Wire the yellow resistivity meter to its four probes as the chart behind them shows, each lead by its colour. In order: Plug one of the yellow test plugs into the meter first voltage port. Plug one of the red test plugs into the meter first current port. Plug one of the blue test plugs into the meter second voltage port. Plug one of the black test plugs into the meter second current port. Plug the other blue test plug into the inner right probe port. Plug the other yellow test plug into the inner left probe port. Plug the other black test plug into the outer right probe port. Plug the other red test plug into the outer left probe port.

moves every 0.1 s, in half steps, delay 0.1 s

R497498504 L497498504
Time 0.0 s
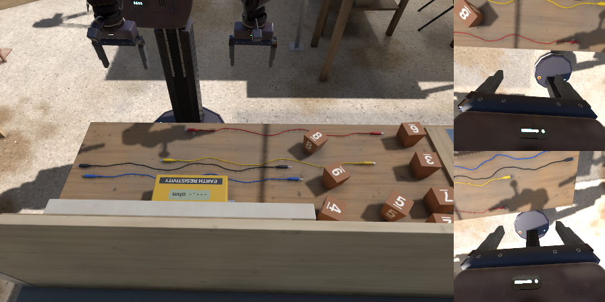C553 R425631430500600500400500509110e379533494 L519641443500600500400500509110e550556510

R497496504 L498494502
R498486502e503490496 L498486502e499486496
R498472502e503476494 L499474504e499472496
R498462502e503464494 L499462504e501462496
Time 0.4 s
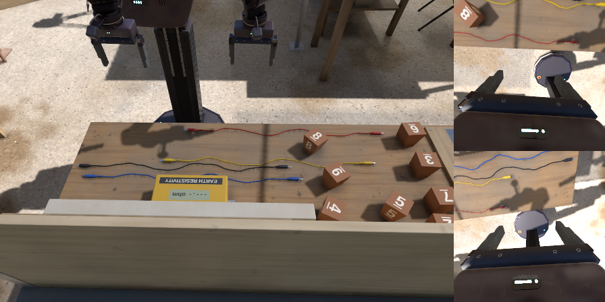C553 R425628430500600500400500509110e379532494 L519639443500600500400500509110e550555510

R499454504e502460498 L497452504e498456498
R499448504e504458501 L498446502e496454497
R497452504e502460498 L498450502e496456497
R498458502e503462496 L497458504e499458496
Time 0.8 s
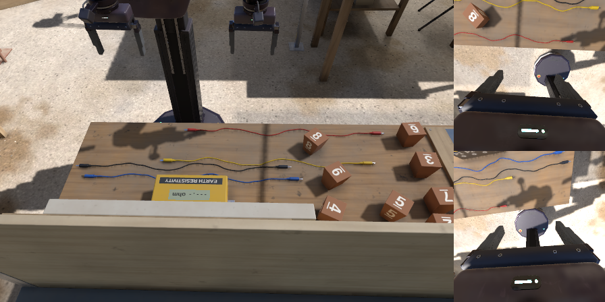C553 R425618430500600500400500509110e379523495 L519629443500600500400500509110e550546510

R498460502e503462494 L497460504e499460496
R498460502e503462496 L500458502e499458496
R497458504e503462496 L500458502e499458496
R497458504e503462496 L497458504e499460496
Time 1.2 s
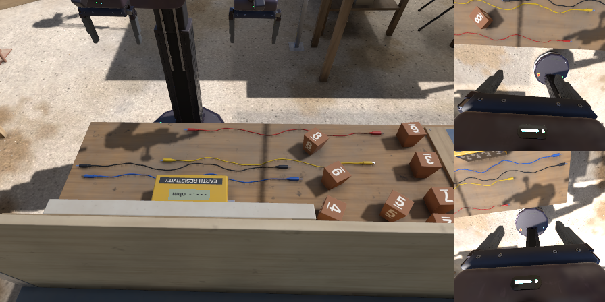C553 R425609430500600500400500509110e379514495 L519620443500600500400500509110e550537510

R497460504e503462496 L497458504e499460496
R497462504e503462494 L497460504e499460496
R498460502e503462494 L497460504e499460496
R500460502e503462494 L497462504e499460494
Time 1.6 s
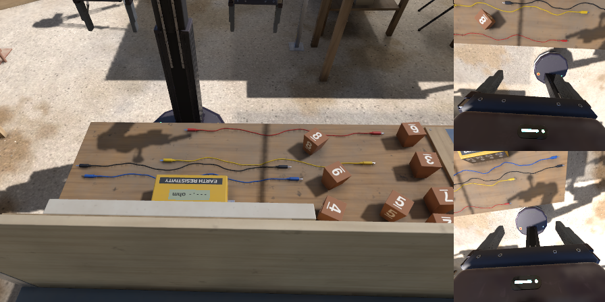C553 R425601430500600500400500509110e379506495 L519612443500600500400500509110e550528510

R499458504e505462497 L500458502e499458496
R497462504e503462496 L500460502e499460496
R497470504e504464491 L497468504e502464492
R497484504e504476491 L497482504e502476492
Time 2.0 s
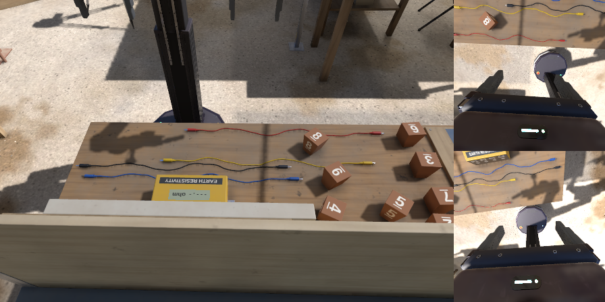C553 R425592430500600500400500509110e379497495 L519602443500600500400500509110e550519510

hold
hold
R498496502
L497496504
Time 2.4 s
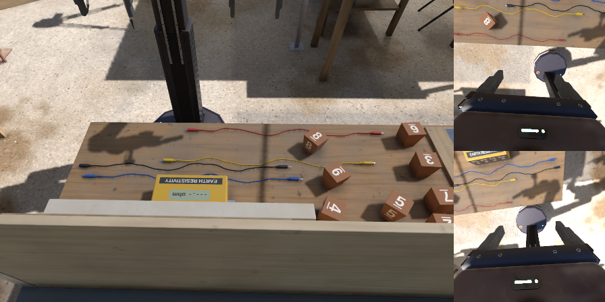C553 R425591430500600500400500509110e379494494 L519602443500600500400500509110e550516510

hold
B502502500
B507509501
B516519503
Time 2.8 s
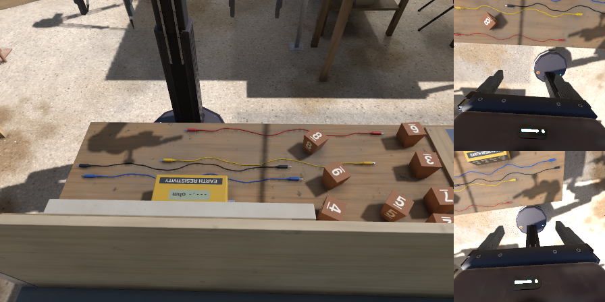C553 R425591430500600500400500509110e380494494 L519601443500600500400500509110e550516510

B525528504
B532536505
B536542505
B539546506
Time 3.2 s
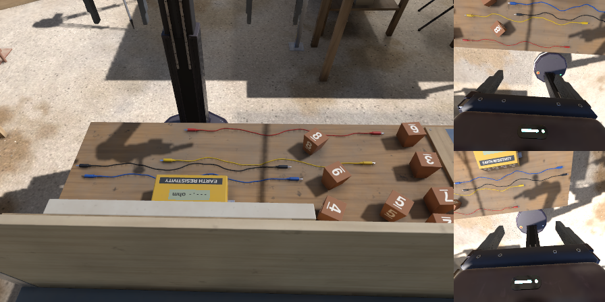C553 R439591417500600500400500507110e391494482 L533601431500600500400500507110e561516500

B539546506
B538544506
B533539505
B528532504
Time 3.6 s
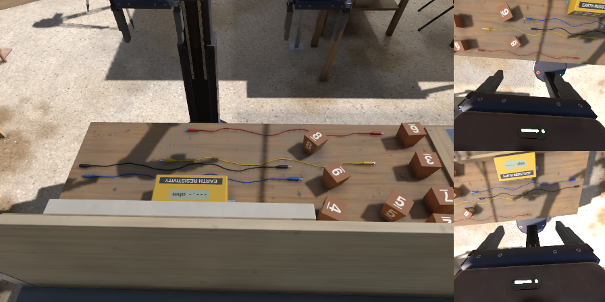C553 R461591397499600500400499506110e410494463 L554602414500600501400500506110e581516484

B521524503
B512514502
hold
hold
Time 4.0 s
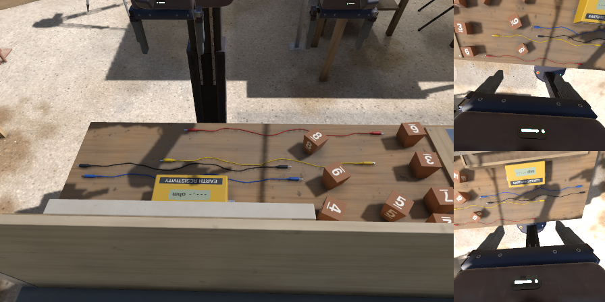C553 R471591388499600501400499505110e421493453 L564602405500600501400500505110e592516475

hold
hold
L505504495
hold
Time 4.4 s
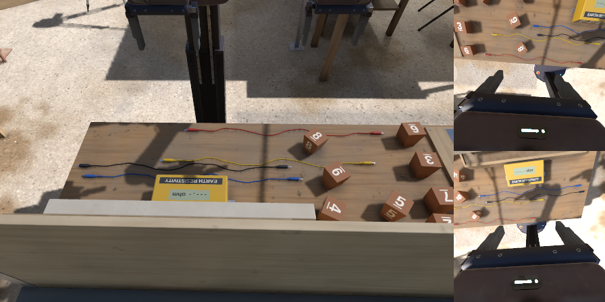C553 R469590391500600500400500505110e421493453 L562601408500600500400500505110e591516475

hold
hold
hold
hold
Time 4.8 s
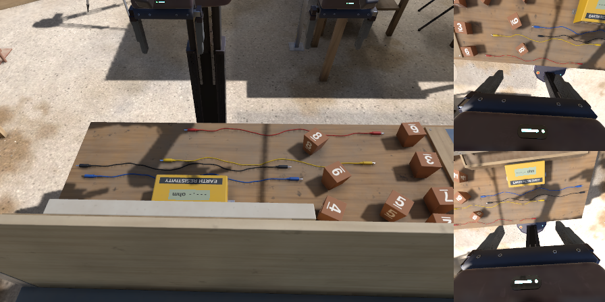C553 R470591389500600500400500505110e421494452 L563602406500600501400500505110e591516475

L497498503
R502502500
R506506501502504499500
R509508506503506497500
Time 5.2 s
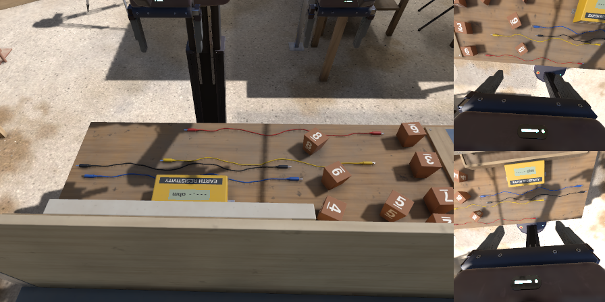C553 R470591390500600500400500505110e421494452 L563601407500600500400500505110e591516475

R512510511501508496500
R515514516503512495500
R518518519506516493500
R525522518506518493500
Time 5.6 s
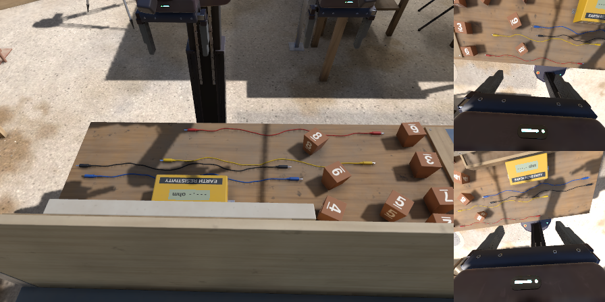C553 R474594392503600503401503513110e420495449 L563601407500600500400500505110e591516475

R530524521506522491500
R533524524509524490500
R535524527509528490500
R540524532511530488500
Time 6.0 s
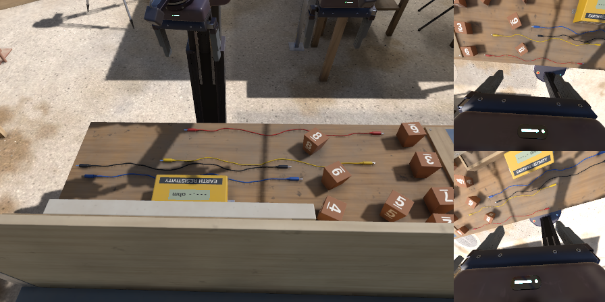C553 R480599395510599507404507528110e417499443 L563602406500600500400500505110e591516475

R543522535513534487500
R545520535515538487500
R547516538519540488500e480544456
R549514538522542487500e476550453
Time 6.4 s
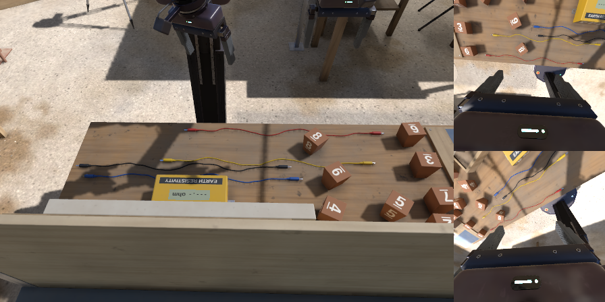C553 R490604402521597513416511553110e413505436 L563601407500600500400500505110e591516475

R549508538524546487500e476552455
R549502538526550488500e475554459
R547498536530554486500e474558461
R546494533534556487500e472562463
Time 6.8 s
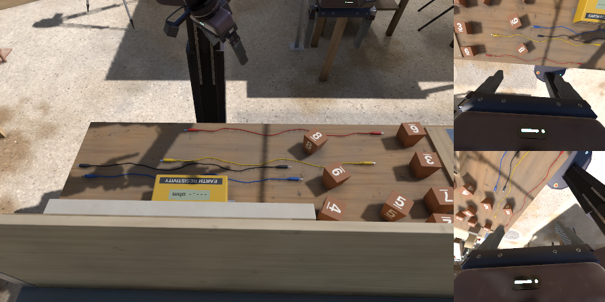C553 R503606411538590520445505583110e408516427 L563602406500600500400500505110e591517475

R545488529536558488500e471566466
R542482522540562489500e470572470
R536476515544562490500e469576474
R531474509548564489500e470580479
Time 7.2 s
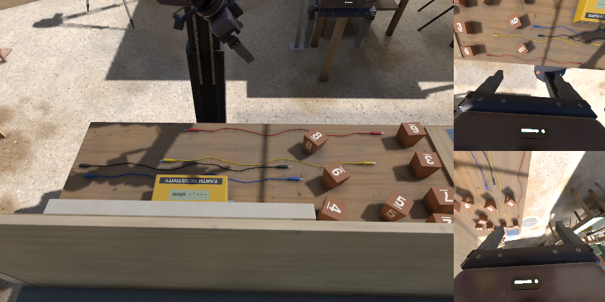C553 R513603416556580523487481597110e401530419 L563602407500600500400500505110e591517475

R524472502552566490500e469580484
R518472494556566491500e469580491
R512472484558568491500e466580496
R505472477562568490500e470584503
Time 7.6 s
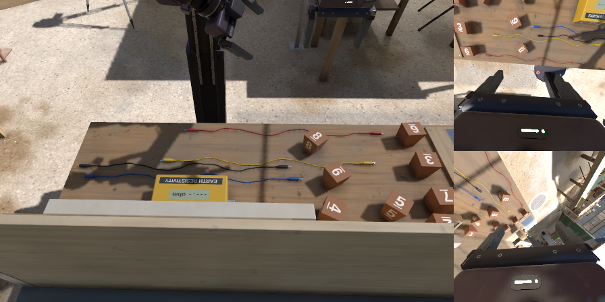C553 R518598415573566520530444577110e393547416 L563602407500600500400500505110e591517475

R495476468564568490500e468582507
R486482462564568490500e470582514
R480486456566570489500e468584521
R473492450567572487500e473584527
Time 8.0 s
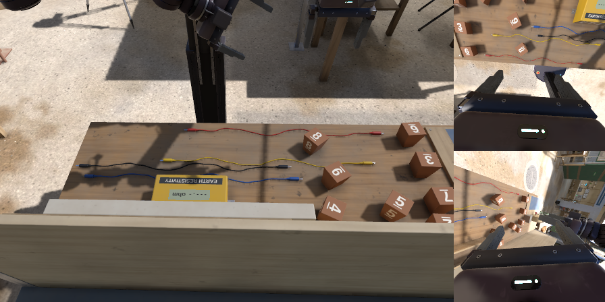C553 R517593408584554509550418528110e386565418 L563601407500600500400500505110e591517475

R463500446567572487500e474578531
R454506444567570485500e477572536
R442512441567570485500e474570541
R431520443566570483500e474564547
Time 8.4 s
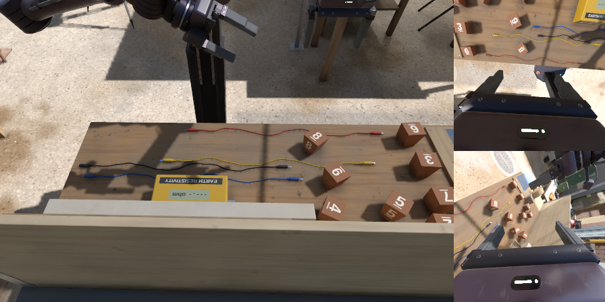C553 R508594394588545484533420450110e380583425 L563601407500600500400500505110e592517475

R425528445562570482500e476558550
R419532450560570481500e475552552
R412538455558570481500e479548553
R407542460554570480500e479542555
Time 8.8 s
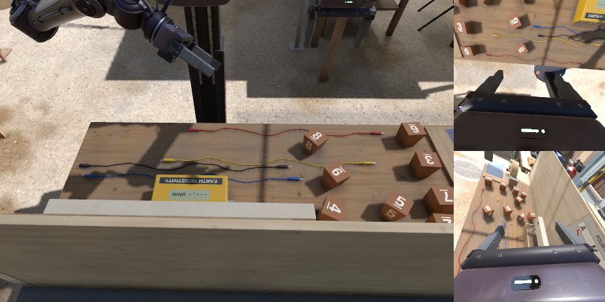C553 R491600382579547460484453413110e374596436 L563601407500600500400500505110e592517475

R402546464550568479500e478536557
R400546472546566480500e479530555
R400546481541566481500e481524553
R400546487536564480500e486518552
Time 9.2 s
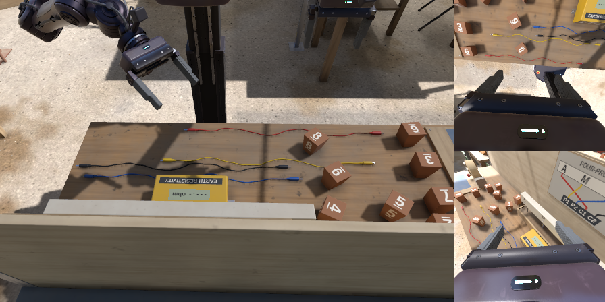C553 R472609375564553444441487420110e369604449 L563602407500600500400500505110e592517475

R401544491531562481500e484516552
R404540498528560484500e484512543
R406536505524556485500e488508542
R410534508520554486500e488506542
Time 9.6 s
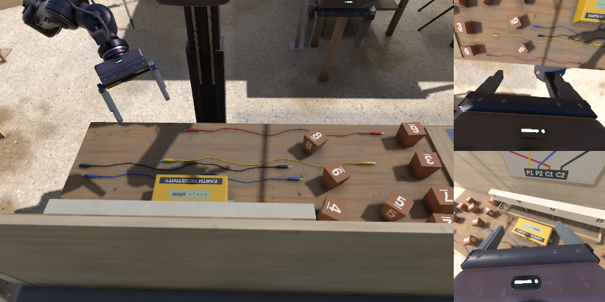C553 R448620373539562432409516462110e365607461 L563601407500600500400500505110e591517475

R417530511515550487500e489504538
R423526513513546489500e490502535
R429522514511542490500e491500531
R435518515508538492500e492498527
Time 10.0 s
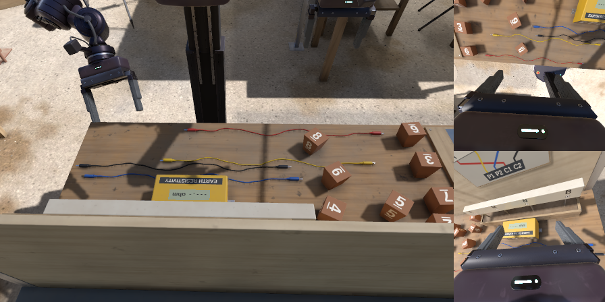C553 R430627375520567428404528500110e362608470 L563601407500600500400500505110e591517475

R441514515506534493500e493500523
R449510515503530495500
R456508514503526495500
R464506514501522496500
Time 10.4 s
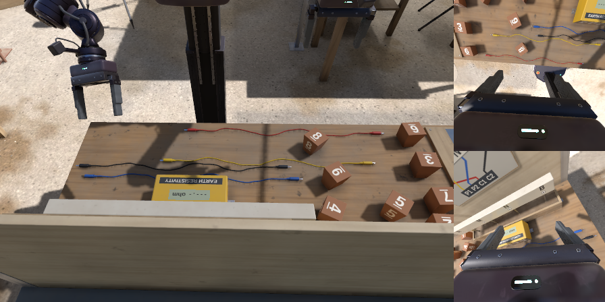C553 R419630378507569428408532522110e360607476 L563601407500600500400500505110e591517475

R471506512500518498500
R477504509500514498500
R484502507500508498500
R491500504500504500500
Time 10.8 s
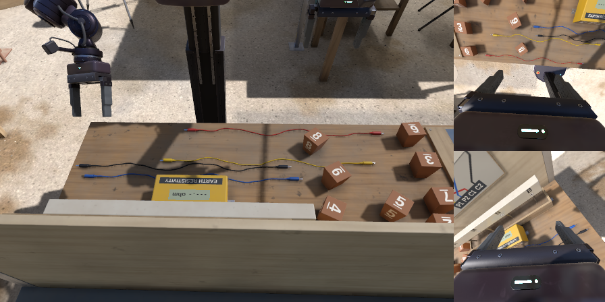C553 R412631380498570428413534536110e359606480 L563601407500600500400500505110e591517475

hold
hold
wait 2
R501498504
hold
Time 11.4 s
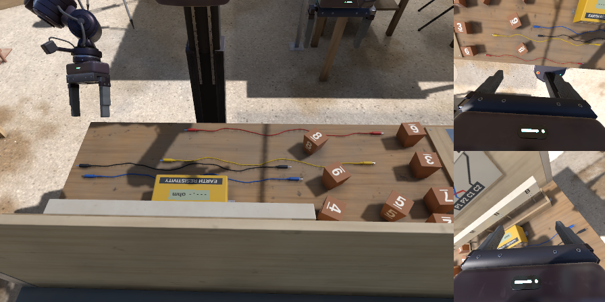C553 R411631380497570428414534537110e359606480 L563601407500600500400500505110e591517474

hold
hold
R500498502e516520502
Re539546509
Re554560515
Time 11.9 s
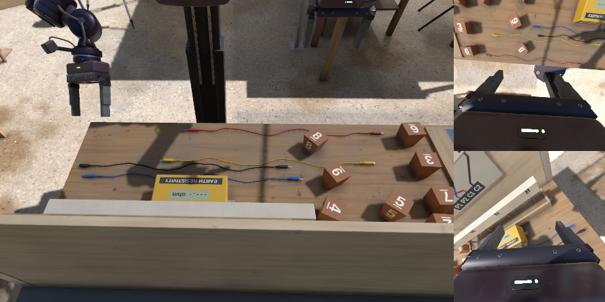C553 R411631380497570428414534537110e360608480 L563601407500600500400500505110e591517474

Re560560514
Re565556511
Re568552510
Re570546508
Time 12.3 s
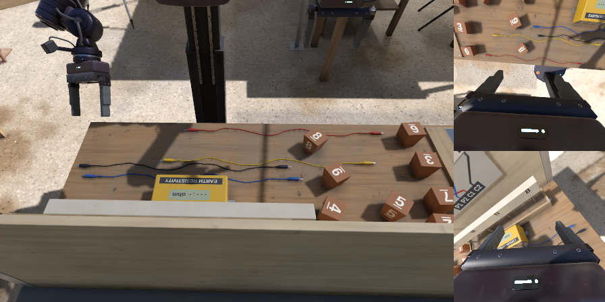C553 R411631380497570428414534537110e373620484 L563601407500600500400500505110e591517474

Re574542509
Re574536507
Re572530507
Re570524506
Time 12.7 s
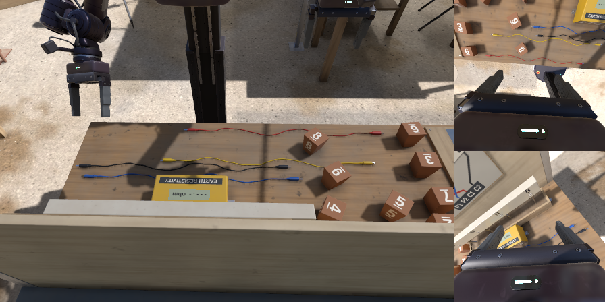C553 R411631380497570428414534537110e389630486 L563601407500600500400500505110e591516474

Re566520507
Re559514510
Re553510510
Re545506511
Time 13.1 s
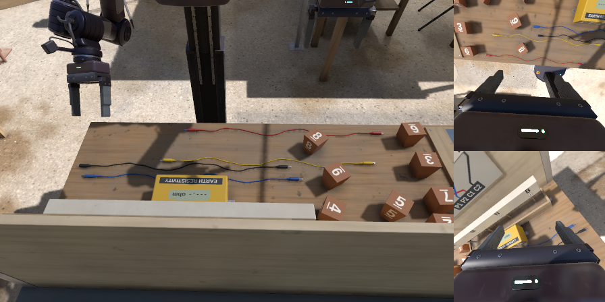C553 R412631380497570428414534537110e404635488 L563602407500600500400500505110e591517474

R501506504502506500460 L501512496496496499460e499498496
R513524507508516500460 L508538483488488499460e509512496
R520546513515524499460 L515562473480482497460
R525558516516530500500 L518578465474480496500
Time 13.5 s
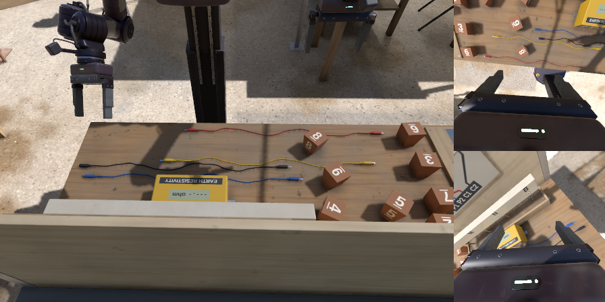C553 R413634381493572431416533543110e401633492 L564606405500600496400500501110e592518474

R529560517518532500460 L521584462472478496500
R530562519519532498460 L522582460470476497460
R535560518517532496460 L521578462468478497460
R532560520518532494500 L520576466468478495460e521552490
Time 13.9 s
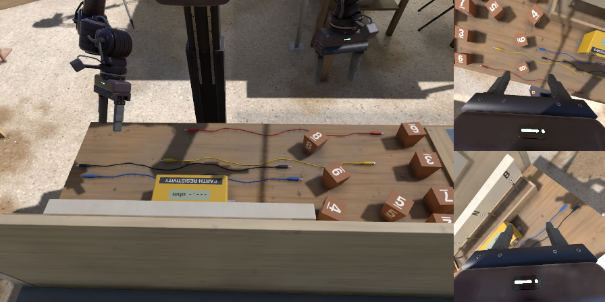C553 R419647384478581445429526566070e385628485 L568624396505597477401501484073e599529473

R532558520518532494500 L518572467468478495460e517554488
R532560520518532492500 L516570465468478497500e519566490
R533560518516532492500 L515570464468476497500e520582494
R535558518515534489500 L514570466470476497500
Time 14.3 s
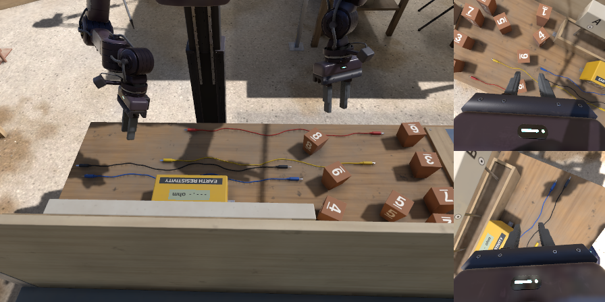C553 R427661388470588463449518584031e391631478 L573640388513589457405498468031e603542471

R537558519515534489500 L514568468470474497500
R537558519515532487500 L512568468472474497500
R535558518513532487500 L511568472474472498500
R535558518511532486500 L508566473478468499500
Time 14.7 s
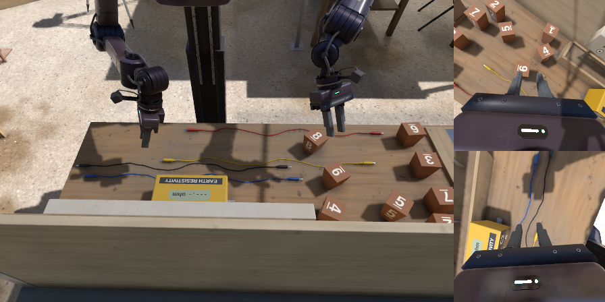C553 R435674391471594482474510596030e401633475 L576656380524578442413491451030e606566473

R533554516510530486500 L501564478483466502500
R532548514510526486500 L490560479490466506500
R526540512507522487500 L484552482498466510500
R520532509504518491500 L478542487503468515500
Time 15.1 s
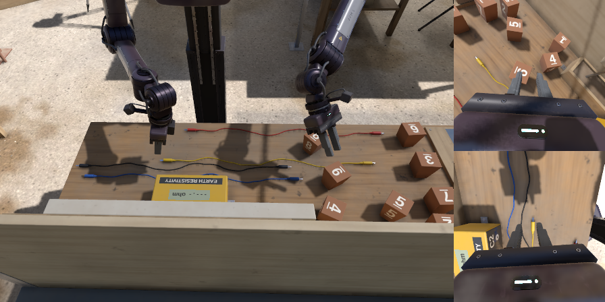C553 R443686394478597496497503600030e410635475 L577671374538572441429482432030e598594477

R513522507503512495500 L475532494508470516500
R505508505 L472524497512470517500
L469516501516472520500
L469512503518474521500
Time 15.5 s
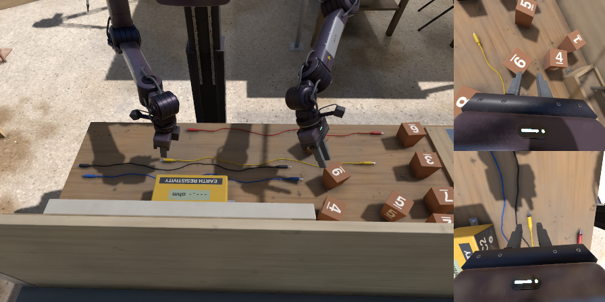C553 R446691396482598501507500600030e413635475 L572679372541580456449479416030e586612475

L466510504518476521500
L464508506518476521500
L463504508520476521500
L461502507518476521500
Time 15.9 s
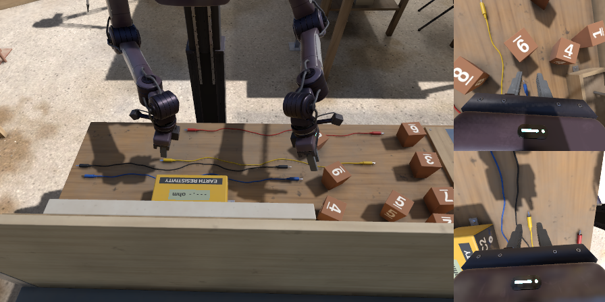C553 R446691396482598501507500600030e413635475 L566682372535589472467484407030e565628473

L462500505516476518500
L464498506515478516500
L468498507513482515500
L474498506509486512500
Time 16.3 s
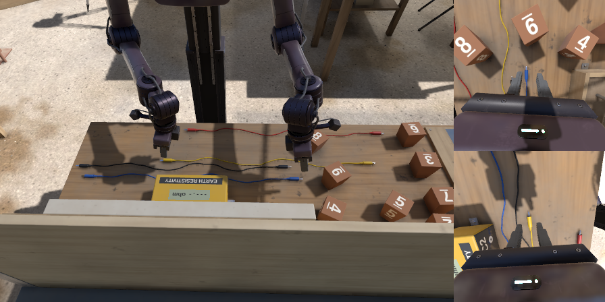C553 R446691396482598501507500600030e413635475 L557682374523597493488495401030e547633466

L483498504506490508500
hold
hold
hold
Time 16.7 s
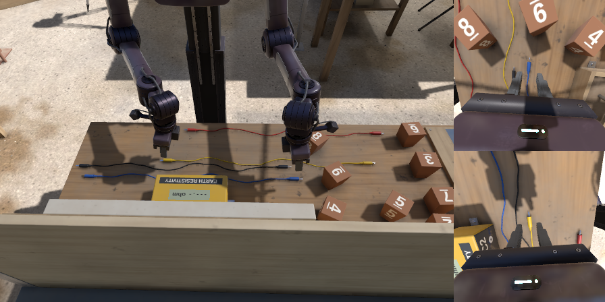C553 R446691396482598501507500600030e413635475 L553682374517599499496500400030e541633463

hold
hold
L497496503
hold
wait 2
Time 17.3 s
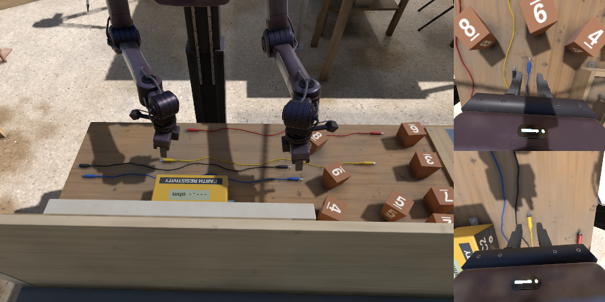C553 R446691396482598501507500600030e413635475 L553682375517599499496500400030e541633463

R500522500 L500498502
R500544500500498498500
R498550501500496498500
R498546501
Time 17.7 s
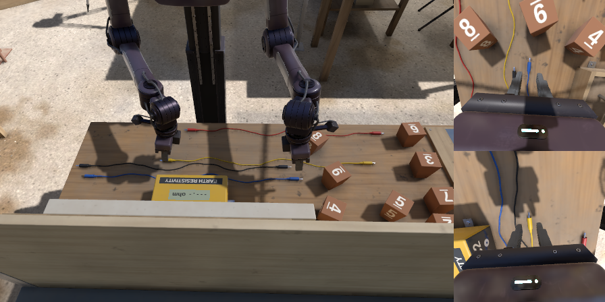C553 R446697395483599501506500600030e413635474 L553682375517599499496500400030e541633463

R498538501
R500526502
R500512502
hold
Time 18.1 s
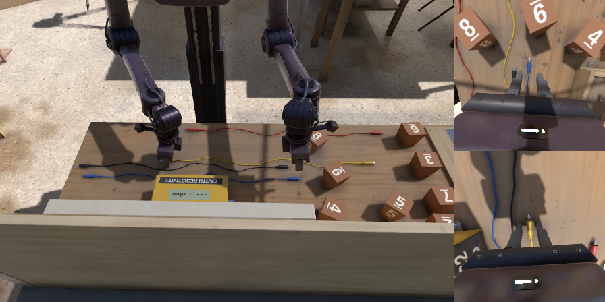C553 R446705395483599501505500600030e413635473 L553682374517599499496500400030e541633463

hold
R498498501500500500470
hold
hold
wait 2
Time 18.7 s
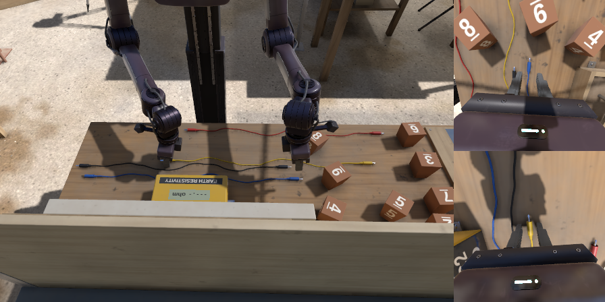C553 R446705395483599501505500600026e412635473 L553682374517599499496500400030e541633463

hold
R500500502
hold
R503486503498496500500
R512464503498492500500
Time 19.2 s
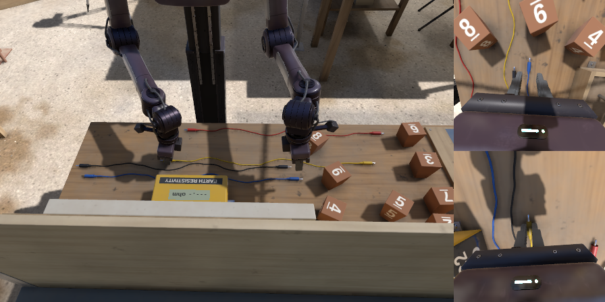C553 R446705395483599501505500600011e412635473 L553682375517599499496500400030e541633463

R516452502498484501500
R518454502498472501500
R520458501498464501500
R524462502498462500500
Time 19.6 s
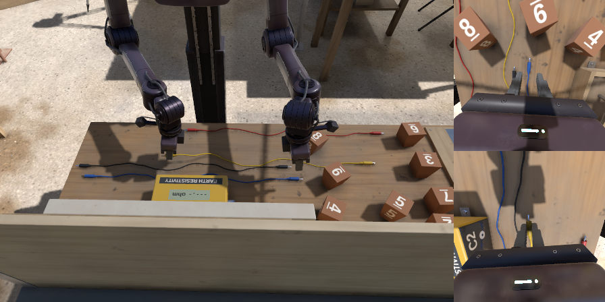C553 R449696395483598497492502600011e412635474 L553682375517599499496500400030e541633463

R529466501498462500500
R535472500498462501500
R541478499498462501500
R543488500498464501500
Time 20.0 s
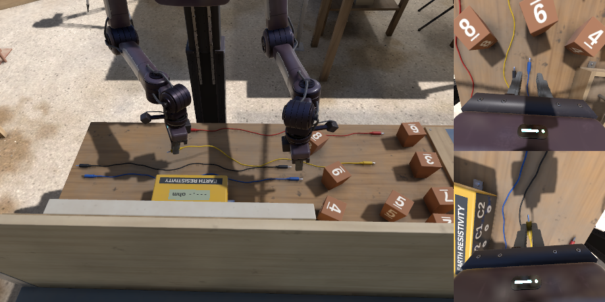C553 R456689395484598490463503593011e412635473 L553682375517599499496500400030e541633463

R545498500500464500500
R546504498500462500500
R544506498500462502500
R544506496500462502500
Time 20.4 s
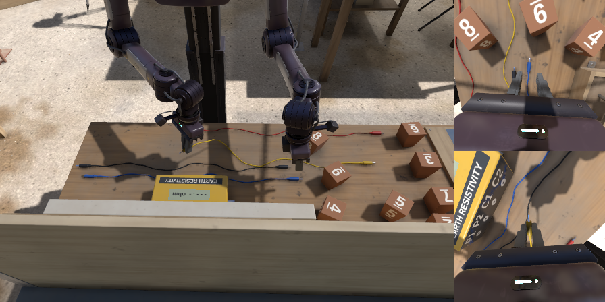C553 R466688394487598485438503579011e414634469 L553682374517599499496500400030e541633463

R545504494500462500500
R545502492500462500500
R544502490502462500500
R542498485502462500500e528486461
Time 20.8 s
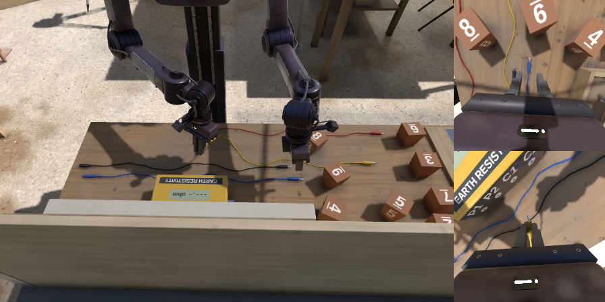C553 R475689393490598482420503560011e417633464 L553682374517599499496500400030e541633463

R539498482502462500500e526484459
R538498478502462500500e528484461
R534504477502464500500
R526512475502464500500
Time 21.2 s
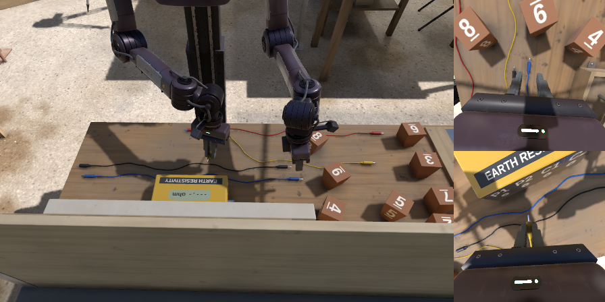C553 R485690389494598481406501534011e423630456 L553682374517599499496500400030e541633463

R518522477502468500500
R507528481502474500500
R499526477502482499500
R497518470
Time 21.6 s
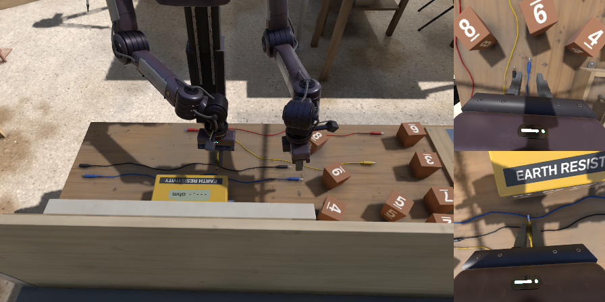C553 R490695383498598482400499507011e426626448 L553682374517599499496500400030e541633463

R498510475
R498504489500500500500
hold
hold
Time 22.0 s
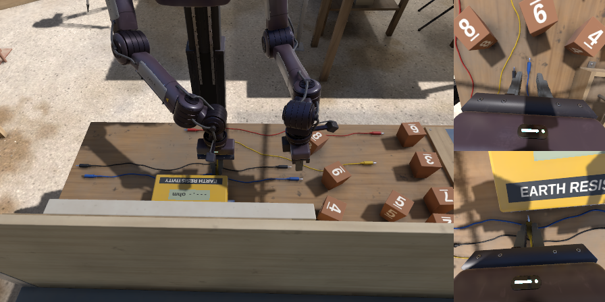C553 R490698378499599483400500504011e427623444 L553682374517599499496500400030e541633463

hold
R497498503
R498498501
R499498496
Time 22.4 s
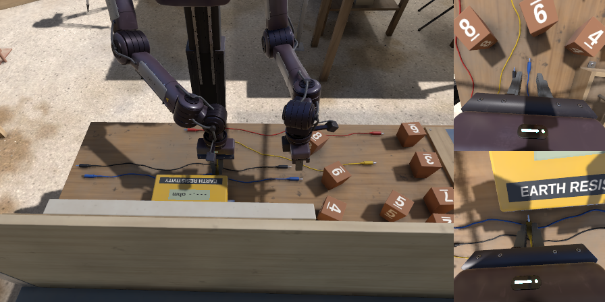C553 R490698378499599483400500503011e427623444 L553682375517599499496500400030e541633464

R500496490
R499496485
R497498485
R495498485
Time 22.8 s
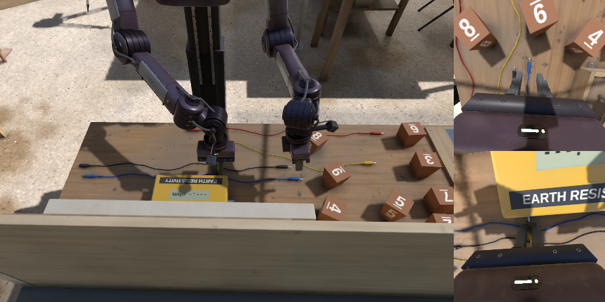C553 R490697375499599483400500503011e428622443 L553682374517599499496500400030e541633463

R497498487
R498498491
hold
hold
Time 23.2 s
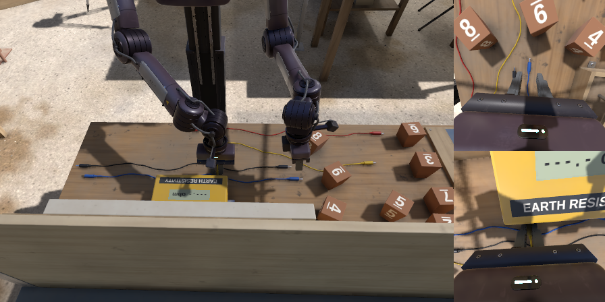C553 R490698373499599483400500503011e430620441 L553682375517599499496500400030e541633463

hold
R498498491
R498498483
R497498477
R496498472494502499500
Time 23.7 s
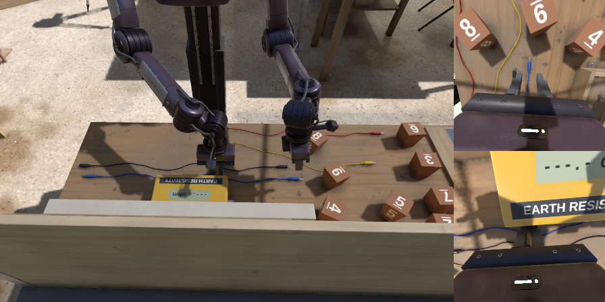C553 R490697372499599484400500503011e431619440 L553682375517599499496500400030e541633463

R497498477
hold
hold
R498498489496500499500
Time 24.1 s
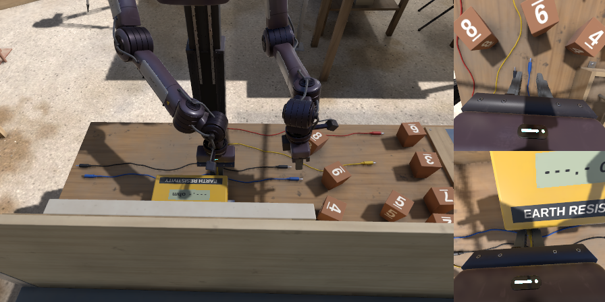C553 R490698371499599484400500503011e432618439 L553682375517599499496500400030e541633463

R499498498
R498498501498500500500
R499498506
hold
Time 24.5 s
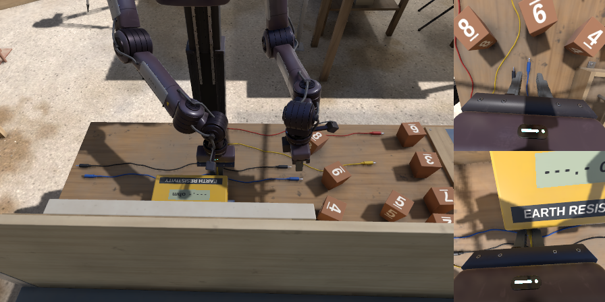C553 R490698371499599484400500504011e431619440 L553682374517599499496500400030e541633463

hold
hold
hold
R499498504500500500519
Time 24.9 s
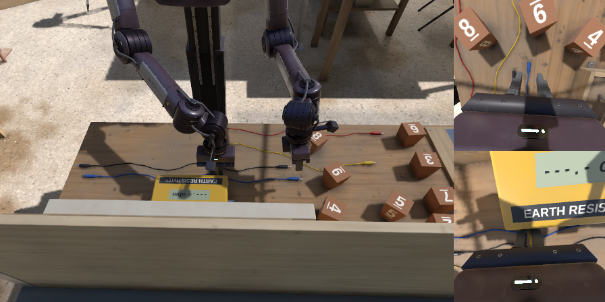C553 R490698371499599483400500504011e431620440 L553682374517599499496500400030e541634463

hold
hold
R499498506
hold
hold
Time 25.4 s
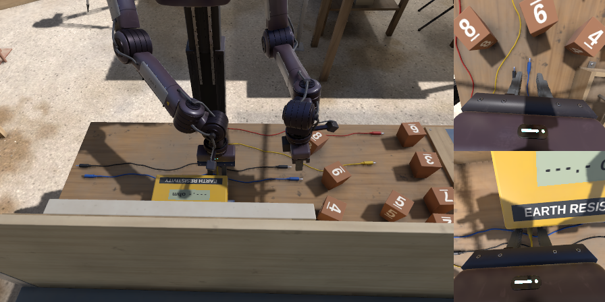C553 R490697371499599483400500504030e431620440 L553682375517599499496500400030e541634464

R497494503
R499478514500504498500
R498460526500510498500
R497450532498520500500
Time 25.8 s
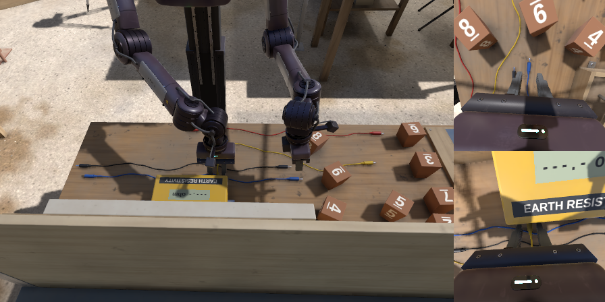C553 R490694373499599484400500506030e430621441 L553682374517599499496500400030e541633464

R496450534498530501500
R493456539500534500500
R490464543500536500500
R485472548500538500500
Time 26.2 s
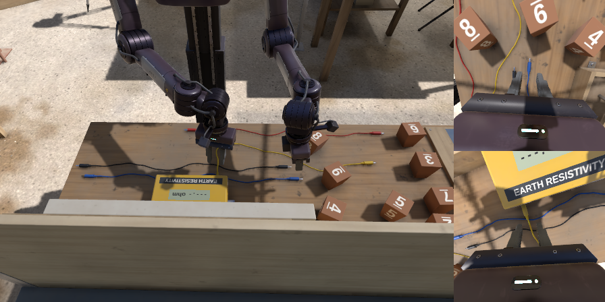C553 R489684381496599483404501528030e429626450 L553682375517599499496500400030e541633464

R477480552500536500500
R473492553500536500500
R471500553500536500500
R471502553500536500500
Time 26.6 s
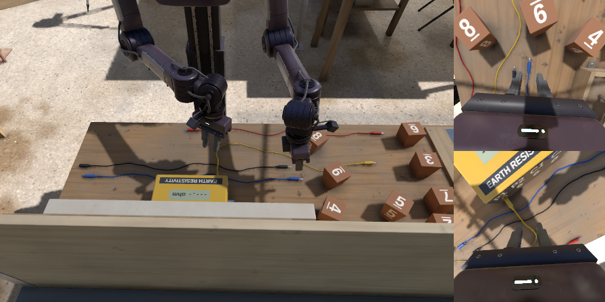C553 R485681392492599485416501554030e427631461 L553682375517599499496500400030e541633463

R471504553502536500500
R471506553502536500500
R471506553500536502500
R471504555500536502500e479506536
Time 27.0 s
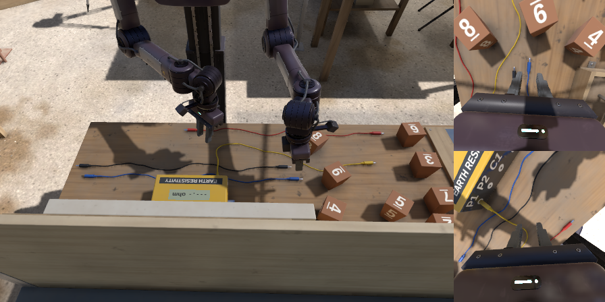C553 R479682403488599489434500575030e422634470 L553682374517599499496500400030e541633463

R471504555500536500500e481506539
R469504552500536500500e477504538
R471504553500536500500
R471504553500536500500
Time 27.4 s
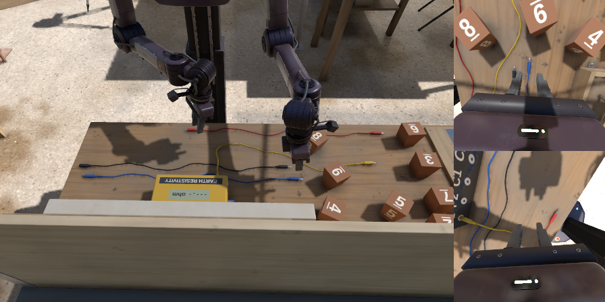C553 R473683415485599492457500590030e416636479 L553682375517599499496500400030e541633463

R471508553500536500500
R474512551500534500500
R474518547500534500500
R480528534500532500500
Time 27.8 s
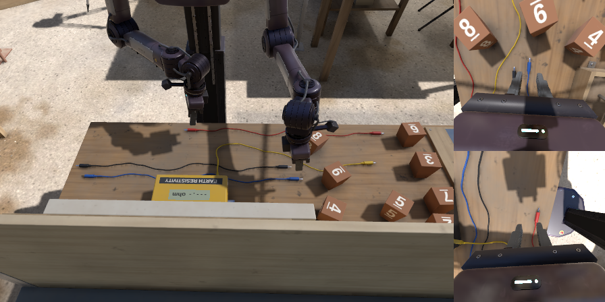C553 R467685426483599497483500599030e410635487 L553682375517599499496500400030e541633463

R489534522500526500500
R493532511500522502500
R497526503500518502500
R500514502
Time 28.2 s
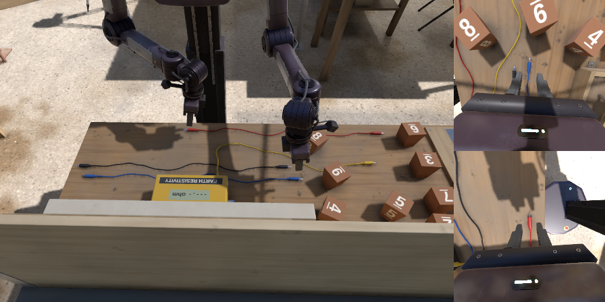C553 R465692430482598500503500600030e406635489 L553682374517599499496500400030e541633463

R500504502500502498500
hold
hold
R500516502
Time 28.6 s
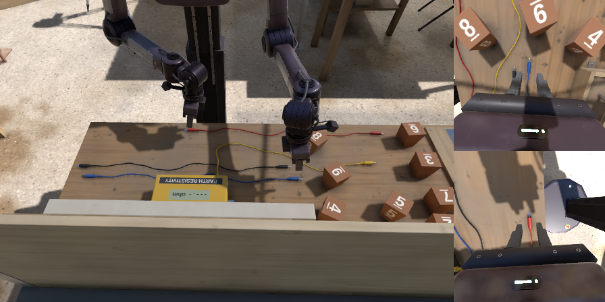C553 R465694430483598501505500600030e406635489 L553682375517599499496500400030e541633463

R500536502
R500542502
R500536502
R500528502
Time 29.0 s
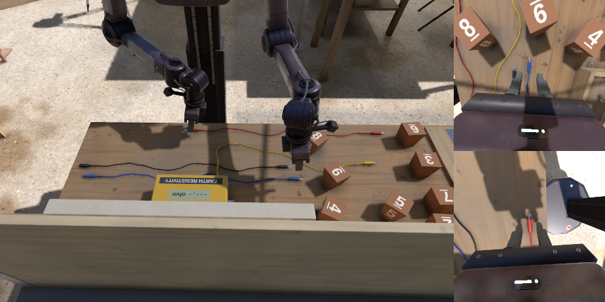C553 R465701430482598501505500600030e406635487 L553682374517599499496500400030e541633463

R500520502
R498510501
hold
R498500501
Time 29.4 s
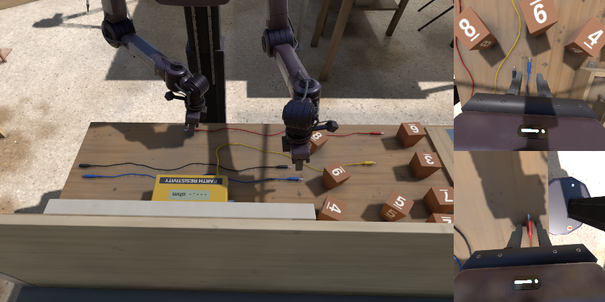C553 R465705430483598501505500600030e406635486 L553682374517599499496500400030e541633463

hold
hold
hold
R500498502500500500470
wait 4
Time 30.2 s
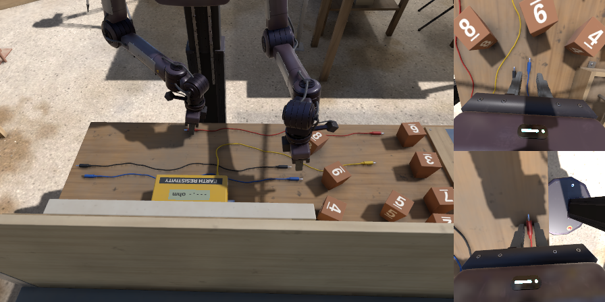C553 R465705430483598501505500600013e406635486 L553682375517599499496500400030e541633463

hold
R498492491498498500500
R498478473496494499500
R497468462496484499500
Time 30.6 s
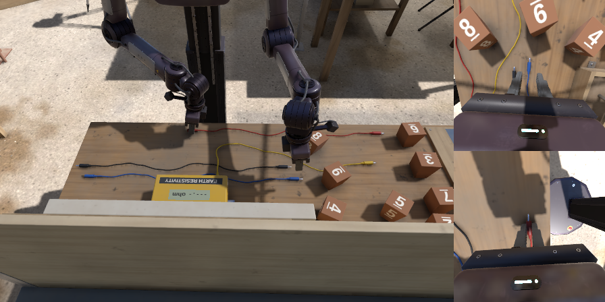C553 R465704428483598500504501600011e406635486 L553682375517599499496500400030e541633463

R499470463498472501500
R500474467498464501500
R499474469498462501500
R497474469498462501500
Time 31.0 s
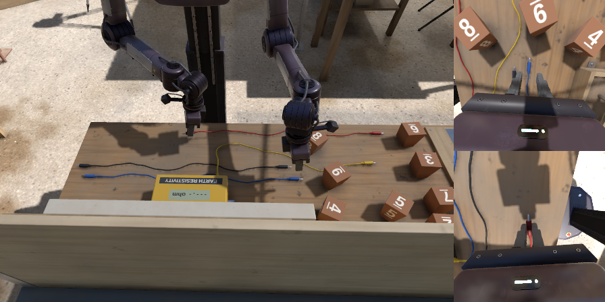C553 R465697420483598494481503598011e406635482 L553682374517599499496500400030e541633463

R498476467498462501500
R500476465500462500500
R500478465500462500500
R498480465500462502500
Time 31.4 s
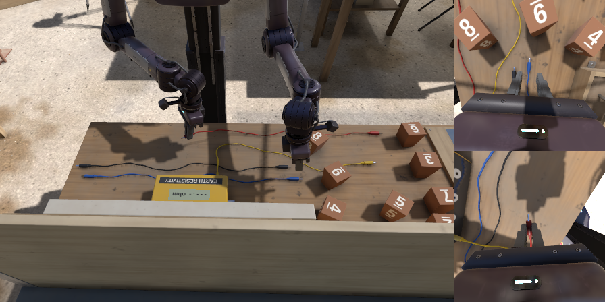C553 R465693413484598489457503590011e407635479 L553682375517599499496500400030e541633463

R498480465500462502500
R500482465500462502500
R500484465500462502500
R499488463500464502500
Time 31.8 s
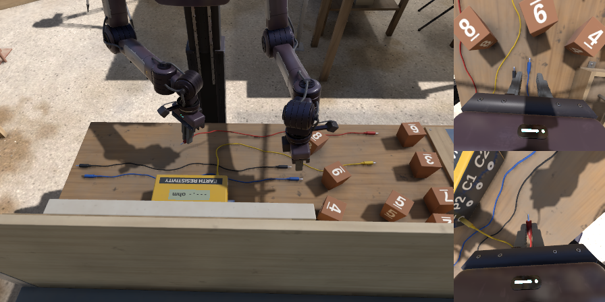C553 R465688404487598484430503571011e409635476 L553682374517599499496500400030e541633463

R501492461500464500500
R501498461500462500500
R499502461500462500500
R500506463502462500500
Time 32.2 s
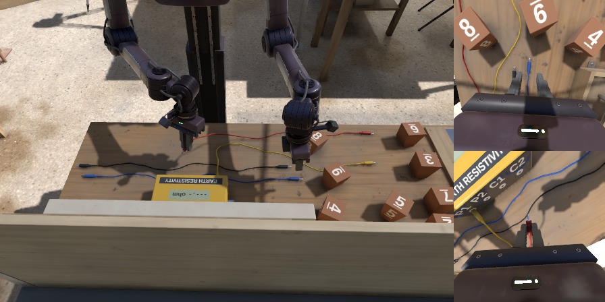C553 R465687396491598481414502551011e411634471 L553682374517599499496500400030e541633463

R502510464502462500500
R501516467500462500500
R499520471500464500500e492486455
R497524477502468500500e492484455
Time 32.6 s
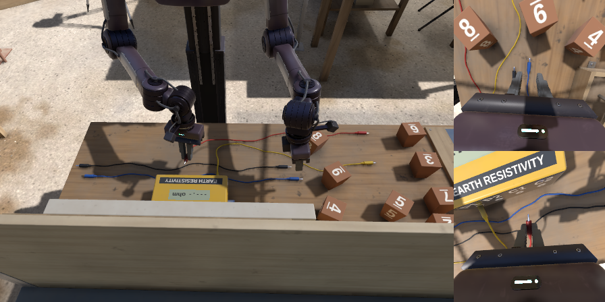C553 R465691387497598481402501521011e412633464 L553682374517599499496500400030e541633463

R498526481502474500500
R499526479502484500500
R498520473502492500500
R500510475
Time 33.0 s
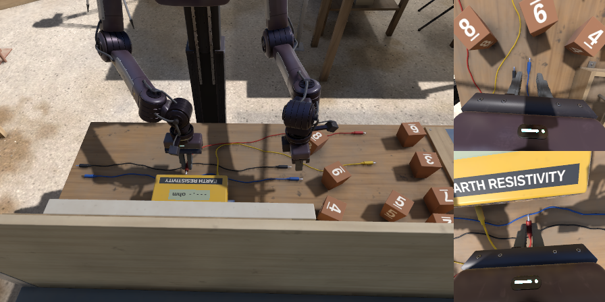C553 R465696382499598482400500505011e410630456 L553682374517599499496500400030e541633463

R498502489
hold
hold
hold
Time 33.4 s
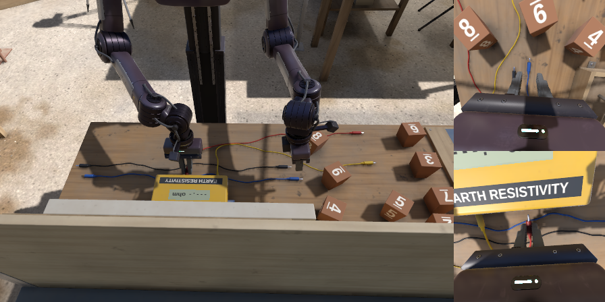C553 R465698379499598482400500504011e411628453 L553682374517599499496500400030e541633463

hold
R499498496
R499498487
R499498485
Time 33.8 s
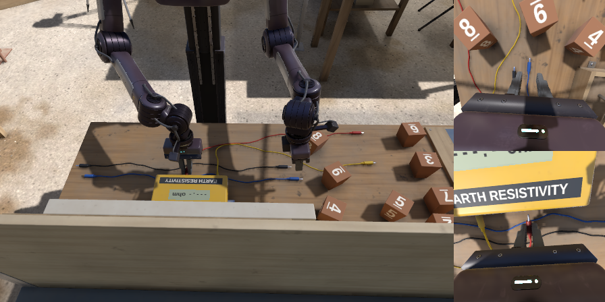C553 R465697378499598482400500504011e411628453 L553682375517599499496500400030e541633463

R499498487
R497498485
R497498485
R498498491
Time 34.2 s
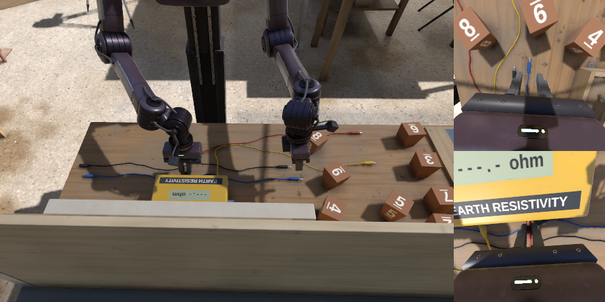C553 R465697374499598482400500504011e412627450 L553682375517599499496500400030e541633463

hold
hold
R498498491
R498498483
R497498477
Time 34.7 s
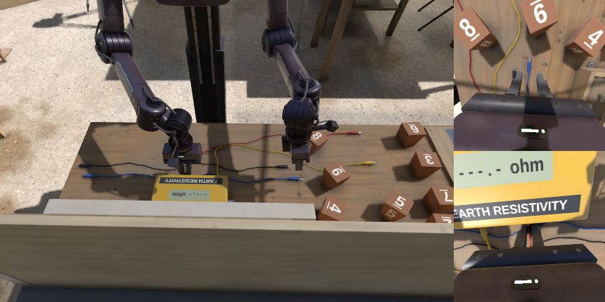C553 R465697373499599483400500503011e413626449 L553682375517599499496500400030e541633463

R498498473496502499500
R499498477
hold
R497498479
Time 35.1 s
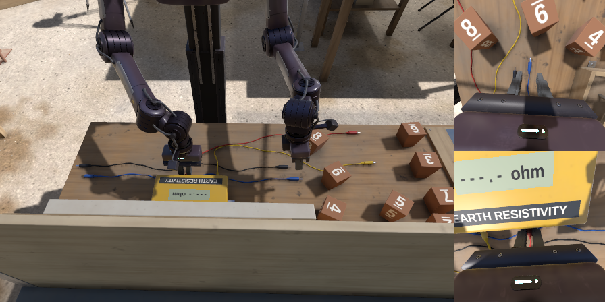C553 R465697372499599484400500504011e415625447 L553682375517599499496500400030e541633463

hold
L499504498
R499498487 L500524500
R499498496496500499500 L500546500
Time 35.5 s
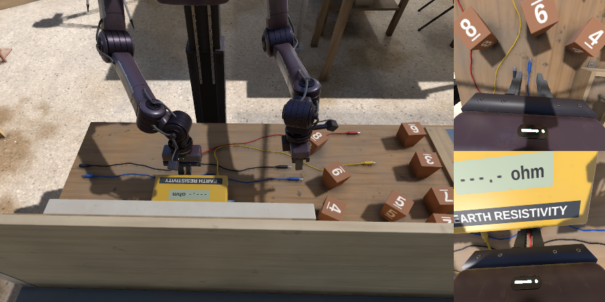C553 R465697372499599484400500504011e415625447 L553682375517599499496500400030e541633463

R500498500 L500562500
R500498502 L500568502500498500500
R499498504 L501560504
L500548502
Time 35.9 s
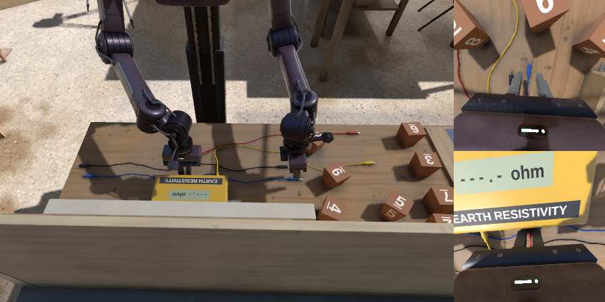C553 R465697372499599483400500504011e414626448 L553695374517598500497501400030e546633463

L500536502
L499524504
L499510504
hold
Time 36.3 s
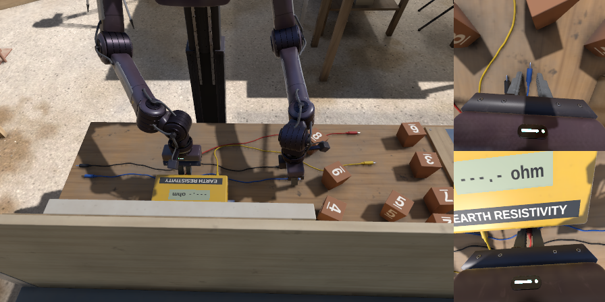C553 R465697372499598483400500504011e413626449 L554704374517599500497500400030e548632462

L498498501
hold
R499498504500500500519 L500498502500500498470
hold
hold
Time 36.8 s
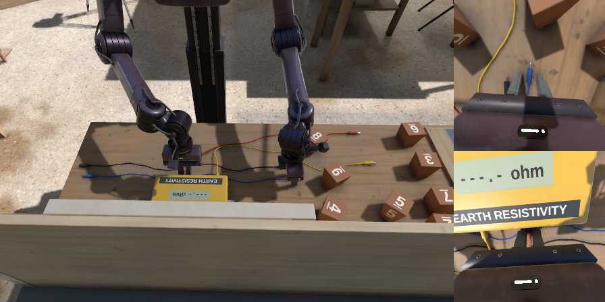C553 R465697372499598482400500504011e413626449 L554705375518598500497501400030e548632462

hold
hold
hold
L498498501
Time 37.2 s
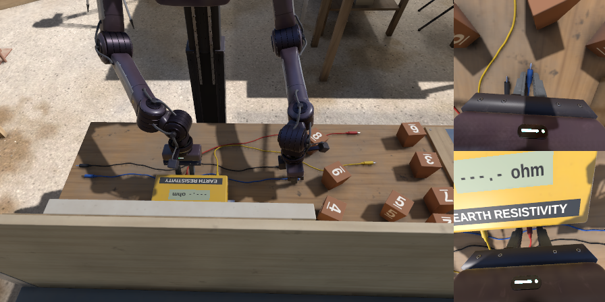C553 R465697372499598482400500504030e413626449 L554705375518598500497501400012e548632462

hold
R499494504 L497494503
R500476516500504498500 L489474512496504501500
R499456529500510498500 L482454525489510502500
R493440539500520500500 L480442532488518499500
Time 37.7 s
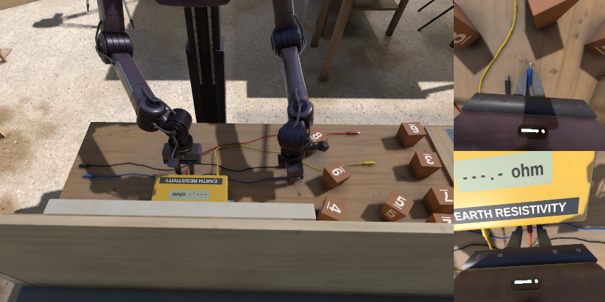C553 R465695373500599483400500505030e414627450 L553703375518598499496499400011e548632464

R486436542500530502500 L478438534488528497500
R465448535500534500500 L472438532488534497500
R441464523500536500500 L466442531490534498500
R423484511502536500500 L456448531491534496500
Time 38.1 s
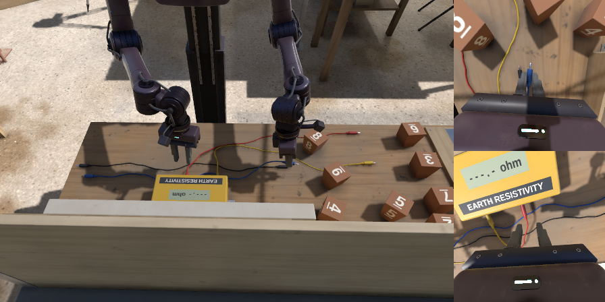C553 R462683381496598483403501525030e418632462 L548690382517598486476490403011e547634478

R418498501502536500500 L446454528491534494500
R416504499500536502500 L438462527491534494500
R416504499500536502500 L434472526493536494500
R418502499500536500500 L429482522495536495500e531492497
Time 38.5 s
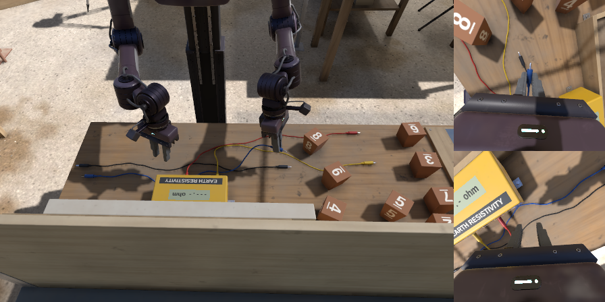C553 R445681382492599485414500550030e417634469 L537679388515595475452485414011e549633487

R420502498500536500500 L424492519495536495500e535490482
R420504498500536500500 L423500515497536493500
R418504497500534500500 L421506514499534494500
R418504499498534501500e482496496 L419508512501534494500
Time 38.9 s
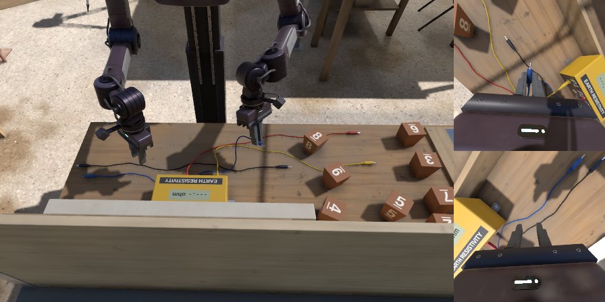C553 R427682382488599488431500572030e414635472 L520677393512594468429485431011e558631485

R420504500498536501500e481496493 L419508512501536494500
R420504498500536500500 L420510508504536493500
R420504500500536500500 L423512503506536493500
R420502500500536500500 L423514494507534496500
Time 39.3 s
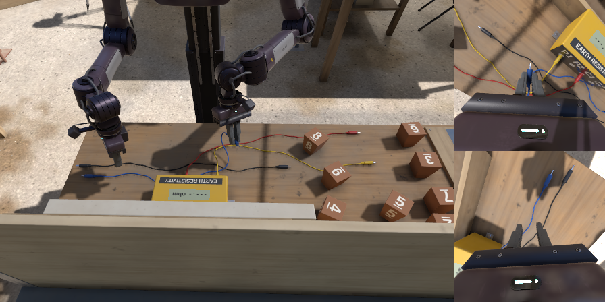C553 R411683381485598491450501586030e410634471 L505679395509594466414490450011e559631475

R420502500500534500500 L425518486507534496500
R422504498500534500500 L432522476507536496500
R427508497500534502500 L440526467509536496500
R440520500500530502500 L451532466511532496500
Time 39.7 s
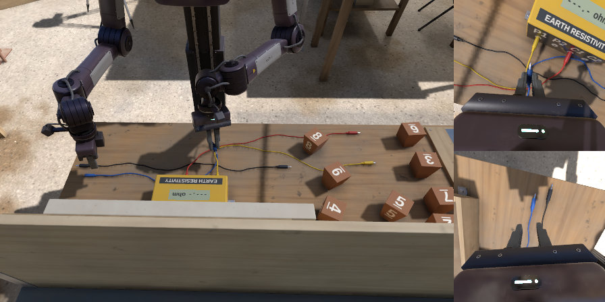C553 R391685381484599496478500598030e407633470 L487684391504595470403497477011e549632465

R458532503500526500500 L461538466511530498500e461488439
R479536503500522500500 L476540472508526500500
R494532501500518502500 L491540475508518500500
R501518502 L500530473508510500500
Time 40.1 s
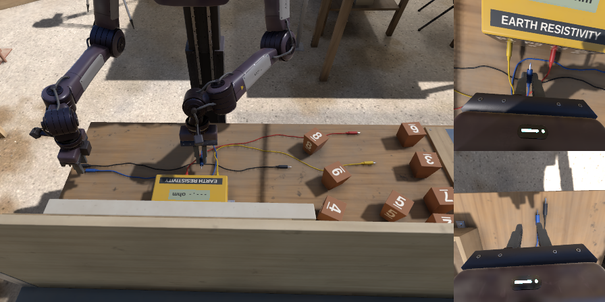C553 R381691381484599500499500600030e402632468 L477692384500597477400500500011e540630453

L503514472506504499500
L500504484504500501500
L501500496
hold
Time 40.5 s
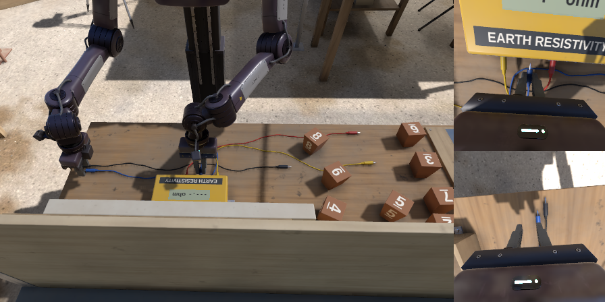C553 R381694380483598501503500600030e400632468 L477697378499599483400500505011e536628448

hold
hold
hold
L504500501
R504498501
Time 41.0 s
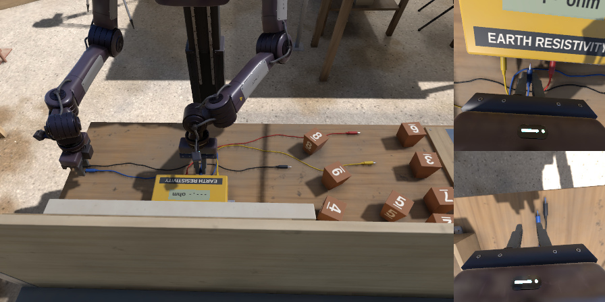C553 R381694381483598501503500600030e400632468 L477697378499598483400500505011e536628448

hold
L504498501
hold
hold
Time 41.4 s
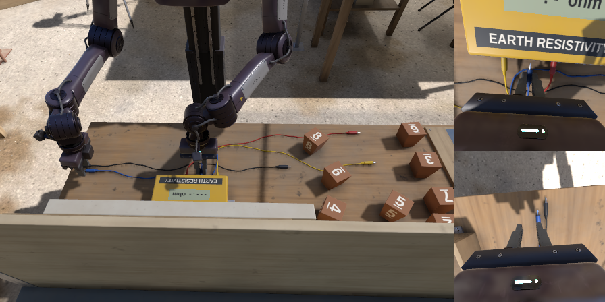C553 R381694380483598501503500600030e400632468 L477697378499598483400500505011e537628448

L503500497
L506500491
L505500489
L503498486
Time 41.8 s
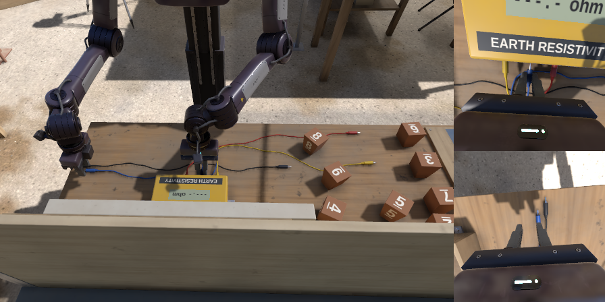C553 R381694380483598500503500600030e400632468 L478698376499598483400500505011e537628447

L501498486
L501498486
R502498500 L501500488
hold
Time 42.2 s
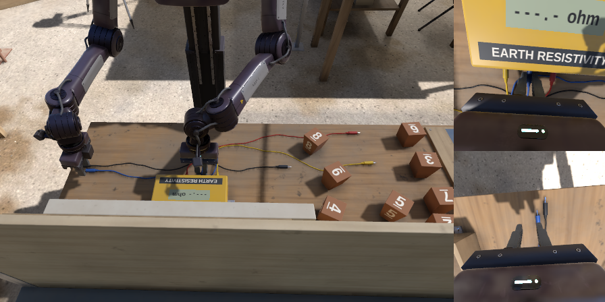C553 R381694381483598500503500600030e400632468 L478697374499599483400500505011e535627445

hold
hold
L502500490
L502498484498500500500
L501498478
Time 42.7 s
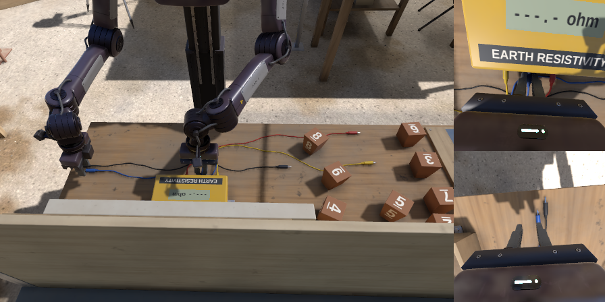C553 R381694381483598500503500600030e400632468 L478697373499599483400500505011e535627444

L501498471496498501500
L501498478
L501498478
hold
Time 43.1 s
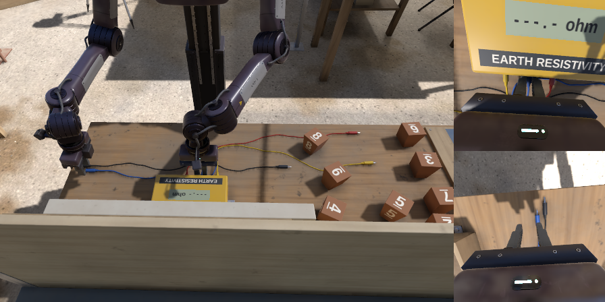C553 R381693381483598500503500600030e400632468 L478697372500599484400501505011e533626442

hold
L501498488
L501498496496500501500
L502498500
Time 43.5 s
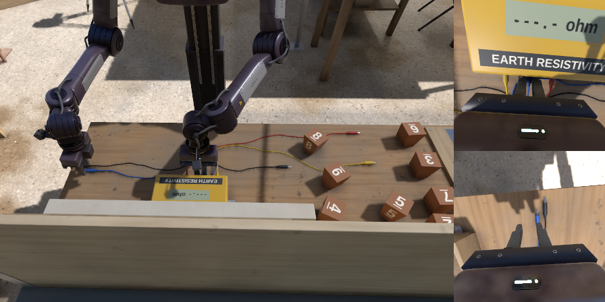C553 R381694381483598500503500600030e400632467 L478697372500599484400501504011e534626442

L501498504
L501498504498500501500
hold
hold
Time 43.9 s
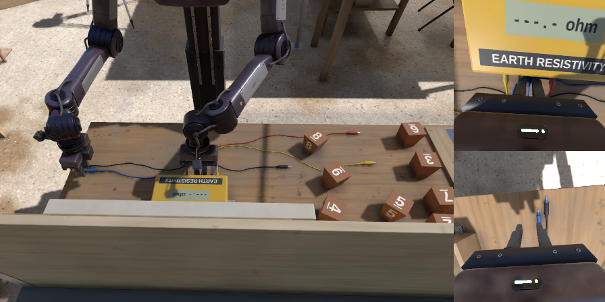C553 R381694380483598501503500600030e400632468 L478698372500599483400500504011e535627443

hold
L501498504500500500519
hold
hold
L501498504
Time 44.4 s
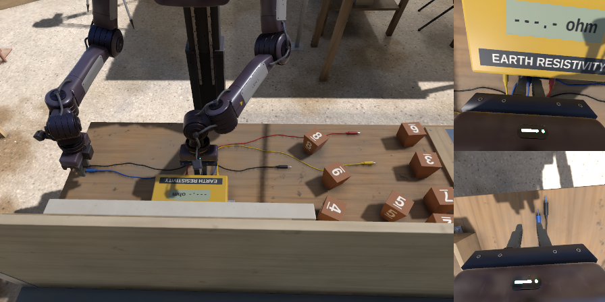C553 R381694380483598501503500600030e400632468 L478698372499599483400500504016e535627444

hold
hold
L501496502
L503476515500496500500
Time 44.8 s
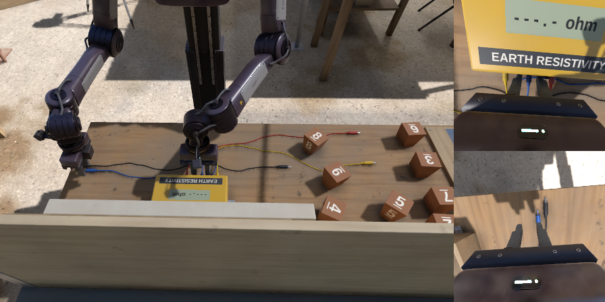C553 R381694380483598500503500600030e400632468 L478697372499599483400500504030e535627444

L504456528500492500500
L506444536498480500500
L511442540500470500500
L527448535500464500500
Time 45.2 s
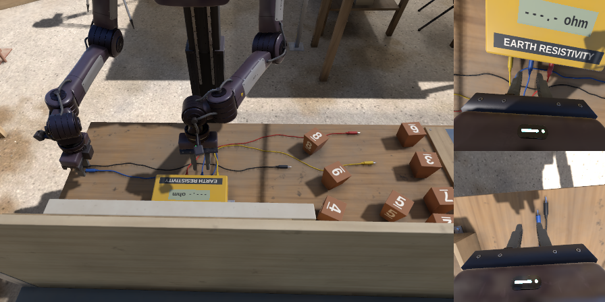C553 R381694380483598501503500600030e400632468 L478688378501598482400500493030e533630450

L545458529500464500500
L563472521500464500500
L573486513500464500500
L574494507500464500500
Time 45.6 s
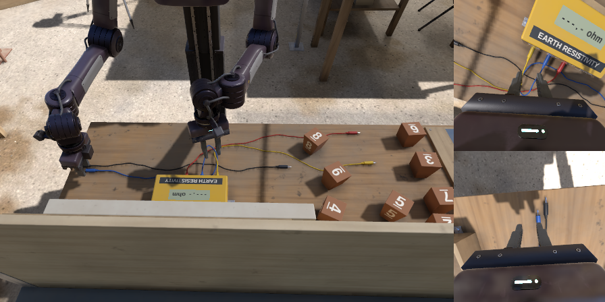C553 R381694380483598500503500600030e400632468 L489680383506598483406500467030e529634463

L575498505500464498500e507502516
L575498505500464498500
L575498505500464500500
L575498505500464500500
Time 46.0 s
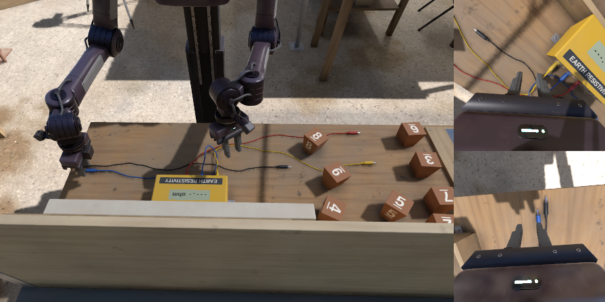C553 R381694380483598501503500600030e400632468 L505679384510598486419500442030e531635469

L574498507500464500500
L573496505500464500500
L573496505500464500500
L573498505500464500500
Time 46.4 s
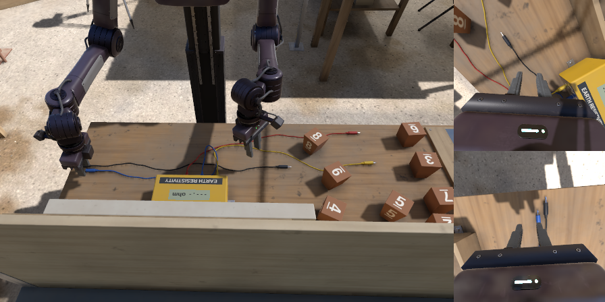C553 R381694380483598500503500600030e400632468 L522679385513599489438500422030e533636473

L572498507500464498500
L572498507499464498500e507498497
L570502506498464500500e509498496
L560520506500464500500
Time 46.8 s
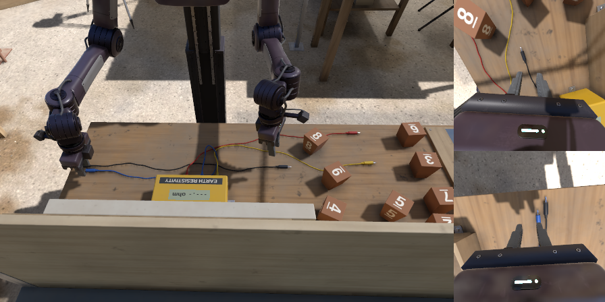C553 R381694380483598500503500600030e400632468 L538679386516598493462500408030e534636474

L544538504500466500500
L526546504500470500500
L509548504500474500500
L499544504500478500500
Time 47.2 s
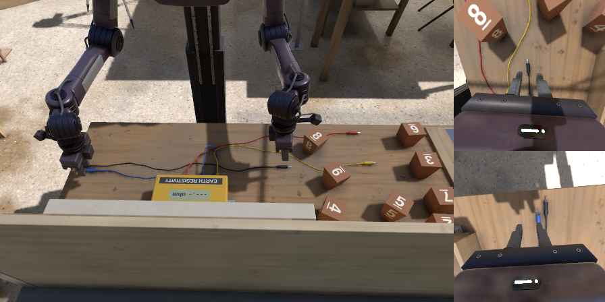C553 R382694380483598501503500600030e400632468 L546687386517598498486500401030e540635475

L499534504498482500500
L500516502498490500500
L500504502500498500500
hold
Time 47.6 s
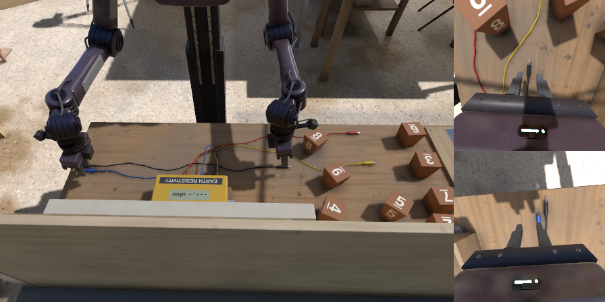C553 R381694380483598500503500600030e400632468 L546694387518598499497500400030e544635474

hold
hold
hold
L498498501
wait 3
L501518504
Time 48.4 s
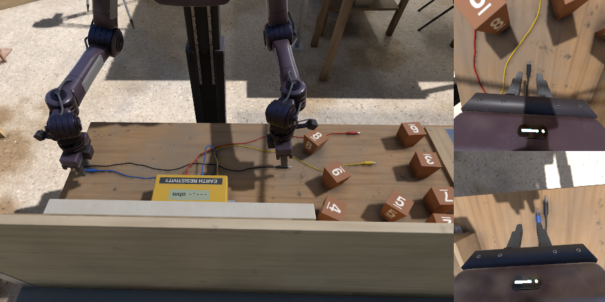C553 R381694380483598501503500600030e400632468 L545693386518598499497500400030e544635474

L503536505
L503542505
L503536503
L503528503
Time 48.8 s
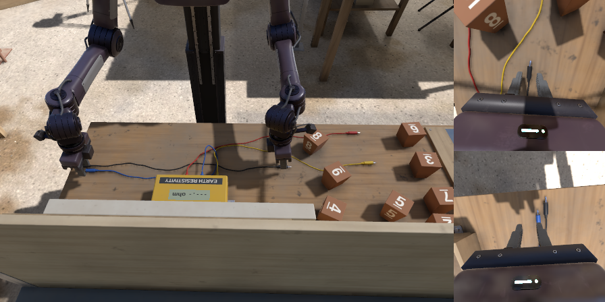C553 R381694380483598500503500600030e400632468 L545700387518598500497500400030e547634474

L500520502
L500510502
hold
hold
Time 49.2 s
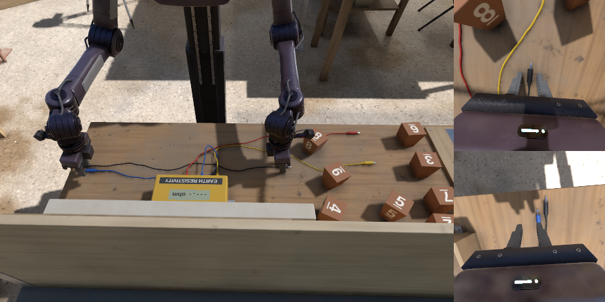C553 R382694380483598500503500600030e400632468 L546705387518598500497500400030e549634473

L500498502500498500471
hold
hold
hold
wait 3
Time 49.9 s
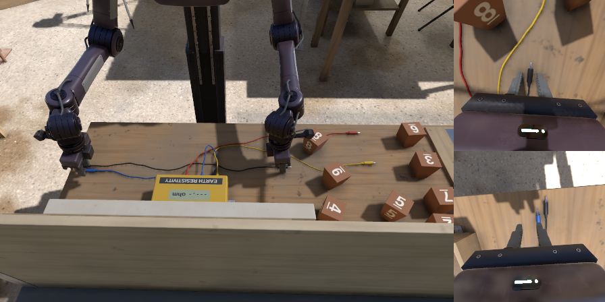C553 R382694380483598501503500600030e400632468 L546705387518598500498500400030e548634473

hold
hold
hold
L500494502498502500500
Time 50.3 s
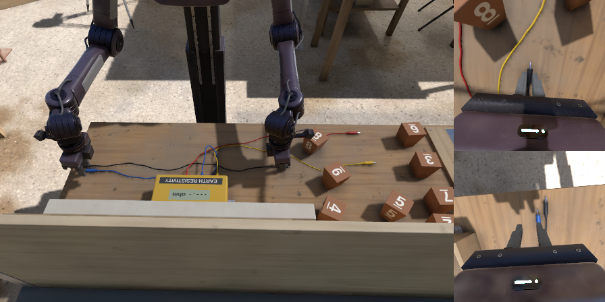C553 R382694380483598501503500600030e400632468 L546705387518598500497500400011e548634473

L490472506494504501500
L481448512489508502500
L476432515486518499500
L472426516484528498500
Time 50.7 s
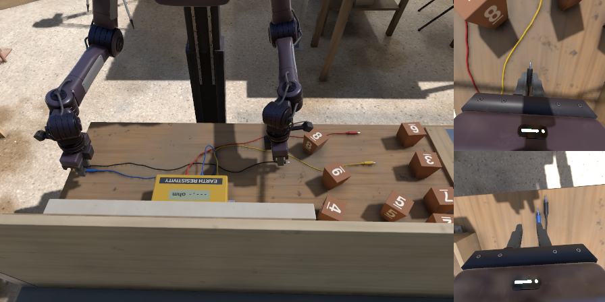C553 R382694380483598501503500600030e400632468 L543697388517598493492494400011e548634478

L466424515484534498500
L460426513484534496500
L447434514485532494500
L435444514487534493500
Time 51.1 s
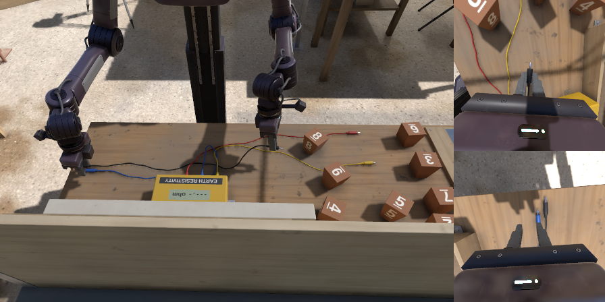C553 R382694380483598501503500600030e400632468 L534681391516596476468483407011e549633487

L425458513489534493500e531492483
L415470511489534493500e537492466
L410484508492534492500e541490450
L406496509494536490500e532488436
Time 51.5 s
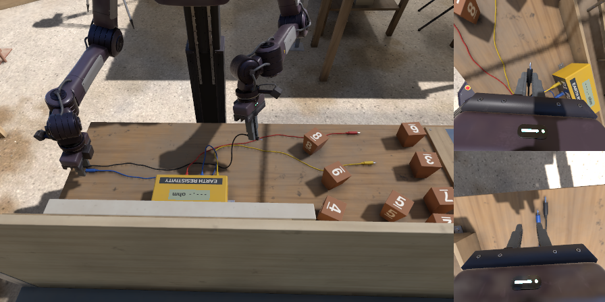C553 R381694380483598501503500600030e400632468 L517672394514592464444478421011e558631485

L406504509496536491500e513490429
L406506509498536491500
L406508509502536492500
L404508508504536491500
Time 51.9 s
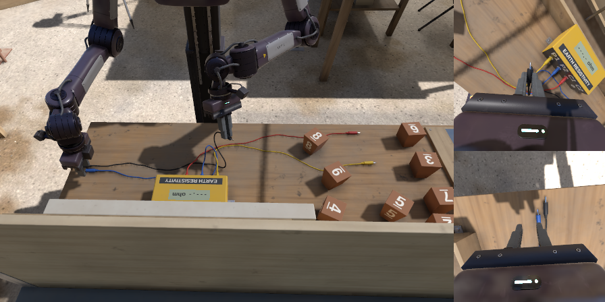C553 R382694380482598501503500600030e400632468 L496673395510591459423481440011e561629470

L404512504506536491500
L407516501506534491500
L413522494510534492500
L417526487512534493500
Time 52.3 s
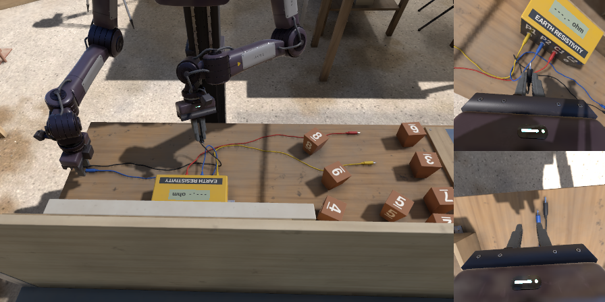C553 R381694380483598500503500600030e400632468 L478676396507592461410489459011e549631459

L423534480514534495500e429492451
L433540472514534495500e436482442
L444544466515532497500
L456548467515530497500
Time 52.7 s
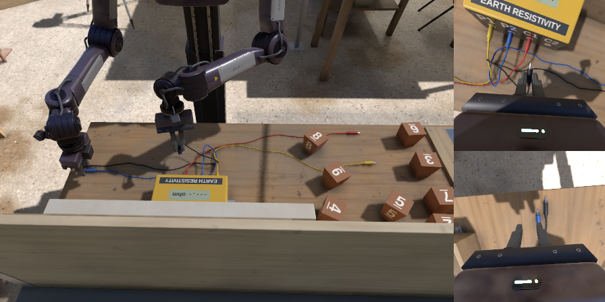C553 R381694380483598500503500600030e400632468 L459685390503595470401498486011e534629449

L474550471513526499500
L490546473510520500500
L498532473510510500500
L501516471508502500500
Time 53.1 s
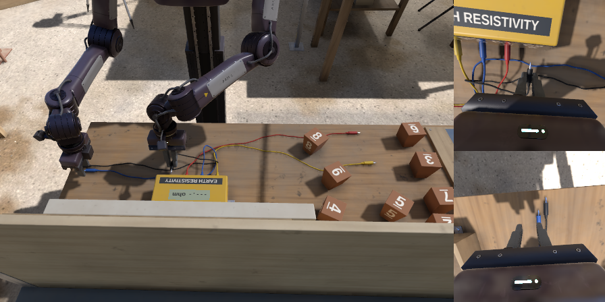C553 R381694380483598500503500600030e400632468 L453696383500598479400500504011e525624440

L502506482504500501500
hold
hold
hold
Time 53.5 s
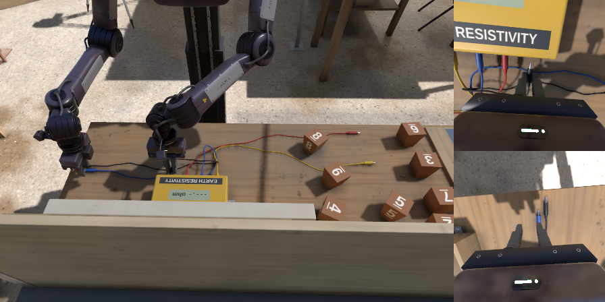C553 R381694380483598501503500600030e400632468 L453698380499598482400500504011e521621437

hold
hold
L502500500
L504500501
L504498501
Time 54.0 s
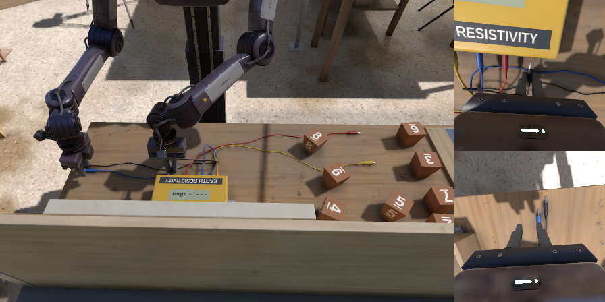C553 R381694380483598501503500600030e400632468 L453698380499598482400500504011e521621437

hold
hold
L501496496
L500496490
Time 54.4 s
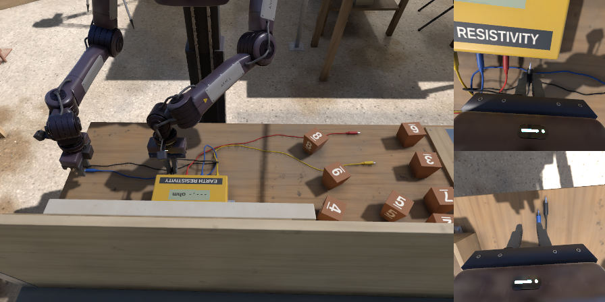C553 R381694380483598500503500600030e400632468 L453698380499598482400500504011e522621437

L499496485
L501498486
L501498486
L501498488
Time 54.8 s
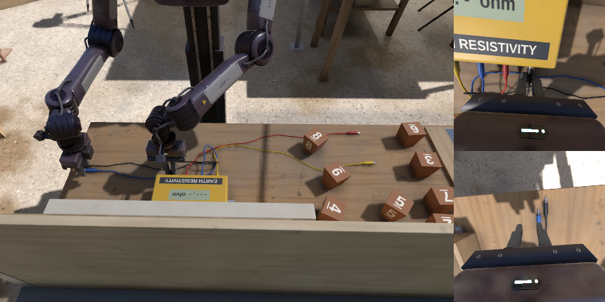C553 R381694380483598501503500600030e400632468 L453697376499598482400500504011e520620435

L502498492
hold
hold
L502498490
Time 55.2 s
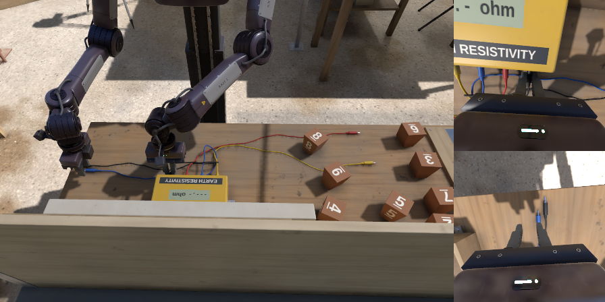C553 R381694380483598500503500600030e400632468 L453697375499598483400500504011e519619434

L502498482
L501498478
L502498474496498501500
L501498478
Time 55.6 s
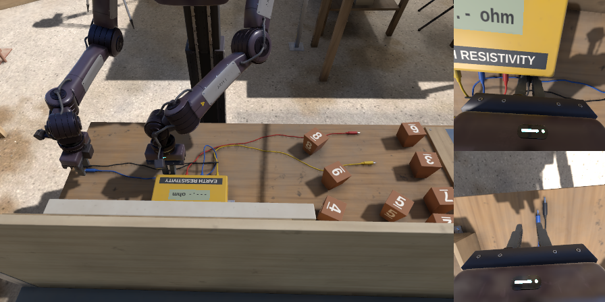C553 R381694381483598500503500600030e400632468 L453697373499599484400500504011e517617433

hold
hold
R498512516500502500491 L501498488
R498526534 L503498497496498501500
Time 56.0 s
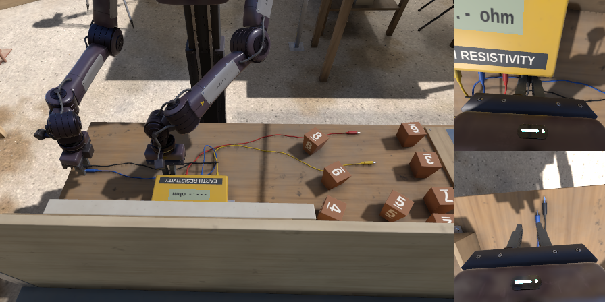C553 R381694381483598500503500600030e400631468 L453697373500599484400500504011e516617432

R499538531 L502498500
R500540518500500500500 L503498505498500501500
R500534510
R503522505
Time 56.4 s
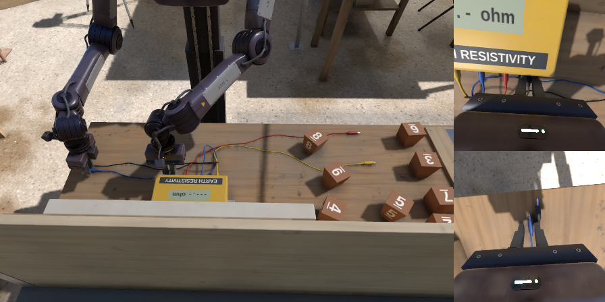C553 R381701386483598501504500600021e399632473 L453697373499599483400500504011e518618433

R504510501
hold
hold
R502500500500500500496
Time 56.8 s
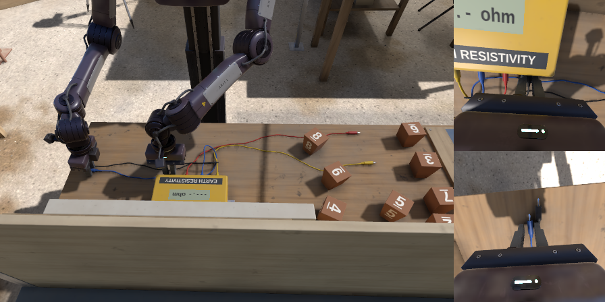C553 R381704386482598501504500600021e398632473 L453697373499598483400499504011e518618433

R502496499
R501496496
R500498498
R502502500
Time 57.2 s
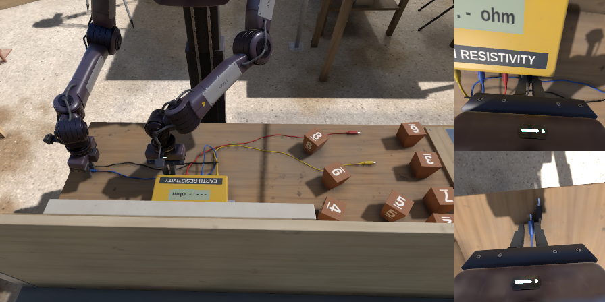C553 R381704385483598501504500600018e398632472 L453697373499598483400499504011e519619434

R501506502
hold
hold
hold
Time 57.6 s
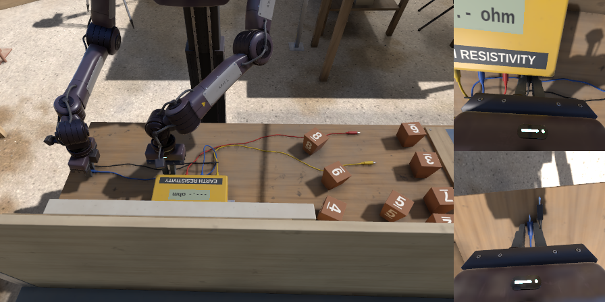C553 R381705385483598501504500600017e398632472 L453697373499598483400499504011e519619434

hold
hold
R501498502500500500483 L503498505500500500519
hold
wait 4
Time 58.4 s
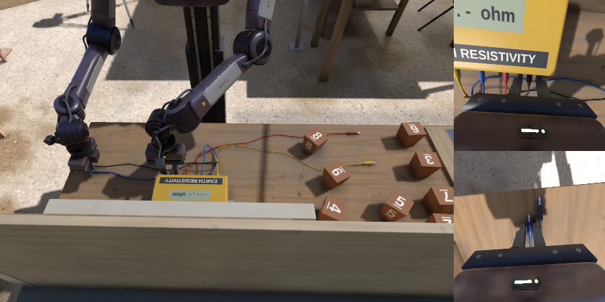C553 R381705385483598501504500600014e398632472 L453697373499598483400500504027e519619434

R502482500498498500500 L502484511500498500500
R502456500498494500500 L502458525500496500500e506508510
R506434501500484500500 L511436542500488500500
R515426497502472500500 L527422552500480500500
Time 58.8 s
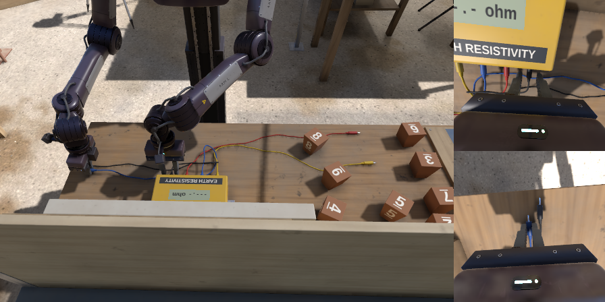C553 R381701385483599500501500600011e399632473 L453693376499598483400500502030e520620435

R527430492500466500500 L555434546500474500500
R541438485500464500500 L586460526500472500500
R555450478500462500500 L610484514500472498500
R564462472500462500500e522498468 L617496507500472498500
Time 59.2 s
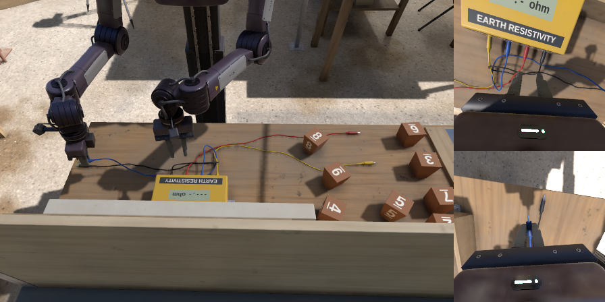C553 R386686383484599496477500597011e405633472 L464680384502598482401499485030e522629450

R570472473500462500500e520496466 L616498505500472498500
R570474473500462500500 L616498505500472498500
R570476473500462500500 L614500506500472498500
R570476475500462500500 L614500506500472500500e523510542
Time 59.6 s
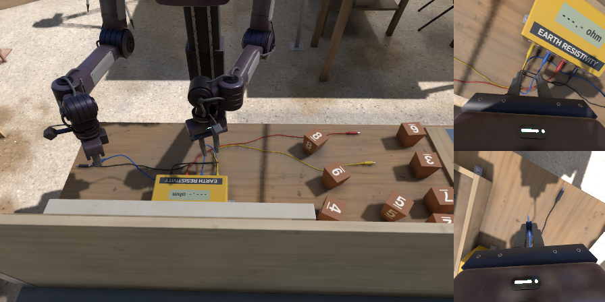C553 R398680377485599492453500588011e410633466 L486679385505598483406500467030e526634463

R571476476500462500500 L614498506500472500500e520508538
R572476474500462500500 L614498506500472500500e514504528
R570476473500464500500 L612498504500472498500
R570476473500464498500 L610498503500472498500
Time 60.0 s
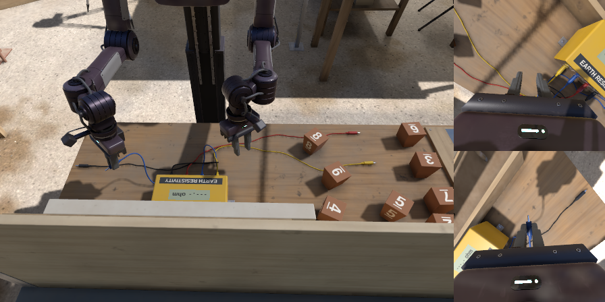C553 R414675371488598488430500571011e415632460 L511679386509599485415500448030e529636472

R570476473500462498500 L610498505500472500500
R570476473500462500500 L610496505500472500500
R570476473498462500500 L612496506500474498500
R568476473498462500500 L612498506500474498500
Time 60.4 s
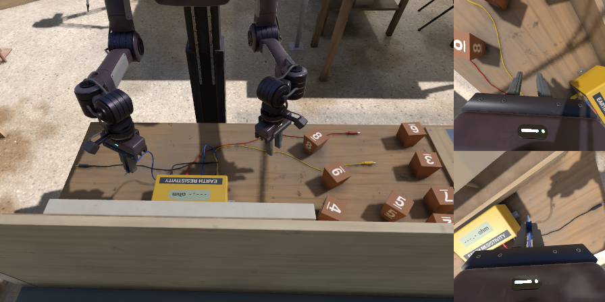C553 R431669364492599485411500545011e421629453 L538679386512599488430500429030e531636474

R562480465500464500500 L610498505498472500500e523498481
R552484455500464500500 L610496505498472500500
R537488449500468498500 L608496505500472498500
R521494447499474498500 L608496505500472498500
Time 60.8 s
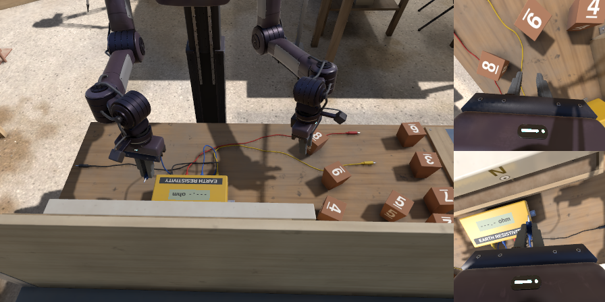C553 R444666357496599483402500521011e424623443 L560679387514599490444499417030e535635471

R508498450498482500500 L607496507500474500500
R498500456e481454450 L607496507500474500500
R497500470e486464464 L609496507500472498500
R496498489 L609496507500472498500
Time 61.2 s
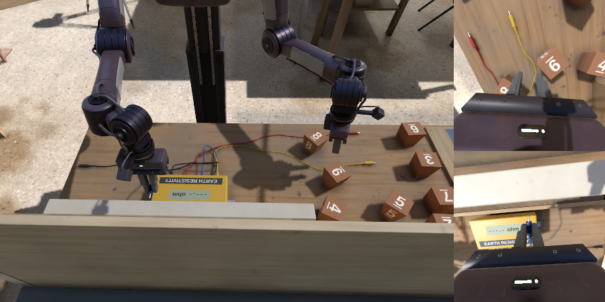C553 R448665344499599483400500504011e421614432 L588679387515599494465500406030e544634466

L607498507499472498500
L605500508499472498500
L583518505500476500500e571468488
L549548503500478500500e558472497
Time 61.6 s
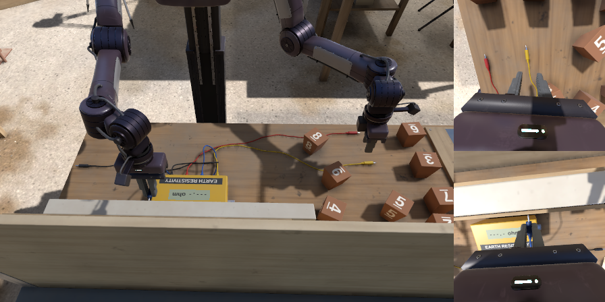C553 R448665342499598483400500504011e420612431 L612679388517599498486500401030e558629462

L520562503500482500500
L503558505499484498500
L497540505499490498500
hold
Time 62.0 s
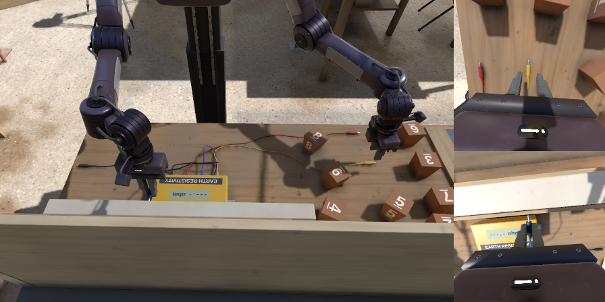C553 R448665342499598483400500504011e420612431 L620691388517599501501501400030e566625463

L498500501
L496498501500500500500
hold
hold
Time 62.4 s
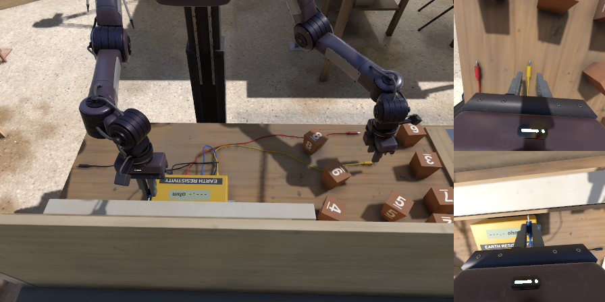C553 R448665342499598483400500504011e420612431 L620694389517598501503501400030e567625463

R497498503
hold
R495498505 L495496503
R492498506 L493496504
hold
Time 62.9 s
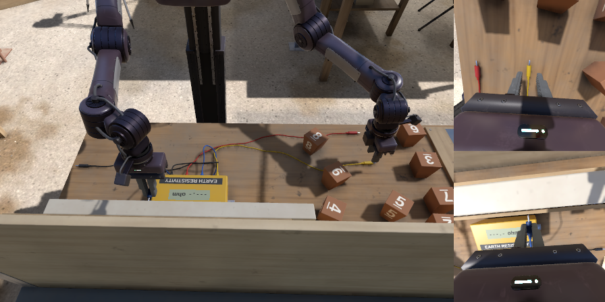C553 R448665342499598483400500504011e420612431 L619694389517598501503501400030e566625463

hold
hold
R501498494
R501498486
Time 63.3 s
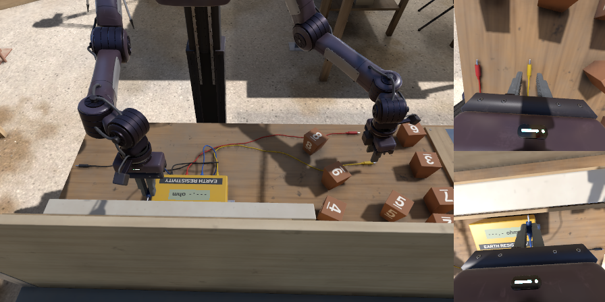C553 R447665342499598483400500504011e419613431 L619694389517598501503501400030e566625463

R500496484
R497496485
R497498487
R496498489
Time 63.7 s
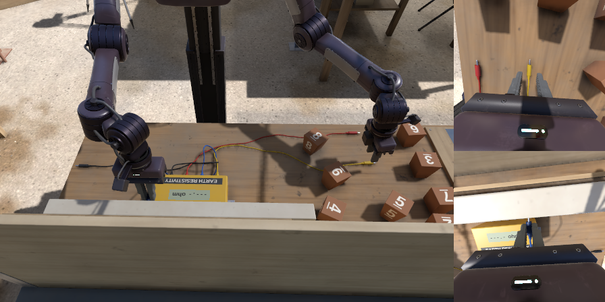C553 R448665338499599483400500504011e419609428 L619694389517598501503501400030e566625463

R499496494
R499496498
hold
hold
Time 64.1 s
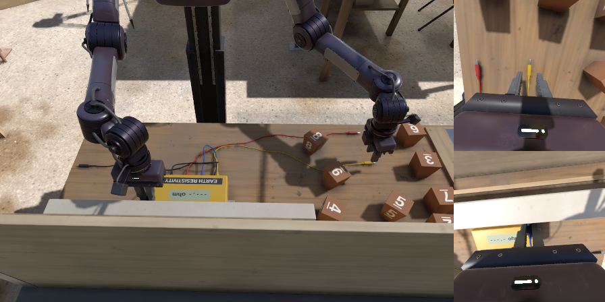C553 R447665337499599483400500504011e419607426 L619694389517598501503501400030e566625463

R498496491
R498498483
R499498477496500499500
R498498475
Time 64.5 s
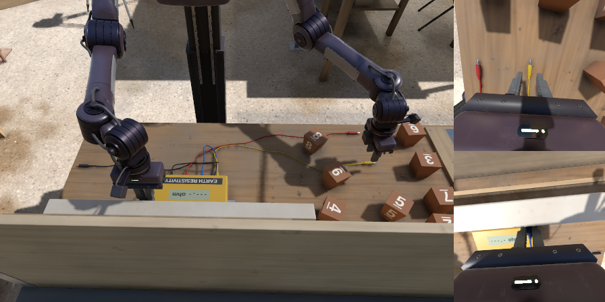C553 R447665335499599484400500504011e420605425 L619693389517598501503500400030e566625463

R499496479
hold
R499496479
hold
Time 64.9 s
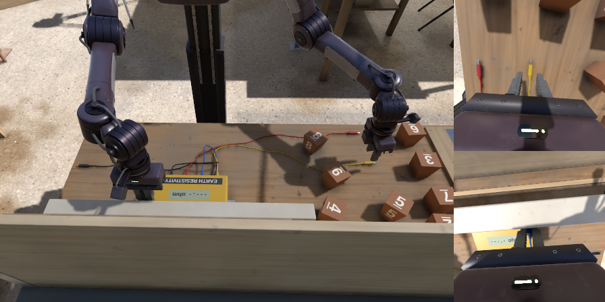C553 R447665335499599484400499504011e420603423 L619693390517598501503500400030e566625463

L499502498
R499496487 L499518498500498500500
R499498496 L500536498
R500496500496500499500 L502542499500498500500
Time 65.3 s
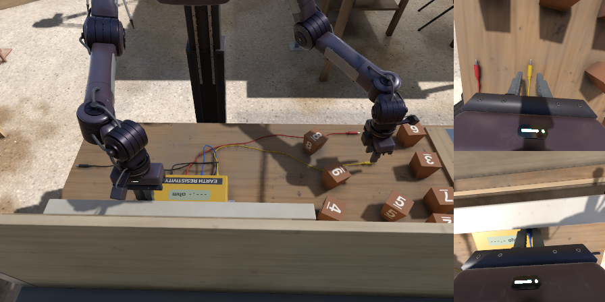C553 R447665335499599484400500504011e420603423 L619696389517599501504500400030e567625463

R499496504 L501536502
L501526504
L501518506
L499508504
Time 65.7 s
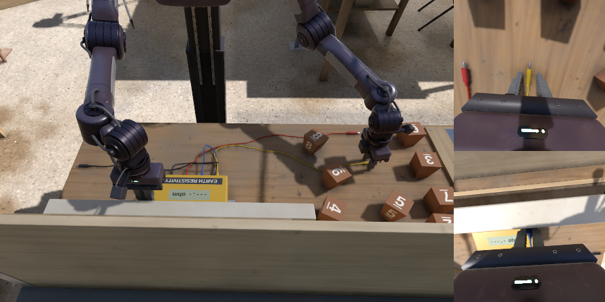C553 R447665335499599484400500504011e420605425 L619704389517599501504501400030e568624462

hold
hold
R499496504498500500519 L497498503498500500471
L497498503
L497496503500500500500
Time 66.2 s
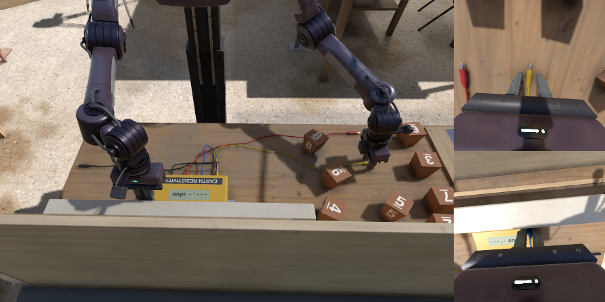C553 R447665335499599483400500504011e420606425 L620705389517598501504500400030e568624462

hold
hold
L498498501
R498498508 L498492501
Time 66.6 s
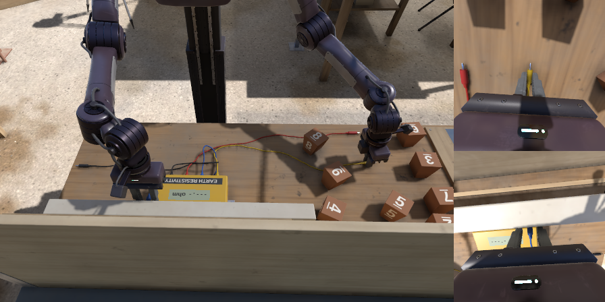C553 R448665335499598483400500504030e420606425 L620705389517599501504500400011e568624462

R500488527500504498500 L492468500
R499478549500510498500 L484438500
R489474565500520500500 L477410503500506500500
R475478572500530500500 L468400505500514500500
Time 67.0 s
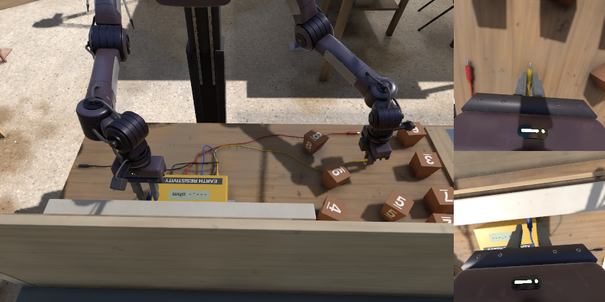C553 R448663340499599483400501507030e421611430 L618698388517598501504500400011e566625464

R457492568500534500500 L448408504500524500500
R441508560502536500500 L424424501502532500500
R431518549502536500500 L406446498502536500500e429520485
R426524542500536500500 L395464500500538500500e424518490
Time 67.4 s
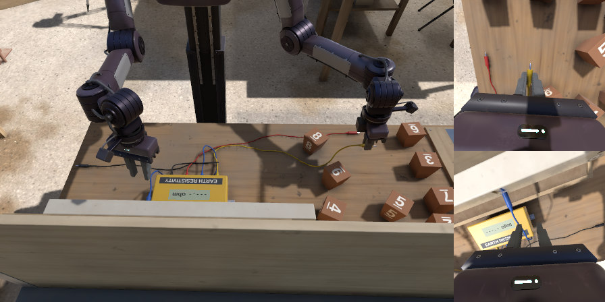C553 R439661354495598483405501531030e425623443 L607679389517598497487500401011e554630464

R427524540500536502500 L391472501500538500500
R429524541500536502500 L389474501502536500500
R429524541500536500500 L389476499502536500500
R429524541500536500500 L390478497500536502500
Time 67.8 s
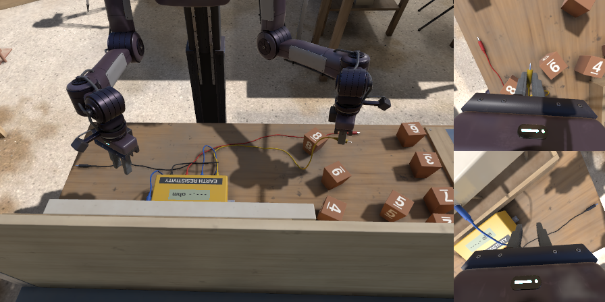C553 R426666362491598485415500553030e420629453 L587673389517598493464500407011e536634464

R429524541500536500500e477510527 L389480492500536502500
R429524541500534500500 L390480486500536500500e456498510
R431524539500534500500 L392482477500538500500e476500513
R431524539500536500500 L393486473500538500500e489500510
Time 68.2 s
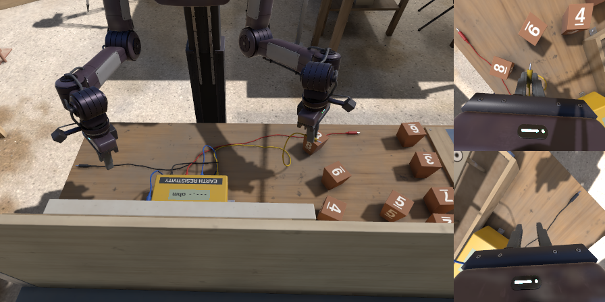C553 R410671371487598488433501575030e416632461 L563668388514598489440500420011e523634467

R431522539500536500500 L395488467500536502500e497500497
R431524541500536500500 L399490460500536502500e496496481
R431524541500536502500 L402494454500536502500e496492464
R431524539500534502500 L403494448500536502500e498490456
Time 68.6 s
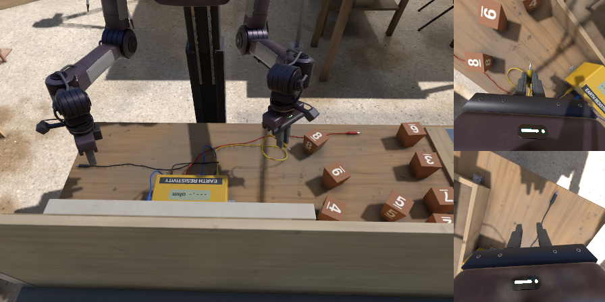C553 R393678380485599492459501591030e411634468 L537665380510598486418500443011e521634467

R433526540500534500500 L404496447500536502500e500488449
R437528539500534500500 L404496447500536500500e501484443
R452534530500532500500 L404496447498536500500e502480439
R468540521500528500500 L408496445498536501500e503474435
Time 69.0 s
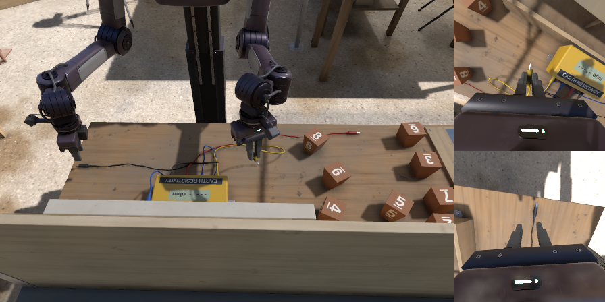C553 R378684389483598497485501599030e405634474 L515665368506599484405500468011e520631456

R485540513500522502500 L418498440500534502500
R494534507500516502500 L430498432500532502500
R501520504500508500500 L452500431500528502500
R503504503500502500500 L477502433500522502500
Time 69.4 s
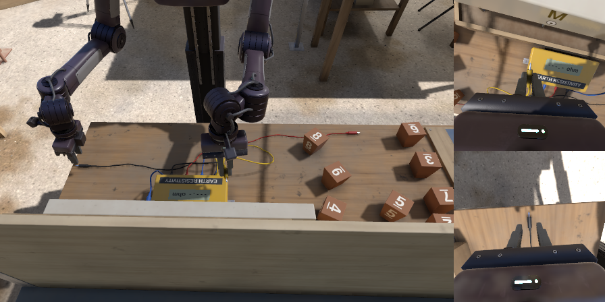C553 R373693391482598500502500600030e400633477 L496665354501599483400500494011e521624441

L492500445
L501500459
R501498502 L503498478498500501500
hold
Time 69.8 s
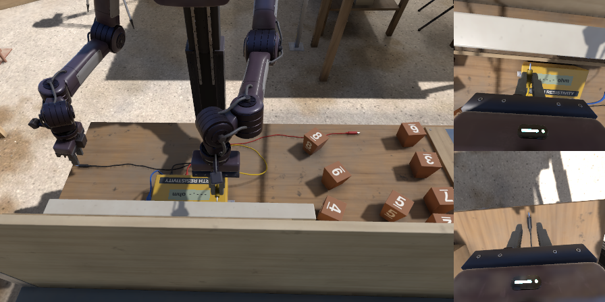C553 R373694391482598500503500600030e400633477 L492666341499599483400500504011e525615429

L501498502
hold
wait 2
R504498501 L503498503
R506498499 L505498503
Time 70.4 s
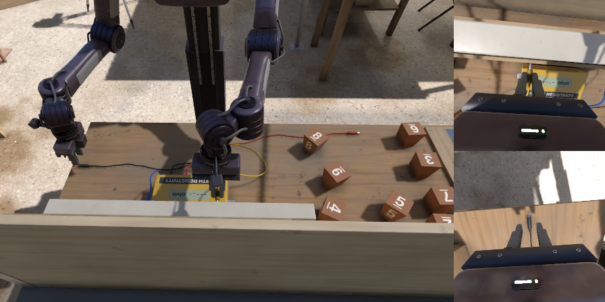C553 R373694391482598500503500600030e400633477 L492666340499598483400500504011e525615428

L505498503
hold
R503498503 L503498503
hold
L501498502
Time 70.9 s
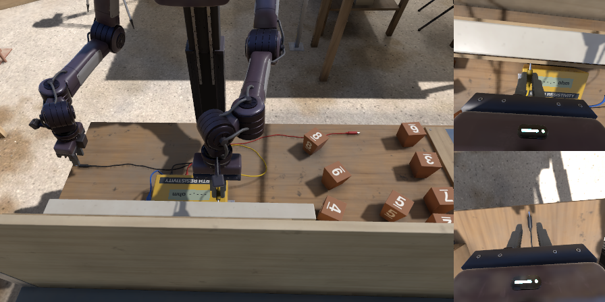C553 R374694391482598500503500600030e400633477 L493666340499598483400500504011e526615428

L501498496
L502498490
L503498488
L501498488
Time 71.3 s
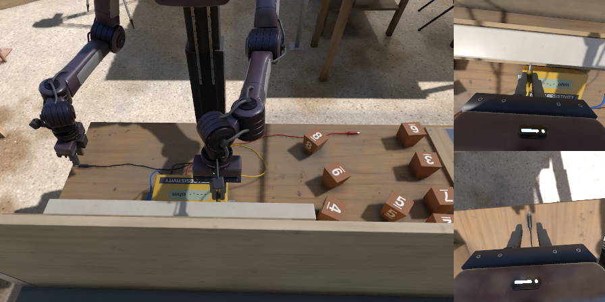C553 R374694391482598500503500600030e400633477 L493666339499598483400499504011e526613427

L501496486
L501496486
hold
L503498497
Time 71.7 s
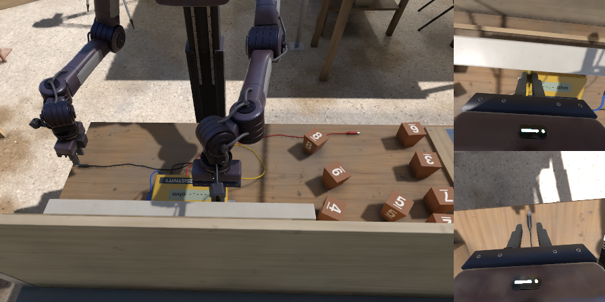C553 R374694391482598500503500600030e400633477 L493666335499599483400500504011e526610424

hold
hold
L502498492
L502498484
R502498500 L501498480
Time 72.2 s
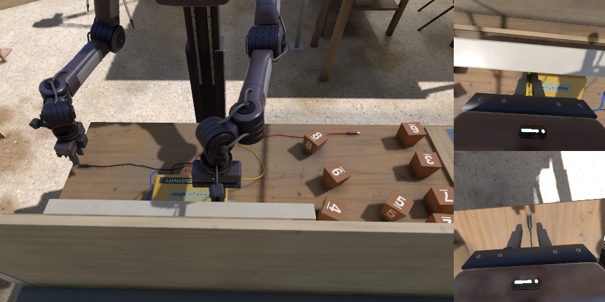C553 R374694391482598500503500600030e400633477 L492666335499599483400500504011e526609423

L502498476496500501500
hold
hold
L503498480
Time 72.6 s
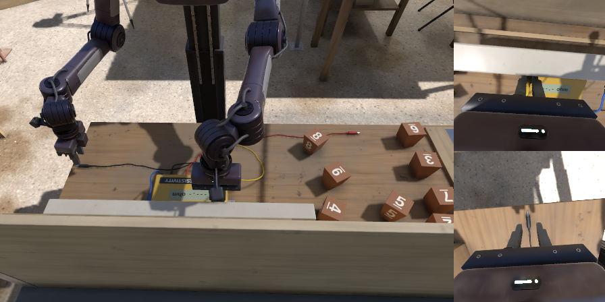C553 R374693392482598500503501600030e400633477 L492666334499599484400500505011e525606421

hold
R503502497 L502498482
R501518496 L502498490
R500536498500502500500 L503498497496498501500
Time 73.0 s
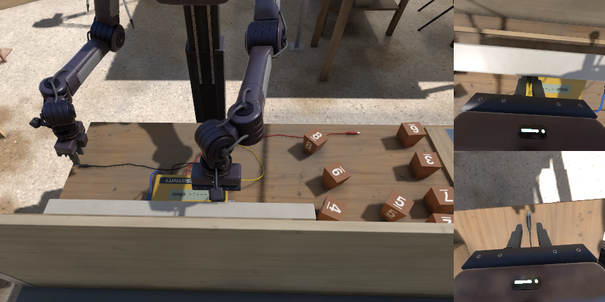C553 R374694392482598500503501600030e399633476 L492666334499599484400500505011e525606420

R500540500 L501498502
R500536502500502498500 L503498505
R499528504
R501518504
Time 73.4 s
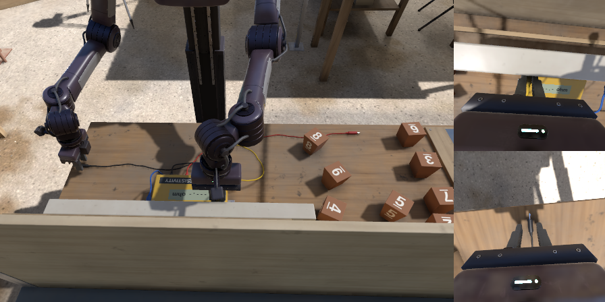C553 R373702391483598501505500600030e396632476 L492666334499599483400500504011e525609422

R501508504
hold
hold
hold
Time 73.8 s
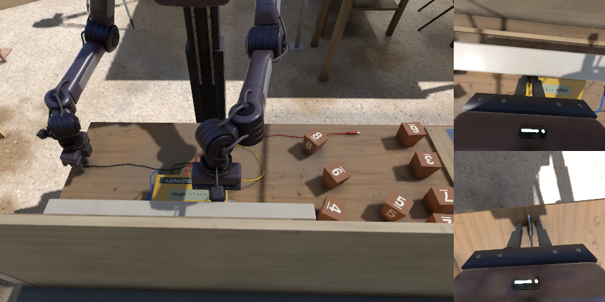C553 R373705391483599501505500600030e395632476 L492666334499598483400499504011e526609423

hold
R501498502500500502470 L503498505500500500519
hold
hold
hold
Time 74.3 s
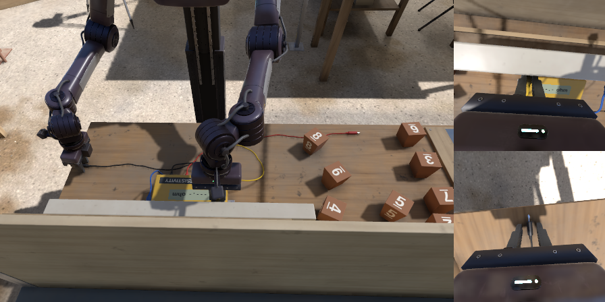C553 R373705391482598501505500600030e395632476 L492666334499598483400499504011e526609423

hold
R502498500
hold
hold
R502484500500496500500 L500490516
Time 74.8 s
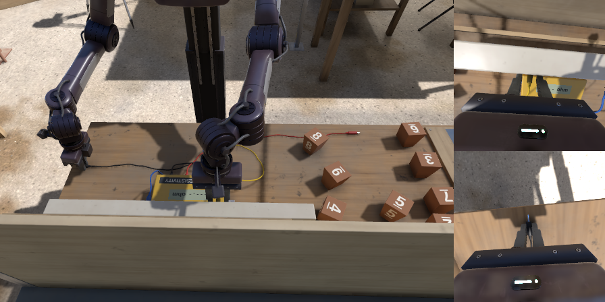C553 R373705391482598501505500600011e395632476 L493666334499598483400500504030e526609423

R502458500500492500500 L502478544500496500500
R504442501500484500500 L513472569500488500500
R506440501500474500500 L532472583500478500500
R509444496500466500500 L556484585500472500500
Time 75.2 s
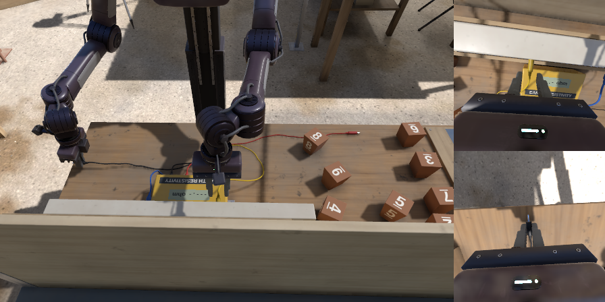C553 R373698391482598499498500600011e398633477 L493662342500598483400500500030e523616430

R515446487500462500500 L577502576500470500500
R522450478502462500500 L590516564502468500500
R527456473502462500500 L593520559502468500500e505526550
R530460470500462500500 L593520557502470500500
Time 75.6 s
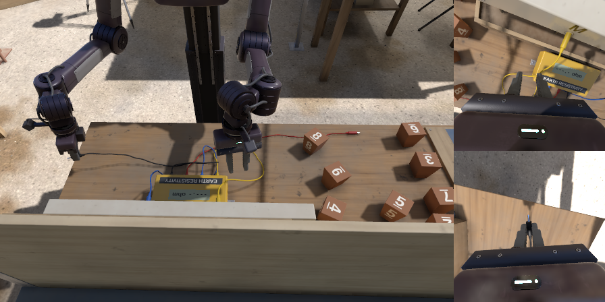C553 R376686388483598495471500596011e403634474 L508661358503598483403499477030e520627447

R533466467500462500500 L593520559500470498500
R534470467500462500500 L593520559500470498500
R535470465500462500500 L593518559500470500500
R537472464500462500500e511488453 L591518558500470500500
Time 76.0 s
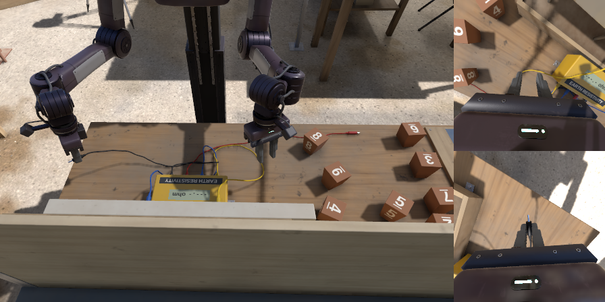C553 R383679380485598490444500583011e407633467 L529666370507598484410500456030e522632459

R537474464500462500500 L591520556500470500500
R535474465500464500500 L591520556500470500500e514508530
R537472466500462500500 L591520558502470499500
R537472464500462500500 L591518558502470499500
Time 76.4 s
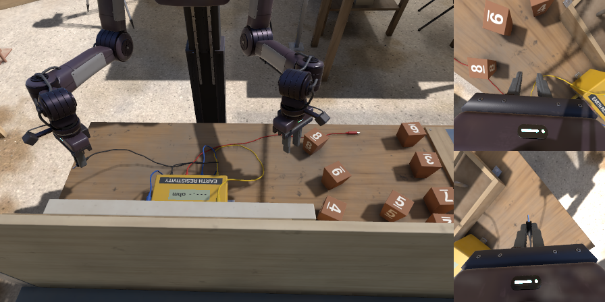C553 R390673372489598487423499563011e410631459 L549670382510598486423499436030e524635468

R535472463500462500500 L591518558500470500500
R531474462500462500500 L589520558500470500500
R530478460499462498500e500482467 L589518558500470500500
R527482457499462498500e491480467 L589518558500470500500
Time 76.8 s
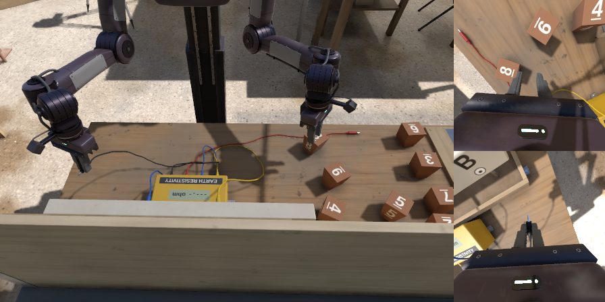C553 R398668363493598484407499538011e414627450 L569675395513599490439500420030e528636475

R519486453500464500500e479474460 L589518558500470498500
R513490454500468500500e469468458 L589520558500470498500
R506494456498474500500e464466461 L589518558500470500500
R501498459498484500500 L587518558500470500500
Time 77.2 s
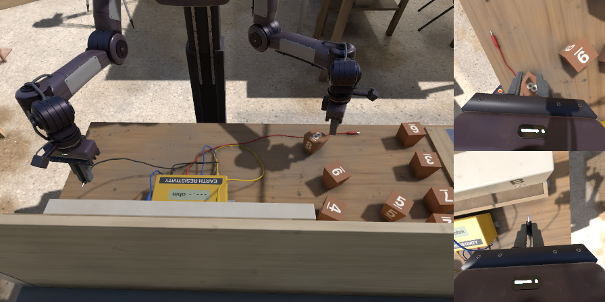C553 R403665354497599483401500514011e411621442 L587679406515599493457500410030e533636479

R499500461 L587518558500470498500
R499500471500498500500 L578522553500472498500
R499498487 L564532542500476500500
L544540531500480500500
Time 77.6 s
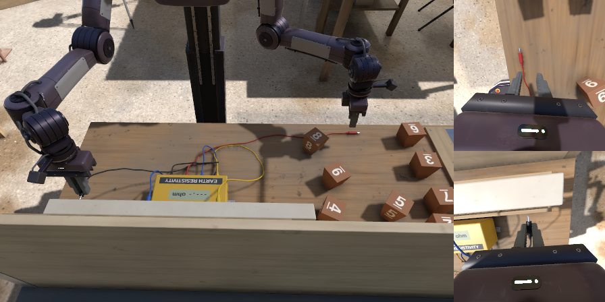C553 R403665344499599483400500504011e405615436 L608684419517599497481500402030e540635481

L521544517500482498500
L504534507500488498500
L499514504
hold
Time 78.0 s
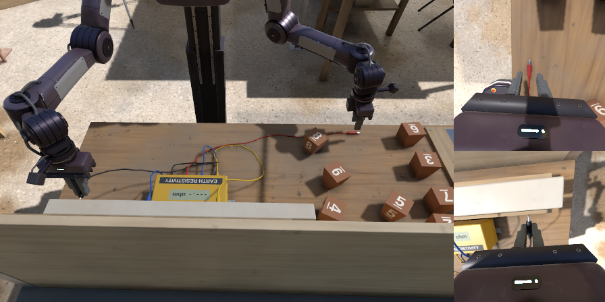C553 R403665343499599483400500503011e404615435 L615693423517599500493501400030e547634487

hold
hold
hold
R499498504
R497498505 L496498501
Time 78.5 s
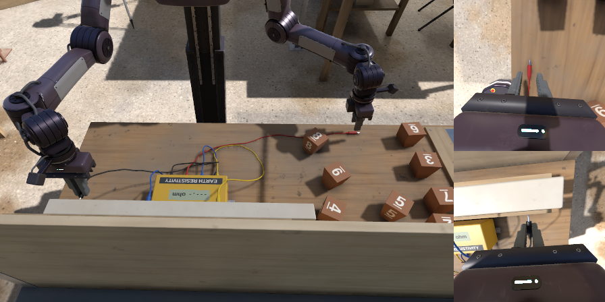C553 R403665343499599483400500504011e404615435 L615694423517598500494501400030e547634487

hold
R497498503
hold
hold
R497498497
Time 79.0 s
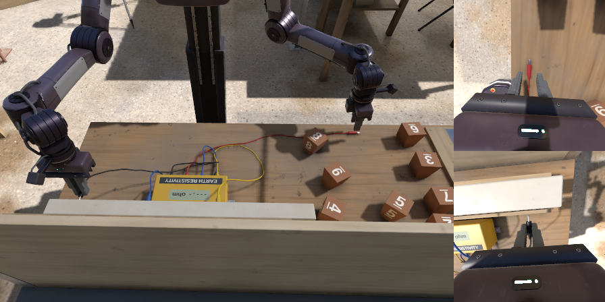C553 R403665344499599483400500503011e404615436 L615694423517598500494501400030e547634487

R496498491
R497498487
R497498485
R497498485
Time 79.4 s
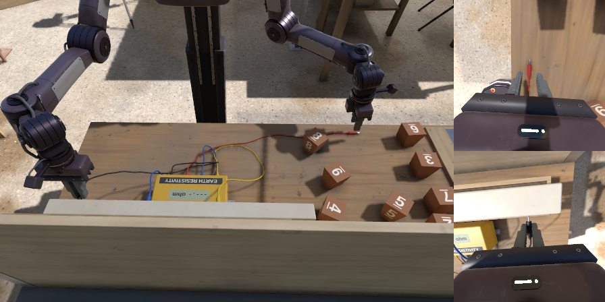C553 R402665341499599483400500504011e403613434 L615694423517598500494501400030e547634487

R499498487
hold
hold
hold
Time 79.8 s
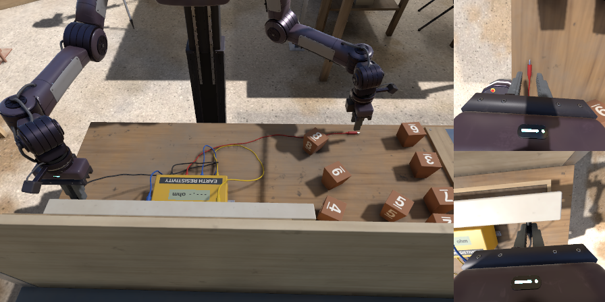C553 R402665339499599483400500503011e402611432 L615694423517598499494500400030e547634487

hold
R498498491
R498498483
R497498479496500499500 L498500501
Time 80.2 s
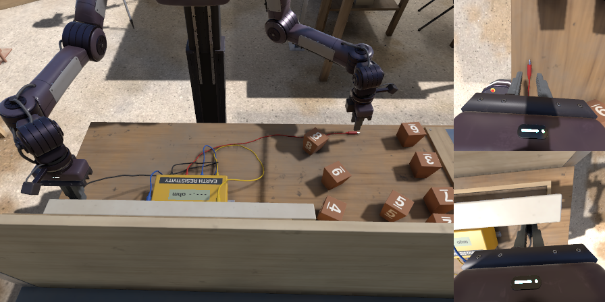C553 R402665338499599484400500503011e402610431 L615694423517598499494500400030e547634487

R496498472
R498498475494502501500
hold
hold
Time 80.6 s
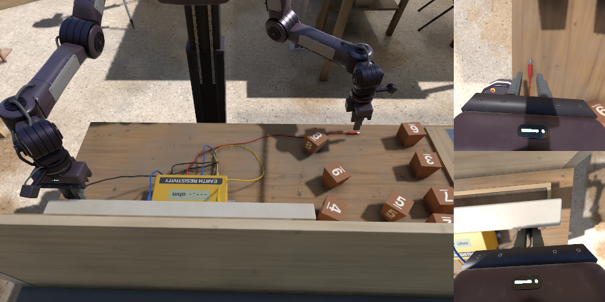C553 R402665337499599484400499504011e402607429 L615694423517599499494500400030e547634487

R498498491494500499500 L499516498500496500500e515496508
R499498498496500499500 L499536498500492500500
R499498504 L500542500500492500500
R499498506 L501536502498494500500
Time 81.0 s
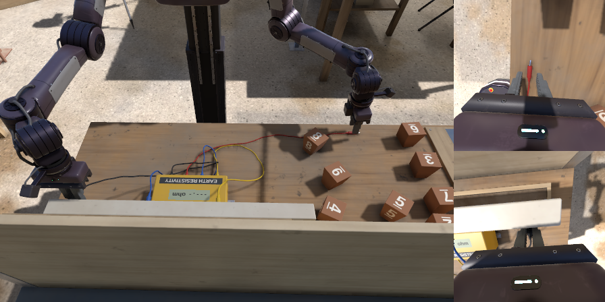C553 R402665337499599484400500504011e402608430 L615699423517599500498501400030e550633489

L501526504
L499518504
L499508504
hold
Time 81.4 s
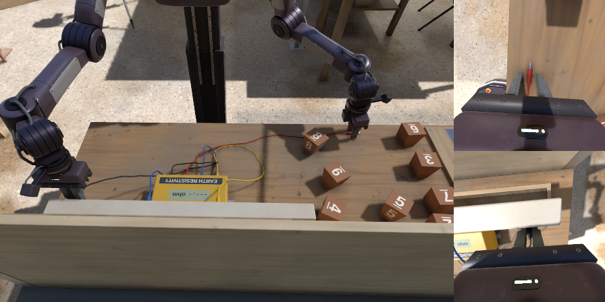C553 R402665337499598483400500504011e402610431 L615705423517599500500500400030e553632490

L500498502
hold
R499498506500500500540 L500498502500500500470
R499498506500500500540
R499498506500500500540
R499498506500500500540
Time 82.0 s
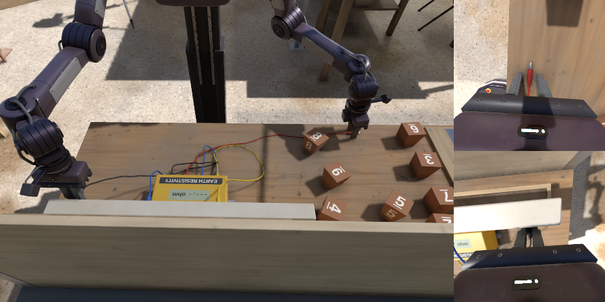C553 R402665337499598482400500504011e402610431 L615705423517599500500500400025e553632490

R499496506500500500540
R499498504500500500536
hold
hold
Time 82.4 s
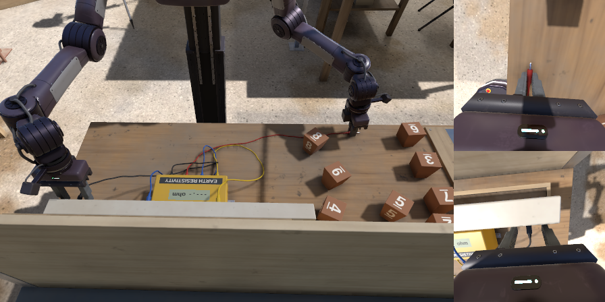C553 R402665337499598482400499504051e402610431 L615705423517599500500500400011e553632490

hold
hold
hold
Le489504493
R500498502 Le472510489
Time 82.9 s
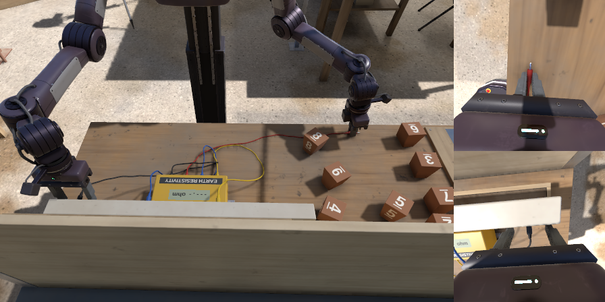C553 R402665337499598482400499504066e402610431 L615705423517599500500500400011e553632490

Le466510486
Le471508485
Le475506486
Le477506484
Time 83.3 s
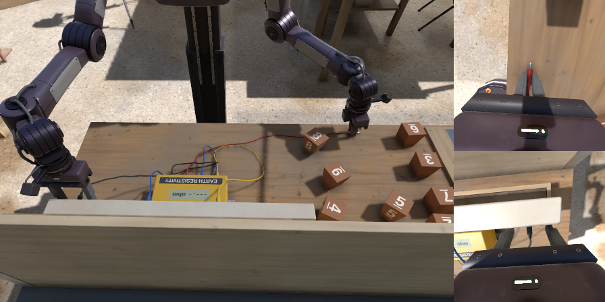C553 R402665337499598482400499504066e402610431 L615705423517599500500500400011e546634488

Le479506483
Le482504481
R501492513 L496486501e484502488
R502482533498500500500 L489458502e488502499
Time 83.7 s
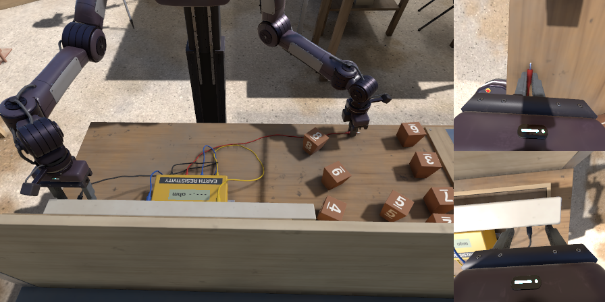C553 R402665337499598482400499504066e402610431 L615705423517599500500500400011e540635484

R501474556492500498500 L485430503500502498500
R497468573484500498500 L481410504500506500500
R490468584479500501500e554568583 L466406504500514500500
R483474589477500501500e560566596 L448414504500524500500
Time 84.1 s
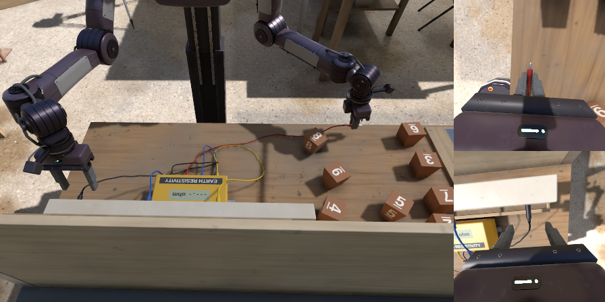C553 R403660347500597476400501504066e408620440 L612691423518598499498500400011e537636486

R478482585477500501500e549552596 L430426502502532500500
R475488578479500501500e533538588 L415444503502534500500
R478492567484500500500e523528575 L405458502500532500500
R481492555485500501500 L401464501500532500500
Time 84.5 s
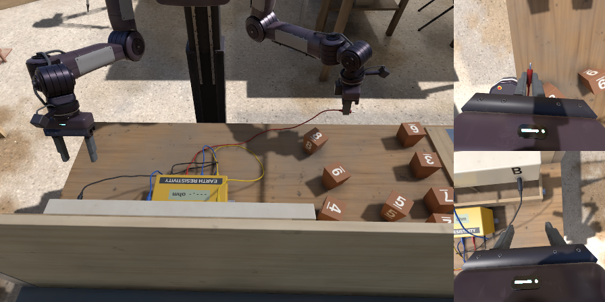C553 R399656366499591460400500504066e420632461 L598675423517598496476500403011e529635493

R486494540489500502500 L399466503500532502500
R495498521 L401466503500534502500e483482554
L402466499500534500500e507480559
L400468495502532500500e519482550
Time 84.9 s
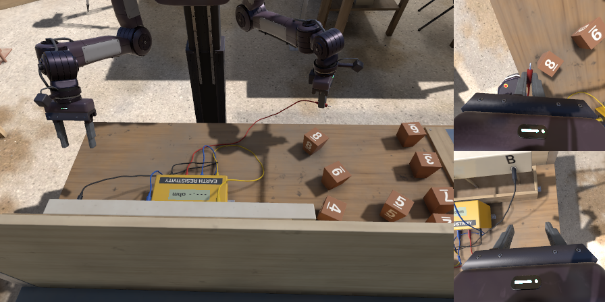C553 R396655374498588452400500504066e423635471 L576667424516598491453500412011e522631505

L403472483501532502500e527490527
R500498502 L407474466500534502500e535504498
R500498502 L418480446500534502500
L433486425500532500500
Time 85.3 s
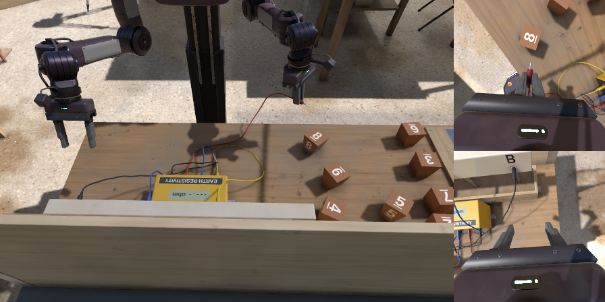C553 R396655374498588453400500504066e423634471 L554661420513598488432500426011e529629512

L451494410500532500500
L470502402500534502500
L481506399498534501500
L487508398498532500500
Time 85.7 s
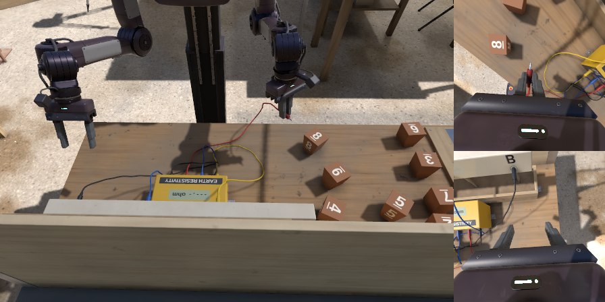C553 R396655374498588453400500504066e423634471 L543660401510599486416500446011e533635494

L493508398498532500500e489502399
L493508398498532500500e480494395
L491510397498534500500e482486395
L491510397498534500500
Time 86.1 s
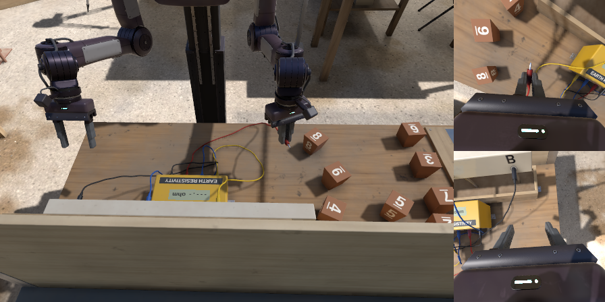C553 R396655374498588453400500504066e423634471 L540662378506599484405500468011e529635472

L493508400500532500500
L496508404500530500500
L498506413498526501500
L499504426498522501500
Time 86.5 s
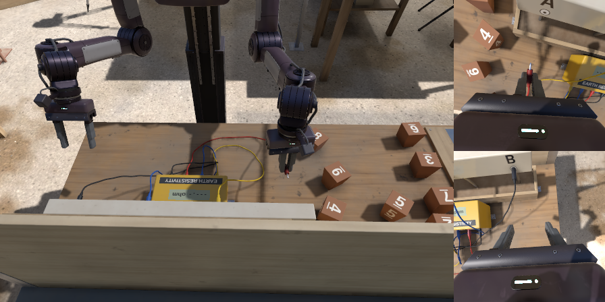C553 R396655374498588453400500504066e423634471 L538664355502599484400500493011e531630451

L498504438498514500500
L499502452
L501500469
hold
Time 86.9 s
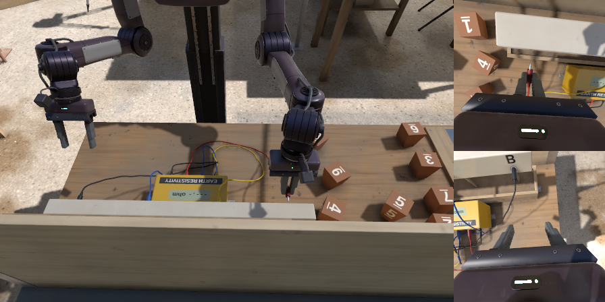C553 R396655374498588453400500504066e423634471 L537666341500599483400500504011e534623438

hold
L499500504
hold
hold
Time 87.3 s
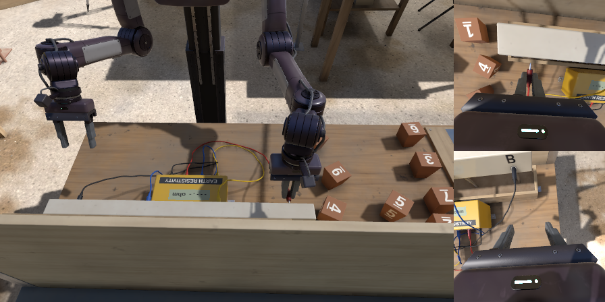C553 R396655374498588453400500504066e423634471 L538666339500598482400500503011e535622437

hold
hold
R500498500
hold
hold
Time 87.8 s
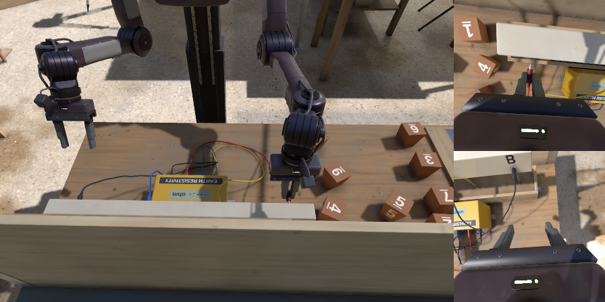C553 R396655374498588453400500504066e423634471 L538666339500598483400500503011e535622437

R501498502499500498500
hold
hold
L500496498498502500500
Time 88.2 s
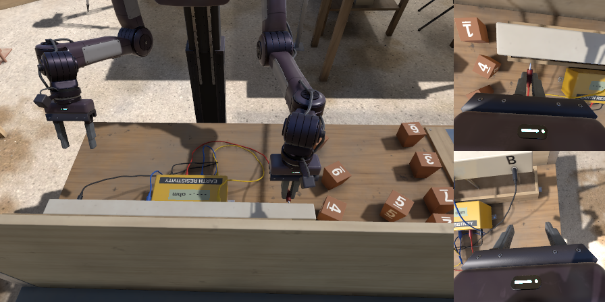C553 R396655374499588452400501504066e424634471 L538666339500598483400500503011e535622437

L500496492496502501500
L499496487
L499498485
L499498485
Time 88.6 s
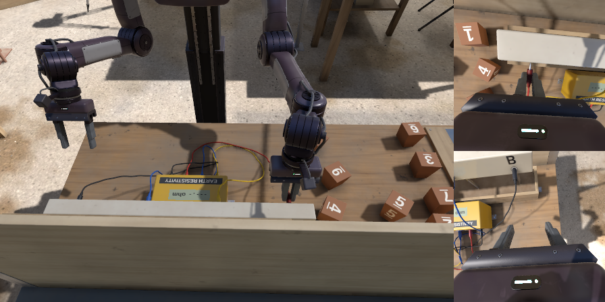C553 R396655374499588452400501504066e424634471 L537665336499598481400500504011e535621436

L501498488
L500496492
hold
hold
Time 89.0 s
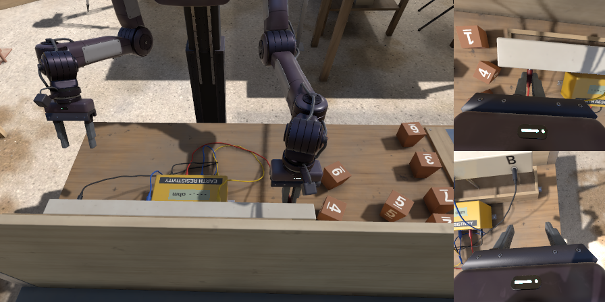C553 R396655374499588452400501504066e424634471 L538666334499598482400500504011e536619433

hold
L501496488496500499500
L501498480
L499496477
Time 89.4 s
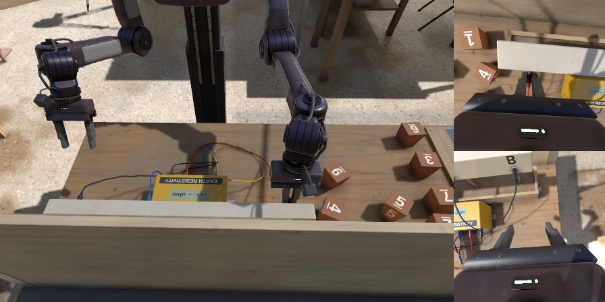C553 R396655374499588452400501504066e423634471 L538666333500598481400500504011e536619433

R500500500 L500498473494500501500
L500498475
L501498480
hold
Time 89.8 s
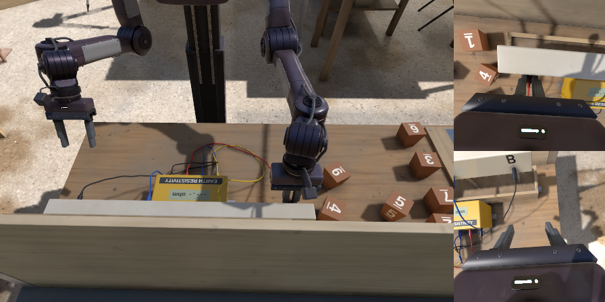C553 R396655374499588452400501504066e423634471 L537666332500598482400500504011e537616430

hold
L500498490494500501500
L501498496496500501500
L500498502
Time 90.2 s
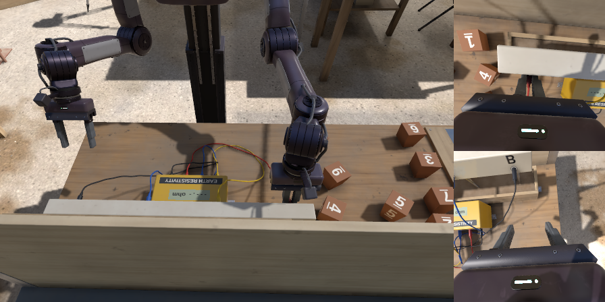C553 R396655374499588452400501504066e423634471 L537666332499598482400500504011e536617430

L499498504
hold
hold
L499498504498500500540
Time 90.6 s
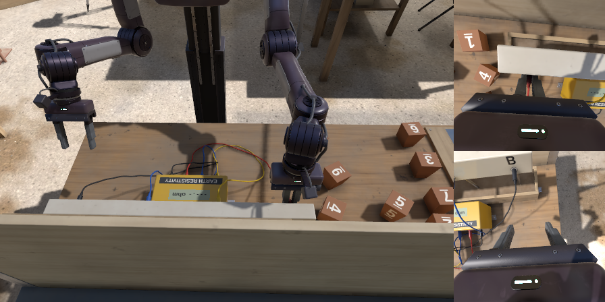C553 R396655373499588452400501504066e423634471 L537666332499598481400500504011e536618432

L499496504498500500540
L499496504500500500540
L499496504500500500540
L499496504500500500540
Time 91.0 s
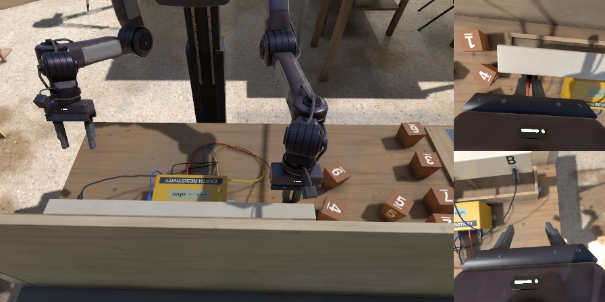C553 R396655373499588452400501504066e424634471 L537666332500598481400500504012e536618432

L499498504500500502540
L500500502498500501533
L501500502
L501498502
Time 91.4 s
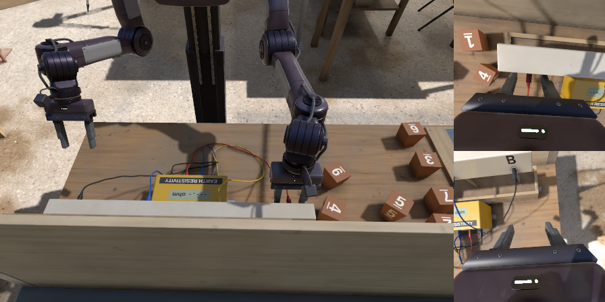C553 R396655374499588452400501504066e424634471 L537666332499598480400500504056e536619433

hold
L501496506
L500486525
L502476546496500499500
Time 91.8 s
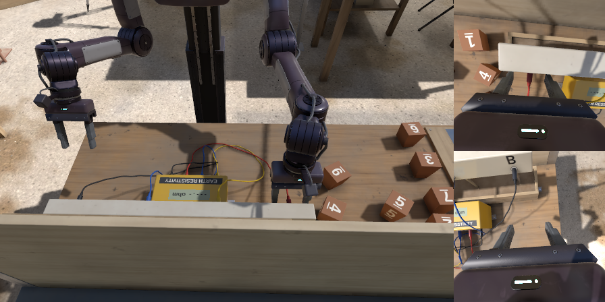C553 R396655374499588452400501504066e423634471 L538665333499598480400500504066e536619433

L503470564488500499500
L506466578481500502500
L515470584477500501500
L522478583477500501500
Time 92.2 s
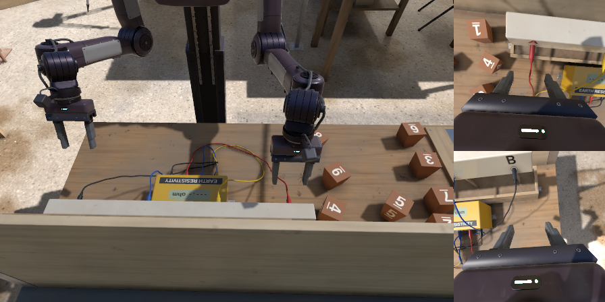C553 R396655374499588452400501504066e424634471 L539658347499595469400500504066e532628447

L523484575479500501500
L523488567481500502500
L522492556485500501500
L518494545490500500500
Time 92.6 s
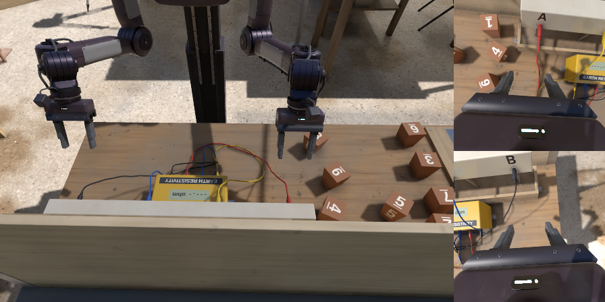C553 R396655374499588452400501504066e423634471 L544655363498589455400500504066e524634466

L510496527494500501500
hold
hold
hold
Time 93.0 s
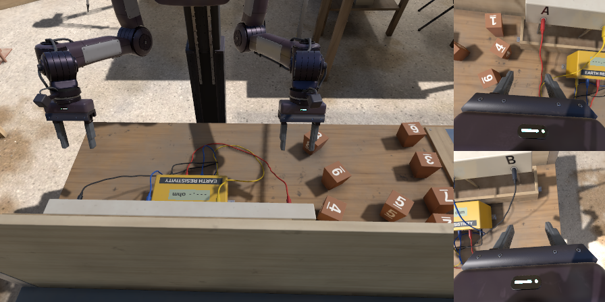C553 R396655374499588452400501504066e423634471 L546655368498587451400500504066e519635473

hold
hold
hold
L501498502
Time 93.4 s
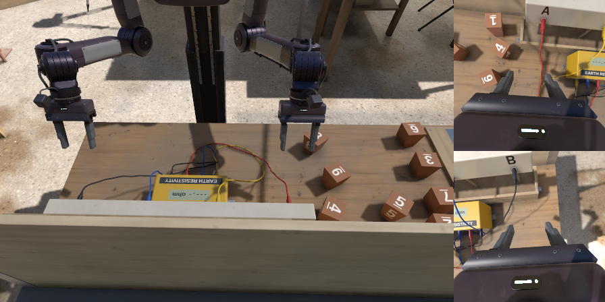C553 R396655374499588452400501504066e423634471 L546655368498587452400500504066e519635472

hold
hold
hold
hold
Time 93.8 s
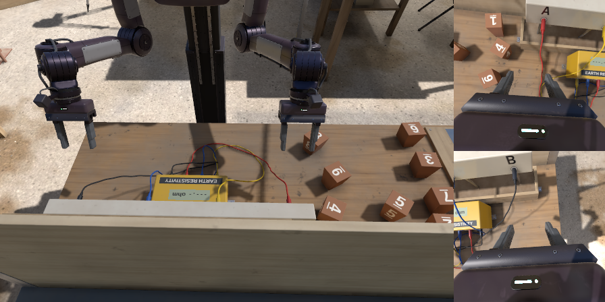C553 R396655374499588452400501504066e423634471 L546655368498587452400500504066e519635472

done
